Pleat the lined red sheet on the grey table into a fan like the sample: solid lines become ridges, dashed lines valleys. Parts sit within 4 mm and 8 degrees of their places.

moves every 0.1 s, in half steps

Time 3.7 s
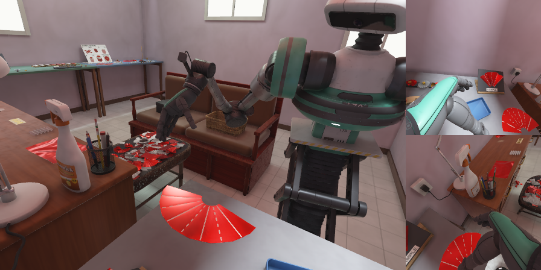C524 R485564395512566426413542524096t515488623i521606624m504606625r487607622l472604602e543577476 L597535315431564532541498591096t515512623i521394624m504394625r487393622l472396602e689571346

hold
B499498499
B495493495
B491485490
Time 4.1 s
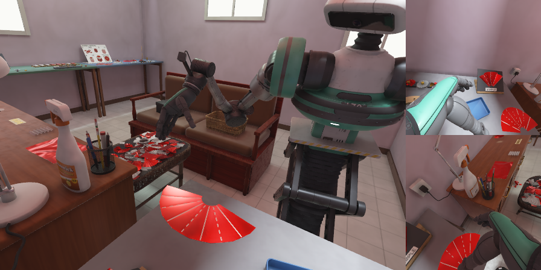C524 R484564397511567426413542525096t515488623i521606624m504606625r487607622l472604602e542577478 L595536316431564533542498591096t515512623i521394624m504394625r487393622l472396602e688571347

B486478485
B482471481
B478466477
B476463475
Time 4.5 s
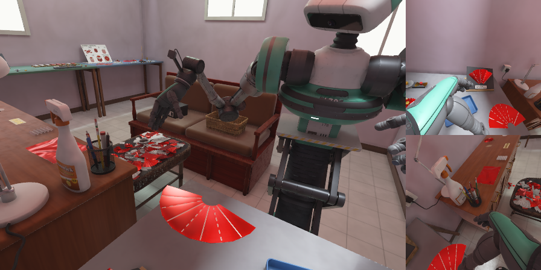C524 R473564419507566426414542530096t515488623i521606624m504606625r487607622l472604602e537577493 L579535331433564537547498588096t515512623i521394624m504394625r487393622l472396602e675571354

B475461474
B474460473
B475460473
B476462474
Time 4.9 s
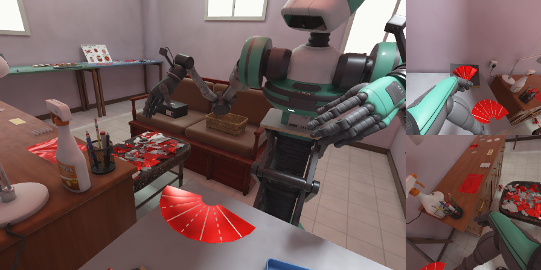C524 R461564447501566425417542536096t515488623i521606624m504606625r487607622l472604602e531577517 L560535352436564542554499584096t515512623i521394624m504394625r487393622l472396602e658571367

B478466477
B481471480
B485476484
B489483488
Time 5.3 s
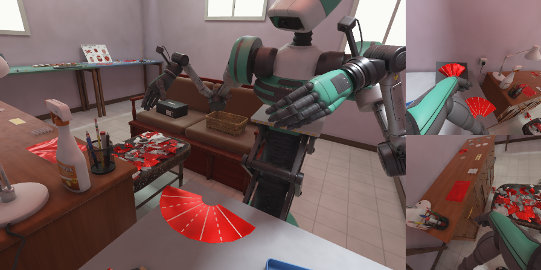C524 R454564468497566425419542541096t515488623i521606624m504606625r487607622l472604602e527577535 L548535368439565546559499581096t515512623i521394624m504394625r487393622l472396602e645571378

B494490494
hold
hold
hold
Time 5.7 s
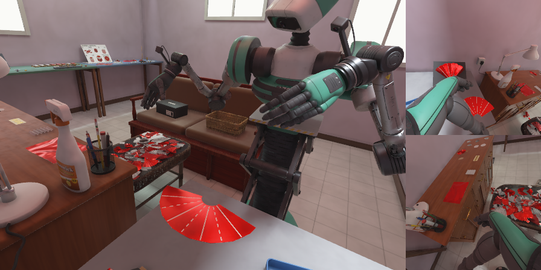C524 R453564470497566425419542541096t515488623i521606624m504606625r487607622l472604602e527577538 L547535369439564546559498581096t515512623i521394624m504394625r487393622l472396602e643571380

hold
hold
hold
Lt514491502i501494498m500497500
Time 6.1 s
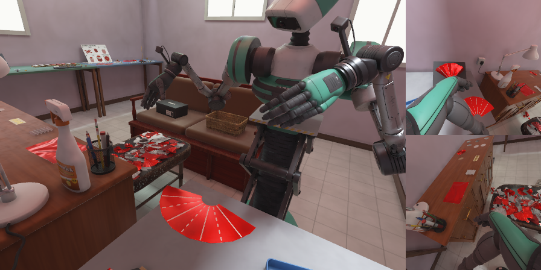C524 R453564470496566425419542541096t515488623i521606624m504606625r487607622l472604602e527577538 L546535369439564546559499581096t516512623i521394624m504394625r487393622l472396602e643571380

Lt545465498i502482491m500486497r499494498l499499499
Lt559435481i504473484m500477494r498484493l497496498
Lt540415461i504470477m500466485r496470483l493489492
Lt500419454i503481484m500472484l490481483
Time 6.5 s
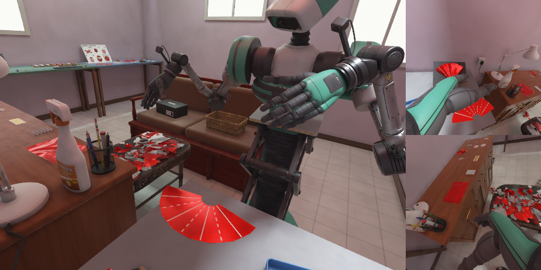C524 R453564470496566425419542541096t515488623i521606624m504606625r487607622l472604602e527577538 L547535369439564546559498581057t580435597i525363605m504362615r484369610l467389598e643571380

Lt479448469m500480484r497481485l492487488
Lt481477488m501491492r499491491
Lt490495500i501503503m501502502r499495495l498500499
Lt494506509i502510509m500543522r501520514l500506505
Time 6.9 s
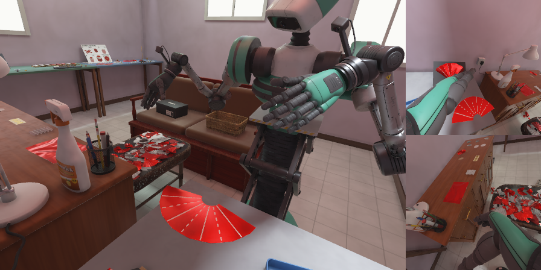C524 R453564470496566425419542541096t515488623i521606624m504606625r487607622l472604602e527577538 L547535369439564546559498581028t559399577i527361602m505353608r483357599l461381589e643571380

Lt489513515i503520515m500594508r504575518l505541517
Lt481518515i502524516m501600460r507602481l514575498
Lt476513509m501561439r506576444l516571463
Lt482507503r503530448l504538453
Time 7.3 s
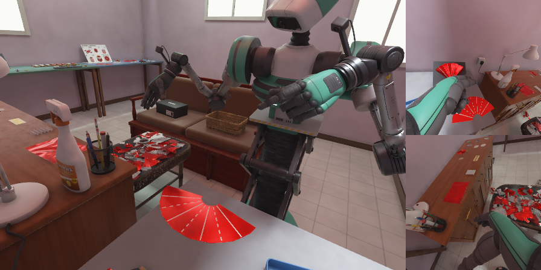C524 R453564470496566425419542541096t515488623i521606624m504606625r487607622l472604602e527577538 L547535369439564546559498581000t542415596i529386620m505460572r490463574l473463575e643571380

Lt489506499i500504502l505507468
Lt492505499i500503501m500500495r500500494l503499489
Lt497508495i500503501r500499495l502500496
Rt515509502i501506498m500502500
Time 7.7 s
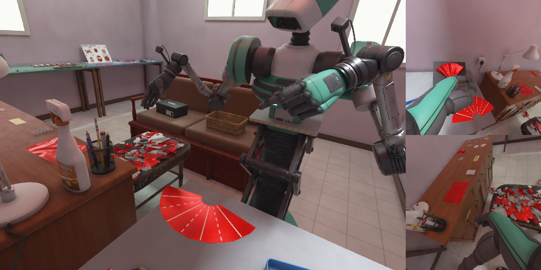C524 R453564470496566425419542541096t516488623i521606624m504606625r487607622l472604602e527577538 L547535369439564546559498581000t534419594i529390621m505460564r490463560l478463555e643571380

Rt545536498i502518491m500514497r499507498l499501499
Rt559565481i504527484m500523494r498516493l497504498 Lt499502500
Rt540585461i504530477m500534485r496530483l493511492
Rt500580454i503519484m501528484l490519483
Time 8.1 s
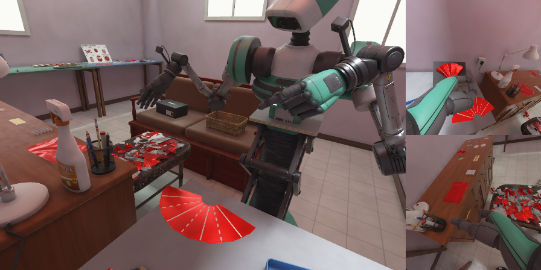C524 R453564470496566425419542541057t581566596i525637605m504638615r484631610l467611598e527577538 L547535369439564546559498581000t533422594i529390621m505460564r490462559l478463555e643571380

Rt479552469m501521484r497519484l492513488
Rt482523487r499509491
Rt490506499i501497503m500498502r499504495l498500499
Rt494494509i502490509m500453523r501479515l500494505
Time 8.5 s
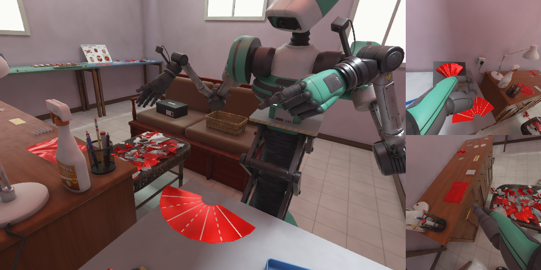C524 R453564470496566425419542541027t559601577i527639602m505647608r483642600l461619589e527577538 L547535369439564546559498581000t532422594i529390621m505460564r490462559l478463555e643571380

Rt489487515i503480515m500403506r504425518l505459517
Rt482481515i502476516m501401457r507399481l514425498
Rt479487507m501442439r506425444l516429463
Rt486491503i500488506r503470448l504462453
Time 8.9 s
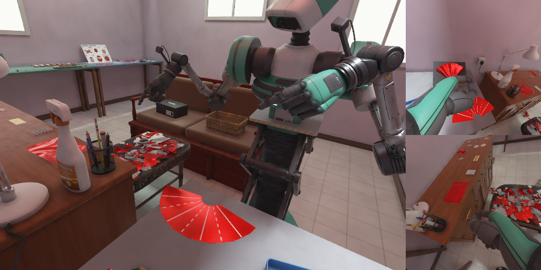C524 R453564470497566425419542541000t536583593i529614620m505540572r490537574l473537575e527577538 L547535369439564546559498581000t532422594i529390621m505460564r490462559l478463555e643571380

Rt493497499l505493468
Rt498496502m500500496r500500494l503501489
R502500500t500497502r500501495l502500496
R506500491500494498500t500497502 L500506498498502498500
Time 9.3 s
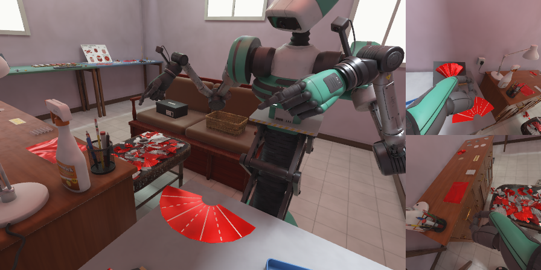C524 R454564470497566425419542541000t533579594i529610621m505540564r490537560l478537555e527577538 L547535369439565546559499581000t532422594i529390621m505460564r490462559l478463555e643571380

R515500481500484498500 L499512494493504497500
R523498469498476498500 L498520490489506496500
R529500460495470497500 L496526489487508496500
R534502455496466499500 L496528489487508496500
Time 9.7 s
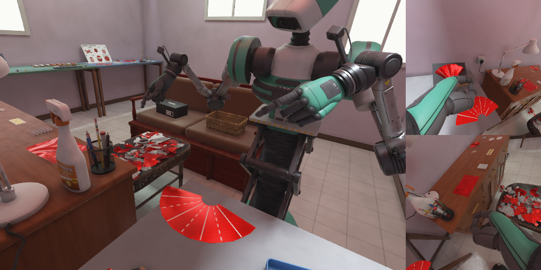C524 R459564463512565425414545525000t533578595i529610621m505540564r490538559l478537555e525577537 L546540367443570544563503577000t532422594i529390621m505460564r490462559l478463555e644571380

R534502453496462499500 L495530487485510495500
R534502453496462501500 L495530487485510495500
R532504453494462501500 L495530487485510495500
R531504451493464503500 L495530487485508495500
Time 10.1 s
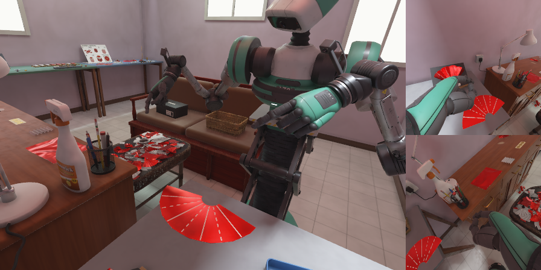C524 R467565453532563429410544498000t533578595i529610621m505540564r490538559l478537555e522577536 L545547364449576539569509572000t532422594i529390621m505460564r490462559l478463555e646571381

R529504451493464503500 L495530485485508495500
R527506452493464505500 L495530487485510495500
R527508450491464506500 L493530487484510493500
R527508450491464508500 L495528485484510493500
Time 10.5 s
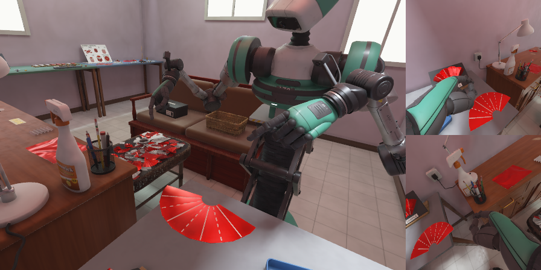C524 R474567442548560436413540472000t533578595i529610621m505540564r490538559l478537555e519577533 L544554361455583534574513565000t532422594i529390621m505460564r490462559l478463555e647571381

R525508450491464508500 L495528485483508495500
R525508448490466510500 L495530487483508495500
R524510446490466510500 L495530487485510495500
R524510446490466512500 L495528487485510495500
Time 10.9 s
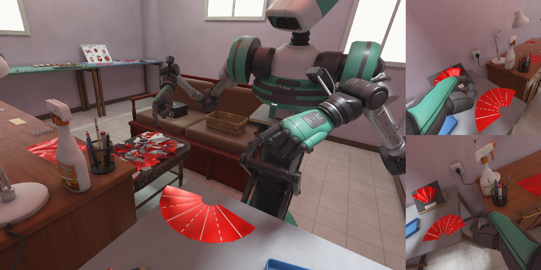C524 R479569431559561447421531448000t533578595i529610621m505540564r490538559l478537555e514577530 L543560357461588527579518558000t532422594i529390621m505460564r490462559l478463555e648571380

R522510445488466512500 L495528487485510495500
R522510445488468512500 L493528487485510495500
R521510443489468514500 L495528487485508495500
R521510441489468514500 L495528487485508495500
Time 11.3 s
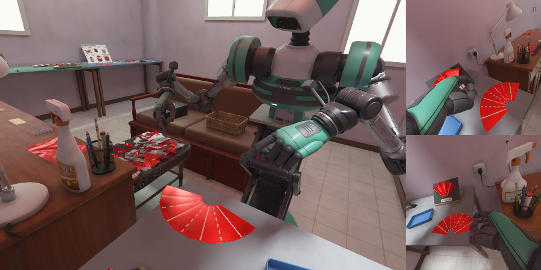C524 R484571419565563457434518427000t533578595i529610621m505540564r490538559l478537555e508577524 L543567354466592519584521550000t532422594i529390621m505460564r490462559l478463555e648570380

R521510439487468515500 L495530487485510495500
R521510439487470517500 L495528487485510495500
R520510437487470517500 L496528489485510495500
R520510435487470517500 L496528489485510495500
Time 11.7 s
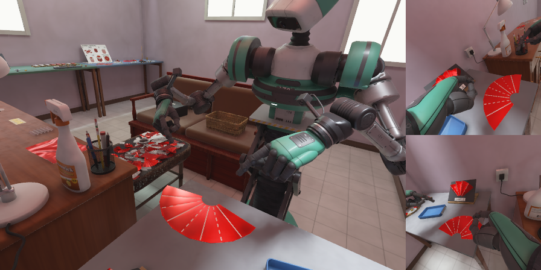C524 R488574406566568467451505413000t533578595i529610621m505540564r490538559l478537555e502576515 L542573351471595511588522541000t532422594i529390621m505460564r490462559l478463555e649570380

R521510433487470519500 L496528489485510495500
R521510431487470519500 L496528489485508495500
R521508431485472519500 L496526491483508495500
R521508429486472521500 L496528491483510495500
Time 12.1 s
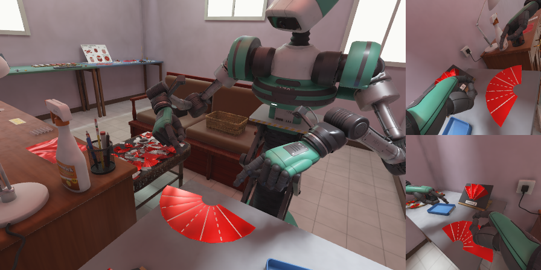C524 R492576392563574475472491404000t533578595i529610621m505540564r490538559l478537555e498576502 L541579348475597501592523532000t532422594i529390621m505460564r490462559l478463555e649570380

R521508429486472521500 L498528490485510495500
R522506426486472521500 L498528490485510495500
R522508426486474521500 L497528493485510495500
R522510424488474523500 L498528492485508495500
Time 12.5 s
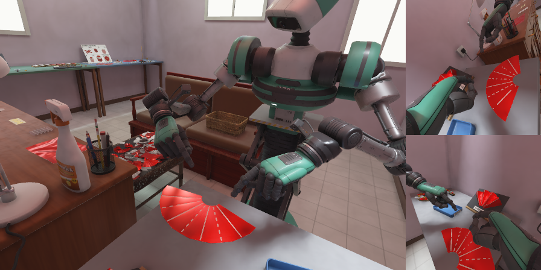C524 R496579377555581480495479402000t533578595i529610621m505540564r490538559l478537555e496575486 L540585346479597492595522523000t532422594i529390621m505460564r490462559l478463555e649570380

R522514424489474525500 L499528494485508495500
R522522426487474525500 L499526494485510495500
R519532431485476525500 L499528496485510495500
R513546442487476525500 L499528496485510495500
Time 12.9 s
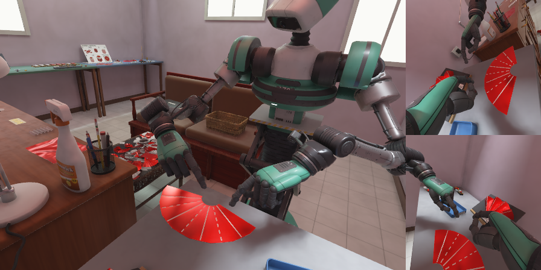C524 R500585361543588482519472406000t533578595i529610621m505540564r490538559l478537555e498571470 L540592344482597482597521514000t532422594i529390621m505460564r490462559l478463555e649570380

R507558454487476525500 L499528496485510495500
R501564471489478525500 L501524496485508495500
R493560485488482523500 L501522496487508494500
R491548494491486518500 L500518498489506496500
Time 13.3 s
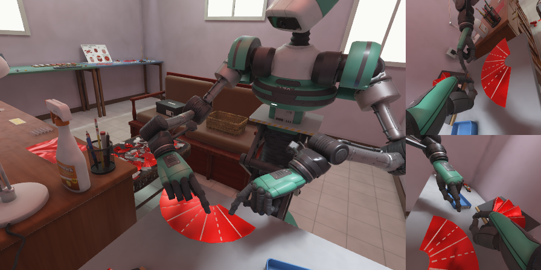C524 R499598356531593481538469413000t533578595i529610621m505540564r490538559l478537555e501570463 L540597343484595474598518505000t532422594i529390621m505460564r490462559l478463555e650571381

R493536497494490513500 L498510498493504497500
R498518498495494507500 L500506500
R500506500498498502500 L500502500498502500500
hold
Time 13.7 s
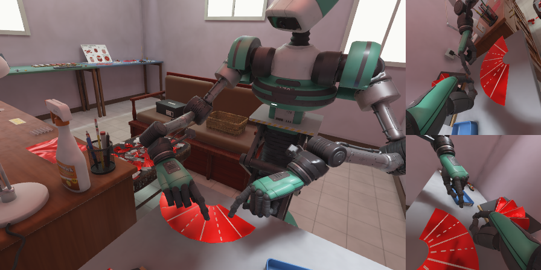C524 R498602355528594480543470415000t533578595i529610621m505540564r490538559l478537555e502570462 L540598343484594471598517503000t532422594i529390621m505460564r490462559l478463555e650571381

L500498502500500500500
hold
R500500500
R503508504 L504506501
R505516507 L511514504
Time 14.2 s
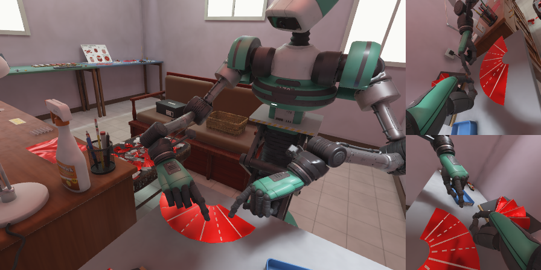C524 R499603356528594480542470415000t533578595i529610621m505540564r490538559l478537555e502570462 L541599343485595471598517503000t532422594i529390621m505460564r490462559l478463555e650571381

R506528509 L515526505
R504536509 L513534504
R503544506 L509542502
R500544502 L504544501
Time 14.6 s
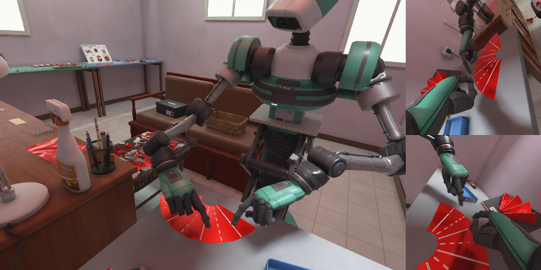C524 R500611357528594480543470415000t533578595i529610621m505540564r490538559l478537555e503573463 L543607344485595471598517503000t532422594i529390621m505460564r490462559l478463555e653572383

R500534500 L502536502
R500524502 L500524500
R502522502 L500522500
R500528500 L500526502
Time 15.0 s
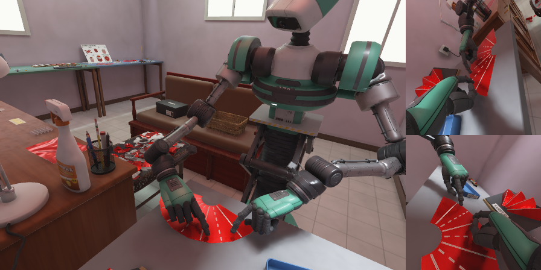C524 R500617357528594480543470415000t533578595i529610621m505540564r490538559l478537555e505573463 L543613344485595471598517503000t532422594i529390621m505460564r490462559l478463555e653574385

R500520500500502500500 L500520502
L500508500
hold
Ri499498501
R502504500i498498501
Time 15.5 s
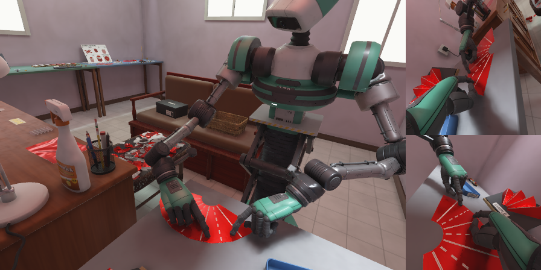C524 R500618357528594479542469415000t533578595i530611621m505540564r490538559l478537555e505574463 L543614344484594471598518503000t532422594i529389621m505460564r490462559l478463555e653574385

R511504506 L511502504
R525504511502502502500i498497501 L524504510
R538504519 L538504515500502500500i500502501
R552504527502502502500i500496501 L549502519500504500500
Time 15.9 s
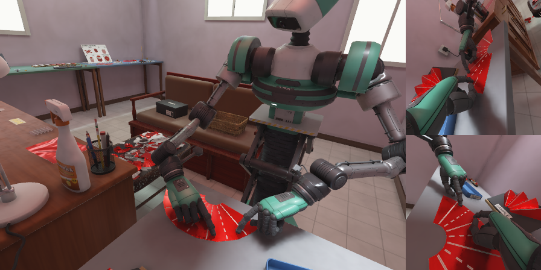C524 R505618360527594479541469414000t533578595i527612621m505540564r490538559l478537555e506577467 L549615346483594471598518502000t532422594i528388620m505460564r490462559l478463555e658574386

R559504531502504502500i501496501 L555502522500504498500i501504501
R561504533502504502500i501495502 L560502523500504498500i501504501
R563504532502504500500 L560502523502504498500i501505501
R563504532502504500500 L560504523502504498500
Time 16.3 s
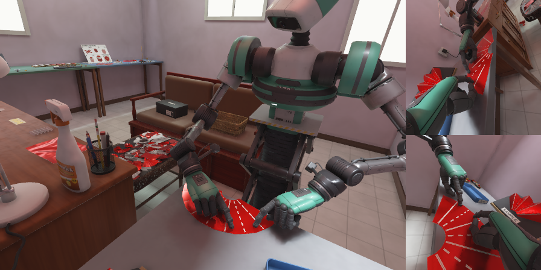C524 R518618366527594478537469413000t533578595i528611621m505540564r490538559l478537555e510583477 L561614351483594472598518500000t532422594i529389620m505460564r490462559l478463555e671569389

R559502529 L555504522500504498500i501504502
R552502527502502502500i501495502 L551504521500504498500i501505502
R543504522i501495502 L542502514502504498500
R532504516502502500500 L531502510
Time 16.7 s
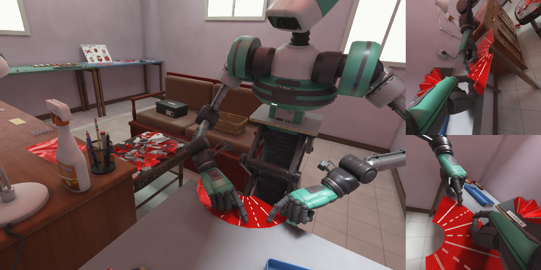C524 R528618371526594477536469412000t533578595i529610621m505540564r490538559l478537555e513586484 L570614355482594472598518497000t532422594i529389621m505460564r490462559l478463555e681562390

R518504511 L517494505i501505502
Ri500495502 L509484502
L511472506498500490500i500504502
L520464510497498482500i499499500
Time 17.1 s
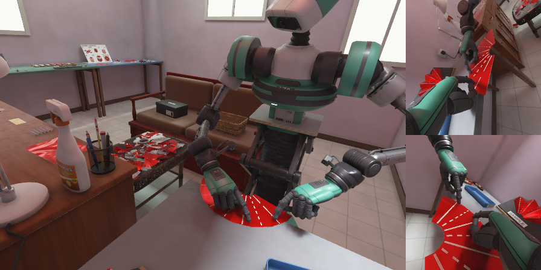C524 R529618371527594477535468412000t533578595i529610622m505540564r490538559l478537555e513587486 L573610356486595472599514497000t532422594i530394623m505460564r490462559l478463555e684558390

L530468517496496478500i499497499
Ri500496501 L534478520496496478500
L537486521496496478500i500498499
L537488521496496478500
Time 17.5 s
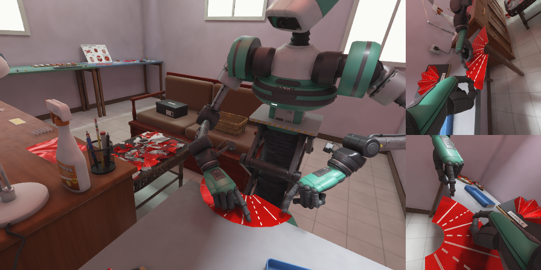C524 R529618371527594477535468412000t533578595i529610621m505540564r490538559l478537555e513587486 L581606360502595468600498500000t532422594i529391622m505460564r490462559l478463555e687553389

Ri499495501 L528490517497496482500
L518492511498498488500
L509496506500498492500
Ri499495502
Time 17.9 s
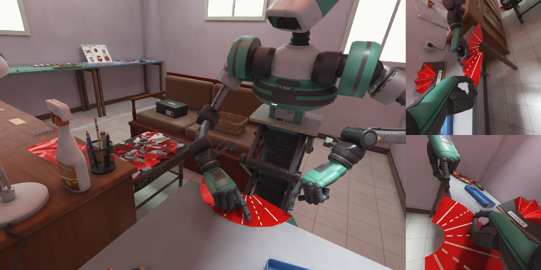C524 R529618371526594477535469412000t533578595i529610621m505540564r490538559l478537555e513587486 L585605362510594467599490502000t532422594i529390621m505460564r490462559l478463555e687551388

L500500500500500500500
Ri499494502
Ri500495502
L500502500
R500506502 L499510506
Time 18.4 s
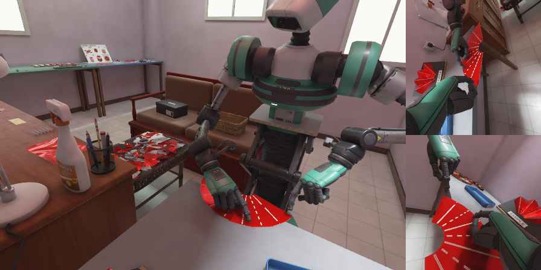C524 R529618371527594477535469412000t533578595i529610621m505540564r490538559l478537555e513587486 L585605362510594467600490502000t532422594i529390621m505460564r490462559l478463555e687551389

R500508502 L496520513
L496532511
L495544505498500502500
Ri499495502 L494550501497500507500
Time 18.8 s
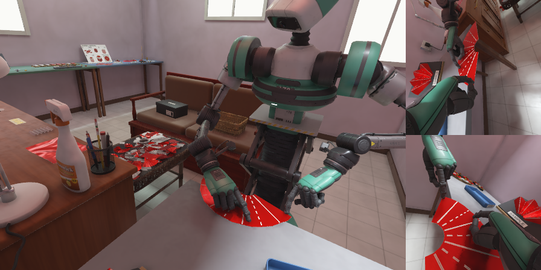C524 R529618371527594477535468412000t533578595i529610621m505540564r490538559l478537555e514587486 L584611364509594467600491502000t532422594i529391621m505460564r490462559l478463555e687555390

L496552499496502509500
L496544499493502507500
L495534497493500507500
Ri497494502 L497518496
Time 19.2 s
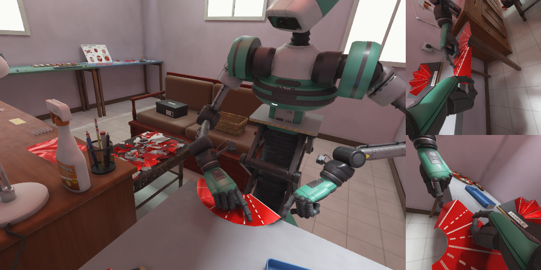C524 R530618372527594477535468412000t533578595i530610621m505540564r490538559l478537555e514587486 L583620364503593463600497501000t532422594i529391622m505460564r490462559l478463555e687558394

L498506498
Li499499500
hold
Ri497494502 Li499498499
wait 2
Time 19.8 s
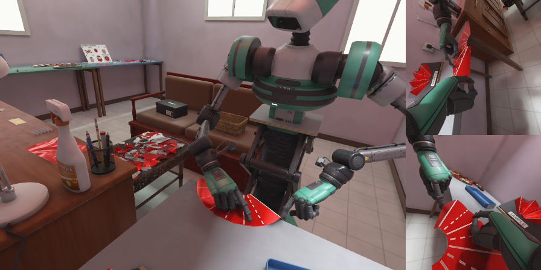C524 R530618372527594477536468412000t533578595i529610621m505540564r490538559l478537555e514587486 L583621364502593463600498501000t532422594i529391621m505460564r490462559l478463555e687559394

Ri497494502 L500498498
hold
Ri497494502
L498500498
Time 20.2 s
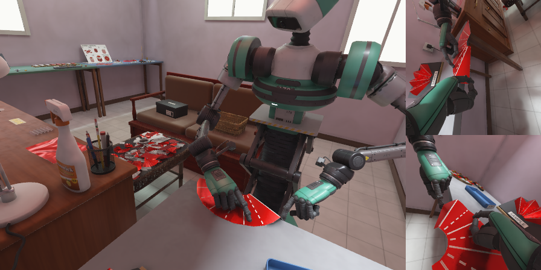C524 R530618372527594477536468412000t533578595i529610621m505540564r490538559l478537555e514587486 L583621364502593463600498501000t532422594i529390621m505460564r490462559l478463555e687558394

Ri497494502
L499494504500494498500i499498500
L499478516498482492500
L498464519502478489500
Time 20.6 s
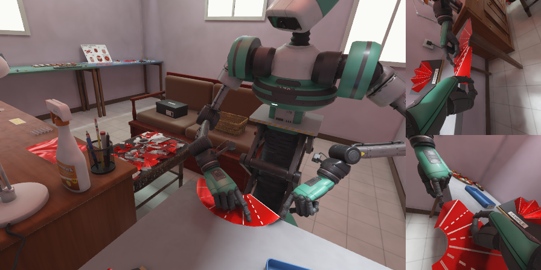C524 R530618371527594477535468412000t533578595i528610621m505540564r490538559l478537555e514587486 L583618366508592463599495509000t532422594i528390622m505460564r490462559l478463555e687560395

L495456505504486491500i500498499
L488456492509494494500i500499499
L482458483511498494500
Ri500494502 L476466480511498494500i500498499
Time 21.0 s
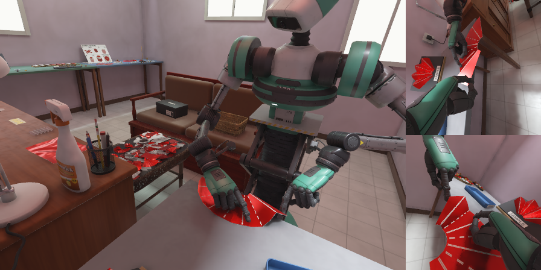C524 R529618371527594477535468412000t533578595i527610621m505540564r490538559l478537555e514587486 L581609364515594469599489513000t532422594i529390621m505460564r490462559l478463555e682562392

L469476476511498494500
L465488476509500496500
Ri500494502 L468494480506500497500
Ri500494502 L477498484
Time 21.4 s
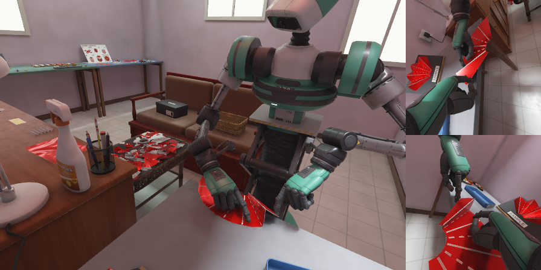C524 R529618371527593477535468412000t533578595i528610621m505540564r490538559l478537555e514587486 L574607360518595474598485513000t532422594i529389621m505460564r490462559l478463555e672567388

Ri500494502 L486500491502500500500
Ri501494502 L493500495
hold
Li499500500
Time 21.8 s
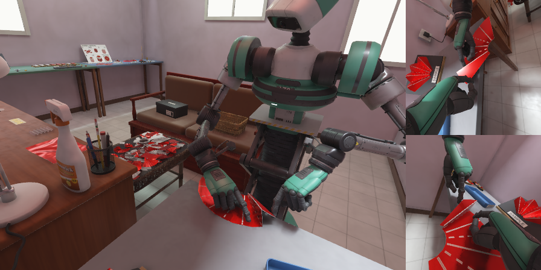C524 R529618371527593477535468412000t533578595i529610621m505540564r490538559l478537555e514587486 L573607359518595475598485512000t532422594i528390621m505460564r490462559l478463555e670568387

hold
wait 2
L493500497
L489500494
L491500496
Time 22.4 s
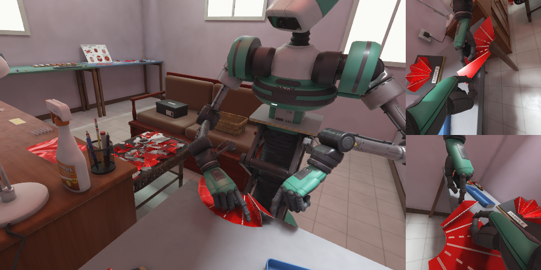C524 R529618371527594477535468412000t533578595i529610621m505540564r490538559l478537555e514587486 L572607359518595475598485512000t532422594i528390621m505460564r490462559l478463555e669568387

Li501500500
hold
hold
Ri500495503
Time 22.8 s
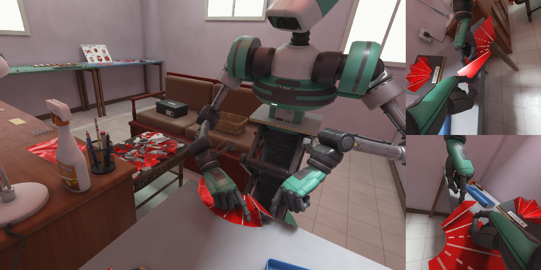C524 R529618371527593477535468412000t533578595i529610621m505540564r490538559l478537555e514587486 L572607359518595475598485512000t532422594i529391621m505460564r490462559l478463555e668569386

hold
hold
Ri500492503
Ri499491503
Ri499491502
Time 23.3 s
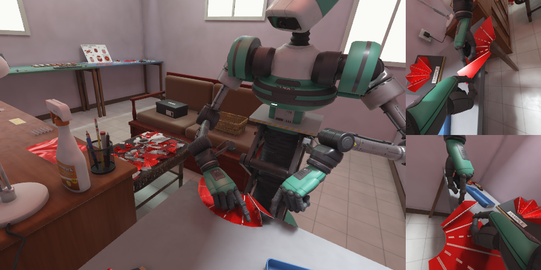C524 R529618371527593476535468412000t533578595i529610622m505540564r490538559l478537555e514587486 L572607359518595475598485512000t532422594i529391622m505460564r490462559l478463555e668569386

Ri499491502 Li500499499
Ri500493501 L502500500
Ri500496501 L518500500498506500500
L536502505498512498500i499499500
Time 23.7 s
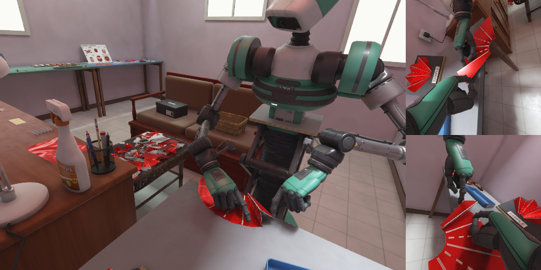C524 R529618371527593476535468412000t533578595i529610621m505540564r490538559l478537555e514587486 L573607359517595474598485511000t532422594i529390621m505460564r490462559l478463555e670568387

Ri500496501 L545510514498510498500i499500500
L545512524498504498500
L542494526497500496500
R500504502i500495502 L531470524
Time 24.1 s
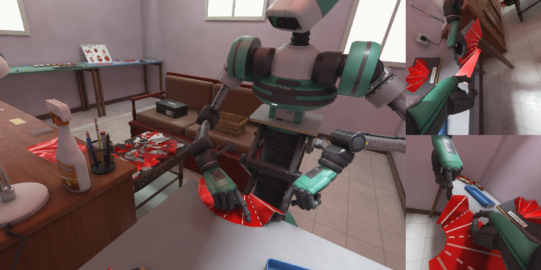C524 R529618371527594477535468412000t533578595i529610621m505540564r490538559l478537555e514587486 L582608363517594472598484507000t532422594i528390621m505460564r490462559l478463555e680561389

R500496502i500494502 L511460514504500501500
R497484507503500504500 L489464506509502506500
R483470528507500513500i500496502 L464468501512504512500
R470460553509502523500i500500501 L441474501515506515500
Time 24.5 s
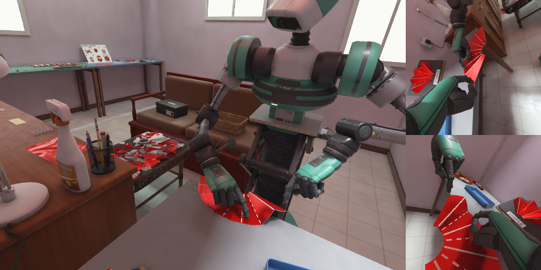C524 R528615374523595479536471411000t533578595i529605623m505540564r490538559l478537555e512586488 L581600365513596476599488505000t532422594i528390621m505460564r490462559l478463555e681559387

R460464569509504527500i500504499 L425488504518506519500
R459476573509504527500 L418502506518506521500
R459484573509504525500 L414510507518506521500
R459488573509504525500i500501499 L411510505518506521500
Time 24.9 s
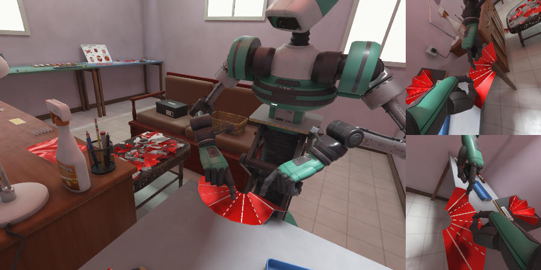C524 R519609389504599484537484409000t533578595i529609622m505540564r490538559l478537555e505582500 L563600366499599489600501500000t532422594i528390621m505460564r490462559l478463555e668568386

R459488571509504527500 L411512505518506521500
R459488573509504527500 L412514507518506521500
R461488573509504527500i500501500 L412518507518506521500
R463490570511504526500 L414522509516504521500
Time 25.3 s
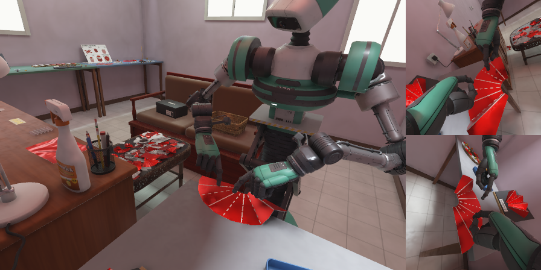C524 R509607405484598491536497407000t533578595i529610621m505540564r490538559l478537555e500575513 L544603368484599504599516496000t532422594i528390621m505460564r490462559l478463555e654575386

R466492566511504524500 L426536506516504519500
R469492559508504521500 L442548505514504518500
R476494545505504517500 L460548502511504514500
R484494532504502511500 L476538501508502509500
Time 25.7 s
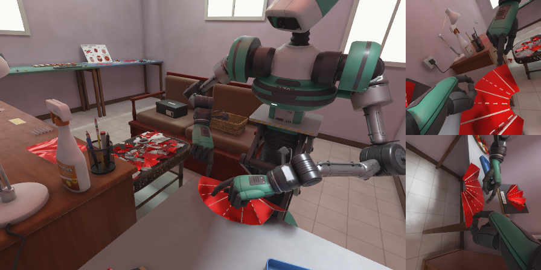C524 R502605417468595497533507406000t533578595i529610621m505540564r490538559l478537555e497567524 L530611370473595515596528495000t532422594i528390621m505460564r490462559l478463555e643580389

R491496518503500506500 L490522500503500506500
hold
hold
L500500500500500500500
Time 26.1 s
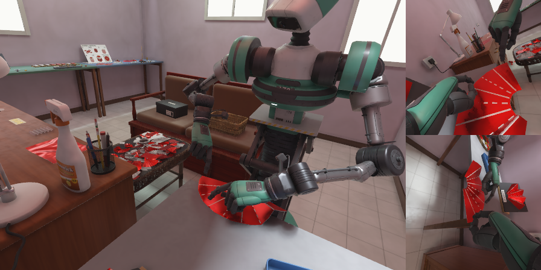C524 R501604420466594498533509406000t533578595i529610621m505540564r490538559l478537555e496565525 L529614370471594517595531496000t532422594i528390621m505460564r490462559l478463555e642580391

L500500500
R500502502 L500500502
R502506508502502500500 L501504506
R503508516 L500512510
R504514511 L500520508
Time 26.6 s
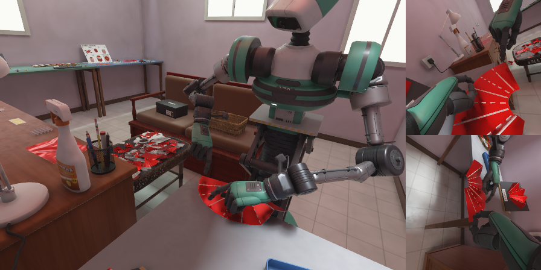C524 R501605421466594499532510406000t533578595i529610621m505540564r490538559l478537555e496565527 L529615371471594517595530495000t532422594i528390621m505460564r490462559l478463555e642581391

R503520504 L501524504
R504532497498500500500 L500518500
R504542497 L500508500i501500501
R504550497494500501500 Li500502501
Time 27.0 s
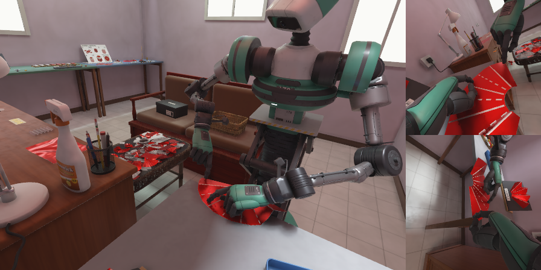C524 R502612422466594498532510406000t533578595i529610621m505540564r490538559l478537555e498566528 L528618372470594517595531496000t532422594i529388620m505460564r490462559l478463555e642582392

R501550496490500502500
R499542496488498502500i500499500 Li499504502
R499530496491498504500
R499516496 Li499504502
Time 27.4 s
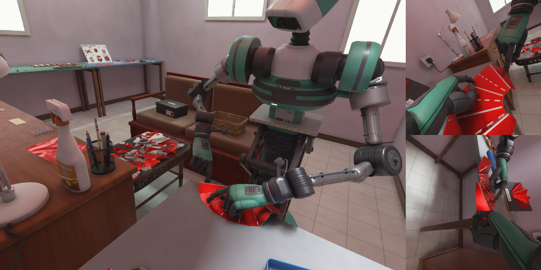C524 R502621421464593491533504406000t533578595i529609621m505540564r490538559l478537555e502568530 L528618372470594517595531495000t532422594i530388621m505460564r490462559l478463555e642582392

hold
Ri500501500
Li498504502
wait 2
Li499503501
R502498498i499501499
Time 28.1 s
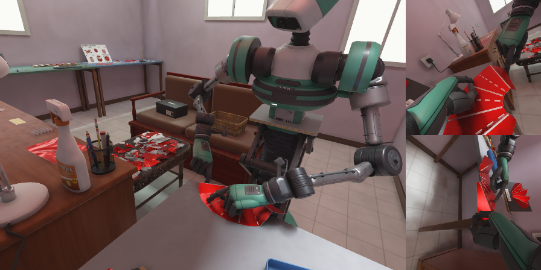C524 R502621420464593491533503406000t533578595i529609622m505540564r490538559l478537555e502568530 L528618372470594517595532495000t532422594i529388621m505460564r490462559l478463555e642582392

hold
Ri500502499 Li498504501
Ri500502500 Li498505501
Li498506502
Ri500502500 Li499507502
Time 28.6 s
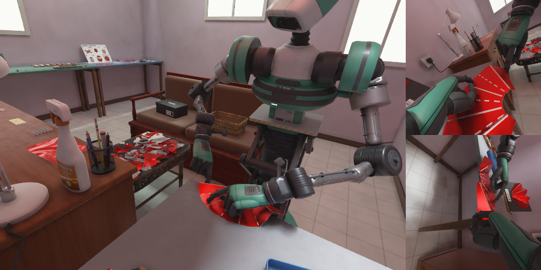C524 R502621420464593491533503406000t533578595i529610622m505540564r490538559l478537555e503568530 L528618372470594517595532495000t532422594i528389621m505460564r490462559l478463555e642582392

R498492500502504502500
R498476500505512503500i499502499
R497460496507514503500i499501499 L502506500
R498454490508508498500 Li499507502
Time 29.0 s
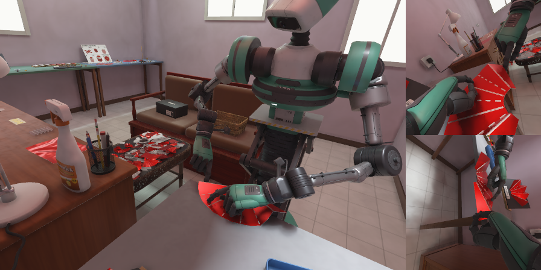C524 R502617420462593496527506404000t533578595i529609622m505540564r490538559l478537555e503570529 L528618372469594517595532496000t532422594i528390621m505460564r490462559l478463555e642582392

R495456483509502494500 L502508500i500507502
R493458477511502492500
R492468469511502492500 Li500507503
R492480461511500492500 Li500508503
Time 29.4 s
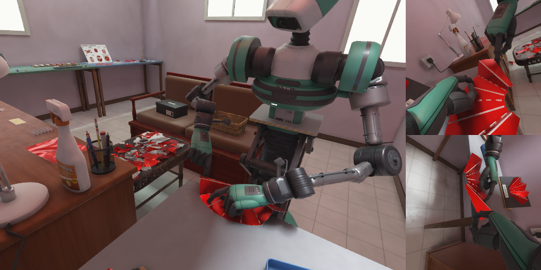C524 R501609416467594503526512404000t533578595i529610621m505540564r490538559l478537555e499572520 L528618372469594517595532496000t532422594i528391621m505460564r490462559l478463555e642582392

R492490459507500495500 Li500507503
R493494463505500495500 Li500506502
R495498473
R499500484
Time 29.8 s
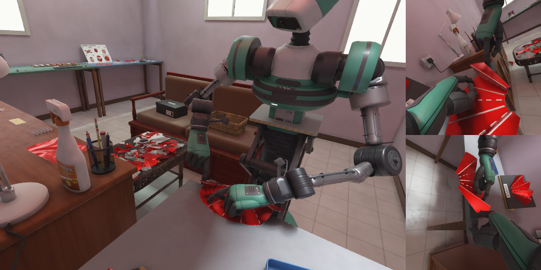C524 R500607409470595507526515405000t533578595i529611621m505540564r490538559l478537555e498575509 L528618372469594517595532496000t532422594i529391621m505460564r490462559l478463555e642582392

R500500492
hold
hold
Ri501500500 Li500505502
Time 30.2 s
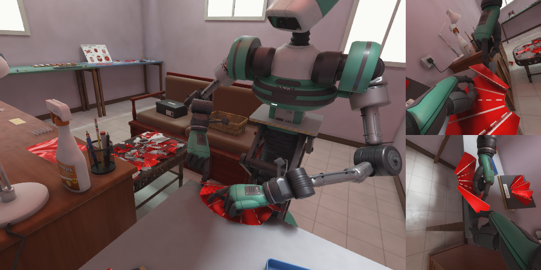C524 R500607408470595507526515405000t533578595i528611621m505540564r490538559l478537555e498575508 L528618372469594517595532496000t532422594i529391621m505460564r490462559l478463555e642582392

hold
R499502496
R498506490
R498508490i499500500
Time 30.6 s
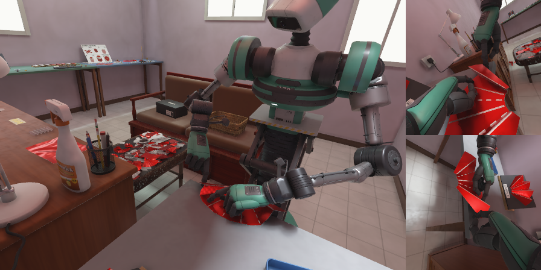C524 R500608407470595507526515405000t533578595i529610621m505540564r490538559l478537555e498576507 L528618372469594517595532496000t532422594i529390621m505460564r490462559l478463555e642582392

hold
hold
Li500506502
R500500498
hold
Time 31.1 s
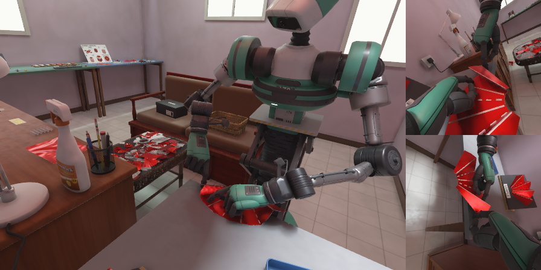C524 R500608406470595507526515405000t533578595i529610621m505540564r490538559l478537555e498576507 L528618372469594517595532496000t532422594i529390621m505460564r490462559l478463555e642582392

Ri500501500
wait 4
Ri500501499
R498496511500498500500
R494492530500492502500
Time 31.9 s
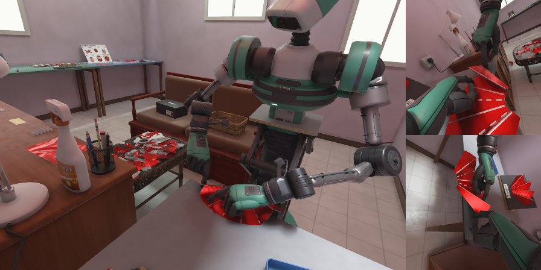C524 R499608407470595506527515405000t533578595i529610621m505540564r490538559l478537555e498576508 L528618372469594517595532496000t532422594i529390621m505460564r490462559l478463555e642582392

R495496546501490504500
R502506553501496504500e501480557 Li499506502
R508502551501500504500i500499500e504482550
R511480545503500504500
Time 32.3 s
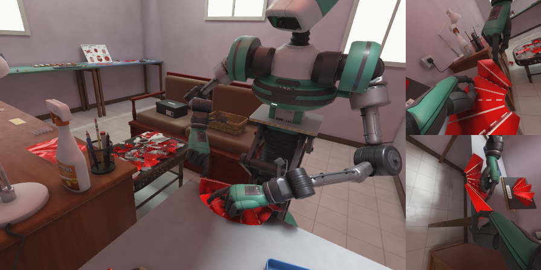C524 R500608417467594505530516406000t533578595i529610621m505540564r490538559l478537555e498571519 L528618372469594517595532496000t532422594i529390621m505460564r490462559l478463555e642582392

R510464531502502500500
R505464517497506496500
R503466507491512494500
R506460501486516492500
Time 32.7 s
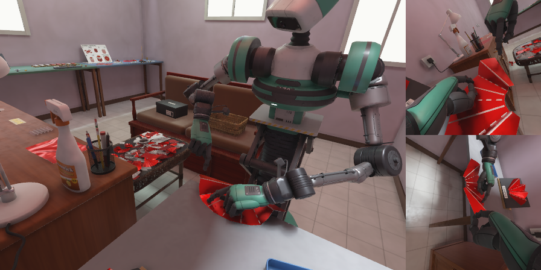C524 R501601422469595504526513404000t533578595i529610621m505540564r490538559l478537555e497568524 L528618372469594517595532496000t532422594i529390621m505460564r490462559l478463555e642582392

R511458486482518491500
R516466466480520490500 Li500505502
R519480451480520490500
R521492443480520490500
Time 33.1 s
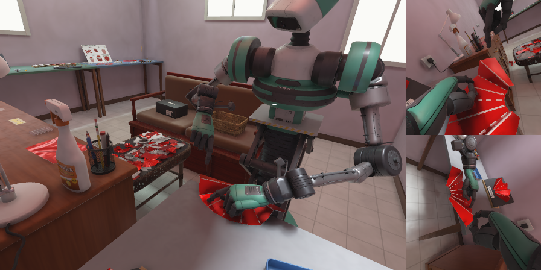C524 R505594415476597494513497401000t533578595i529610621m505540564r490538559l478537555e500572521 L528618372469594517595532496000t532422594i529390621m505460564r490462559l478463555e642582392

R521500441480518490500
R520504445482516491500
R517504454484514493500
R514502465489512494500
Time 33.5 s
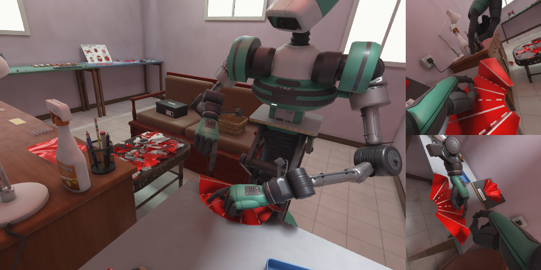C524 R509594403481597484500484401000t533578595i529610621m505540564r490538559l478537555e507580513 L528618372469594517595532496000t532422594i529390621m505460564r490462559l478463555e642582392

R508500478491508498500
hold
R500502498
hold
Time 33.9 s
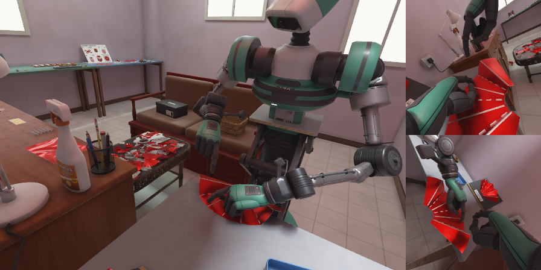C524 R510594400481596481496480402000t533578595i529610621m505540564r490538559l478537555e509582511 L528618372469594517595532496000t532422594i529390621m505460564r490462559l478463555e642582392

hold
Li500506501
hold
R498502502
Li499507502
hold
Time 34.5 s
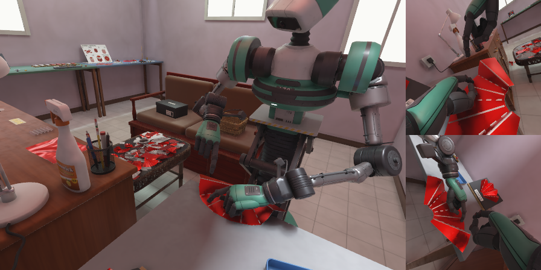C524 R510595401481596481496480402000t533578595i529610621m505540564r490538559l478537555e509582512 L528618372469594517595532496000t532422594i529390621m505460564r490462559l478463555e642582392

Li499508503
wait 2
Rt500494507i498500501 Li500507503
Rt497473523i493499502m500501503r500500501
Rt490439531i490497503m501501505r500500502l500501501 Li500506502
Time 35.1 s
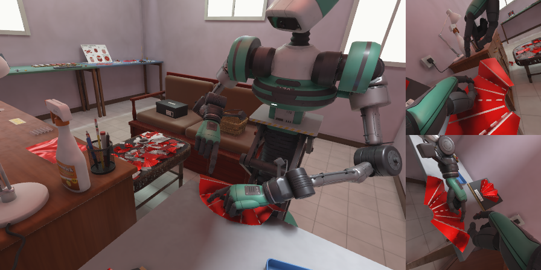C524 R510595401481596481496480402000t531562611i524610622m505541566r490537559l478537555e509582512 L528618372469594517595532496000t532422594i529391622m505460564r490462559l478463555e642582392

Rt487425521i491496502m501502508r500501505l500501503
Rt486439505i493497501m501502507l501500502
Rt490465496m500502505l501500502
Rt495485496i498499500r500501501
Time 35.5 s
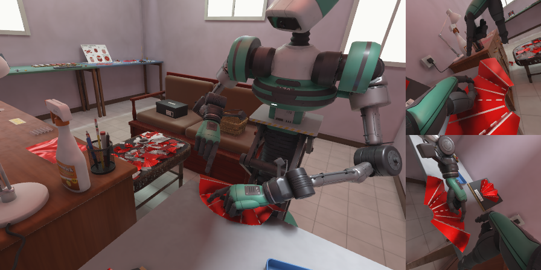C524 R510595401481596481496480402069t516491624i515606623m506543574r490538564l479538558e509582512 L528618372469594517595532496000t532422594i529391621m505460564r490462559l478463555e642582392

Rr500501501 Li499505502
Rt500505501i500497501r500502502l500501502 L502506500
R497500496t500512502i500492502 L497504493
R494500491t500516501i500487502 L491502483
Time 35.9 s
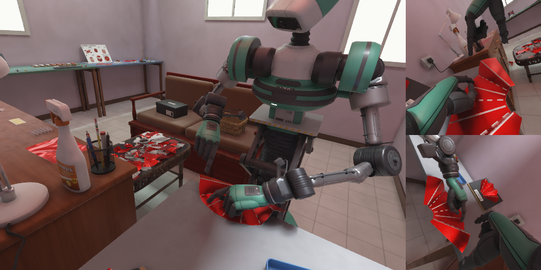C524 R510595400481596481496480402060t515497625i515600625m506543574r490540566l478539560e509582512 L527618371469594517595532496000t532422594i530391622m505460564r490462559l478463555e642582392

R491502487502500500500t500512500i500486501 L484502472i499505502
R489502486t500509500i500489500 L479502463
R489502484t500504500i500497500 L479504467i498503501
R488502482502500500500i500497500 L487502476
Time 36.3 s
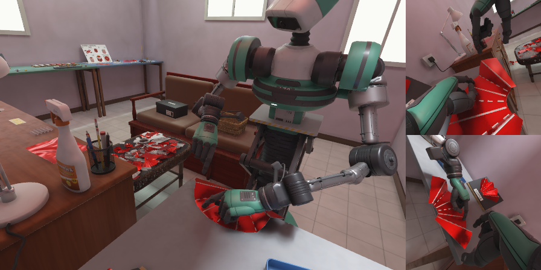C524 R507595397481597482496481402043t515508625i515588626m506543574r490540566l478539560e508583508 L524618365470594517595532495000t532422594i530392622m505460564r490462559l478463555e636580390

R488502482t500505500 L494494489
R488502482t500514499i500487500m500500498r500500498l500501498 L500480492i498502501
R489506484502500498500t499500500i500499500m500501500r500500501l501500500 L511458486497508496500i498501500
R489508486t500495500r500500501 L525438473495516495500i500497499
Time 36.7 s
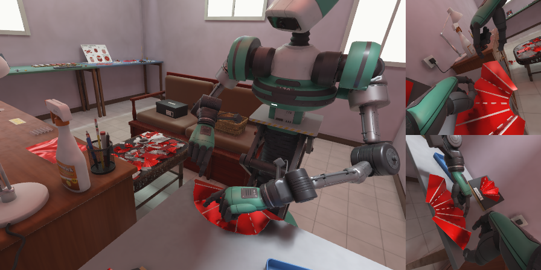C524 R505596393482597484496483402034t515514625i515582626m506544574r490540566l479539559e507583504 L525612362472594517595530491000t532422594i527394623m505460564r490462559l478463555e635578387

R491510487m500500501l500500501 L534432467495520495500
R494512489 L543438467495522495500i501497499
R495516493 L553452471495522495500
R498516498502500500500 L564468473495522495500
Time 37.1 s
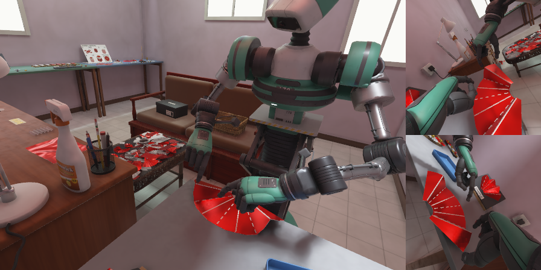C524 R503599391482597484496483401041t515508625i515585626m506543574r490540566l478539560e507583503 L535600355478596517594526476000t532422594i528391622m505460564r490462559l478463555e638572380

R500512500 L569484478495522495500
R502508500 L567490479495520495500
L552496484497516494500
L535498489499510496500
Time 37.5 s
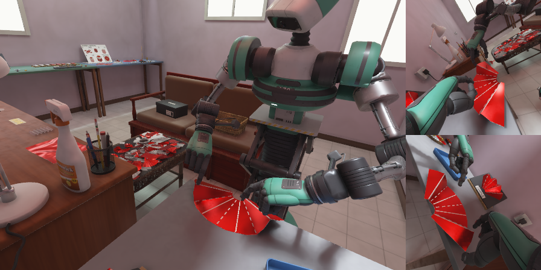C524 R504601391483597485496484401041t515508625i515585626m506543574r490540566l478539560e507583503 L548598351483597516590522463000t532422594i528391622m505460564r490462559l478463555e644569378

L518500497500506498500
L506500499
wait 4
L500500502
hold
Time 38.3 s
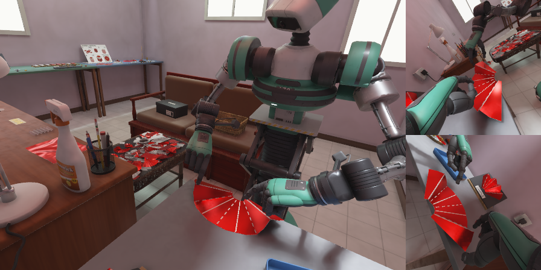C524 R504601391483597485496484401041t515508625i515585626m506543574r490540566l478539560e507583503 L549598351484597516590521461000t532422594i528391622m505460564r490462559l478463555e644568378

hold
hold
R504510501500502500500
R506520501498504500500
R504526499
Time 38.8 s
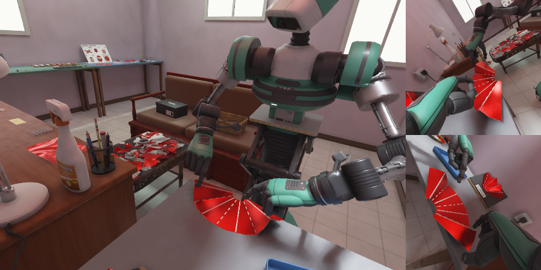C524 R504603391482597484494483402041t515508625i515585626m506543574r490540566l478539560e509584504 L549598351484597516590521461000t532422594i528391622m505460564r490462559l478463555e644568378

R499526496
R495522497
R495518497
R498514498
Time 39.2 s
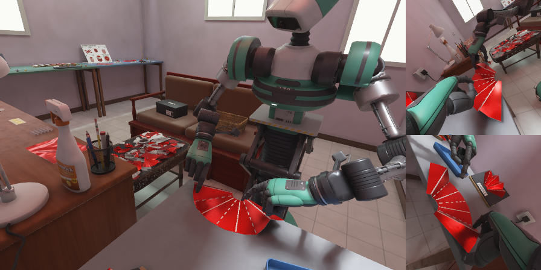C524 R504608391482597484495483402041t515508625i515585626m506543574r490540566l478539560e510584504 L549598351484597516590521461000t532422594i528391622m505460564r490462559l478463555e644568378

R500508498
R500504500
hold
hold
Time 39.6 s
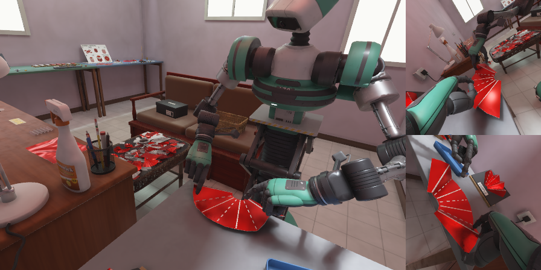C524 R504609391482597484495483402041t515508625i515585626m506543574r490540566l478539560e510585504 L549598351484597516590521461000t532422594i528391622m505460564r490462559l478463555e644568378

hold
Rt500505500i500497500
R500498500500500502500
Rt500505500i500496500
Rt500504500i500496500
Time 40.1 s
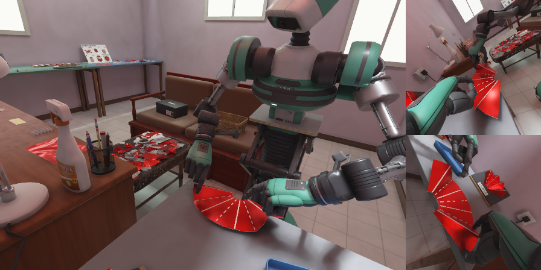C524 R504609391481597485495483402034t515513625i515582626m506543574r490540566l478539560e510585504 L549598351484597516590521461000t532422594i528391622m505460564r490462559l478463555e644568378

R500500498i500496500
R501500494t500503500i500495500
R500500492t500504500i500495500
R500500492i500500499
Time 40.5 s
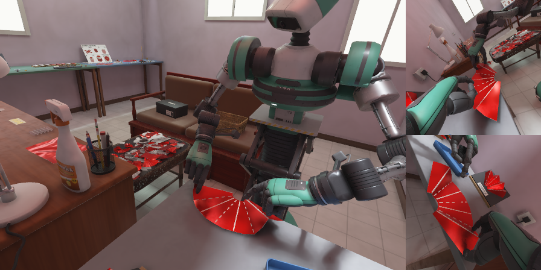C524 R504609389481597484495483402029t515516625i515577626m506543574r490540566l478539560e510585503 L549598351484597516590521461000t532422594i528391622m505460564r490462559l478463555e644568378

R498500492t500504500
R498500492t500505500i500502500
R500500492t500505500
R500500492498500500500t500505499
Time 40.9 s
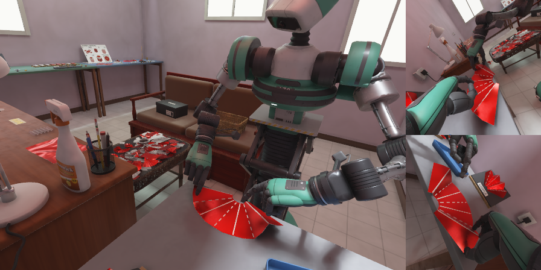C524 R503609388481597485495483402027t515520625i515580625m506543574r490540566l478539560e510585501 L549598351484597516590521461000t532422594i528391622m505460564r490462559l478463555e644568378

R500500492t500506500
R500500492498498502500
R500498492496496503500t500500499i500498500
R499498494496494503500t501503499i501493500m500500499r500500499l501500499
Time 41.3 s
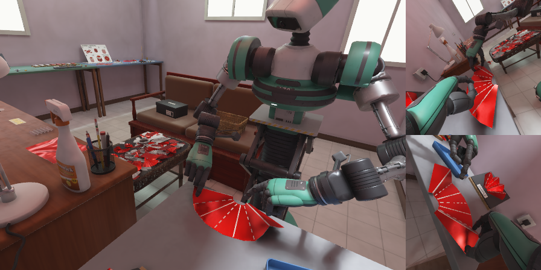C524 R503608386480596482497481402023t515523624i515579626m506543574r490540566l478539560e510585500 L549598351484597516590521461000t532422594i528391622m505460564r490462559l478463555e644568378

R499498494494492503500t501505498i501492499m500500497r500500497l501500497
R501498494495492505500t500507499i500493499
R501498494493490505500t500507499i500495499m500500497r500500497l500500497
R501496494491490506500i500496500m500500497r500500497
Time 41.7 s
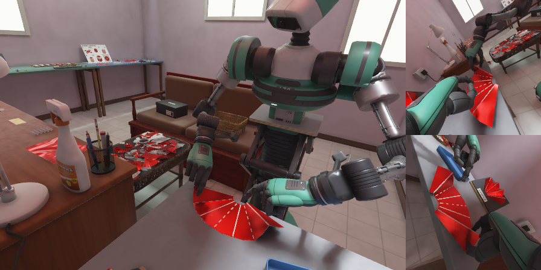C524 R503608384478595477504477403015t515528623i515573625m506543571r490540563l479539556e509584501 L549598351484597516590521461000t532422594i528391622m505460564r490462559l478463555e644568378

R501496496491488506500t500504500i500495500m500500497r500501498l500501498
R501494496491486508500t500504500r500501498
R499494494489486508500t500504499i501495499
R499494494489488506500t500505499i501495499
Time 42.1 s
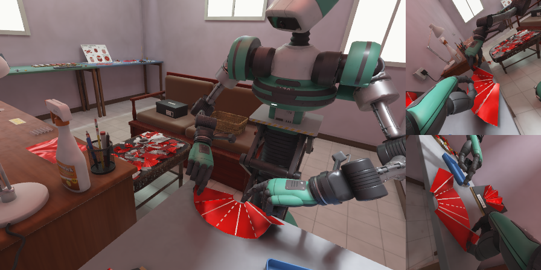C524 R503607383475591468515471406009t516532623i516569625m506543568r490541560l479540555e507583504 L549598351484597516590521461000t532422594i528391622m505460564r490462559l478463555e644568378

R502498498494492503500
R502498500498496502500
Rt500503500
Ri500497500
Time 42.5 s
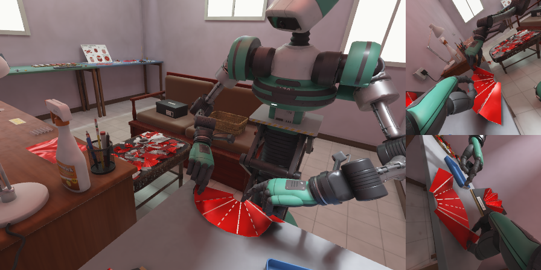C524 R503606382475591466518470406006t516534623i516567624m506543568r490541560l479540555e506582505 L549598351484597516590521461000t532422594i528391622m505460564r490462559l478463555e644568378

R500500500
Rt500503499i500496499
Rt500504499i500496499
R500498500
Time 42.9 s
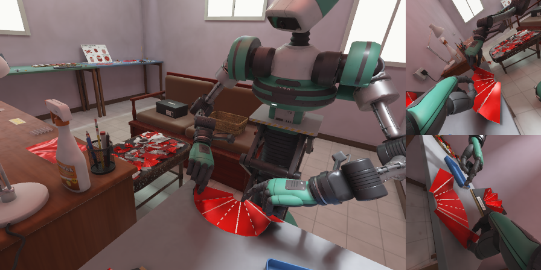C524 R503606382475591466518470406004t515536623i516565624m506543568r490541560l479540555e505582505 L549598351484597516590521461000t532422594i528391622m505460564r490462559l478463555e644568378

R500494500t500504499i500496500m500501499l500500499
R500488500t500505499i500495499m500501498r500501498
Rt501507498i501493498m500501498l500501498
Rt501508498i501492498m500500498r499501498
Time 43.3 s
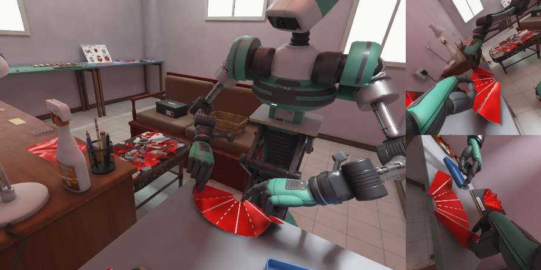C524 R503605382475591466518469406003t515537623i516564624m506544566r490542559l478541553e505582504 L549598351484597516590521461000t532422594i528391622m505460564r490462559l478463555e644568378

Rt501509497i501492498m500500498r499501498l500501498
Rm500500498
R502500502500502500500i501491498m500501498r500501498
R510498508500508500500 L496502503
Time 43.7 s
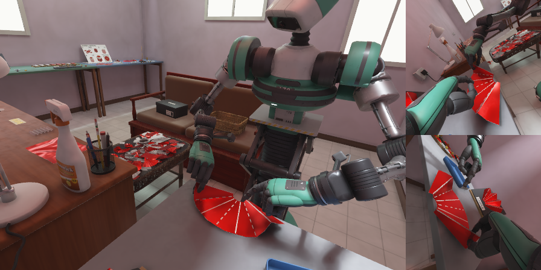C524 R504605383475591466517469406002t515537623i515564625m506545563r490543556l478542552e505582504 L549598351484597516590521461000t532422594i528391622m505460564r490462559l478463555e644568378

R521496514500516500500l500500499 L491504506
R533496522500524500500t500509497 L485506509
R542498528500530500500 L482506512
R549498529500536500500 L482510512
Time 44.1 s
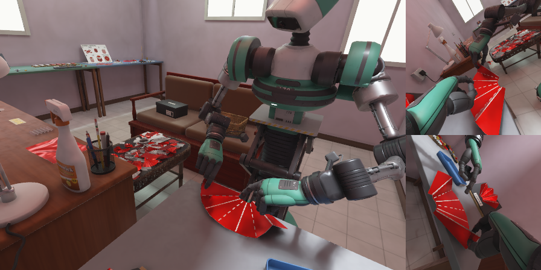C524 R511605388469591471499469405002t515537623i515564625m506545563r490543556l478542551e516587507 L546600353484597516590521461000t532422594i528391622m505460564r490462559l478463555e643569378

R550498529500538500500 L482514510
R554498526500538500500 L485520509
R556500524500538502500 L489524506
R558500523502538502500e569510489 L494526503
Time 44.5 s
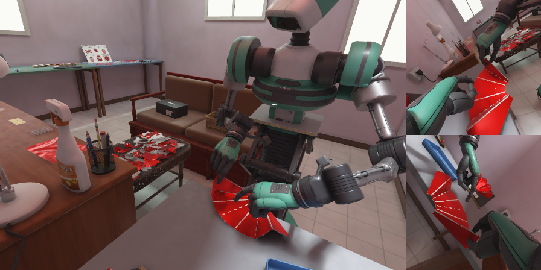C524 R522605394463591480473469409002t515537623i515564625m506545563r490543556l478542551e537593507 L543605355484597517590521461000t532422594i528391622m505460564r490462559l478463555e640570379

R557502521502538500500e537506481 L496526501
R552502516500534500500e519504474 L498524500
R547506513500530500500e517506470 L500522502
R538504509502524500500e515504473 L500516500
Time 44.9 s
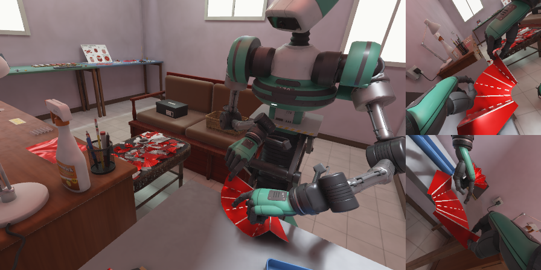C524 R533605397459591490452469418002t515537623i515564625m506545563r490543556l478542551e543594502 L543610355484597517590521461000t532422594i528391622m505460564r490462559l478463555e640572380

R527502505502518502500e512502477 L500512500
R515500503e506500487 L500506500
hold
hold
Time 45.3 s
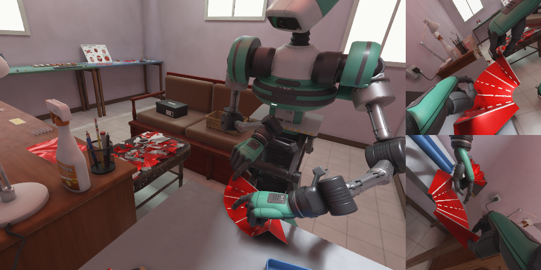C524 R536606398458590493447469421002t515537623i515564625m506545563r490543556l478542551e544594499 L543611355484597517590521461000t532422594i528391622m505460564r490462559l478463555e639572381

hold
Rt502509497 L500498500
hold
L500498500
L500498500
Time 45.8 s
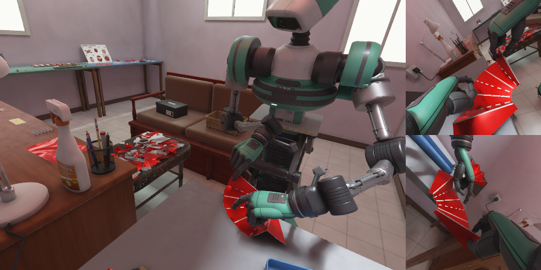C524 R535606398458590493448469421002t515537623i515564625m506545563r490543556l478542551e544594499 L543611355484597516590521461000t532422594i528391622m505460564r490462559l478463555e639572381

hold
hold
L498508500
R500500500500502498500 L496518501
R497500496507502493500e489500484 L498520500
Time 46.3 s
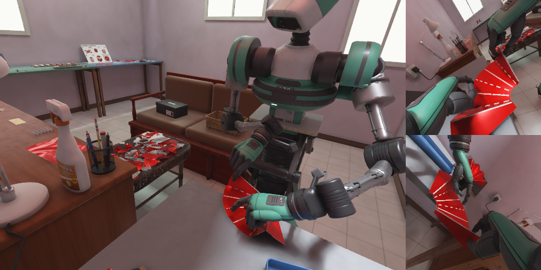C524 R535606398459591493447470421002t516537623i515564625m506545563r490543556l478542551e544594499 L542613355484597516590521461000t532422594i528391622m505460564r490462559l478463555e639572381

R495500495514500487500e477500468 L498516500
R493500493517500482500e472500463 L498516500
R495504495513500483500e473498468 L500516502
R496510499496498491500 L500508500
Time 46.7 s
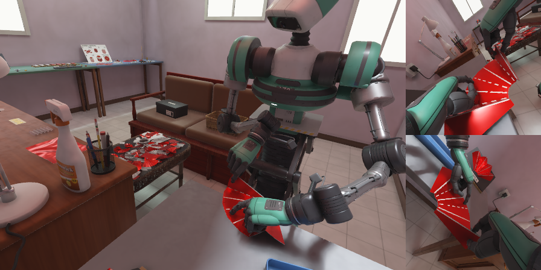C524 R534606397469595502444483419002t516537623i515563625m506545563r490543556l478542551e539594492 L542616355484597517590521461000t532422594i528390621m505460564r490462559l478463555e638573382

R497516507479498498500
R498520511470498502500 Li501501500
R500520508466498503500
R499520504470496504500
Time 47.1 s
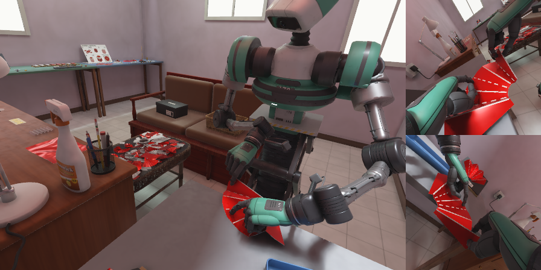C524 R534610398468593481446465423002t516537623i515563625m506545563r490543556l478542551e535593504 L542616355484597517590522461000t532422594i529389621m505460564r490462559l478463555e638573382

R496518501474494503500
R495516497476494505500e471488530
R495512497480494504500 Li500502501
R494496491495490507500
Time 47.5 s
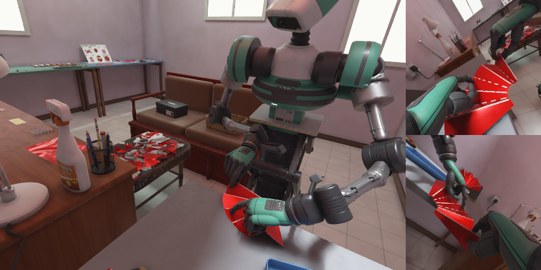C524 R533613397467588466451453427002t516537623i515563625m506545563r490543556l478542551e530591511 L542616355484597517590522461000t532422594i529389621m505460564r490462559l478463555e638573382

R491482485512486510500
R492474479522488510500
R494474479526490507500 Li500502501
R497474482528492507500
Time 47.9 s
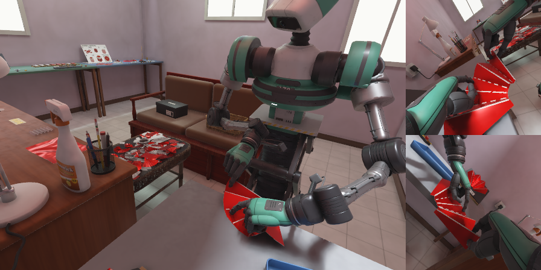C524 R531608394463590477460463416002t516537623i515563625m506545563r490543556l478542551e527591504 L542616355484597517590522461000t532422594i529389621m505460564r490462559l478463555e638573382

R499476482526490507500
R495480474522482506500 Li499503501
R490484467515474505500
R487490466505470505500
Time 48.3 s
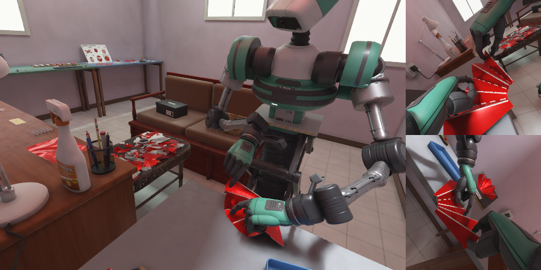C524 R530604388462591485474474407002t516537623i515563625m506545563r490543556l478542551e525591495 L542616355484597517590522461000t532422594i528390621m505460564r490462559l478463555e638573382

R490496469497470505500
R494500481492480502500
R497502496492492500500t500509497i502490497 Li500502501
R502502510496506499500
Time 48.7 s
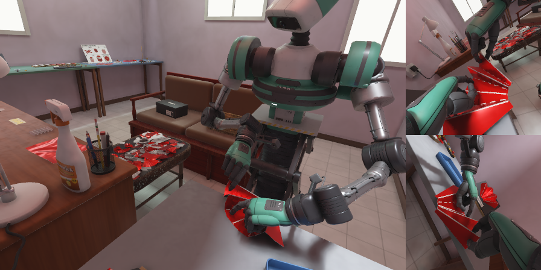C524 R529604385463590477486470406002t516537623i516563625m506545563r490543556l478542551e520590496 L542616355484597517590522461000t532422594i529390621m505460564r490462559l478463555e638573382

R505502517500516498500
R508500521502520498500
R510500520502520498500
R508500519502520498500 Li500503501
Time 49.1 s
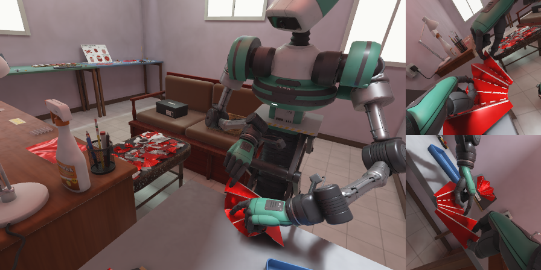C524 R531605389461591482472470409002t516537623i516563625m506545563r490543556l478542551e525591497 L542616355484597517590522461000t532422594i529390621m505460564r490462559l478463555e638573382

R508502519504520497500
R510502518506520497500
R509502517506518497500
R509498513506516499500
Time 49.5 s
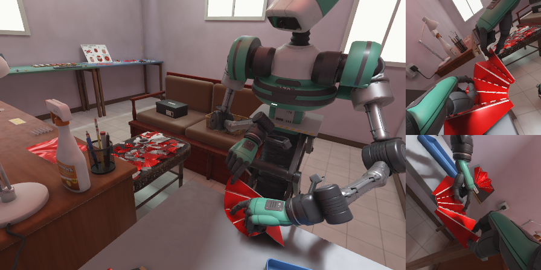C524 R532605394462592491459474413002t516537623i516563625m506545563r490543556l478542551e531593496 L542616355484597517590522461000t532422594i529390621m505460564r490462559l478463555e638573382

R505496507508512500500 L500500500
R502496502506506501500 L500490500
L502476500498498498500
L502450502490496502500i500501500
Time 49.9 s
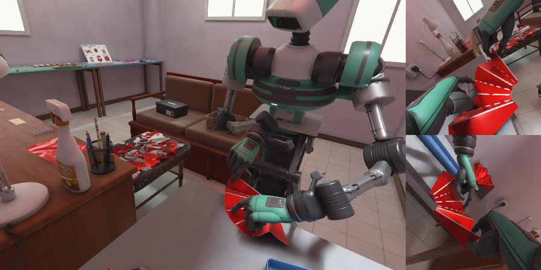C524 R533605394461592495455477414002t515537623i516563625m506545563r490543556l478542551e534593493 L542613355484598515590521462000t532422594i529393622m505460564r490462559l478463555e639573381

L506426501482496503500i500498499
L518422490480494504500
L532432477480494504500
L548452466480494504500
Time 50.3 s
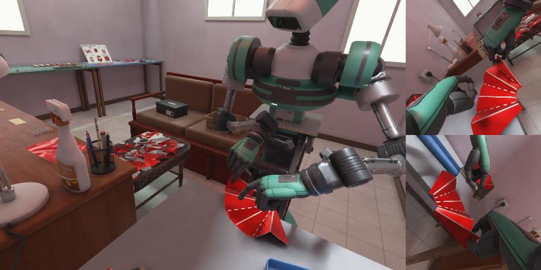C524 R533604394461592495455477414002t515537623i516563625m506545563r490543556l478542551e534593493 L547598351480598500591518463000t532422594i529391621m505460564r490462559l478463555e647570379

L555472461480494504500
L546484465484496503500
L532490475490496502500
L516496489
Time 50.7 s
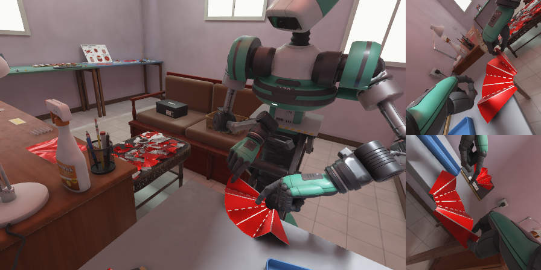C524 R533604394461592495455477414002t515537623i516563625m506545563r490543556l478542551e534593493 L556594344479597489592516464000t532422594i529391621m505460564r490462559l478463555e656567380

L506500497498500500500
hold
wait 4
L498500500
hold
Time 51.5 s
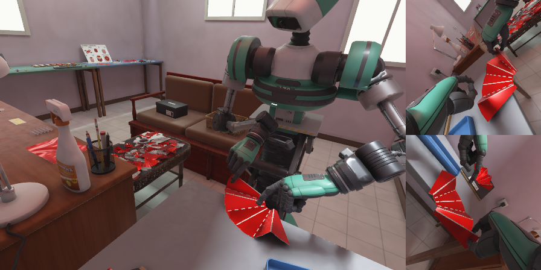C524 R533604394461592495455476414002t515537623i516563625m506545563r490543556l478542551e534593493 L556595344478597489592516464000t532422594i529391621m505460564r490462559l478463555e657567380

L500500500
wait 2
Lt500502502
Lt499516516i496500501m501499502
Lt494544530i491502502m501499505r500500502l500499501
Lt489570528i492504502m501499507r500499503
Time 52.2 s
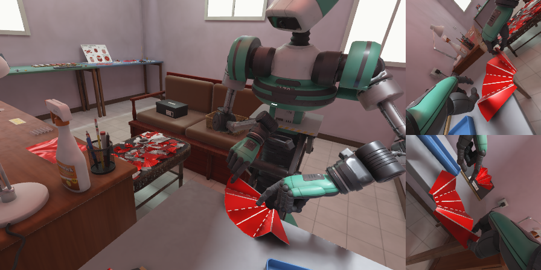C524 R533604394461592495455477414002t515537623i516563625m506545563r490543556l478542551e534593493 L556595344478597489592516464000t531439611i524390622m506460566r490462559l478463555e657567380

Lt487566514i492504502m500497508r500498506l500499504
Lt488548500i494502501m500497506l501499503
Lt492525495l501499503
hold
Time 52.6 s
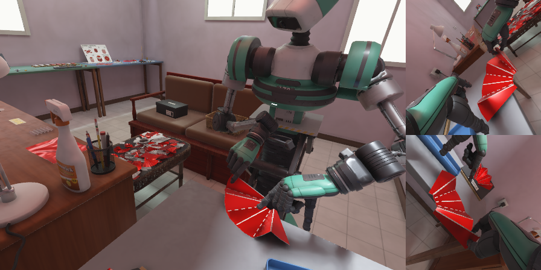C524 R533604394461592495455477414002t515537623i516563625m506545563r490543556l478542551e534593493 L556595344478597489592516464067t516508624i515395624m506457574r490461565l479461559e657567380

Lr500499501
R498500500500498500500 L500500502500498500500t500492501i500504501
R492498500500494500500 L501500506500492500500t500485501i500510501
R481498498500488500500e469494508 L500500512500486500500t500483501i500512500
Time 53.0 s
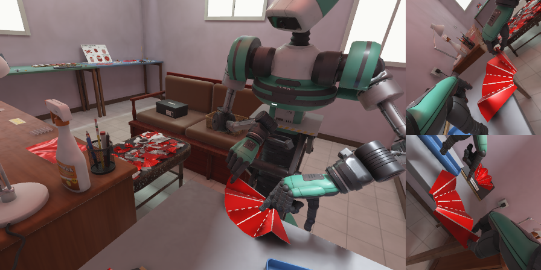C524 R532604394461592494457477413002t515537623i516563625m506545563r490543556l478542551e533593494 L556595344479597488593516466059t515503624i515402626m506456574r490460566l479461559e658568380

R475498495500482500500 L501500516500482500500t500488500
R468500492500478500500 L501502518502478500500i500508499
R466500492500478500500 L502502520502476502500t500488500i500510501m500500499r500500499l500500499
R467498490500478500500t502509497i501491497 L502504520500476502500t500499500i500504500m500500501r500500501l500500501
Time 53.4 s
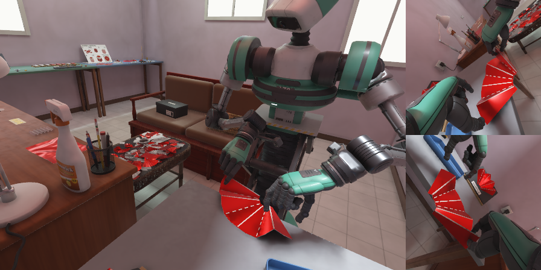C524 R526604392462592489470477407002t515537623i516563625m506545563r490543556l478542551e524591497 L556595348481597486597517481039t515490624i515415625m506456574r490460566l479461559e662569383

R467498490500476500500 L502504520500476500500t500502500m500500501l500500501
R467500488500476500500 L501504518500474500500r500500501
R467500488500476500500 L501506518500474502500
R467500488500478500500 L501510516500476500500m500500499l500500499
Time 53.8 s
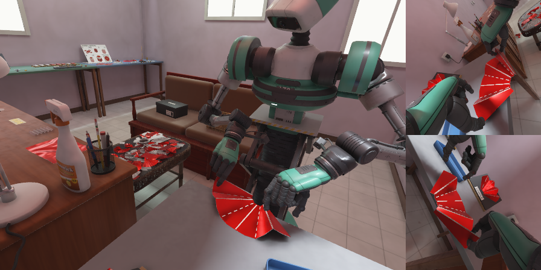C524 R519604390464592483487477403002t516537623i516563624m506545563r490543556l478542551e515587500 L557596352483597483598517499041t515491624i515415625m506456575r490460567l479461560e665570387

R467498488500478500500 L502512512500476500500
R471498487500478500500 L500514508500476500500
R473500487500478500500 L499516504502478500500
R477498488500482498500 L498514502502482500500
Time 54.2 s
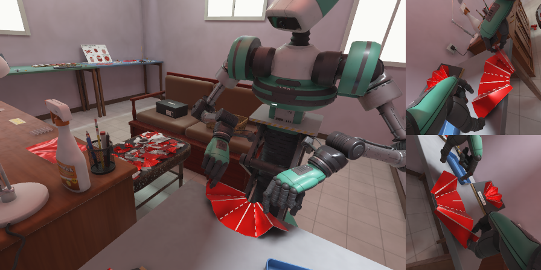C524 R513604387467592478503478403002t516537623i516563624m506545563r490543556l478542551e506583501 L557599353486597481597517516041t515492624i515415625m506456574r490460567l478461559e665574390

R482498491500488498500 L500510502500486500500
R489498496500492500500 L500506502500492500500
R496500499
hold
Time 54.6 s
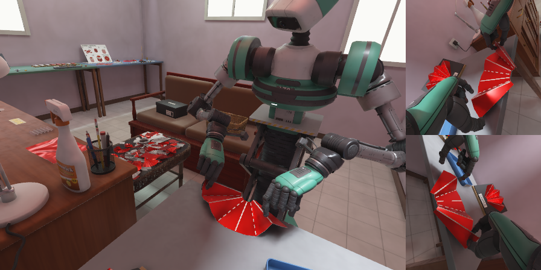C524 R510604385469592476509478403002t516537623i516563624m506545563r490543556l478542551e503580501 L557601354487597480596517523041t515492624i515415625m506456574r490460567l478461559e665575392

hold
hold
hold
L499510494498502500500
L496522489498502498500
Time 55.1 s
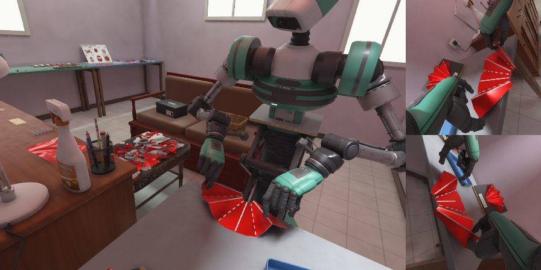C524 R510604385469592476509478403002t516537623i516563624m506545563r490543556l478542551e503580501 L557602353487597480596517522041t515492624i515415625m506456574r490460567l478461559e665575392

L496526491
L497524493
L497522494
Rt500510498 L497518496
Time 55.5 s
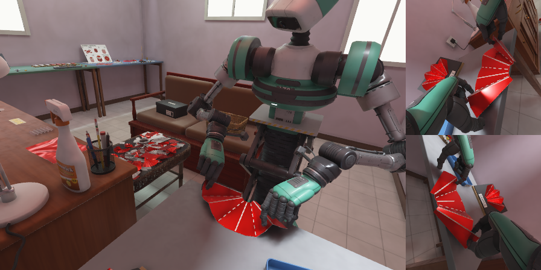C524 R510604385469592476509478403002t516537623i516563624m506545563r490543556l478542551e503580501 L556607351488597479596517522041t515492624i515415625m506456574r490460567l478461559e664576392

L500514498
L500510498
hold
Rt500511496i501490498
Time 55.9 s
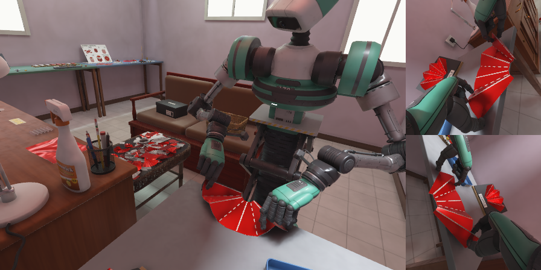C524 R510604385469592476509478403002t516537624i516563624m506545563r490543556l478542551e503580501 L556609351488597479596517522041t515492624i515415625m506456574r490460567l478461559e663577393

hold
hold
hold
hold
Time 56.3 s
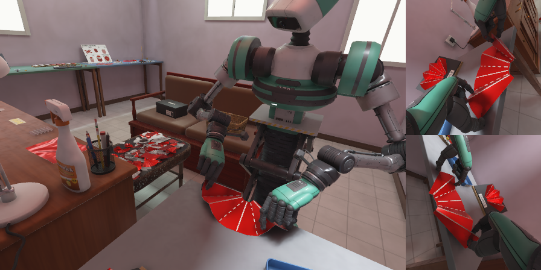C524 R510604385469592476509478403002t515538624i515563625m506545563r490543556l478542551e503580501 L556609351488597479596517522041t515492624i515415625m506456574r490460567l478461559e663577393

Lt500496500i500504500
L502500500t500494500i500506500
Li500506500
L500500500t500496500i500505500
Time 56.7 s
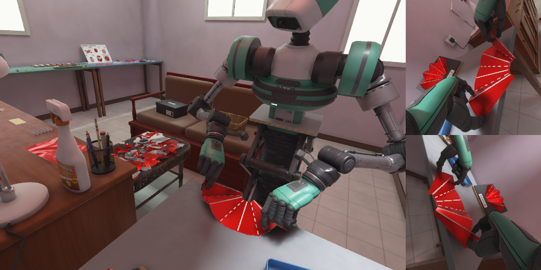C524 R510604385469592476509478403002t515538624i515563625m506545563r490543556l478542551e503580501 L556609351488597479596517522034t515487624i515420625m506456574r490460567l478461559e664577393

L496500501t500496500i500500501
L494500499i500499500
L491500498t500496500
L491500498t501496500
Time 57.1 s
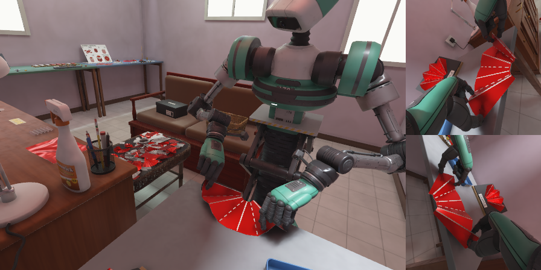C524 R510604385469592476509478403002t515538624i515563625m506545563r490543556l478542551e503580501 L555609351488597479596517522032t514485624i515420625m506456574r490460567l478461559e663577393

L492500500t501496500
L492500500i500504500r500500499
L492500500t501494500i501508500m500500498r500500498l501500499
L491500498i501508500m500500497r500500497l501500498
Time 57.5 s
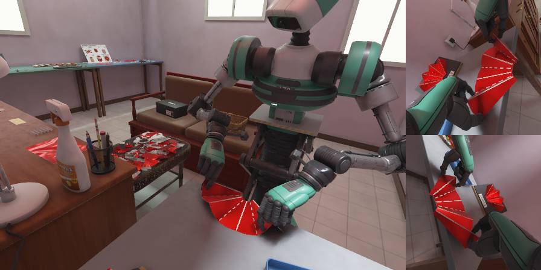C524 R510604385469592476509478403002t515538624i515563625m506545563r490543556l478542551e503580501 L553609350488597479596517522027t514482624i515423625m506456573r490460565l479461559e661577392

L491500498500502502500t501493499i500507499m500500497r500500497l501500498
L494500499498502502500t501492499i500506499m500500498l500499498
L494500499496504503500t501492499i500505500r500499498
L494500499496504503500i501505500m500500499
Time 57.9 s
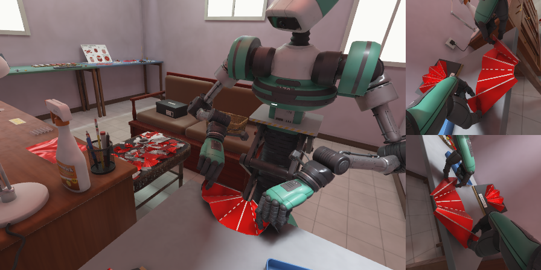C524 R510604385469592476509478403002t515538624i515563625m506545563r490543556l478542551e503580501 L551609350485596478596519519019t515476624i515428625m506456570r490459562l479460556e660578392

L494498499495506505500t501495499i501506499l500500499
L494498499495508505500t500495499i500506499
L494498499493510505500
L493496497491510508500t500496500
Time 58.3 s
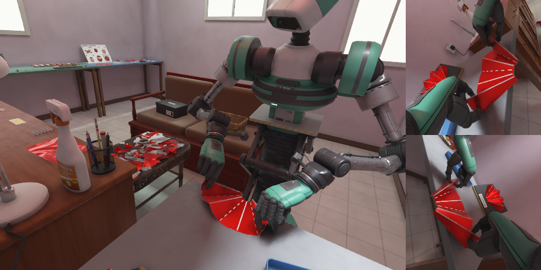C524 R510604385469592476509478403002t515538624i515563625m506545563r490543556l478542551e503580501 L550608350480595475596523512013t515473623i515432624m506456570r490459562l479460556e661577392

L494496499492512510500t500496500i500503500
L496494501492514510500i500503500
L496494499489514508500t500497500i500504500
L494494499489514508500t500497499i500505499
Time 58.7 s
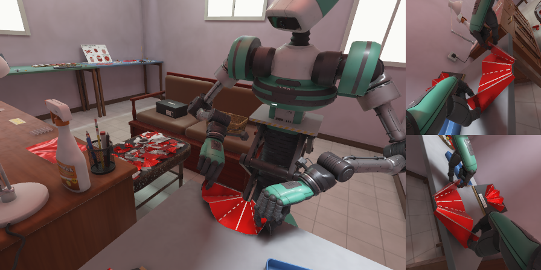C524 R510604385469592476509478403002t515538624i515563625m506545563r490543556l478542551e503580501 L548607349472591471595530501009t515470623i515435625m506456570r490459562l479460556e663575391

Lt500495499i500505499m500500499
L500498500498502502500t500494499i501506499r500500499
Lt500493499i501507499m500500499l500500499
Lt500492498i501508498m500500499r500499498
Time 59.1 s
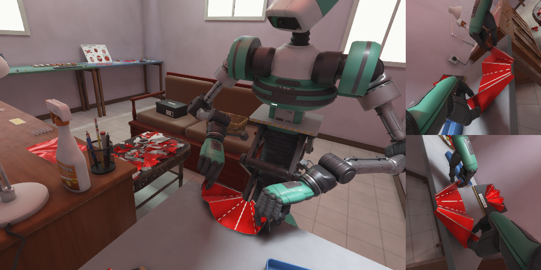C524 R510604385469592476509478403002t515538624i515563625m506545563r490543556l478542551e503580501 L548607349469590470595532498007t516469624i516436625m506457568r490459561l478460555e664575390

Lt500490497i501510497m500499498l500499499
Lt501488497i502511497r500499498l500499499
Lt501487497i502512497m500499498l501499498
Lt501486496i502513496
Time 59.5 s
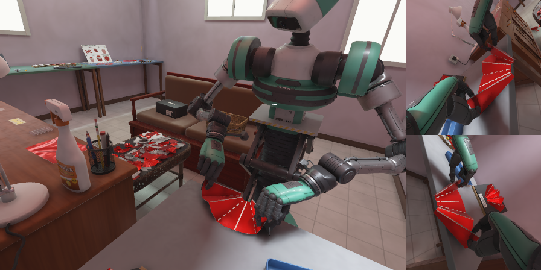C524 R510604385469592476509478403002t515538624i515563625m506545563r490543556l478542551e503580501 L548607349469590470595532498007t516468624i516437625m506455566r490458559l479459553e664575390

Lt501485495i502515495r499500498l500500499
Lt501484495i502517495m500500499l500500499
Lt502483494i503517494m500500498r500499498
Lt501482494i503518494l500499499
L500500502
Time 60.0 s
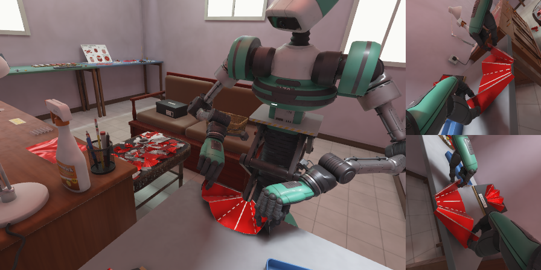C524 R510604385469592476509478403002t515538624i515563625m506545563r490543556l478542551e503580501 L548607349469590470595532498006t516468624i516438625m506455564r490457557l478458552e664575391

R498500498500494500500 L503500507500496500500
R495500497502484498500 L507500517502490498500
R495498493504476497500 L511500524501482496500
R494498491504470497500 L514500530501478496500
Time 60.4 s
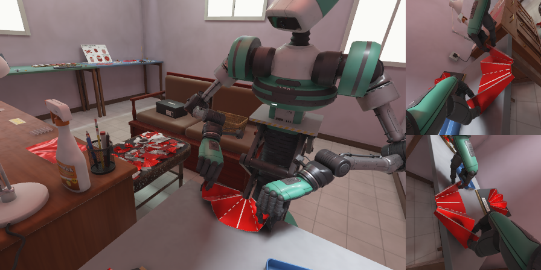C524 R509604384474593474521479404002t515538624i515563625m506545563r490543556l478542551e499578501 L550607353474591468595530508006t515468624i515438625m506455564r490457557l478458552e665577394

R494500489504466497500t502512496i502488496 L517502533501476496500
R495502487506466497500 L517500535501474496500
R499502484506466499500 L515500536503474495500
R503502485506464499500 L513500534503476495500
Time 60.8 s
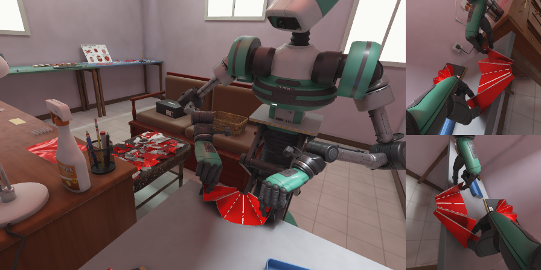C524 R509604381481594472544483412002t515537624i515563625m506545563r490543556l478542551e492571498 L554607360483592466593527525006t515468624i515438625m506455564r490457557l478458552e664583405

R505502485506464499500 L511502535503476495500
R507500484504464499500 L511502535503476495500
R509500486504464499500 L511500535503476495500
R512502488504464501500 L510500533503478495500
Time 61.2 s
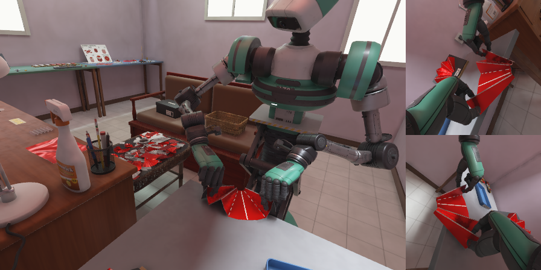C524 R511605378489595472566486426002t515537624i515563625m506545563r490543556l478542551e489567491 L557608367491593466588524542006t515468624i515438625m506455564r490457557l478458552e662588415

R516500487504464501500 L508500533503478495500
R518500486505464503500 L508500533503478495500
R520500488505464503500 L507500533503478495500
R520500490505466503500 L506502531503478495500
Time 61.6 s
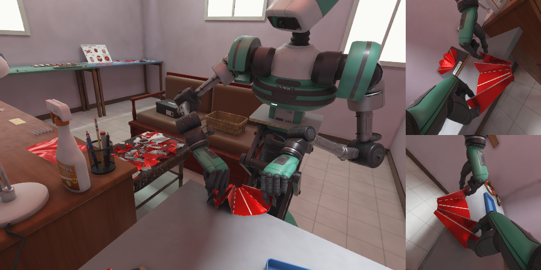C524 R515605375494596473583490445002t516537624i515563625m506545563r490543556l478542551e489566483 L559608374500594467580520556006t515468624i515438625m506455564r490457557l478458552e658591423

R521500492503468504500 L504502530504480497500
R519500494503472504500 L503502526504482497500
R516500497502478502500 L502500520502486498500
R512498498502484502500 L503500514502490498500
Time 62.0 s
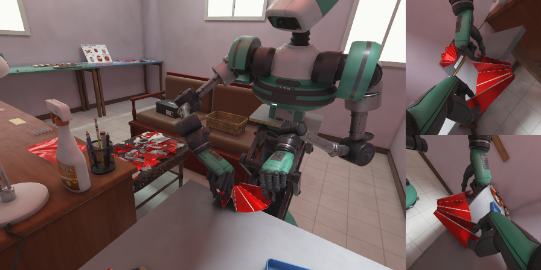C524 R518605374497597474592492462002t516537624i515563625m506545563r490543556l478542551e490566476 L560608379505595469573518566006t515468624i515438625m506455564r490457557l478458552e654593430

R508500498 L502500508
R502500500500496500500
hold
R500498500500500500500 Lt502481493i503517494m500499499r499500499l500500499
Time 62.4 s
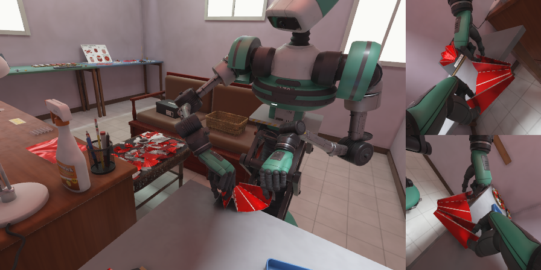C524 R519605374498597474593492465002t516537624i515563625m506545563r490543556l478542551e491566475 L560608380506595470572517567006t515468624i515438625m506455564r490457557l478458551e653593431

L500500500498500502500
R502500498502500502500 L502508500497502515500
R504500497506500501500 L506516499497502527500
R504498497507500503500 L508518498497504535500
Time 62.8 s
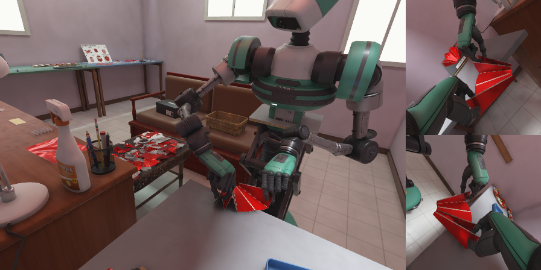C524 R519605374497597477593494464002t515537624i515563625m506545563r490543556l478542551e491565473 L560610380493595468570527566007t515468624i516438625m506454563r489457556l478458551e659591432

R504498497507498503500 L508518498495504536500e568476513
R504500497 L504516497494504530500
Rt501513495i502490497 L499516496493506526500
L497514494492506524500
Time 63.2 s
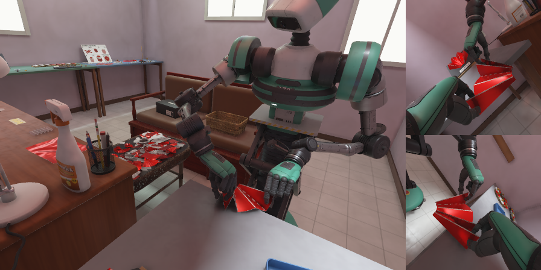C524 R520605373496598479594496465002t515538624i516563625m506545563r490543556l478542551e491565471 L560613379472589465565545562007t515468624i516438625m506454563r489457556l478458551e670587435

L497512496492506522500
R504500501500498500500 L500506498493504516500
R508500500500494500500 L500502500495504507500
R508500500500494500500 L498490500497502494500
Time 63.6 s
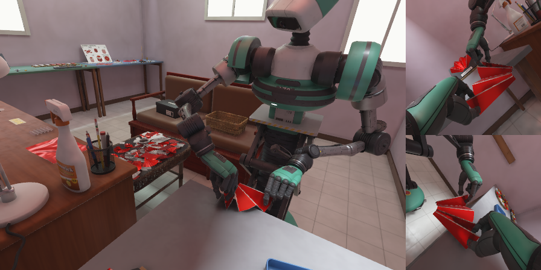C524 R521605373497598479594496467001t515538624i516563625m506545563r490543556l478542551e491565471 L559615379463585462563553558007t515468624i516438625m506454563r489457556l478458551e673586438

R508498500500496500500 L496482501497502482500
R506498501500496500500 L494478501498502478500
R506498501500496500500 L494478501499502476500
R504498501500496500500 L492478500501504475500
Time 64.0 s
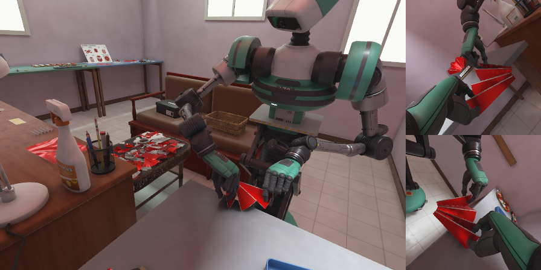C524 R522605374498598479595496470001t515538624i516563625m506545563r490543556l478542551e492565470 L559610379477589461571543556007t515468624i516438625m506454563r489457556l478458551e670587432

R504496499 L489478496505506473500
R502496500 L487478494505506473500
R502496500502498500500 L485480495505508475500
R502494502 L480484490506516478500
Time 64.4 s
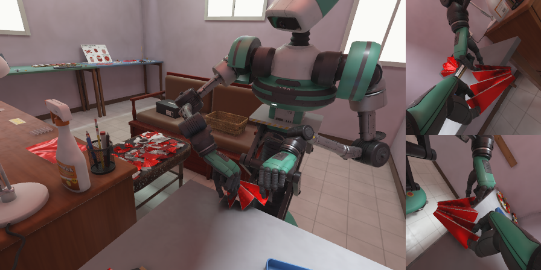C524 R523604374498598480596496471001t515538624i516563625m506545563r490543556l478542551e492564470 L556606378492593465581526553007t515467624i516438625m506454563r489457556l478458551e661590423

R502492500 L475488485506522487500
R498494498500502500500 L472494481505526493500
R494496499498506500500 L471498479506528497500
R484498493498516500500 L469500467504532497500
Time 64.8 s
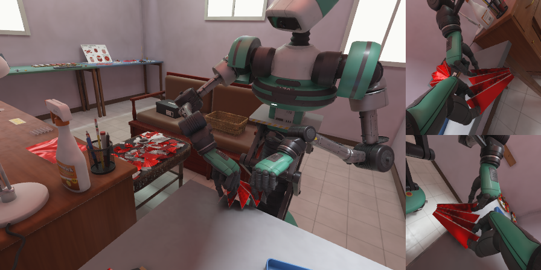C524 R522603373497598479595496468001t515538624i516563625m506545563r490543556l478542551e491564470 L550605374491595470591520537007t516467624i516438625m506454563r489457556l478458551e656589412

R477500486500526498500 L467500457502534498500
R472500483500532498500 L464500452500536498500
R473502485500534500500 L464500452500538498500
R475500485500534500500 L463498454502538498500
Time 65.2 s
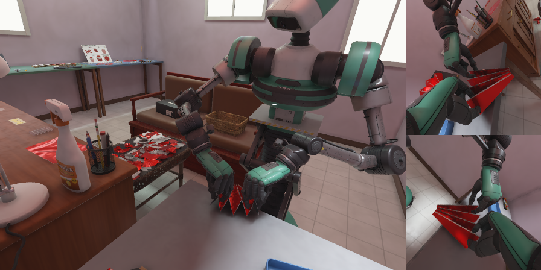C524 R516603370493598480585495447001t515538624i516563625m506545563r490543556l478542551e491565472 L542606364487595473598517511007t516467624i516438625m506454563r489457556l478458551e652584398

R477500484500534500500 L463498456502538498500
R477500484498534500500 L461500459502536498500
R477502484498532500500 L461502459500536498500
R481504485500530500500 L462502463500534498500
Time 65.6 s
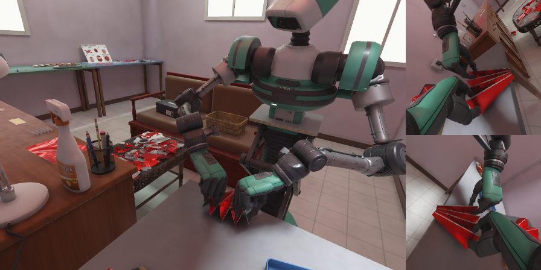C524 R510604367488598482569495428001t515538624i516563625m506545563r490543556l478542551e491565474 L534606354482596477598515485007t516467624i516438625m506454563r489457556l478458551e645578387

R485504487500528500500 L466502470500532500500
R488504490500522500500 L475502478500524500500
R493502493498514500500 L483502485500516500500
R497506496498508500500e498498502 L491506494500510500500
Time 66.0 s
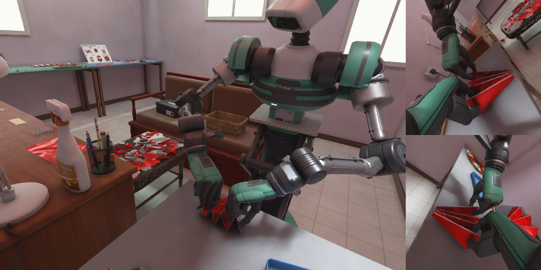C524 R508605365486598484558495419001t515538624i516563625m506545563r490543556l478542551e491566474 L529606350480596481594514470007t516468624i516438625m506454563r489457556l478458551e637574382

R500510500 L496510499
R502508500500500500500
L498504502
Rt502512496
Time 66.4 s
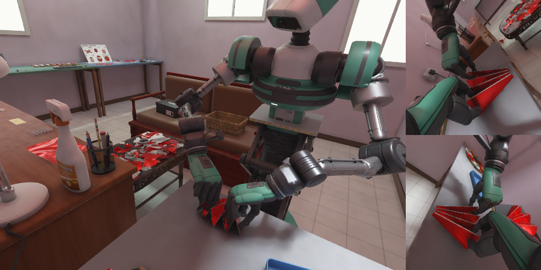C524 R507605365486598483557494418002t515537624i516563625m506545563r490543556l478542551e491565474 L529607350479596481594514469007t516468624i515438625m506454563r489457556l478458551e636573382

hold
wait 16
Rt503513496i501490497
hold
hold
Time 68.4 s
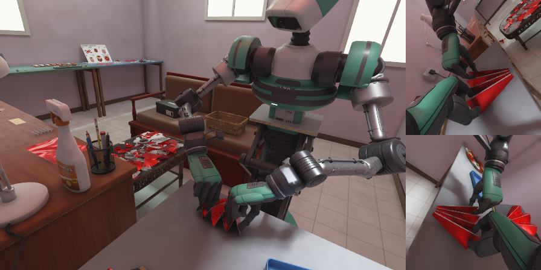C524 R507606365486598483557494418002t515537624i516562625m506545563r490543556l478542551e491565474 L529607350479596481594514469007t516468624i515438625m506454563r489457556l478458551e636573382

hold
hold
hold
hold
hold
hold
Ri501492498
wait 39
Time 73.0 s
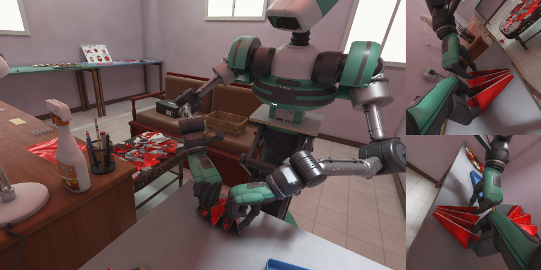C524 R507606365485598483557495418002t515537624i515562625m506545563r490543556l478542551e491565474 L529607350479596481594514469007t516468624i515438625m506454563r489457556l478458551e636573382

R499502504500502498500 L503502504500496500500
R496500511497508496500 L511500502502490502500
R489500518495514495500 L518500499503484504500
R487500525493520495500 L524500497501480504500
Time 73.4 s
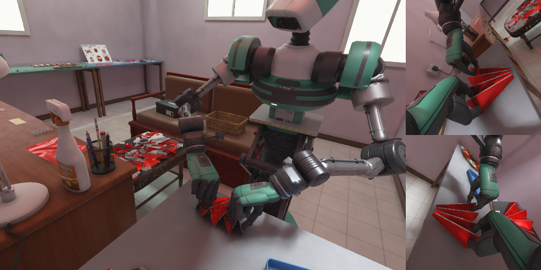C524 R506606367487597482551491414001t515538624i515563625m506545563r490543556l478542551e490566478 L531608349479596480596516477007t516468624i516438625m506454563r489457556l478458551e639574383

R487500527493522493500 L528500497501480504500
R489500525493520493500 L526500497503480504500
R490500520493516495500 L520502498503484504500
R494502513496512499500 L512500500500490502500
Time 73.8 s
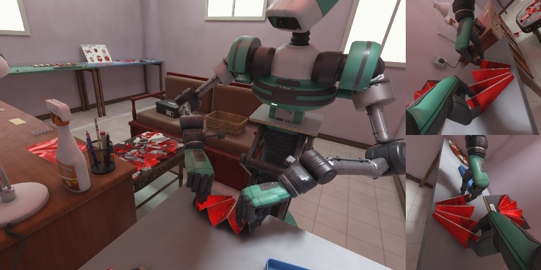C524 R504606372488597478539484409001t515538624i515563625m506545563r490543556l478542551e490568486 L536608349479595479598519490007t516468624i516438625m506454563r489457556l478458551e645576386

R497500507 L508500498500494500500
hold
hold
hold
hold
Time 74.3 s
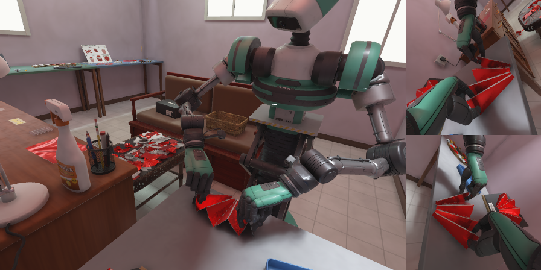C524 R504606373487597478537484409001t515538624i515563625m506545563r490543556l478542551e490568488 L537608349480596478598519492007t516468624i516438625m506454563r489457556l478458551e646577386

Rt501506498i501495499 L500498502t500490497i501508498
R500498500t500499500i500499500 Lt501500500i500501500
R498496502500502498500i500501500 L502498500500498500500t500501500i500499500
R497496505500504498500t500499500i500502500 L506498499502496502500t500502500i500499500
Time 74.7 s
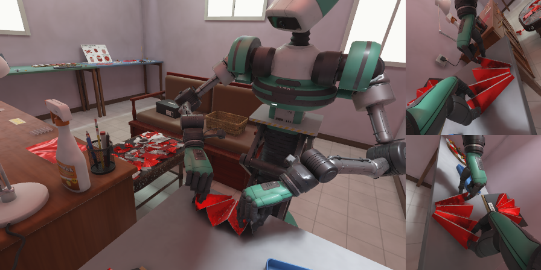C524 R503605373488597478536484408004t515536624i515565626m506545563r490543556l478542551e489568488 L537607349480596478598519493009t516470624i515436625m506454563r489457556l478458551e646577386

R496500509499508496500t500499500i500502500 L510498500502492502500t500502500i500498500
R496500511501510496500t501497500i500503500 L514500499502490502500t500502500i500498500
R494498513501512494500t501487500i500508500m500498503r500498503l501499503 L514498499503488504500t500509500i500490500m500502503r500501504l501501503
R494496513501512494500t500480499i500514499m500500506r500499503 L516496501505488503500t500514500i500484500m500501506l500501503
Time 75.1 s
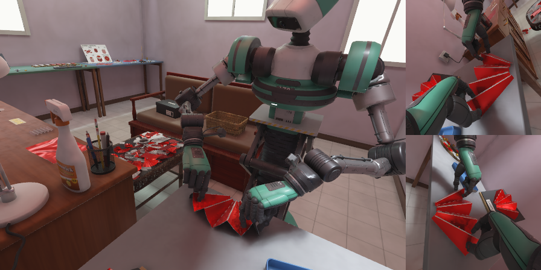C524 R502605375490597479529483406015t516528624i515571626m506544565r490542558l478541552e490568491 L540607348480596479598521501018t516476624i515429625m506456564r490458558l478459552e649578388

R495496515501512494500t500483500i500511500m500500506r500498506l501498506 L516494501505488503500t500518500i500482500r501503504l501502505
R494492513501512494500t500492500i500504500m500500506r500500504 L516492501505486503500t500518500i500483500m500500506r500501505l500500503
R494482511501510494500i500499500m500499505r500500502l500500503 L514484499505488503500t500518500i500484500m500500505r500501505l501501505
R496474511501508494500m500499504r500500502l500500502 L513476502505490503500i500490500m500501505r500500504l501501503
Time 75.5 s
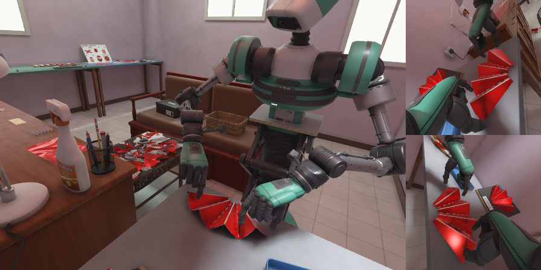C524 R501603378493598480520482404030t515516624i515578625m506544573r490542562l478540557e489568494 L543605349479596481597523510052t516498624i515406626m506456572r490460564l478460558e652578390

R499464506r500500502 L508462500l501501503
R498456502l500500502 L502456502r500500502
R487464496502496500500r500500502 L496468509495502497500t499500500r500500501
R474478493504490501500l501500501 L490486522489504494500
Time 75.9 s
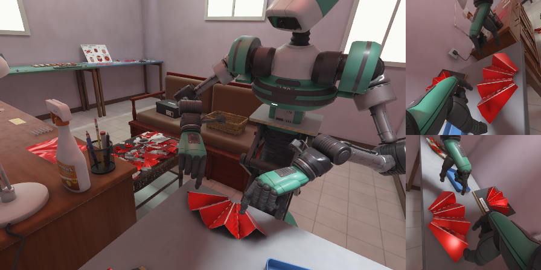C524 R500595378494598481521483404029t516516624i515578625m506543574r490541565l478539559e487566493 L543598350480596479597523510057t515502624i515404626m506457574r490460566l479461560e653577389

R459484488506484501500r500499501 L485496536480506492500
R446480484507480503500r500499501 L482494544474508491500
R442476483507478503500 L481494551472510491500
R440474483507476503500 L481494551474510491500
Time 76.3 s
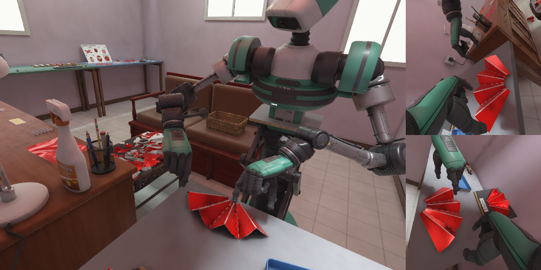C524 R488591375495599485535488407029t516516624i515578625m506543574r490540566l479539560e485561487 L540596359484591462598517501056t515502624i515404626m506457574r490460566l479461560e651579390

R440474483509476504500 L481496551474510491500
R444476482507478505500 L481500549474508491500
R457482486505482503500 L488508533478506492500
R472488493504488501500 L493510518485504495500
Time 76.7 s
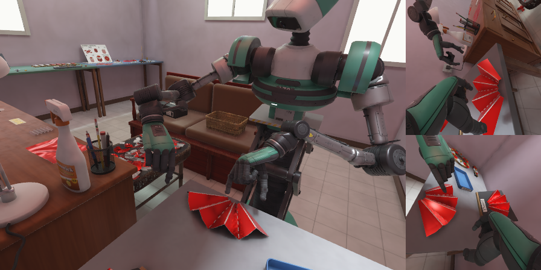C524 R478586373495599489549493413029t516516624i515578625m506543574r490540566l479539560e483556478 L537597366487584448599511493056t515502624i515404626m506457574r490460566l479461560e647581392

R485492497 L497508507
hold
R500500500
hold
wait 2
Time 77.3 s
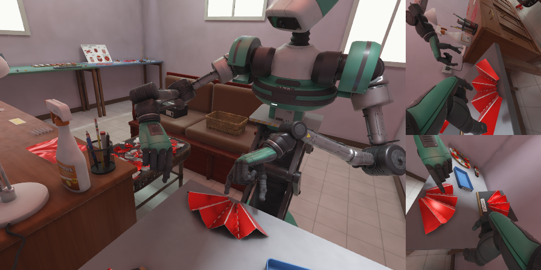C524 R477586372495599490550494413029t516516624i515578625m506543574r490540566l479539560e483555476 L536597367487584447599510492056t515502624i515404626m506457574r490460566l479461560e647581392

L496498501499502496500
L492496500499504494500
L488494500498504492500
L488498500498502492500
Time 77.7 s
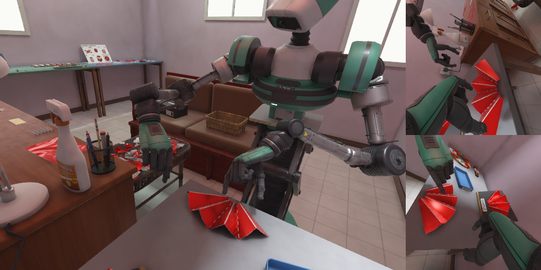C524 R477586372495599490550494413029t516516624i515578625m506543574r490540566l479539560e483555476 L535597367490584446599505490056t515502624i515404626m506457574r490460566l479461560e644581391

L491520496
L496544491
L499552494
L499546496
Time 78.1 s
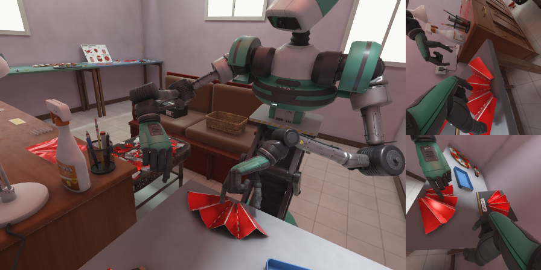C524 R477586372495599490550494413029t516516624i515578625m506543574r490540566l479539560e483555476 L534605365491584446599504490056t515502624i515404626m506457574r490460566l479461560e643581392

L499534496
L500524492
L500512492
L499506494
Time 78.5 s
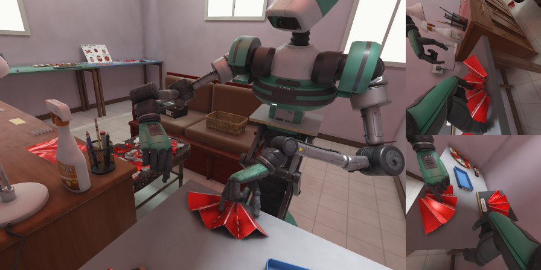C524 R477586372495599490550494413029t516516624i515578625m506543574r490540566l479539560e483555476 L534610364491584446599504490056t515502624i515404626m506457574r490460566l479461560e644582393

L500502498
hold
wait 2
R506500497500498500500t500505500i500495500 Lt500494500i500505500
R511500494500496500500t500511500i500489500 Lt500488500i500511500
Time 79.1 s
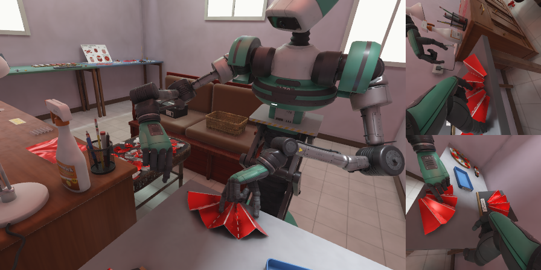C524 R477586372495599490550494414028t516517624i515577625m506543574r490540566l479539560e483555476 L534610364491584446599504490055t515501624i515406626m506457574r490460566l479461560e644582393

R517502493498492500500t500511500i500488500 Lt500488500i500511500
R518502490498490500500t499510500i500489500 L500500500500502500500t500488500i500511500
R522502488498490500500t499500500i500498500 L496500499500506500500t500499500i500501500
R524500485498490500500t500505498i501493498m500500499r500500499l500500499 L493500497500510500500t501496500i501504500m500500498r500500498l500500499
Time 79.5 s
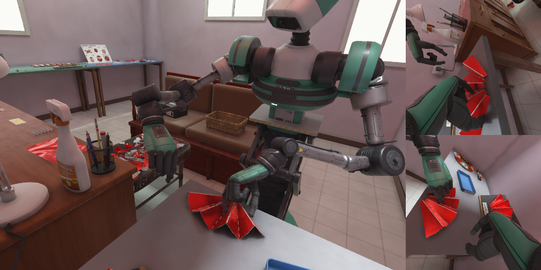C524 R481586370495599489555493417010t515528624i515564625m506543574r490540566l479539560e484556473 L533610364490584446599504488037t515489624i515417626m506457574r490460566l479461560e644582393

R524502487500490500500t500502500i500497500m500500501r500500501l500499500 L493500497500514500500m500500497r500500497l500500497
R524502487500490500500r500500501 L493500497500514500500t500493500i500507500m500500497r500500497
R524502487498490500500t500501501m500500501 L491500498500514502500t500492500i500507500m500500497r500500497l501500497
R524502487498490500500t500502500i500497499r500500499l500501500 L492500500500514502500t500492499i500507499r500499498l500499498
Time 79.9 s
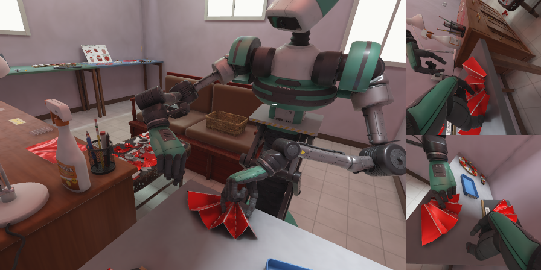C524 R486587367496599488561493421007t515531624i515561625m507543575r490540567l479538560e486556470 L531610363484583447598505478031t515485624i515421626m506457570r490460563l479461557e645580390

R524502487498490500500t500508498i501491497m500500497r500500497l500501498 L492502500500516500500t500492499i500507499m500499498
R522502486498490500500t500501500i500501500m499500500r500500499l500501500 L492502500500516500500t501493499i501507499r500499499
R524502485498490500500r500500501l500500501 L490500500500514500500t501494500m500500499
R524502487500490500500m500500501 L492500500500514500500t500495500i500505500
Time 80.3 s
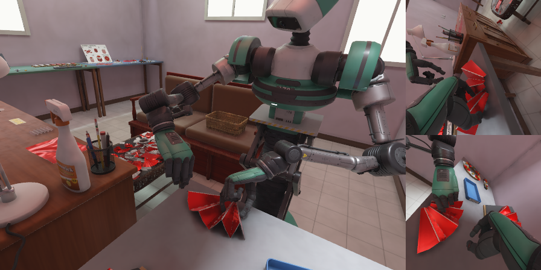C524 R491588364497599486567492426003t515534624i516559625m506543574r490540565l478539559e488557467 L529610363479583449595505468022t515479624i516427625m506456569r490459561l478460555e644577387

R522502488500490502500 L492500500500514502500t500494500i500505500
R524502487498490500500 L492502500500514502500t500494499
R524502487498490500500 L492502500502514502500t500494499i500505499
R522504488498490500500 L490500502502514502500t500494499i500505499
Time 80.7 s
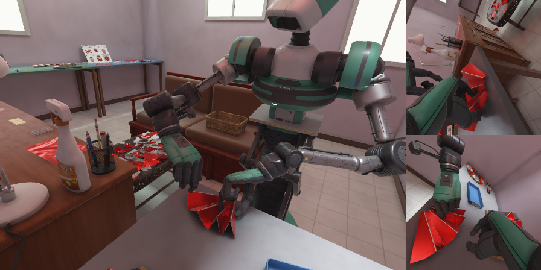C524 R496588361497599486573492432005t515532624i516561625m506543574r490540566l478539560e490557463 L527610363472583452591506458016t515475624i515431625m507456568r490459561l478460555e644575384

R522504486498490500500 L490498502500514500500
R522506486500490500500 L490498502500514500500t501495499
R522506488500490500500 L493498503500514500500i501505499m500500499r500500499l501500499
R522506488498490500500 L493498505500514500500r500499498
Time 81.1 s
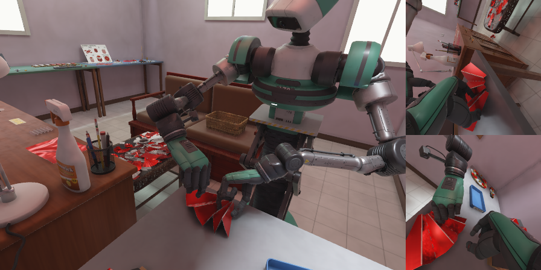C524 R501590358498599485577492437005t515532624i516561625m506543574r490540566l478539560e492557459 L525610364468583455586506449014t515473623i515432624m507456568r490459561l478460555e643573382

R522506488498490500500 L493500505500514500500t501497500i501504500m500499498l500500498
R522506488498490500500 L493500503500514500500t501498500i500501500
R520508488498492500500 Lt501499500m500500501l501500500
R516510489498492500500 Lt501500500i500499500r500501501l501500501
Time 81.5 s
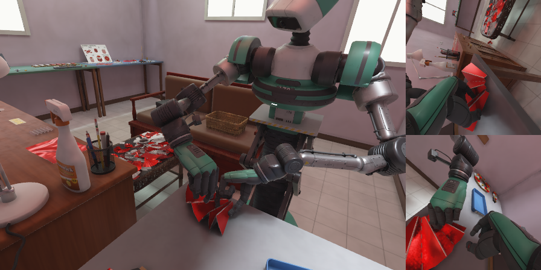C524 R505591355499599483582491443005t515532624i516561625m506543574r490540566l478539560e494557456 L524610365464583458581506442015t515474624i515432625m507456566r490458559l479460553e642571380

R513508491500494500500 Lm500501503r500501502l500500502
R509506494500496500500 Li500499500r500501503l500501502
R506502497 Lm500500503l500501502
Lt499500500r500500502l500500502
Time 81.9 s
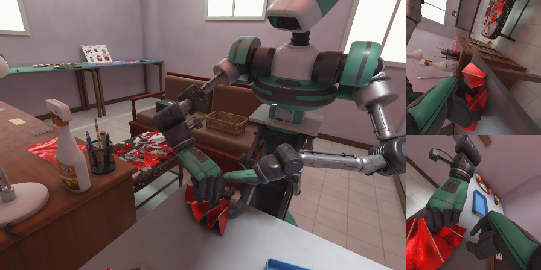C524 R507593354499599483584491446005t515532624i516561625m506543574r490540566l478539560e496557454 L524610365464583458581506442016t516475624i515430625m507457570r490459562l479461556e642571380

Lt499499500i500502500
Lt499497500i500504500
Lt500496500i500505500m500500499r500500499l501500499
Li500503500m500500498r500500498
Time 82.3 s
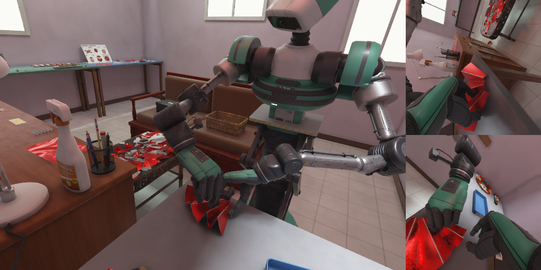C524 R507593354499599483584491446005t515532624i516561625m506543574r490540566l478539560e496557454 L524610365464583458581506442015t515474624i515431625m507457571r490459563l479460557e642571380

Li500503500
Li500502500
R502500500 Lt500499500i500501500m500500501r500500501
R510500498500498502500 Lm500500502l500500501
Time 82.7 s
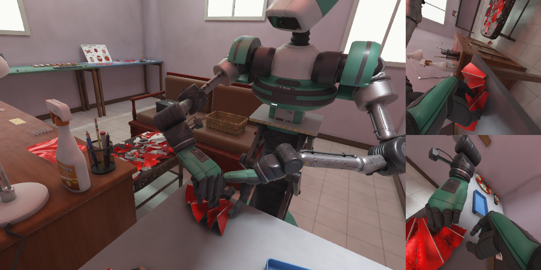C524 R507593354499599483584491446005t515532624i516561625m506543574r490540566l478539560e496557454 L524610365464583458581506442015t515474625i515431626m507457569r491459562l479460556e642571380

R520502496 Lr499500502
R531504492500498502500 Lm500500502l500500501
R539508490500496502500 Ll500500501
R535520491501496504500 Lt500499500r500500501
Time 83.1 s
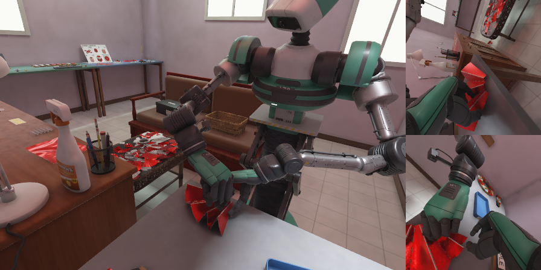C524 R514594352498599483585493448005t515532624i516561625m506543574r490540566l478539560e498557452 L524610365464583458581506442015t515474625i515431626m507457571r490459563l479460557e642571380

R525530493501496504500
R511532496e505504495 Lm499500501
R504526497 Ll500500501
R500520500
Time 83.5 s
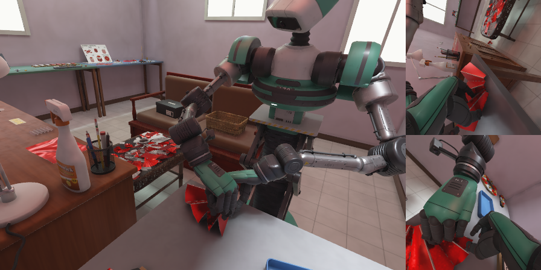C524 R516601351497599484586495449005t515532624i516561625m506543574r490540566l478539560e499558451 L524610365464583458581506442016t515475625i515431626m506457572r490459564l478460558e642572380

R502514502 Lr500500501
R500508502
R500502500
hold
hold
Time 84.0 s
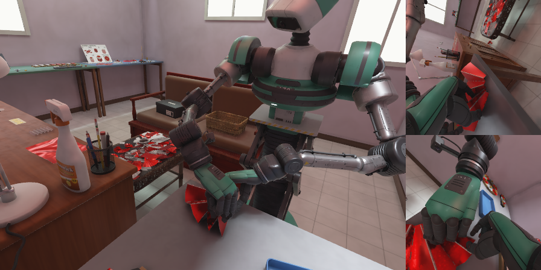C524 R516602351497599484586494449005t515532624i516561625m506543574r490540566l478539560e500559451 L524610365464583458581506442016t515475625i515431626m506457572r490459565l478460559e642572380

R498498502t500502500i500498500
R496498503t500505500i500496500
hold
Rt500504500i501496500
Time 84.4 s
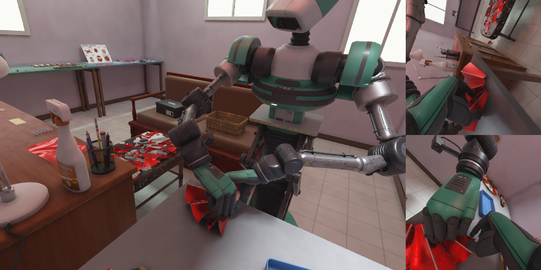C524 R516602351497599484586494449000t515537624i516558625m506543574r490540566l478539560e500559451 L524610365464583458581506442016t515475625i515431626m506457572r490459565l478460559e642572380

R500500500t500504500i501496500
Rt500504500i500497500
Rt500504500i500501500
Rt501511496i502488495m500500499r500500499l501500499
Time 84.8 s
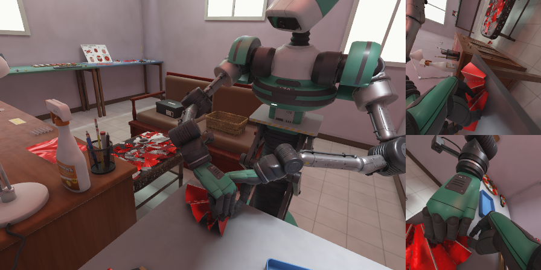C524 R516602351497599484586494449000t515540625i516557626m506543574r490540566l478539560e500559451 L524610365464583458581506442016t515474625i515431626m506457572r490459565l478460559e642572380

Rt503522489i505475488m500500497r500500497l501500497
Rt504531483i507466481
Ri507468482m500500497r500500497l501500497
Rm500500497r500500497l501500497
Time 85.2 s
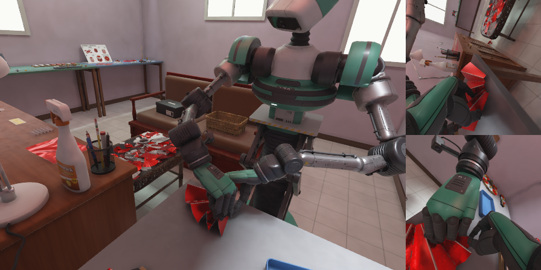C524 R516602351497599484586494449000t515541624i516553625m506543570r490540563l479539556e500559451 L524610365464583458581506442016t515474625i515431626m506457572r490459565l478460559e642572380

Rm500500497r500500497
Rm500500497r500500497l500500498
Rm500500497r500500497l500500498
hold
Rm500500497r500501498l500501498
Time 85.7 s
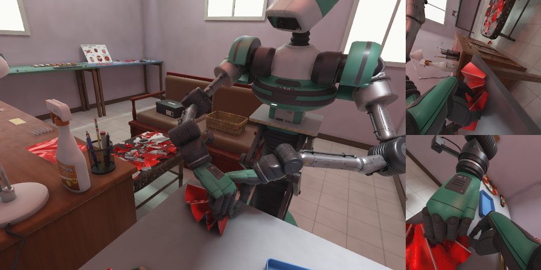C524 R516602351497599484586494449000t515541623i516554625m507544566r490540558l479540553e500559451 L524610365464583458581506442016t515474625i515431626m506457572r490459565l478460559e642572380

hold
Rt503524489i505476488
Rt501508497i502492497m500500501r500499500l500499501
Rt500499500i500501500r500499501
Rt500499500i500501500
Rt500498500i499501500
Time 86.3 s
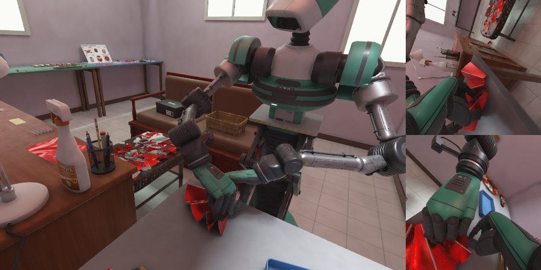C524 R516602351497599484586494449000t515539624i516556625m507544566r491540558l478539553e500559451 L524610365464583458581506442016t515474625i515431626m506457572r490459565l478460559e642572380

Rt500498500i499501500
Rt500495500i499504500m500500502r500500501l500500501
Rt500495500i499506499m500499503r500500503l500500502
Ri499505500m500498504r500500503
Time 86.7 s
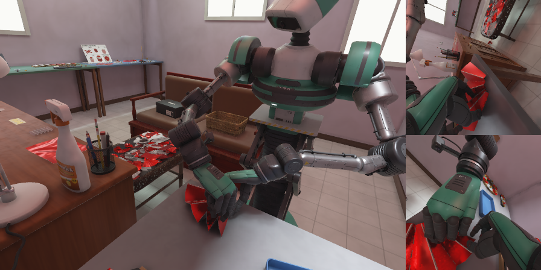C524 R516602351497599484586495449003t515534624i516560625m507543568r491540560l478539554e500559451 L524610365464583458581506442016t515474625i515431626m506457572r490459565l478460559e642572380

Rt500498500i500502500m500499504l500500503
Rr500500502l500500503
R500492500m500500502r500500502
R498482500m500500502r500500502l501500502
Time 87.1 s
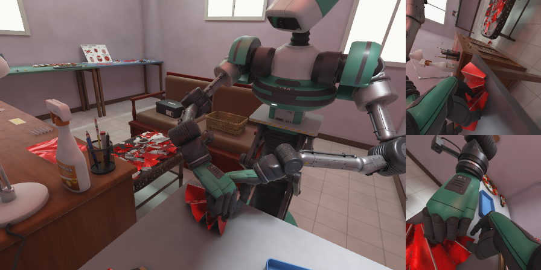C524 R516601351497599484586495449004t515533624i516562625m507542572r491540563l478539558e500559451 L524610365464583458581506442016t515474625i515431626m506457572r490459565l478460559e642572380

R496470501t500499501r500500502
R498464500m500501501l501500502
R498474500m499501501r499500502l500500501
hold
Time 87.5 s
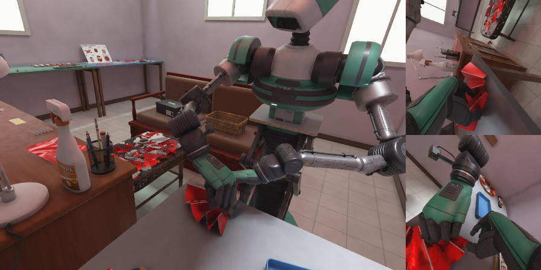C524 R515596351497599484586494449005t515532625i516562625m506543573r490539565l479539559e498557451 L524610365464583458581506442016t515474625i515431626m506457572r490459565l478460559e642572380

Rm500501501r500501501
hold
R500498500t500497500i499503501 Lt501497499i501503499
R494488501500504500500t500491500i499508501 Lt501493498i501507498r500500499l501500499
R486478501500508498500t500486500i499513500 Lt501493498i501507498m500499498r500500498l501500498
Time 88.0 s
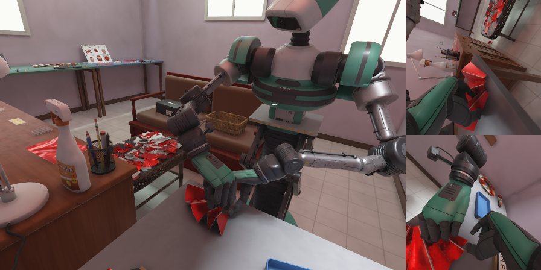C524 R514594351496599484585494447014t515527625i515567626m507544574r490540566l479539559e498557451 L524610365464583458581506442013t515472624i515432625m506457572r490459564l479460558e642572380

R474470505502512498500t500487500i500512500 Lt501493499i501507499m500500497r500500497
R465468511502514498500 Ll500500498
R455474519502516498500 Lt501495499m500500498r500499498
R450482526501518496500 Li500505499l500500499
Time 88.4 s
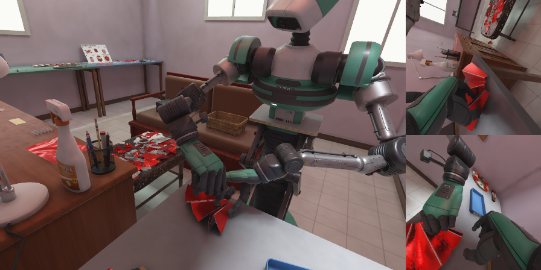C524 R506588355497599485578493438029t515516625i515577626m507544574r490540566l479539559e494556455 L524609365464583458581506442011t514471624i516434625m506457569r490459561l478460556e642571380

R447490531501518496500 Lt501494499i500506499
R447492531502518498500
R449494530502518498500
R448494528502518498500
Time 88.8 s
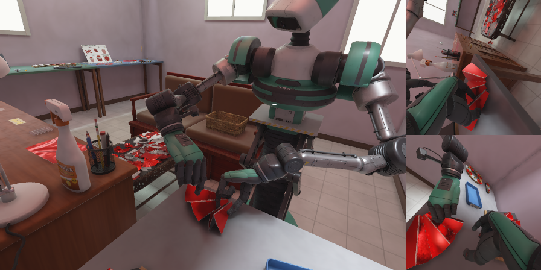C524 R495587361497599486569492428029t515516625i515577626m507544574r490540566l479539559e489557463 L524609365464583458581506442011t514471624i515434625m506456568r490458561l478460556e642571380

R447496531502518498500
R447494531502518498500e479494539
R447494531501516496500e481492536
R449496530501516496500
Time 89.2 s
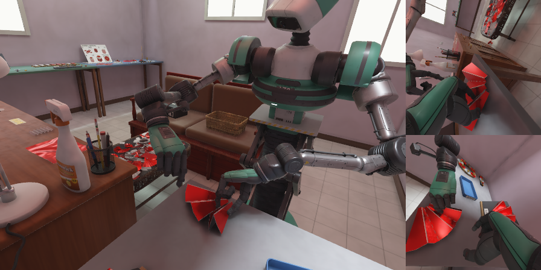C524 R484585368498599487559491420029t515516625i515577626m507544574r490540566l479539559e485556471 L524609365464583458581506442010t514471624i515434625m506456568r490458561l478460556e642571380

R452498528502516498500
R458496525502516498500
R467496519500512498500
R476496513500508500500
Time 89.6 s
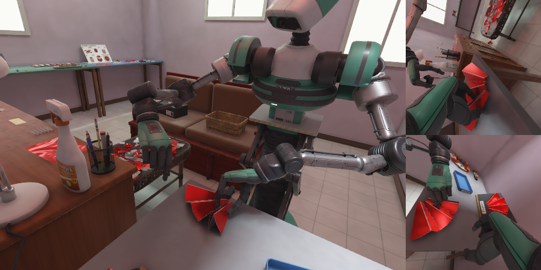C524 R476585373498599487551490414029t515516625i515577626m507544574r490540566l479539559e483555477 L524609365464583458581506442011t514471624i515434625m506456568r490458561l478460556e642571380

R487498509
R496500503
Lt503494499
hold
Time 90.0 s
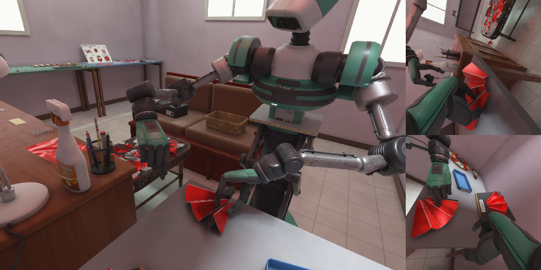C524 R475585374498599488550491414029t515516625i515577626m507544574r490540566l479539559e483555478 L524609365464583458581506442011t515471624i515434625m506456568r490458561l478460556e642571380

hold
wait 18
Lt501497499i500503499
Lt499500500i500501500
Lt500501500i500499500
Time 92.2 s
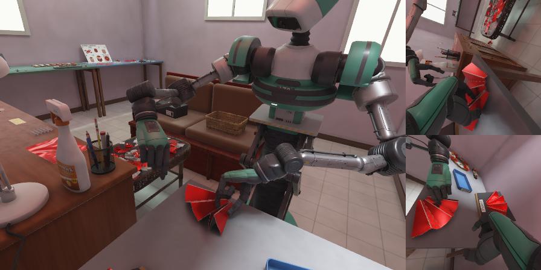C524 R475585374497599488550491414029t515516625i515577626m507544574r490540566l479539559e483555478 L524609365464583458581506442012t514472624i515434625m506456568r490458561l478460556e642571380

Lt500502500i500498500
L500502500t501502500i500498500
Lt500502500i500498500
Lt500509500i500492500m500500502r500500502l500500502
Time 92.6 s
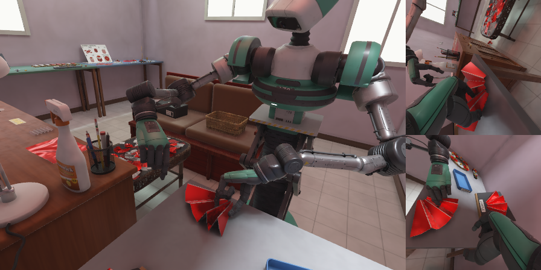C524 R475585373497599488550491414029t515516625i515577626m507544574r490540566l479539559e483555478 L524610365464583458581506442018t514475625i515430626m506456568r490458561l478460556e642571380

Lt501516499i501485499
Lt501518499i500481499m500500502r500500502
Lt500517500i500483500m500500504r500500502l500500502
Lt500513500i500489500
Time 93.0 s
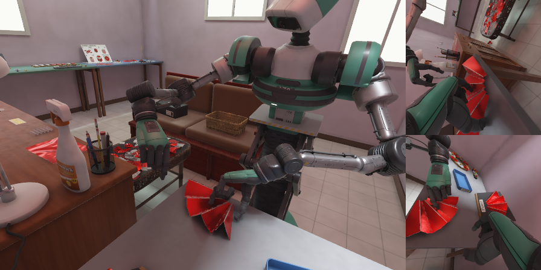C524 R475585373497599488550491414029t515516625i515577626m507544574r490540566l479539559e483555477 L524610365464583458581506442049t515496624i515408625m506457572r490459564l478460558e642571380

Lt500507500r500500502
Lm500500501r500501501l501500501
Lr500501501
Lr500501501
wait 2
L502500500
hold
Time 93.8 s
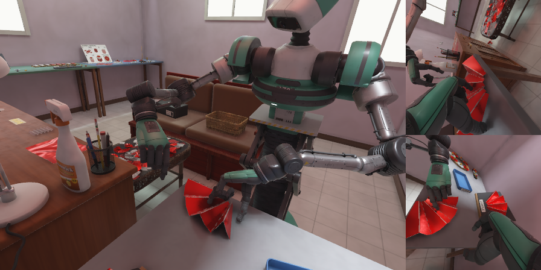C524 R475585373497599488550491414029t515516625i515577626m507544574r490540566l479539559e483555478 L524610365464583458581506442055t515501624i515405625m506457574r490460566l479460560e642571380

L502500500
L504498499
L506498497
L506496497
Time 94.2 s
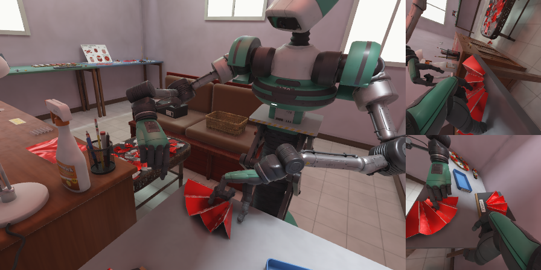C524 R475585373498599488550491414029t515516625i515577626m507544574r490540566l479539559e483555478 L524610365464583458581506442055t515501624i515405625m506457574r490460566l479460560e642571380

L506494497
L507488497
L507482495
L505472495
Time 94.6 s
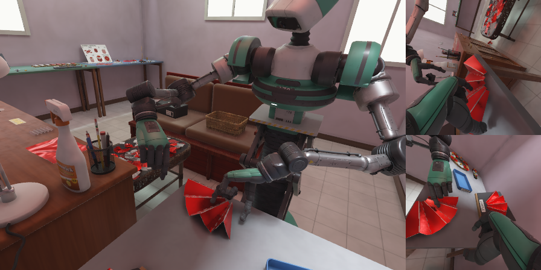C524 R475585373498599488550491414029t515516625i515577626m507544574r490540566l479539559e483555478 L526608364464583458581506442055t515501624i515405625m506457574r490460566l479460560e644570379

L505458495
L506448497
L504442499
L499452504500504500500
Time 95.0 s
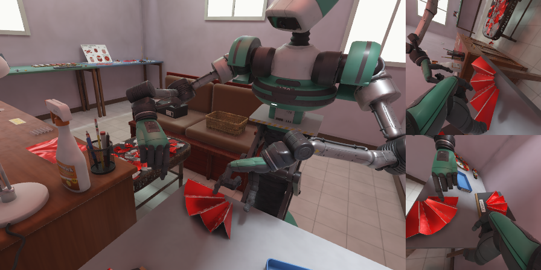C524 R475585373498599488550491414029t515516625i515577626m507544574r490540566l479539559e483555478 L527597363464583458581506442055t515501624i515405625m506457574r490460566l479460560e644567377

L496474509498512498500
L494492513497518496500
L493498518495524497500
L492498522493530497500
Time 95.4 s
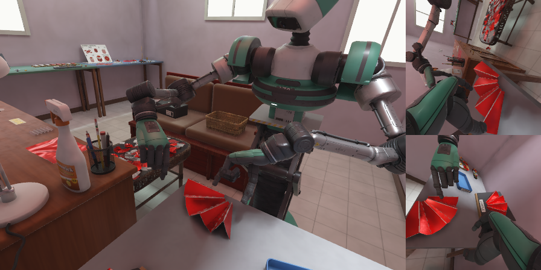C524 R475585373497599488550491414029t515516625i515577626m507544574r490540566l479539559e483555478 L525594366460583461574503432055t515501624i515405625m506457574r490460566l479460560e642565375

L492496524493532497500
L492496524493532495500
L490496524495532495500
L490498524495534497500
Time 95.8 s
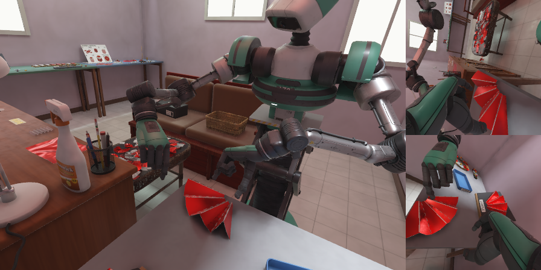C524 R475585373497599488550491414029t515516625i515577626m507544574r490540566l479539559e483555478 L523593371454582467556498417055t515501624i515405625m506457574r490460566l479460560e638563374

L490496524493534497500
L490496524493532495500
L490496524493532495500
L490500524495532495500
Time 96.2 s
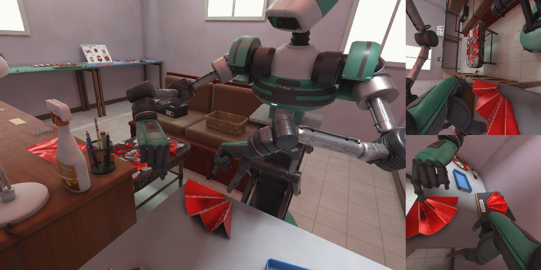C524 R475585373497599488550491414029t515516625i515577626m507544574r490540566l479539559e483555478 L521593377449582475534492406055t515501624i515405625m506457574r490460566l479460560e632562373

L490500522495532495500
L490504522493532497500
L493508516493530497500
L496512511495524497500
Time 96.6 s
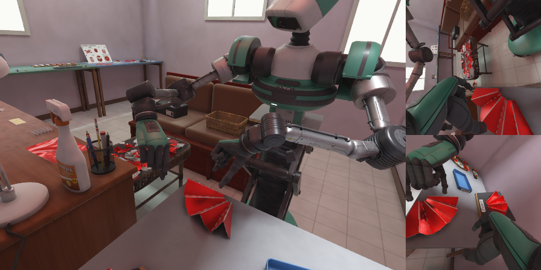C524 R475585373497599488550491414029t515516625i515577626m507544574r490540566l479539559e483555477 L519594381446583483511487401055t515501624i515405625m506457574r490460566l479460560e625560373

L499510504497518496500
L500508500498510498500
hold
hold
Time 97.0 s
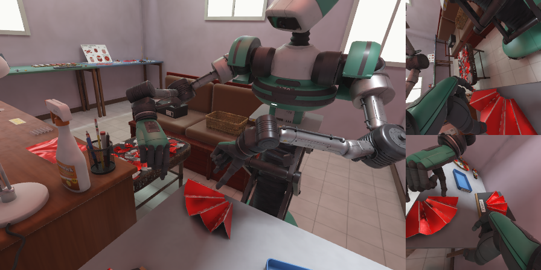C524 R475585373497599488550491414029t515516625i515577626m507544574r490540566l479539559e483555478 L519596382446583487502485401055t515501624i515405625m506457574r490460566l479460560e623560373

L500500500500500500500
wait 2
L500498500504502499500t500502500i500498500
L500498498508502500500
L499500496512504500500
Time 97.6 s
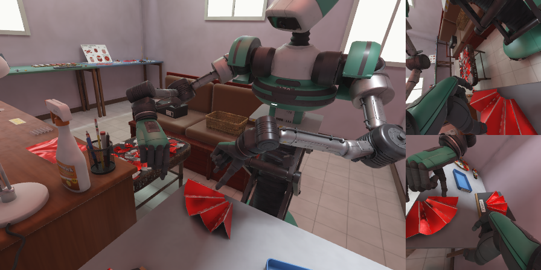C524 R475585374497599488550491414029t515516625i515577626m507544574r490540566l479539559e483555478 L518595382446583490501488401057t515502624i515404625m506457574r490460566l479460560e622560373

L499502496514506499500
L499500494516506501500
L497504496516506501500
L493524497510504500500
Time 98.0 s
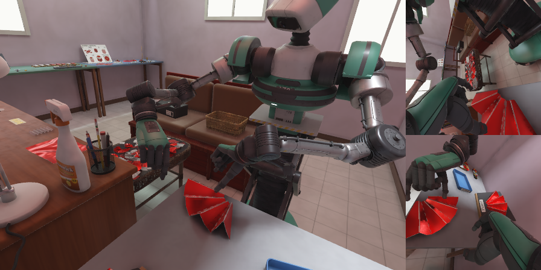C524 R475585373497599488550491414029t515516625i515577626m507544574r490540566l479539559e483555478 L518596381446584502497500400058t515503624i515403625m506457574r490460566l479460560e620561374

L492544500
L494552501e493508507
L496548501
L494534501
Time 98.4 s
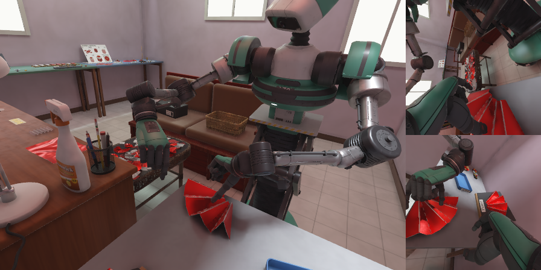C524 R475585373497599488550491414029t515516625i515577626m507544574r490540566l479539559e483555478 L517606381446584503496501400058t515503624i515403625m506457574r490460566l479460560e618563376

L492522502
L494512501
L496506501
L498502500
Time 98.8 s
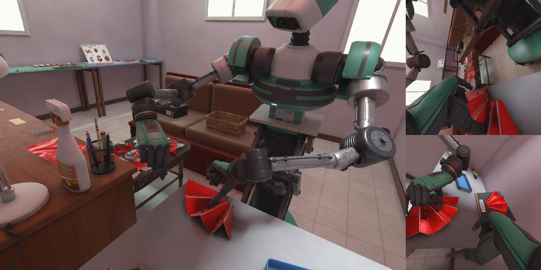C524 R475585374497599488550491414029t515516625i515577626m507544574r490540566l479539559e483555478 L515610381446584503496501400058t515503624i515403625m506457574r490460566l479460560e616563378

hold
hold
R504500499t500508500i500493500 Lt500493500i500508500
R508500498t500513500i500487500 Lt500487500i500513500
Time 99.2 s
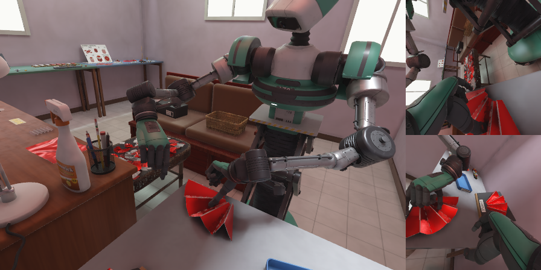C524 R476585373498599488550491414023t515520625i515573626m507544574r490540566l479539559e483555478 L515610381446584503496501400052t515499624i515408625m506457574r490460566l479460560e616563378

R512502498t500514500i500486500 Lt500487500i500514500
R514502497500500502500t500504499i500495499 L500500500500498500500t500487500i500513500
R518504497t501509498i501491498m500500498r500500498l500500499 L499500496500490500500t500488500i500513500
R517504495500498502500t500503500i500498500m499500500r499500500l501500500 L498500490498484500500t501498500i500503500
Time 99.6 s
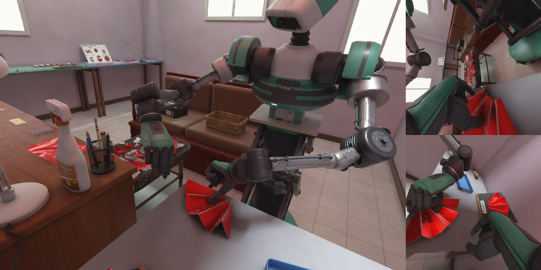C524 R479586373497599488550491414005t515532624i516560625m507544573r490540565l479539559e483556477 L515609381446584501500501400030t514485624i515423625m506457574r490460566l479460560e617564378

R517504495500498502500t501503499i501495499 L498502488498480498500t502497500i501504500m500500498r500500498l500500499
R517502495t500507498i501491497m500500498r500500498l500500498 L498502488498478498500m500500497r500500497l500500497
R518504497500500502500t500499500i500502500m500500501r500500501l500500501 L498502488498478500500t501493499i501508499m500500497r500500497
R518504497r500500501l500500501 L498504488496478501500m500500497r500500497l500500498
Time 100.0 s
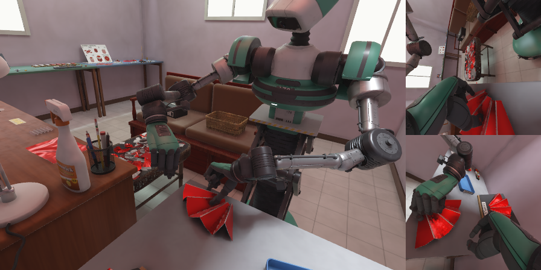C524 R482586372495599488551492414001t515535623i516557624m506544574r490540565l479539559e484557477 L514609378447584491516499401027t515483624i516425625m506457571r490460563l479460557e620565377

R515504495500498502500i499506502 L499504486496478499500t500494499i500508499m500500497r500499498l500500498
R515504495500498502500 L500502488498478498500t500495500i500507500r500499498
R517504495 L501504485498478498500t500495500
R517506495500500502500 L502504487498478498500t501495500i501506500
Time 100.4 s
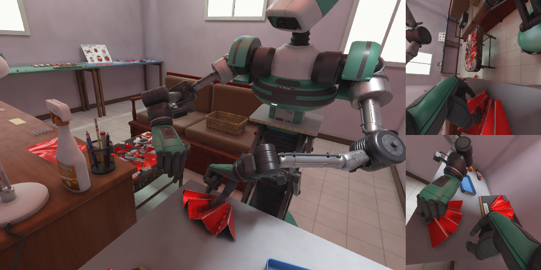C524 R486587370494599488552493415005t515532624i516561625m506544575r490540566l479539560e484557476 L514609375450584481531497405021t515478624i515428625m506457568r490459561l478460555e624566377

R517504495501498504500 L502504487496480499500i501506499
R517504495 L503506485496478501500
R515504493 L503506485498478500500
R515506493500500502500 L505504485498478498500t500498500
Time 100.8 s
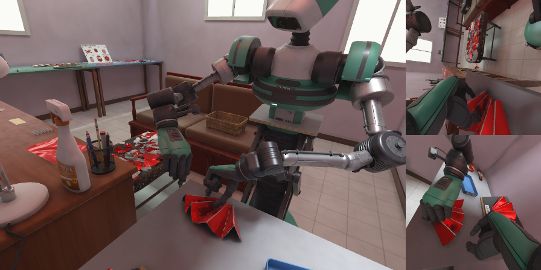C524 R489588369492599489553494415005t515532624i516561625m506544575r490540566l479539560e485558475 L515609372453584472546496411018t515476624i515431625m506457568r490459561l478460555e627566377

R515506493 L507504484498478498500
R515506493500498502500 L507504484500476498500
R517506493500498502500 L508502486500476498500t500496499i500506499
R515506493 L509502486500478498500
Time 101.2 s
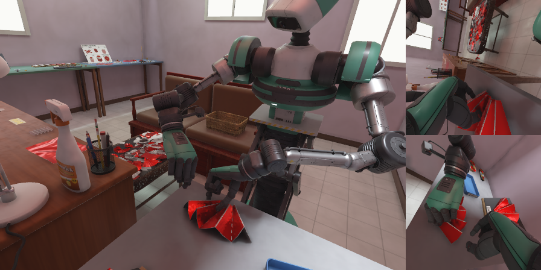C524 R492590368491599489554496416005t515532624i516561625m506544575r490540566l479539560e486559474 L516609369459584464560495420016t515475623i515432624m506457568r490459561l478460555e630567377

R515508491500500502500 L510502488500478500500
R515508491 L508502490500480500500t500497500i501505500e514500497
R513506491500498502500 L507502495500488500500
R511504494 Lt501497500i501505499m500499500
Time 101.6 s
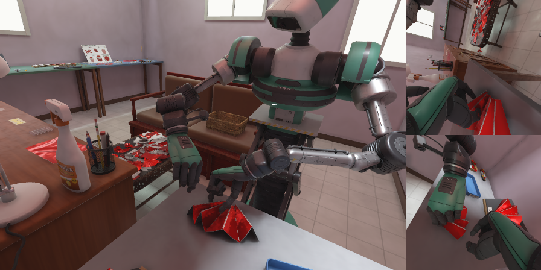C524 R495591366490599489554497416005t515532624i516561625m506544575r490540566l479539560e487560472 L518609367463584460569495427013t515473623i515433625m506457568r490459561l478460555e633567376

R509504494500500502500 Lt501497500i501506499m500499499r500499499l500499499
R507504497 Lt500497500m500499498r500499498l500499498
R504502497 L500502500t500499500i500503500
Lt500500501i500501500m501500500l501500500
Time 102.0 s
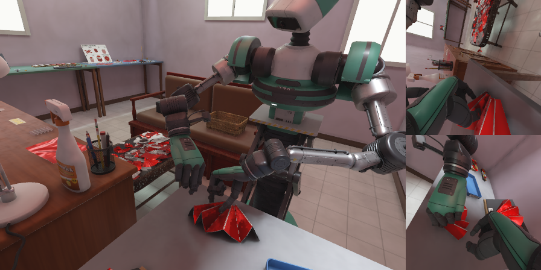C524 R496592365489599489554497416005t515532624i516561625m506544575r490540566l479539560e488560471 L518609367463584460569495427013t515473624i515435625m506456566r490458559l478459553e633567376

Lt500501500m500500502r500500501
Lt500501500i500501500m500500503r500501502l501501502
Li500500501m500500503r500501503l500501502
Lt500501500m500500503l500501502
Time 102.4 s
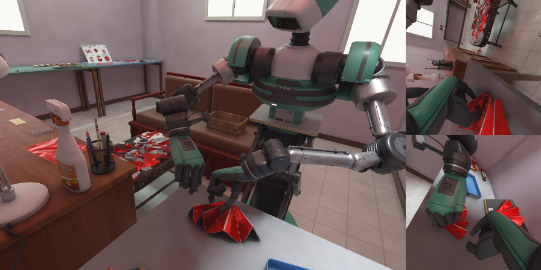C524 R496592365489599489554497416005t515532624i516561625m506544575r490540566l479539560e488560471 L518609367463584460568495427015t515475624i515433626m507456569r490459562l479460556e633567376

Lr500500502l500500502
Li500501499m500500502
Lr500500502
Li500500499l500500501
R506500497498500500500 Lm500500501
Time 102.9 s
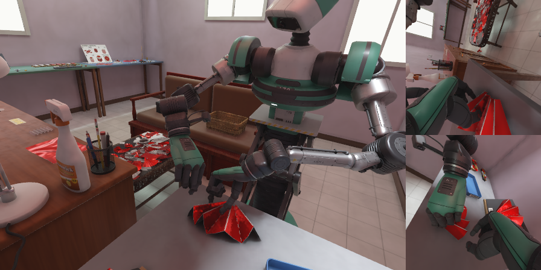C524 R496592365489599489554497416005t515532624i516561625m506544575r490540566l479539560e488560471 L518610367463584460568495427016t515476624i515433625m507456571r490459564l479460557e633567376

R512502489
R521506484496502499500
R525512481495502497500
R520522486493502497500 Li500501500
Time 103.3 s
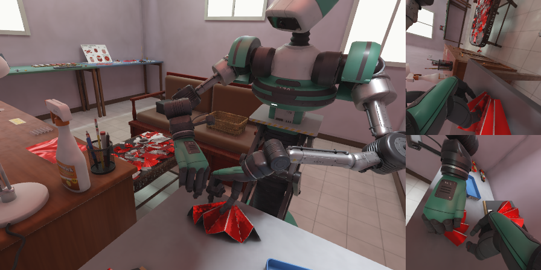C524 R500594362490599487553494416005t515532624i516561625m506544575r490540566l479539560e489561470 L518610367463584460568495427017t515476624i515432625m507456572r490459564l478461558e633567376

R509530492
R504530497496502499500
R502528500
R502520500
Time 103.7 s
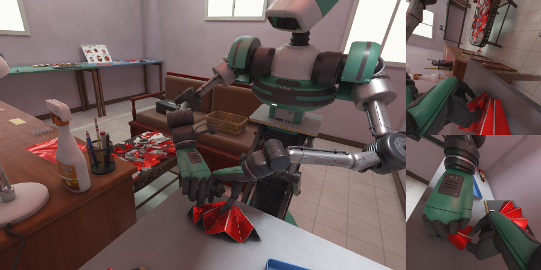C524 R501600361491598484552492415005t515532624i516561625m506544575r490540566l479539560e491564470 L518610367463584460568495427017t515476624i515432625m507456572r490459564l478461558e633567376

R502514500
R502508500
hold
R500500500 Lt501500500
hold
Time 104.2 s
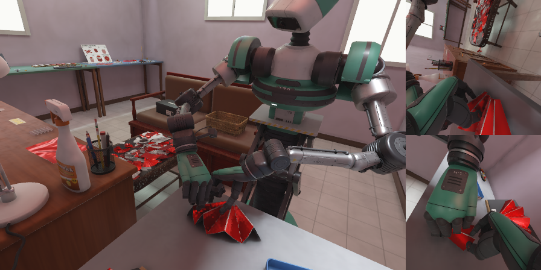C524 R501602361491598484552491415005t515532624i516561625m506544575r490540566l479539560e491565471 L518610367463584460568495427017t515476624i515432625m507456572r490459564l478461558e633567376

Rt500502500i500498500
R502498498t500504500i501495500
hold
Rt500503500i501495500
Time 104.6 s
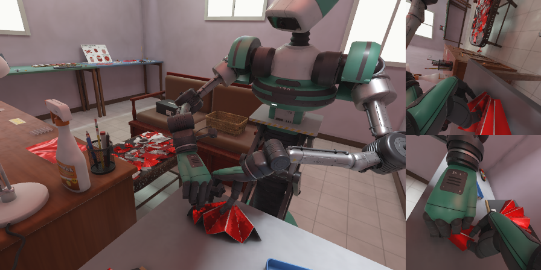C524 R502602360491598484552491415000t515535624i516557626m506544575r490540566l479539560e492565470 L518610367463584460568495427017t515476624i515432625m507456572r490459564l478461558e633567376

R500500500t500503500i500495500
Rt500503501i499500500 Lt500499500
Rt500503500
Rt500500499i501497499
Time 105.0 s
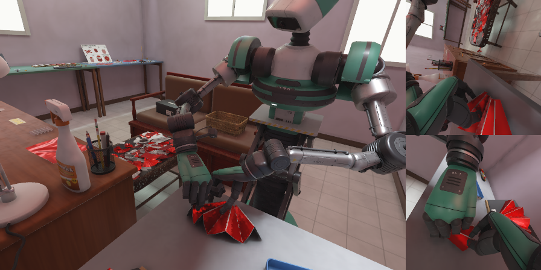C524 R502602360491598484552491415000t515538625i516556626m506544575r490540566l479539560e492565470 L518610367463584460568495427018t515476624i515432625m507456572r490459564l478461558e633567376

Rt501512495i503484494m500500498r500500498l500500499
Rt502524489i505472487m500500497r500500497l501500497
Rt504532483i507467481m500500497r500500497
Rm500500497r500500497l501501497
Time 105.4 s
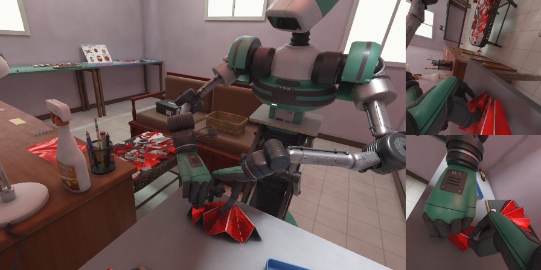C524 R502602360491598484552491415000t515540623i517552625m506544572r490540563l479539557e492565470 L518610367463584460568495427018t515476624i515432625m507456572r490459564l478461558e633567376

Ri506469482m500500497r500500497
Rm500500497r500500497l500500498
Rm500500497r500500497l500500498
hold
Rt505530484m500500497r500501497l500501498
hold
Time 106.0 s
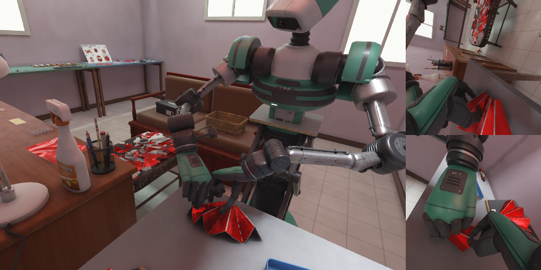C524 R502602360491598484552491415000t515540623i517552625m506544566r490541558l478540553e492565470 L518610367463584460568495427018t515476624i515432625m507456572r490459564l478461558e633567376

Rm501500497l500501498
Rt503523489i505475487m500500498
Rt501508497i501491497m500500501l500500501
Rt500499500i500501500r500500501
Rt500499500i500501500
Rt500499500i500501500
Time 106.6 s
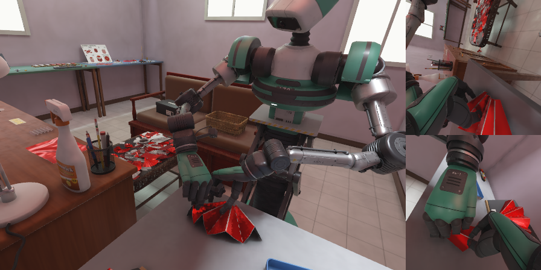C524 R502602360491598484552491415000t515538623i516554626m506544566r490541558l478541553e492565470 L518610367463584460568495427018t515476624i515432625m507456572r490459564l478461558e633567376

Rt500498500i500502500
Rt500495500i499506499m500500501r500500501l500499501
Rt500494500i499507499m500500502r500499504l500500502
Rt500496501i499506500m500500502l500500502
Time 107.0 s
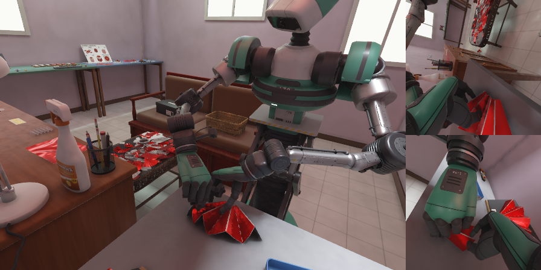C524 R501602360491598484552492415004t515533623i516560625m506544568r490540561l478540555e492565470 L518610367463584460568495427018t515476624i515432625m507456572r490459564l478461558e633567376

Rt500499501i500503501m500500502r500500504
R502498500m500500502r500501503l500500502
R502492500m500500502r500501503
R500482500m500500502r500500502
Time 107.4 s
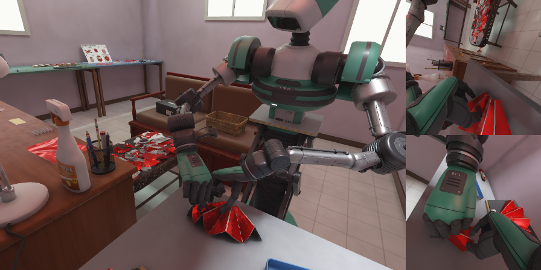C524 R502601360491598484552491415006t515532624i516562626m506544570r490541565l478541557e491565470 L518610367463584460568495427018t515476624i515432625m507456572r490459564l478461558e633567376

R498470500m500500502l501500501e489484498
R498466500m500500502r500499501l501498503
R500476500m500500502r500500501
Rm500500502l500500501
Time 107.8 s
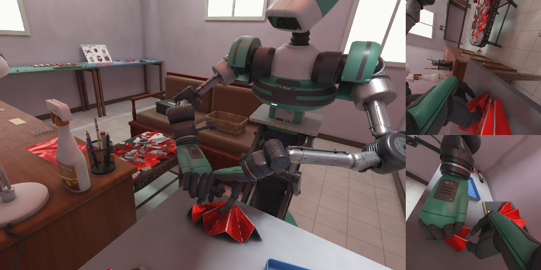C524 R502596360491598484552491415006t515532624i516562626m506544572r490540566l479539560e490562470 L518610367463584460568495427018t515477624i515432625m507456572r490459564l478461558e633567376

R500498500m500500502l501500500 Lt500499500
hold
R498498500t500497500i499502500 Lt500497500i500503500
R494492501t500492500i499508500 Lt500494499i501506499m500500499r500500499l501500499
R490484502502500500500t500487500i499513500 Lt501493499i501507499m500500497r499500497l501500498
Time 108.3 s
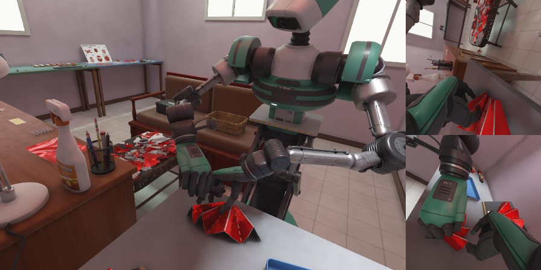C524 R501595361491598484552492415013t515527624i515567626m506544574r490540566l479539559e490562470 L518610367463584460568495427015t514474624i515434625m507456572r490459564l479461557e633567376

R484478501t500487500i500513500 Lt501493499i501507499
R478474502502502498500t500491500 Lm500500497r500500497l500500498
R473476507 Lt501494499i501506499m500500497r500500497l500500498
R468478512501500496500 Lm500500497l500499498
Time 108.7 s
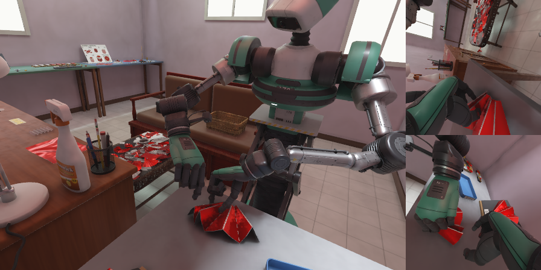C524 R496590362492599485551492415029t515517624i515577626m506544574r490540566l479539559e488559470 L518609367463584460568495427011t514472624i516436625m507456567r490459560l479460555e633567376

R466482515 Lt501494499i500506499r500499498
R465486517502500498500 Lr500499499
R463490519502502498500 Lr500499500
R465492519 Lt502495499i501505498m500500501r500500501
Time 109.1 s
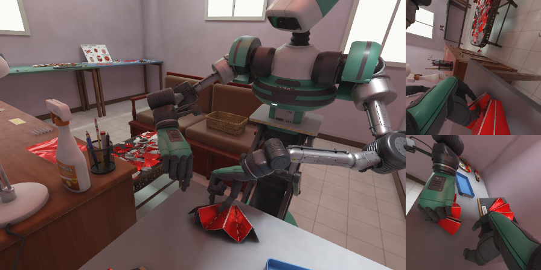C524 R489587366494599486551491414029t515516624i515577626m506544574r490540566l479539559e486558472 L518609367463584460568495427009t514471624i515437625m507456566r490458559l478459554e633567376

R463494519502500498500 Ll500500501
R465494519501500496500
R463494519
R463494521502500498500
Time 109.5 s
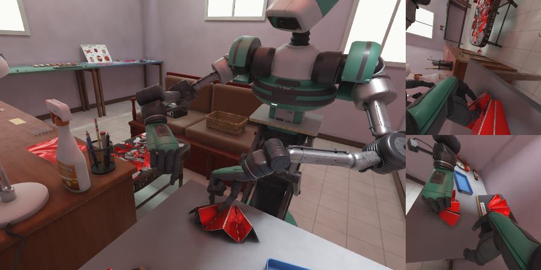C524 R481585370496599487551490414029t515516624i515577626m506544574r490540566l479539559e484557475 L518609367463584460568495427009t514470624i515437624m507456567r490459560l478459555e633567376

R467496519502500498500 Lm499500501
R471496516502500498500
R478496512
R485496509
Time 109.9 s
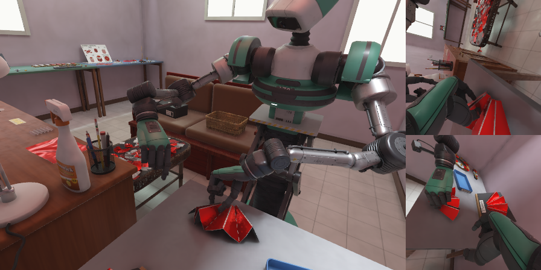C524 R476585373498599488551490414029t515516624i515577626m506544574r490540566l479539559e483556477 L518609367463584460568495427009t514470624i516437624m506456568r490459560l478459555e633567376

R493498503
hold
hold
R500500500
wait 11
Lt503495499i500505499r500500501
hold
hold
hold
hold
hold
hold
hold
Lt501498500i500502500
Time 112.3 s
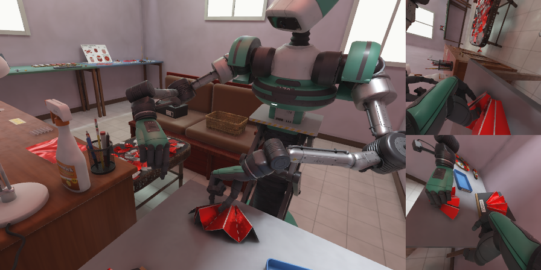C524 R475585374498599488551491414029t515516624i515577626m506544574r490540566l479539559e483555478 L518609367463584460568495427009t515470624i515437625m506456568r490459561l478459555e633567376

Lt499500500i500501500
Lt500501500i500499500
Lt500502500i500499500
Lt501502500i500498500
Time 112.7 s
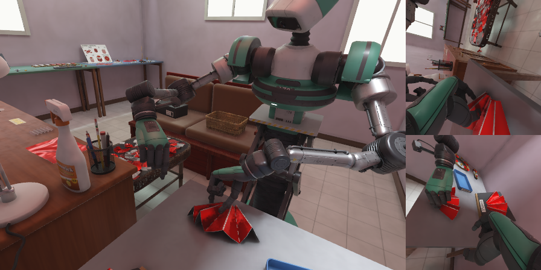C524 R475585374498599488551491414029t515516624i515577626m506544574r490540566l479539559e483555478 L518609367463584460568495427013t514473624i515435625m506456568r490459561l478459555e633567376

Lt501502500i500498500
Lt501508500i500491500m500500502r500500502l500500502
Lt501516500i500483500m500501503l501501503
Lt501521499i500479499m500501504r500500502
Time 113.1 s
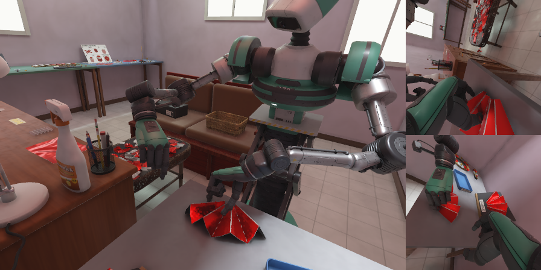C524 R475585374498599488551491414029t515516624i515577626m506544574r490540566l479539559e483555478 L518610367463584460568495427031t515485624i515421626m506457570r490459563l479460557e633567376

Lt500518500i500482500m500500504r500500502l501501503
Lt500516500i500485500r500500502l500500502
Li500491500l500500502
Lm500500501r500501501
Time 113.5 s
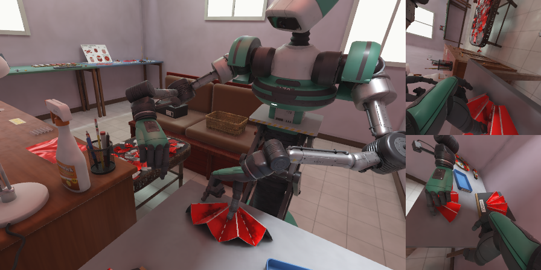C524 R475585374498599488551491414029t515516624i515577626m506544574r490540566l479539559e483555478 L518610367463584460568495427060t515504624i515403625m506457574r490459565l479461559e633567376

Lr500501501
Li500499500
Lr500500501
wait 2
L498500502
hold
L496500503
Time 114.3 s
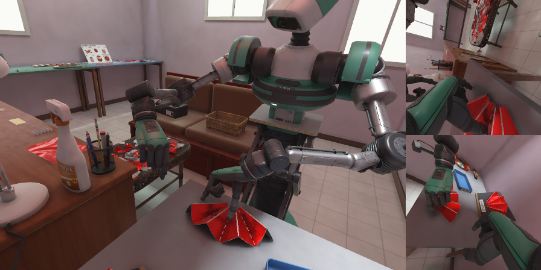C524 R475585374498599488551491414029t515516624i515577626m506544574r490540566l479539559e483555478 L518610367463584460568495427061t515505624i515401625m506457574r490460566l479461560e633567376

L496498503
L494496503
L494494503
L495488505
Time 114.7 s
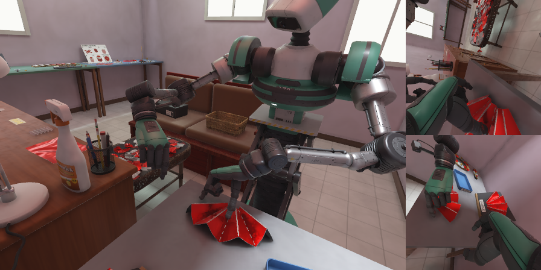C524 R475585374498599488551491414029t515516624i515577626m506544574r490540566l479539559e483555478 L517609368463584460568495427061t515505624i515401625m506457574r490460566l479461560e632567377

L495482505
L494470503
L494458503
L495448505
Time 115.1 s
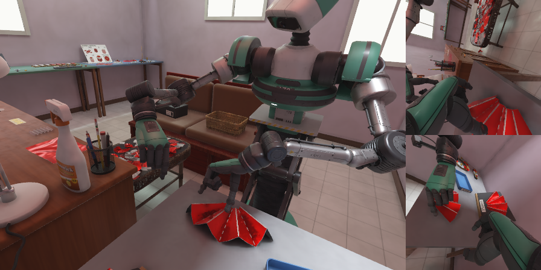C524 R475585374498599488551491414029t515516624i515577626m506544574r490540566l479539559e483555478 L516603369463584460568495427061t515505624i515401625m506457574r490460566l479461560e630565375

L496442503
L502450500500496500500
L509472494500490500500
L515488491500482502500
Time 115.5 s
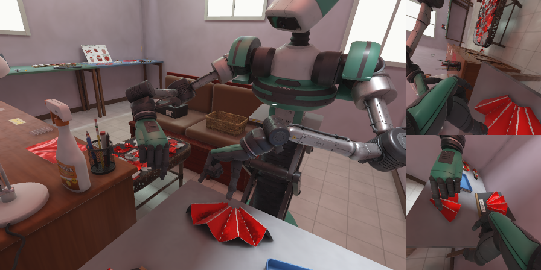C524 R475585374498599488551491414029t515516624i515577626m506544574r490540566l479539559e483555478 L516594369464584458571495430061t515505624i515401625m506457574r490460566l479461560e630563374

L522492488503476504500
L526490485503472504500
L525490483503470504500
L523492483503470504500
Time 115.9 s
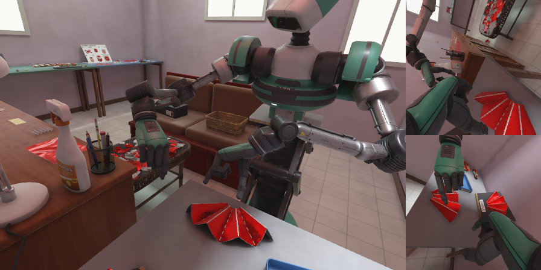C524 R475585374498599488551491414029t515516624i515577626m506544574r490540566l479539559e483555478 L521592365471584454583498445061t515505624i515402625m506457574r490460566l479461560e636564374

L526496485502470502500
L520500488500474502500
L511506494500480502500
L504508497500488502500
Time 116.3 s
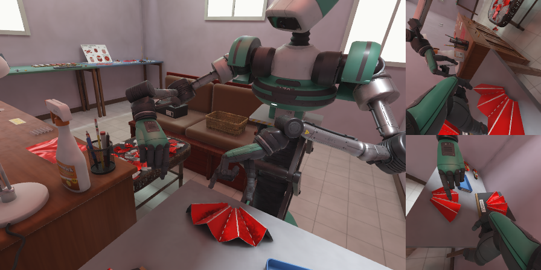C524 R475585374498599488551491414029t515516624i515577626m506544574r490540566l479539559e483555478 L525592362479584450592500461061t515505624i515402625m506457574r490460566l479461560e639566376

hold
hold
hold
L506504497500500502500t500502500i500498500
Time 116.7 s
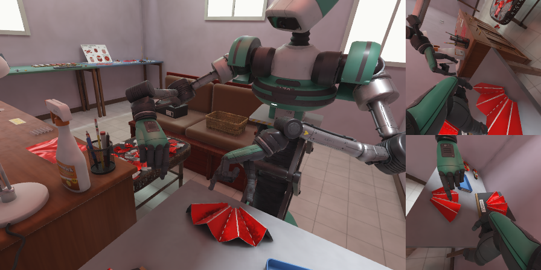C524 R475585374498599488551491414029t515516624i515577626m506544574r490540566l479539559e483555478 L525593362479584450593501463061t515505624i515401625m506457574r490460566l479461560e639567376

L511510494503500504500
L515512491503500506500t500502500
L512514489503498506500
L504532489
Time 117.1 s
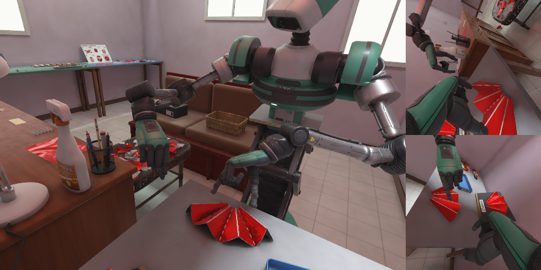C524 R475585374498599488551491414029t515516624i515577626m506544574r490540566l479539559e483555478 L528596360477584451593505464064t515507624i515399625m506457574r490460566l479461560e643568377

L498550488500500502500
L497556494
L500548498
L499534496
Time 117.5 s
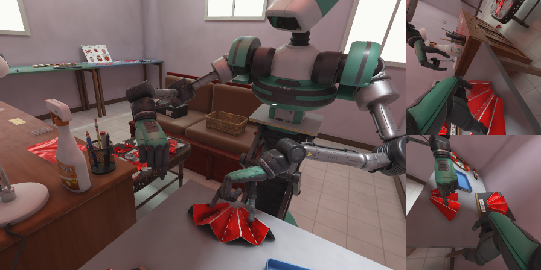C524 R475585374498599488551491414029t515516624i515577626m506544574r490540566l479539559e483555478 L527607359476584451593506464064t515507624i515399625m506457574r490460566l479461560e644570379

L497522493
L497512493
L497506496
L500502498
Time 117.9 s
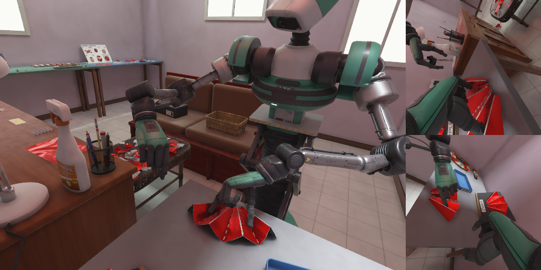C524 R475585374498599488551491414029t515516624i515577626m506544574r490540566l479539559e483555478 L527609358476584451593506464064t515507624i515400625m506457574r490460566l479461560e643571380

L500500500
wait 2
R506500497t500507500i500494500 Lt500494500i500506500
R511500494500498500500t500513500i500488500 Lt500488500i500512500
R516502489500494500500t500513500i500487500 Lt500488500i500512500
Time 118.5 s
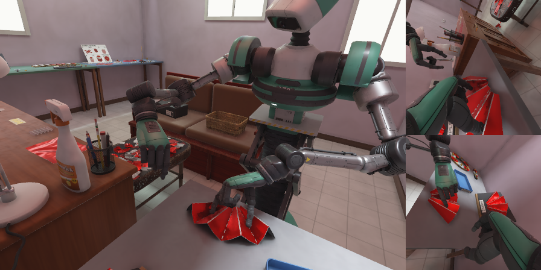C524 R476585373498599488551491415020t515522625i515572626m506544574r490540566l479539559e483556477 L527609358476584451593506464055t515502624i515407625m506457574r490460566l479461560e643571380

R518502488498492500500t500502500i500496500 Lt500488500i500506500
R522504486498492502500t501505499i501493498m500500499r500500499l500500499 L498500498500504500500t500499500i500501500
R524504485498492502500t500501500i500496500m500499500r499500500l499500500 L494500499500506498500t501496501i500506501m500500499r500500499l500500499
R524502485498492502500t500504500 L494500499500508498500t502496501i501508501m500500497r500500497l500500497
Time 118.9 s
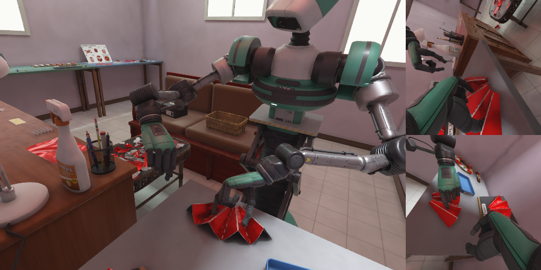C524 R480586370497599487556490418008t515530624i516562625m506544574r490540566l479539559e484556474 L526609357475584452592505462046t514495624i515412625m506457574r490460566l479461560e642570379

R522502486498492500500t500501500i500499500m500500501l500500501 L494502499500508498500t501493500i501508500
R524504485498492500500t500509498i501492497m500500499r500500498l501500499 L494502499500508498500m500500497r500500497l500500497
R524504485500492502500t500502500i499500500m500501500r501500500l501500500 L492502500499508496500t500494500m500500497r500499498
R524504485500492502500i500502501 L492504500497510496500t501493500i500506500r500499498
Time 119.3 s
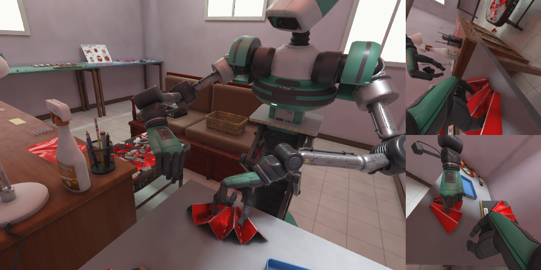C524 R485586367497599486561490421000t515535623i516558624m507543574r490540565l479539559e486557471 L524609357474584453590503456038t515490625i515418625m506457570r490459562l478461556e640569378

R524502485498492500500t500497501m500500501r500500501l500500501 L494502501498510498500t501493500i500507500l501499499
R524502485498492500500i500501500 L494502501500508498500t501493499i500507499
R521502484498492502500 L492504500500508498500t501493499i501507499
R523504483498490502500 L492504500499508496500t501493499i501507499
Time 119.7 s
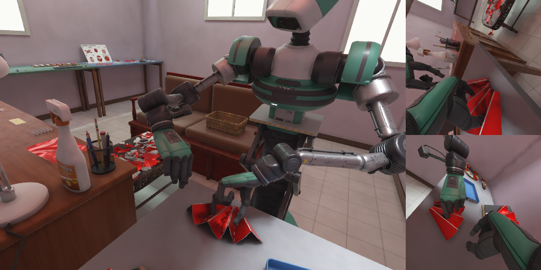C524 R490587364497599485566490425005t515532624i516561625m507543575r490540566l479539560e488557467 L523609358472584454587502450031t514485624i515423625m506457569r490459561l479460555e639568377

R522506486498490502500 L492504500499508496500t501493500
R524506485498492500500 L492504500500508498500
R522504486498492500500 L494504499500508500500
R522504486498492502500 L494504501500508500500
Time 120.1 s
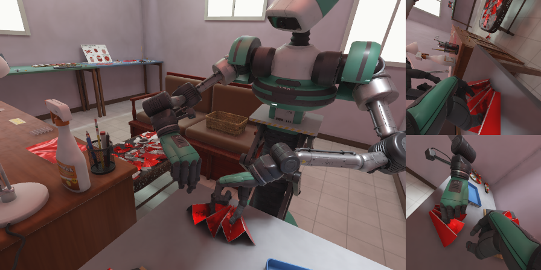C524 R495588360497599483571490430005t515532624i516561625m507543575r490540566l479539560e490557464 L521609358470584455584501445027t514483624i515426624m506457569r490459561l479460555e637567376

R521506484498492502500 L494504501500508498500
R521506484498492502500 L496502503500508498500t501492499i500504500
R524506485500492500500 L497502505502508500500
R522508488500492500500 L498502509502508500500i500505500
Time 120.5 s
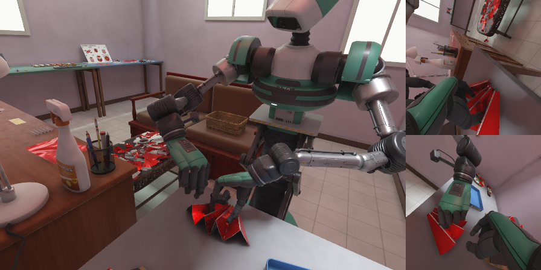C524 R500589357497598483575491434005t515532624i516561625m507543575r490540566l479539560e492557460 L520609358468584457580500440022t514479624i515428624m506457569r490459561l479460555e636566375

R522510488498492500500 L498502511500508500500t502494499i501505500
R520510488498492502500 L502502510i501505500
R516510489498494502500 L503502507t502494500i501505500
R515506491498494500500 L503502506m500499499
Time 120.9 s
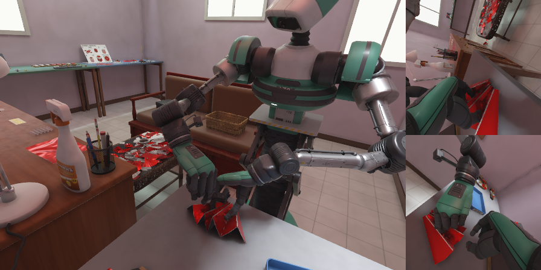C524 R504592354497598482578491439005t515532624i516561625m507543575r490540566l479539560e494558457 L520609360466584458578500438017t515476624i515431625m506457569r490459561l479460555e636566375

R509504494 L505502505t501494499i500505499r499500499l500500499
R506502497500498500500 L505504507t501493499i500506499m500499498r499500498
Lt501496499i500504499l500500498
Lt502498500i500503500l500500499
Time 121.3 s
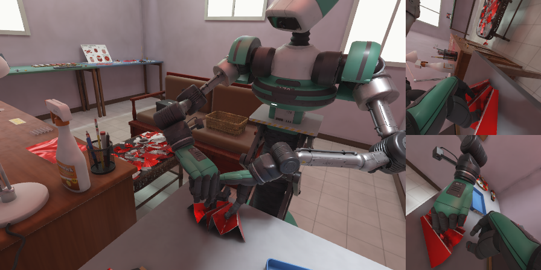C524 R505592353497598481580491440005t515532624i516561625m507543575r490540566l479539560e495558456 L521608361466584458578500438015t514474624i515433625m506456566r490459560l479460554e637566375

Lt503499500i501501500m500500501r500500501l500500501
Lt503500500m500501502
Li500501500m500501503r500500502l501501502
Lt502499500m500500503r500500502l501501502
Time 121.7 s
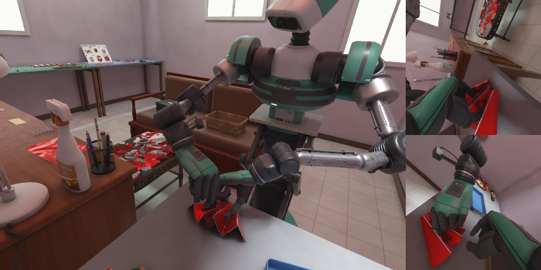C524 R505592353497598481580491440005t515532624i516561625m507543575r490540566l479539560e495558456 L521609361466584458578500438017t514476624i515431625m506457568r490459561l478460555e637566375

Li500501500m500500503r500501502
Lt501500500r500500501
Li500501500m500500499r500500499
Lt500501500i500499500l500500499
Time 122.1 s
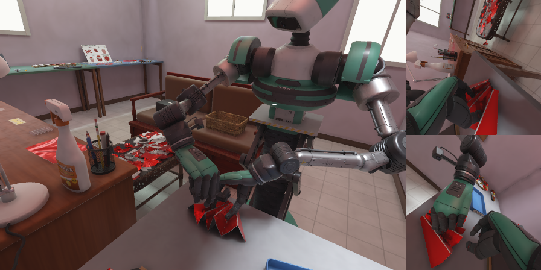C524 R505592353497598481580491440005t515532624i516561625m507543575r490540566l479539560e495558456 L521609361466584458578500438018t514476624i515431625m506457570r490459562l479461556e637566375

Lt500501500
Lt500502500i500498500
Lt501502500i500498500
Lt501502500i500498500
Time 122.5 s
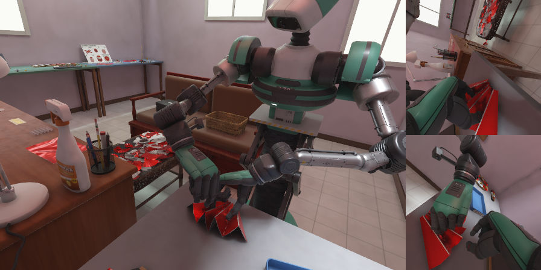C524 R505592353497598481580491440005t515532624i516561625m507543575r490540566l479539560e495558456 L521609361466584458578500438022t514479624i515428625m506457569r490459561l478461556e637566375

hold
hold
hold
hold
Lt502500500
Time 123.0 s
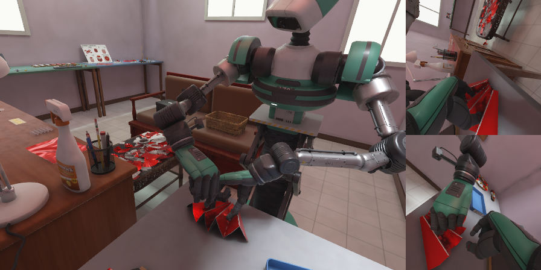C524 R505592353497598481580491440005t515532624i516561625m507543575r490540566l479539560e495558456 L521609361466584458578500438023t513480624i515427625m506457569r490459561l478461556e637566375

hold
hold
hold
Lt502499500
R504500499
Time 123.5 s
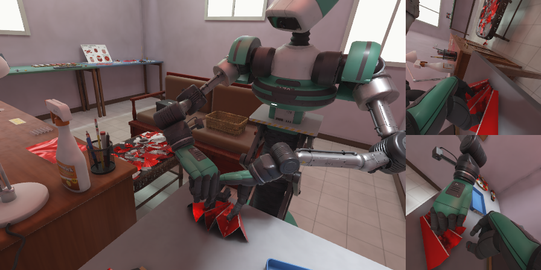C524 R505592353497598481580491440005t515532624i516561625m507543575r490540566l479539560e495558456 L521609361466584458578500438023t514480624i515427625m506457569r490459561l478461556e637566375

R514500497498498498500
R526502495497494496500e504500497
R537504493497490494500 Lt503498500i501501499
R537512491495490493500
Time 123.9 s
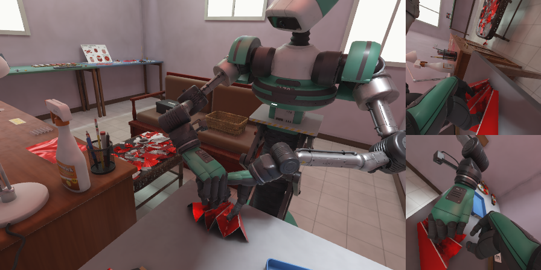C524 R511593352501598479582487445005t515532624i516561625m507543575r490540566l479539560e496558455 L521609361466584458578500438023t514480624i515427625m506457569r490459561l478461556e637566375

R531526492494490491500
R519532494495492495500 Lm500500505r500500505l501500504
R509530496 Lt501494500i501505500m500500504r500500504l501500503
R506524497 Li500506500m500500501r500500501l500500501
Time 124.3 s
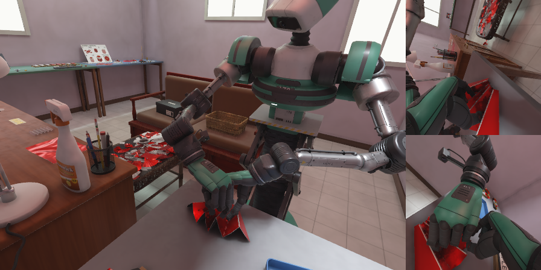C524 R515599350505597476584483449005t515532624i516561625m507543575r490540566l479539560e499561454 L521609361466584458578500438020t515478624i516429625m506457573r490459565l479461559e637566375

R504518499 Lt500494499m500500497r500500497l500500498
R502510500 Lt500494499i500506499
R500504500 Lt501494499m500500497r500500497l501499498
L500500500m500500497r500500497l501499498
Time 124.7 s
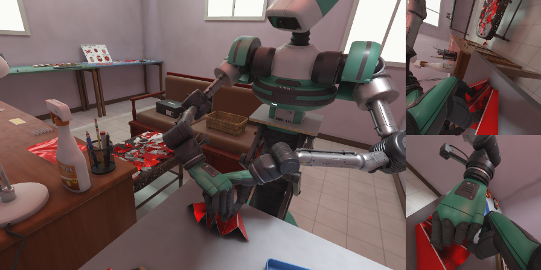C524 R516601350505597476584483449005t515532624i516561625m507543575r490540566l479539560e500562454 L521609361466584458578500438017t514476624i515431625m506457569r490459561l479460556e637566375

Lt501497500i500502500r500499498l500499498
Lt501498500i500501500m500499499
Ri500496500 Lt501499500i500501500m500499501r500500501
R496500503 Lt501499500i501500500m500500502l501501501
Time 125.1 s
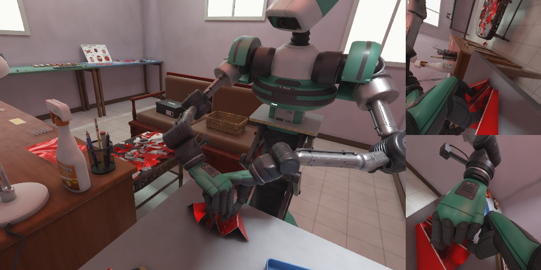C524 R515601350505597476584483449004t515532624i516559625m507543575r490540566l479539560e500562454 L521609361466584458578500438018t514476624i515430625m506456568r490459561l478460554e637566375

Ri501495500 Lt501500500m500500503r500500502l501501502
Ri501495500 Lr500500502
Ri501495500 Lm500500502r500500502l500500502
Ri500495500 Li499500500m500500502
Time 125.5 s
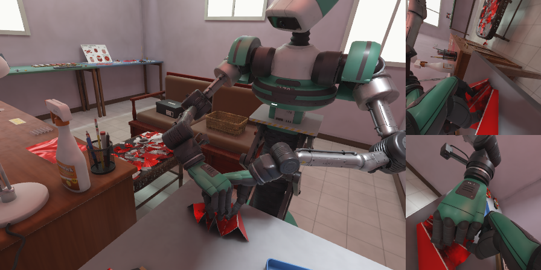C524 R515601351505597476584483449002t515532624i517554626m507543575r490540566l479539560e500562454 L521609361466584458578500438019t514477624i516430625m506456571r490459563l479460557e637566375

Rt500506499i500496499m500500499 Lr500500501
Rt501516495i502486494m500500497r500500498l500500498 Lt501500500r500500501l500500501
Rt503527489i505476486r500500497l501500497 Lm500500501
Rt504532484i507470481m500500497r500500497
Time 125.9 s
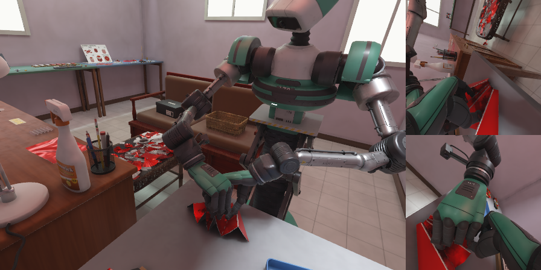C524 R515601351505597476584483449000t515537623i517550624m507544572r490540564l479539557e500562454 L521609361466584458578500438019t514477624i515429625m506456572r490459564l478460558e637566375

Rt504530485m500500497r500500497l501501497
Rt504530485m500500497r500500497
Rm500500497r500500497l500500498
Rm500500497r500500497l500500498
hold
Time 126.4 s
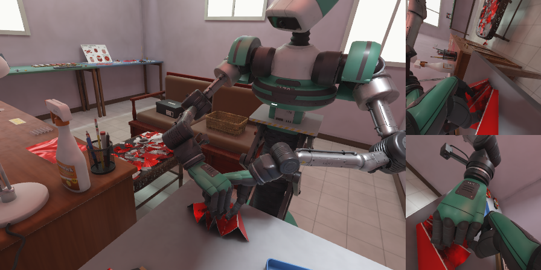C524 R515601351505597476584483449000t515538623i517550624m507544567r490540560l479540554e500562454 L521609361466584458578500438019t514477624i515429625m506457572r490459564l478460558e637566375

Rm500500497r500501497l500501498 Lr500500501
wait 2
Rt502516494i503484493
Rt499500500i500499500m500500501r500499501l500500501
Rt500499500i500501500
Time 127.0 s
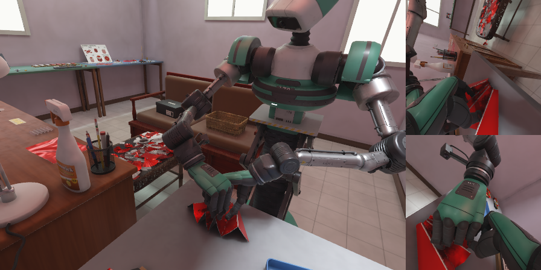C524 R515601351505597476584483449000t515537623i517551625m507544565r490540558l478541552e500562454 L521609361466584458578500438019t514477624i515429625m506457572r490459565l478460558e637566375

Rt500498500i500501499
Rt500498499i500501499
Rt500498500i500502500
Rt500497500i499503500
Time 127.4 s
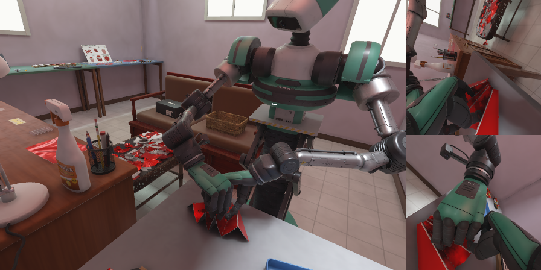C524 R515601351505597476584483449000t515534623i517554624m507544566r490540558l478541553e500562454 L521609361466584458578500438019t514477624i515429625m506457572r490459565l478460558e637566375

Rt500499500
R500494500i499504500m500500502r500500502l500499501
R498488500t500500501i499504501m500501503l501498503
R496478503i499504501m500501504r500501504
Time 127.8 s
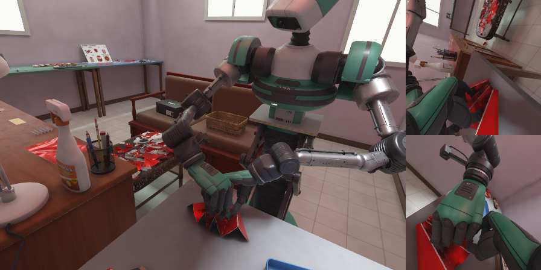C524 R515600351505597476584483449003t515533623i516558625m507544568r490540560l478539554e499561454 L521609361466584458578500438019t514477624i515429625m506457572r490459565l478460558e637566375

R494470503i499503501m500501504r500501504l501499503
R491468506502506500500i500502500m500500502
R488472511505518503500m499500502r500500502l500500502 Lt501500500
R485482515507526507500m499500502r500500502
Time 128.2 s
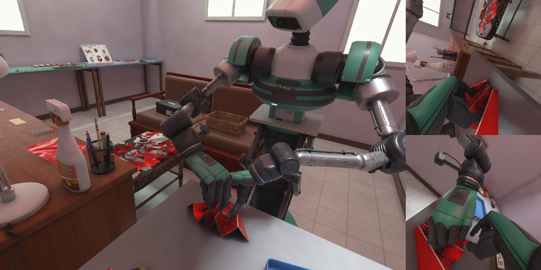C524 R513594352503597478581485443005t515533624i516561625m506545571r490540564l479538558e497560456 L521609361466584458578500438019t514477624i515429625m506457572r490459565l478460558e637566375

R479496516510530508500t500499500l500500501
R478504514509526506500l500500501
R483506509505520505500m500499501r500500501
R491504506503514504500
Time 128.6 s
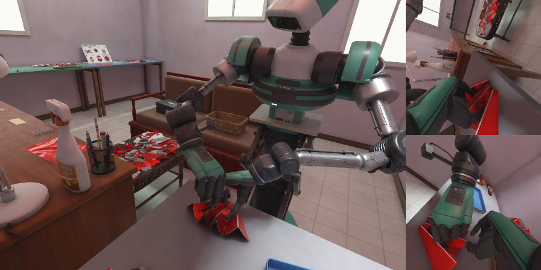C524 R509594355494598483570492429006t515532624i516561625m506544573r490540565l479538559e494561461 L521609361466584458578500438020t514477624i515429625m506457572r490459565l478460558e637566375

Rm500499501
hold
hold
R500512502502500502500
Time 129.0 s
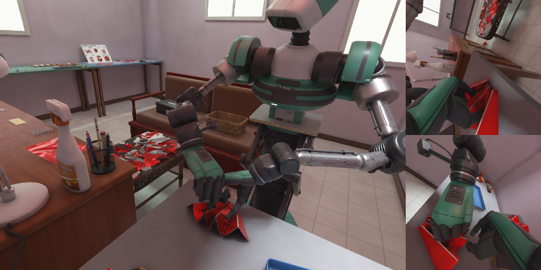C524 R508595356493599484567493426005t515532624i516561625m506544574r490540566l479539559e493561461 L521609361466584458578500438020t514477624i515429625m506457572r490459565l478460558e637566375

R499524504
R499528504
R500524502
R502520500
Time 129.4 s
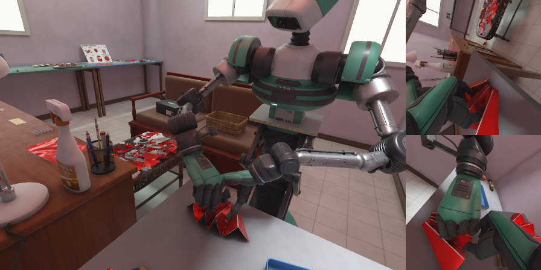C524 R508600356493599485567494426005t515532624i516561625m506544574r490540566l479539559e494562462 L521609361466584458578500438020t514477624i515429625m506457572r490459565l478460558e637566375

R502514500
R500508500
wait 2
Ri499500500
Rt500502500
R500500500t500504500
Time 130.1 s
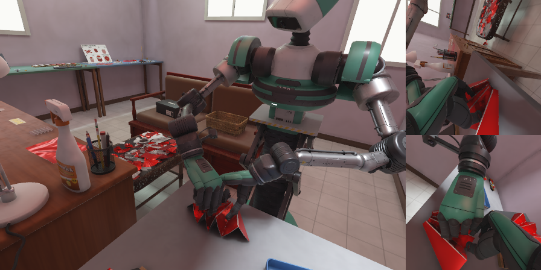C524 R508602356493599485567494426005t515532624i515562625m506544574r490540566l479539559e495563462 L521609361466584458578500438020t514477624i515429625m506457572r490459565l478460558e637566375

R502500500t500504500
Rt500504500
Rt500504500
Rt500504500
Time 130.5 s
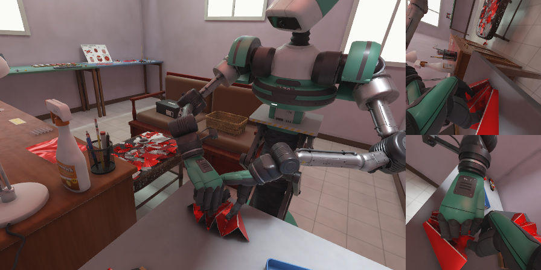C524 R508602356492599485567494426000t515537624i515562625m506544574r490540566l479539559e495563462 L521609361466584458578500438020t514477624i515429625m506457572r490459565l478460558e637566375

Rt500504500
Rt500504500
Ri500499500
Rt501506497i502491497m500500499r500500499l500501500
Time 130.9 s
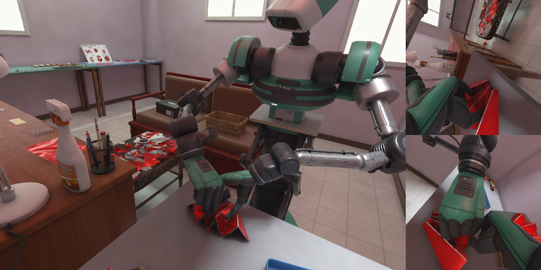C524 R508602356492599485567494426000t515542624i515561625m506544574r490540566l479539559e495563462 L521609361466584458578500438020t514477624i515429625m506457572r490459565l478460558e637566375

Rt502517492i504480492m500500497r500500497l501501498
Rt504527485i506471486
Rt504528484i505471485m500500497r500500497l501500497
Rm500500497r500500497
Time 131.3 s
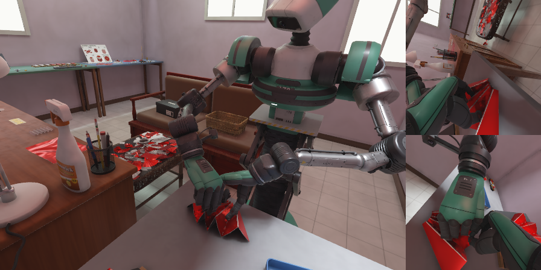C524 R508602356493599485567494426000t515545622i516556624m506544570r491540562l479539556e495563462 L521609361466584458578500438020t514477624i515428625m506456572r490459565l478460558e637566375

Rm500500497l500500498
Rm500500497r499500497l500500498
Rm500500497l500500498
Rm500500497r500501497l500501498
hold
Rt503521490i504478490m500500498l500500499
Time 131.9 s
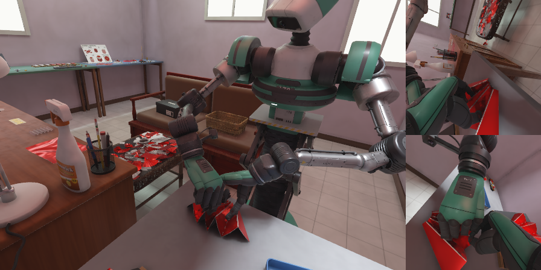C524 R508602356493599485567494426000t516545622i516557624m506544565r490541558l479540553e495563462 L521609361466584458578500438020t514477624i515428625m506456572r490459565l478460558e637566375

Rt501507497i501492497m500500501r500499501l500499500
Rt500499500i500501500l500499501
Rt500499500i500501500
Rt500499500i500501500
Rt500499500i500501500
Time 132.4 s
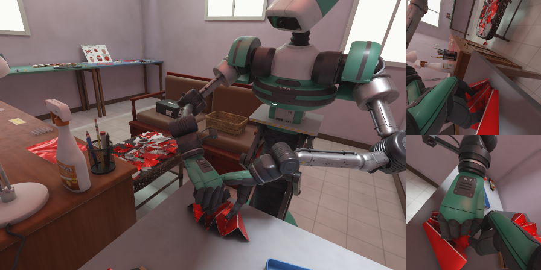C524 R508602356492599485567494426000t515542623i516560625m506544567r490540559l478539554e495563462 L521609361466584458578500438020t514477624i515428625m506456572r490459565l478460558e637566375

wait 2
R500498498i500501499
R500492498
R500484500
R498472500t500494501i499500501m500500502r500500502l501500502
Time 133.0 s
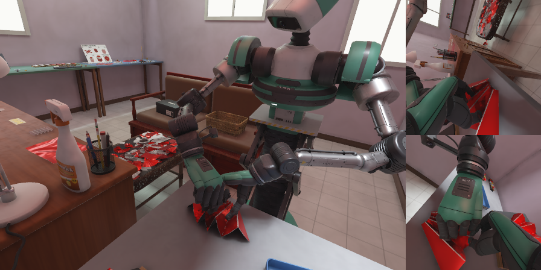C524 R508600356493599485567494426000t515542623i516560624m506544567r490540559l478539554e494562462 L521609361466584458578500438020t514477624i515428625m506456572r490459565l478460558e637566375

R498464500t500492501i499500501m500499505r500500503l501499502e487484498
R498474500t500493501m500500505r500500504l501499502
Rt500495501i500500501m500500505r499501503l500500502
R502498500m500500502r499501503l500500502
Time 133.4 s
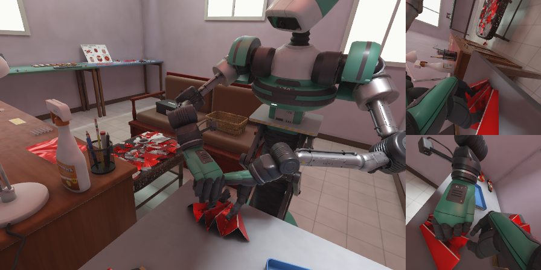C524 R508595356492599485567494426003t515534624i516561625m506543572r490540563l479538556e493560461 L521609361466584458578500438020t514477624i515428625m506456572r490459565l478460558e637566375

Rm500500502r500500502
R500498500t500497500i500502500r500500502l500500502 Lt500498500i501504500
R494492501500502500500t500492500i499508500 Lt500494499i501508499m500500499r500500499
R488482500502504498500t500487500i499513500r500500501 Lt500493499m500500498r500500497l501500498
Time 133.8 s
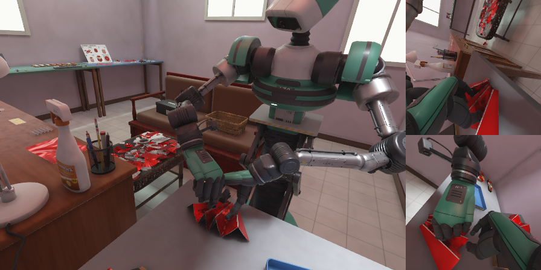C524 R507595356492599485567494426009t515530624i516564626m506544574r490540565l479539559e493560461 L521609361466584458578500438018t514476624i515430625m506456572r490459565l478460558e637566375

R480474504502506498500t500486500i499514500 Lt501493499i501507499m500500497
R473472507502506498500i500509500 Lm500500497r500500497l500500498
R466474513500508498500 Lt502494499i501506499l500499498
R460480516499508496500
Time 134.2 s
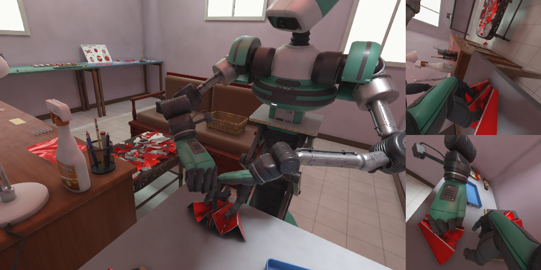C524 R502589358493599486563493423029t515517624i515577626m506544574r490540566l478539559e490558463 L521608361466584458578500438014t514474624i516433625m507456569r490459561l479460555e637566375

R459486520501508496500
R458490523502508498500
R458492525502508498500
R458494525502508498500
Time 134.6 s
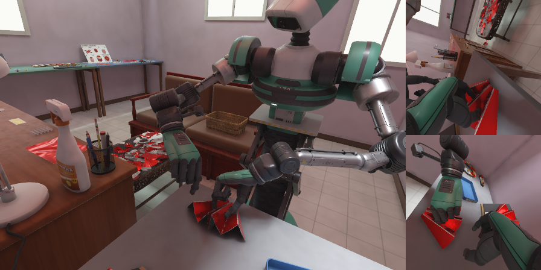C524 R493587362495599487558492419029t515516624i515577626m506544574r490540566l478539559e487557468 L521608361466584458578500438014t514473624i516433625m507457568r490459561l479460555e637566375

R458496525501508496500
R458494525499508496500
R458494525500508498500
R460494524502508498500
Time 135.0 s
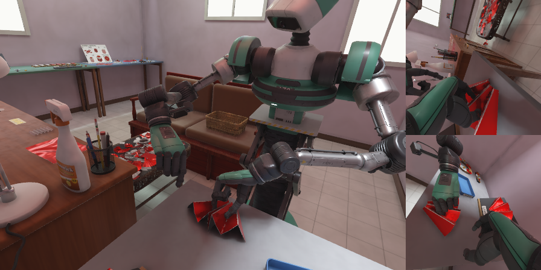C524 R485585368497599487553491416029t515516624i515577626m506544574r490540566l478539559e485557473 L521608361466584458578500438014t514473624i516433625m507457568r490459561l479460555e637566375

R461496522502506498500
R465496521502506498500
R472496516500506498500
R482496512
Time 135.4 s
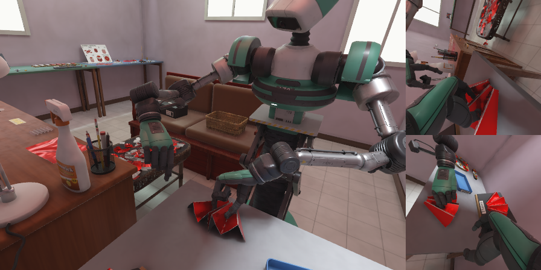C524 R477585372498599487549490413029t515516624i515577626m506544574r490540566l478539559e483556477 L521608361466584458578500438014t514473624i516433625m507457568r490459561l479460555e637566375

R491498506
hold
hold
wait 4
Lt503495500i500505499
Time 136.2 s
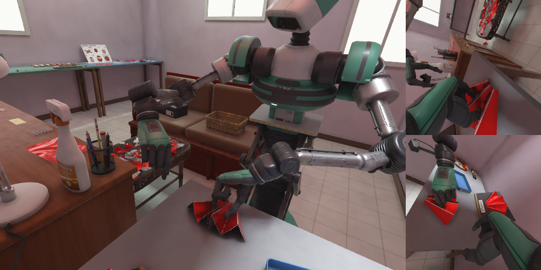C524 R476584373498599487549490413029t515516624i515577626m506544574r490540566l478539559e483556478 L521608361466584458578500438014t514473624i516433625m507457568r490459561l479460555e637566375

hold
hold
hold
hold
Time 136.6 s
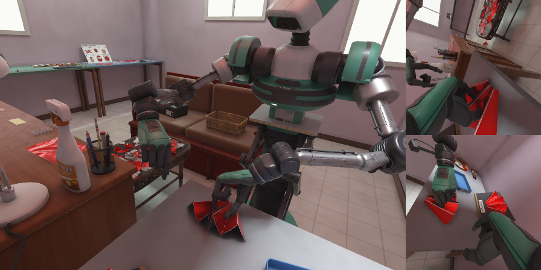C524 R476584373498599487549490413029t515516624i515577626m506544574r490540566l478539559e483556478 L521608361466584458578500438014t515473624i515433625m507457568r490459560l479459555e637566375

Lr500499499
Lm500499499
Ll500500499
Lm500500499
Lm500500499r499500499
Lt502494499
Lm500500499r500500499l500500499
hold
Lm500500499r500499499
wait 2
Rt500495500i500505500 Lt501497499i500502499
Rt500490500i500510500 Lt501500500i500501500
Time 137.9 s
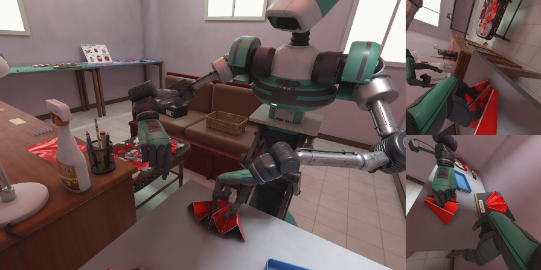C524 R476584373498599487549490413033t515514625i515580626m506544574r490540566l478539559e483556478 L521608361466584458578500438014t514474624i515433625m507456566r490458558l478459553e637566375

Rt500486500i500514500 Lt500501500i500499500r500501500
Lt500502500i500498500
Lt500502500i500498500
Lt500503500i500498500
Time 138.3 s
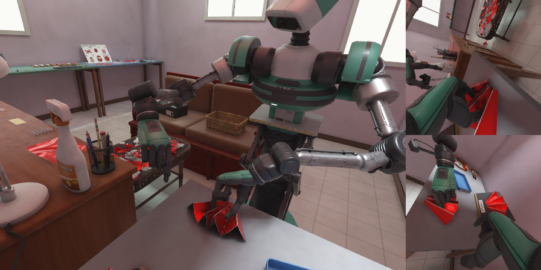C524 R476584373498599487549490413051t515501624i515592626m506544574r490540566l478539559e483556478 L521609361466584458578500438018t514476624i515430625m507456566r490459558l478460553e637566375

R500500500 Lt501510500i500491500m500501504r500500502l500500502
Lt502517500i501484500m500500506l500500503
Lt502523499i501477499m500500506l500500503
Lt502526498i501481500m500500504r500500502l500500503
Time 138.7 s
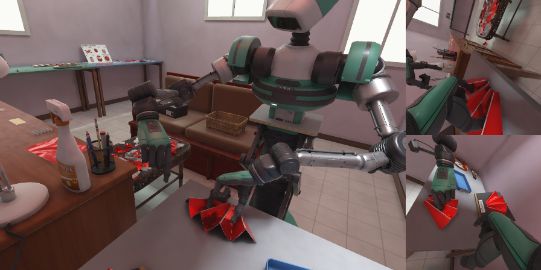C524 R476584373498599487549490413052t515501624i515592626m506544574r490540566l478539559e483556478 L521609361466584458578500438048t515496624i515410625m507456572r490459561l478460556e637566375

Lt501519499i500485500m500500503
Lt500515498i500488499r500500502
Lt500510497i500490497r500500502l501500501
Li500492497r500500502
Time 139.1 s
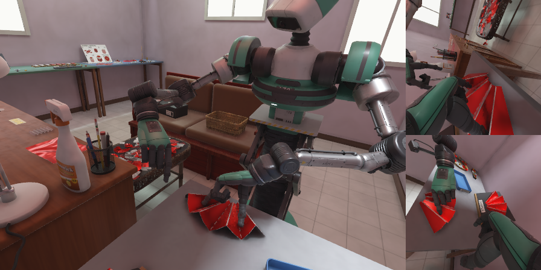C524 R476584373498599487549490413052t515501624i515592626m506544574r490540566l478539559e483556478 L521609361466584458578500438075t516515622i515395623m507456574r490459563l478460558e637566375

Lt500501500i500497499r500500502
Lt499497502i500500501l500501501
Lr500501501
Lt500497501i500502501r500501501
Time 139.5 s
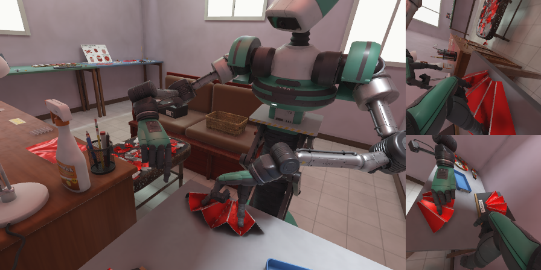C524 R476584373498599487549490413052t515501624i515592626m506544574r490540566l478539559e483556478 L521609361466584458578500438073t515513623i515395624m507456574r490459565l478461559e637566375

Lr500501501l501500501
hold
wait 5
L500498500
L500496500
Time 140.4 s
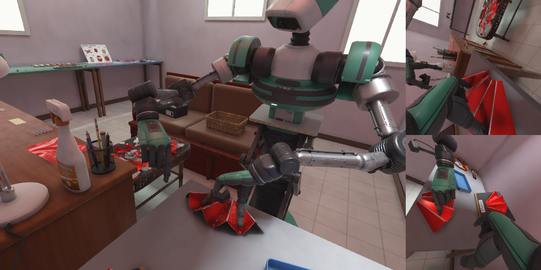C524 R476584373498599487549490413052t515501624i515592626m506544574r490540566l478539559e483556478 L521609361466584458578500438072t515513623i515394624m507456574r490460566l479461560e637566375

L500494500
L500488502
L500482502
L500470500
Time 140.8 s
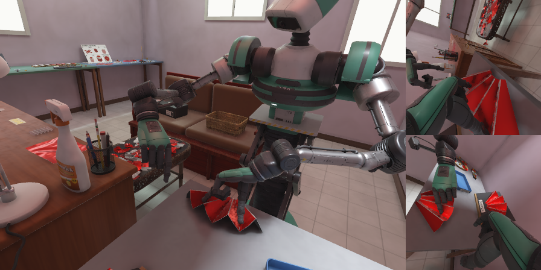C524 R476584373498599487549490413052t515501624i515592626m506544574r490540566l478539559e483556478 L521606361466584458578500438072t515513623i515394624m507456574r490460566l479461560e637565375

L500458500
L500448500
L500442500
R500494500 L502442500502498500500
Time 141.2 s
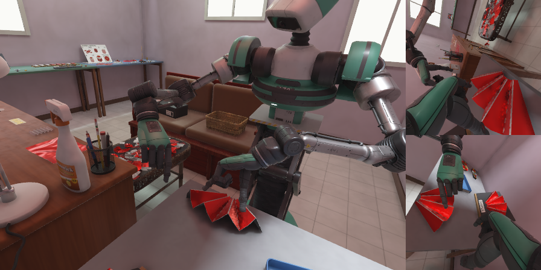C524 R476584373498599487549490413052t515501624i515592626m506544574r490540566l478539559e483556478 L521595361466584458578500438072t515513623i515394624m507456574r490460566l479461560e637562373

R500482500500502500500 L500444500504494499500
R503468504498504502500 L515444493506490499500
R508456511497504505500 L538440484508486500500e532474486
R518456521495504507500 L564448473510482500500
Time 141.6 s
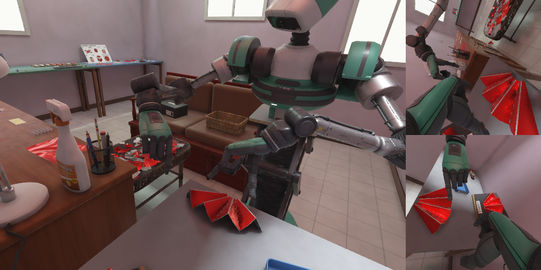C524 R477577374495599486547490412052t515501624i515592626m506544574r490540566l478539559e482555479 L526583359470586459583503445072t515513623i515394624m507456574r490460566l479461560e639558370

R529466533495504507500 L583460465510480500500
R537478542497504505500e488494553 L591470464512482500500
R540486547497506505500 L592472462512482500500
R537492546497506505500 L588474462510482500500
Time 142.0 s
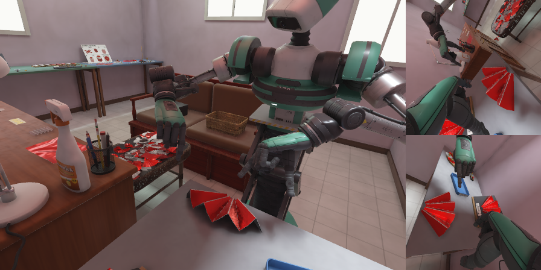C524 R485573383490598483544489411052t515501624i515592626m506544574r490540566l478539559e480553489 L546576351475589463590507457072t515513623i515394624m507456574r490460566l479461560e656553370

R535494542497504505500 L581478468510482500500
R529494533497502505500 L566480473508486500500
R521498526 L551486478506490499500
R513498516 L532492486504492499500
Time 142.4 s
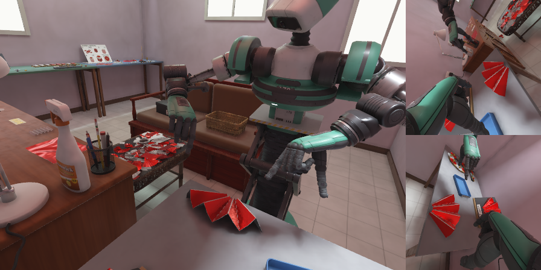C524 R490572389487597481543489410052t515501624i515592626m506544574r490540566l478539559e479552498 L559573346478591465594510466072t515513623i515394624m507456574r490460566l479461560e669548373

R505500507500502500500 L513496493
hold
R498500500500500500500
L500500500
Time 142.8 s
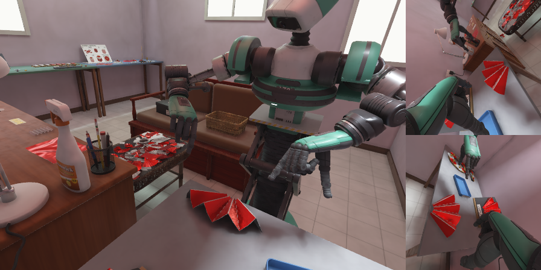C524 R491572390486597481542489410052t515501624i515592626m506544574r490540566l478539559e479552499 L559572345478591465594510468072t515513623i515394624m507456574r490460566l479461560e670547373

R500498500
hold
hold
hold
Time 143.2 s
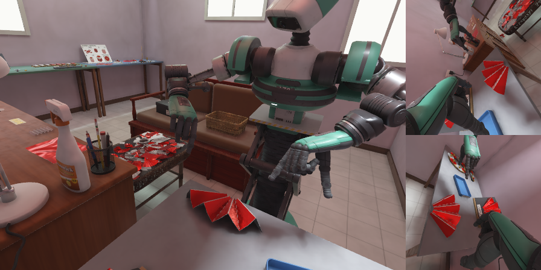C524 R491572390486597481542489410052t515501624i515592626m506544574r490540566l478539559e479552499 L560572345478591465594510468072t515513623i515394624m507456574r490460566l479461560e671547373

hold
hold
hold
hold
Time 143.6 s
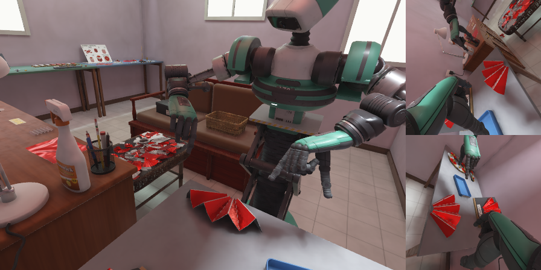C524 R491572390486597481542489410052t515501624i515592626m506544574r490540566l478539559e479552499 L560572345478591465594510468072t515513623i515394624m507456574r490460566l479461560e671547373

done
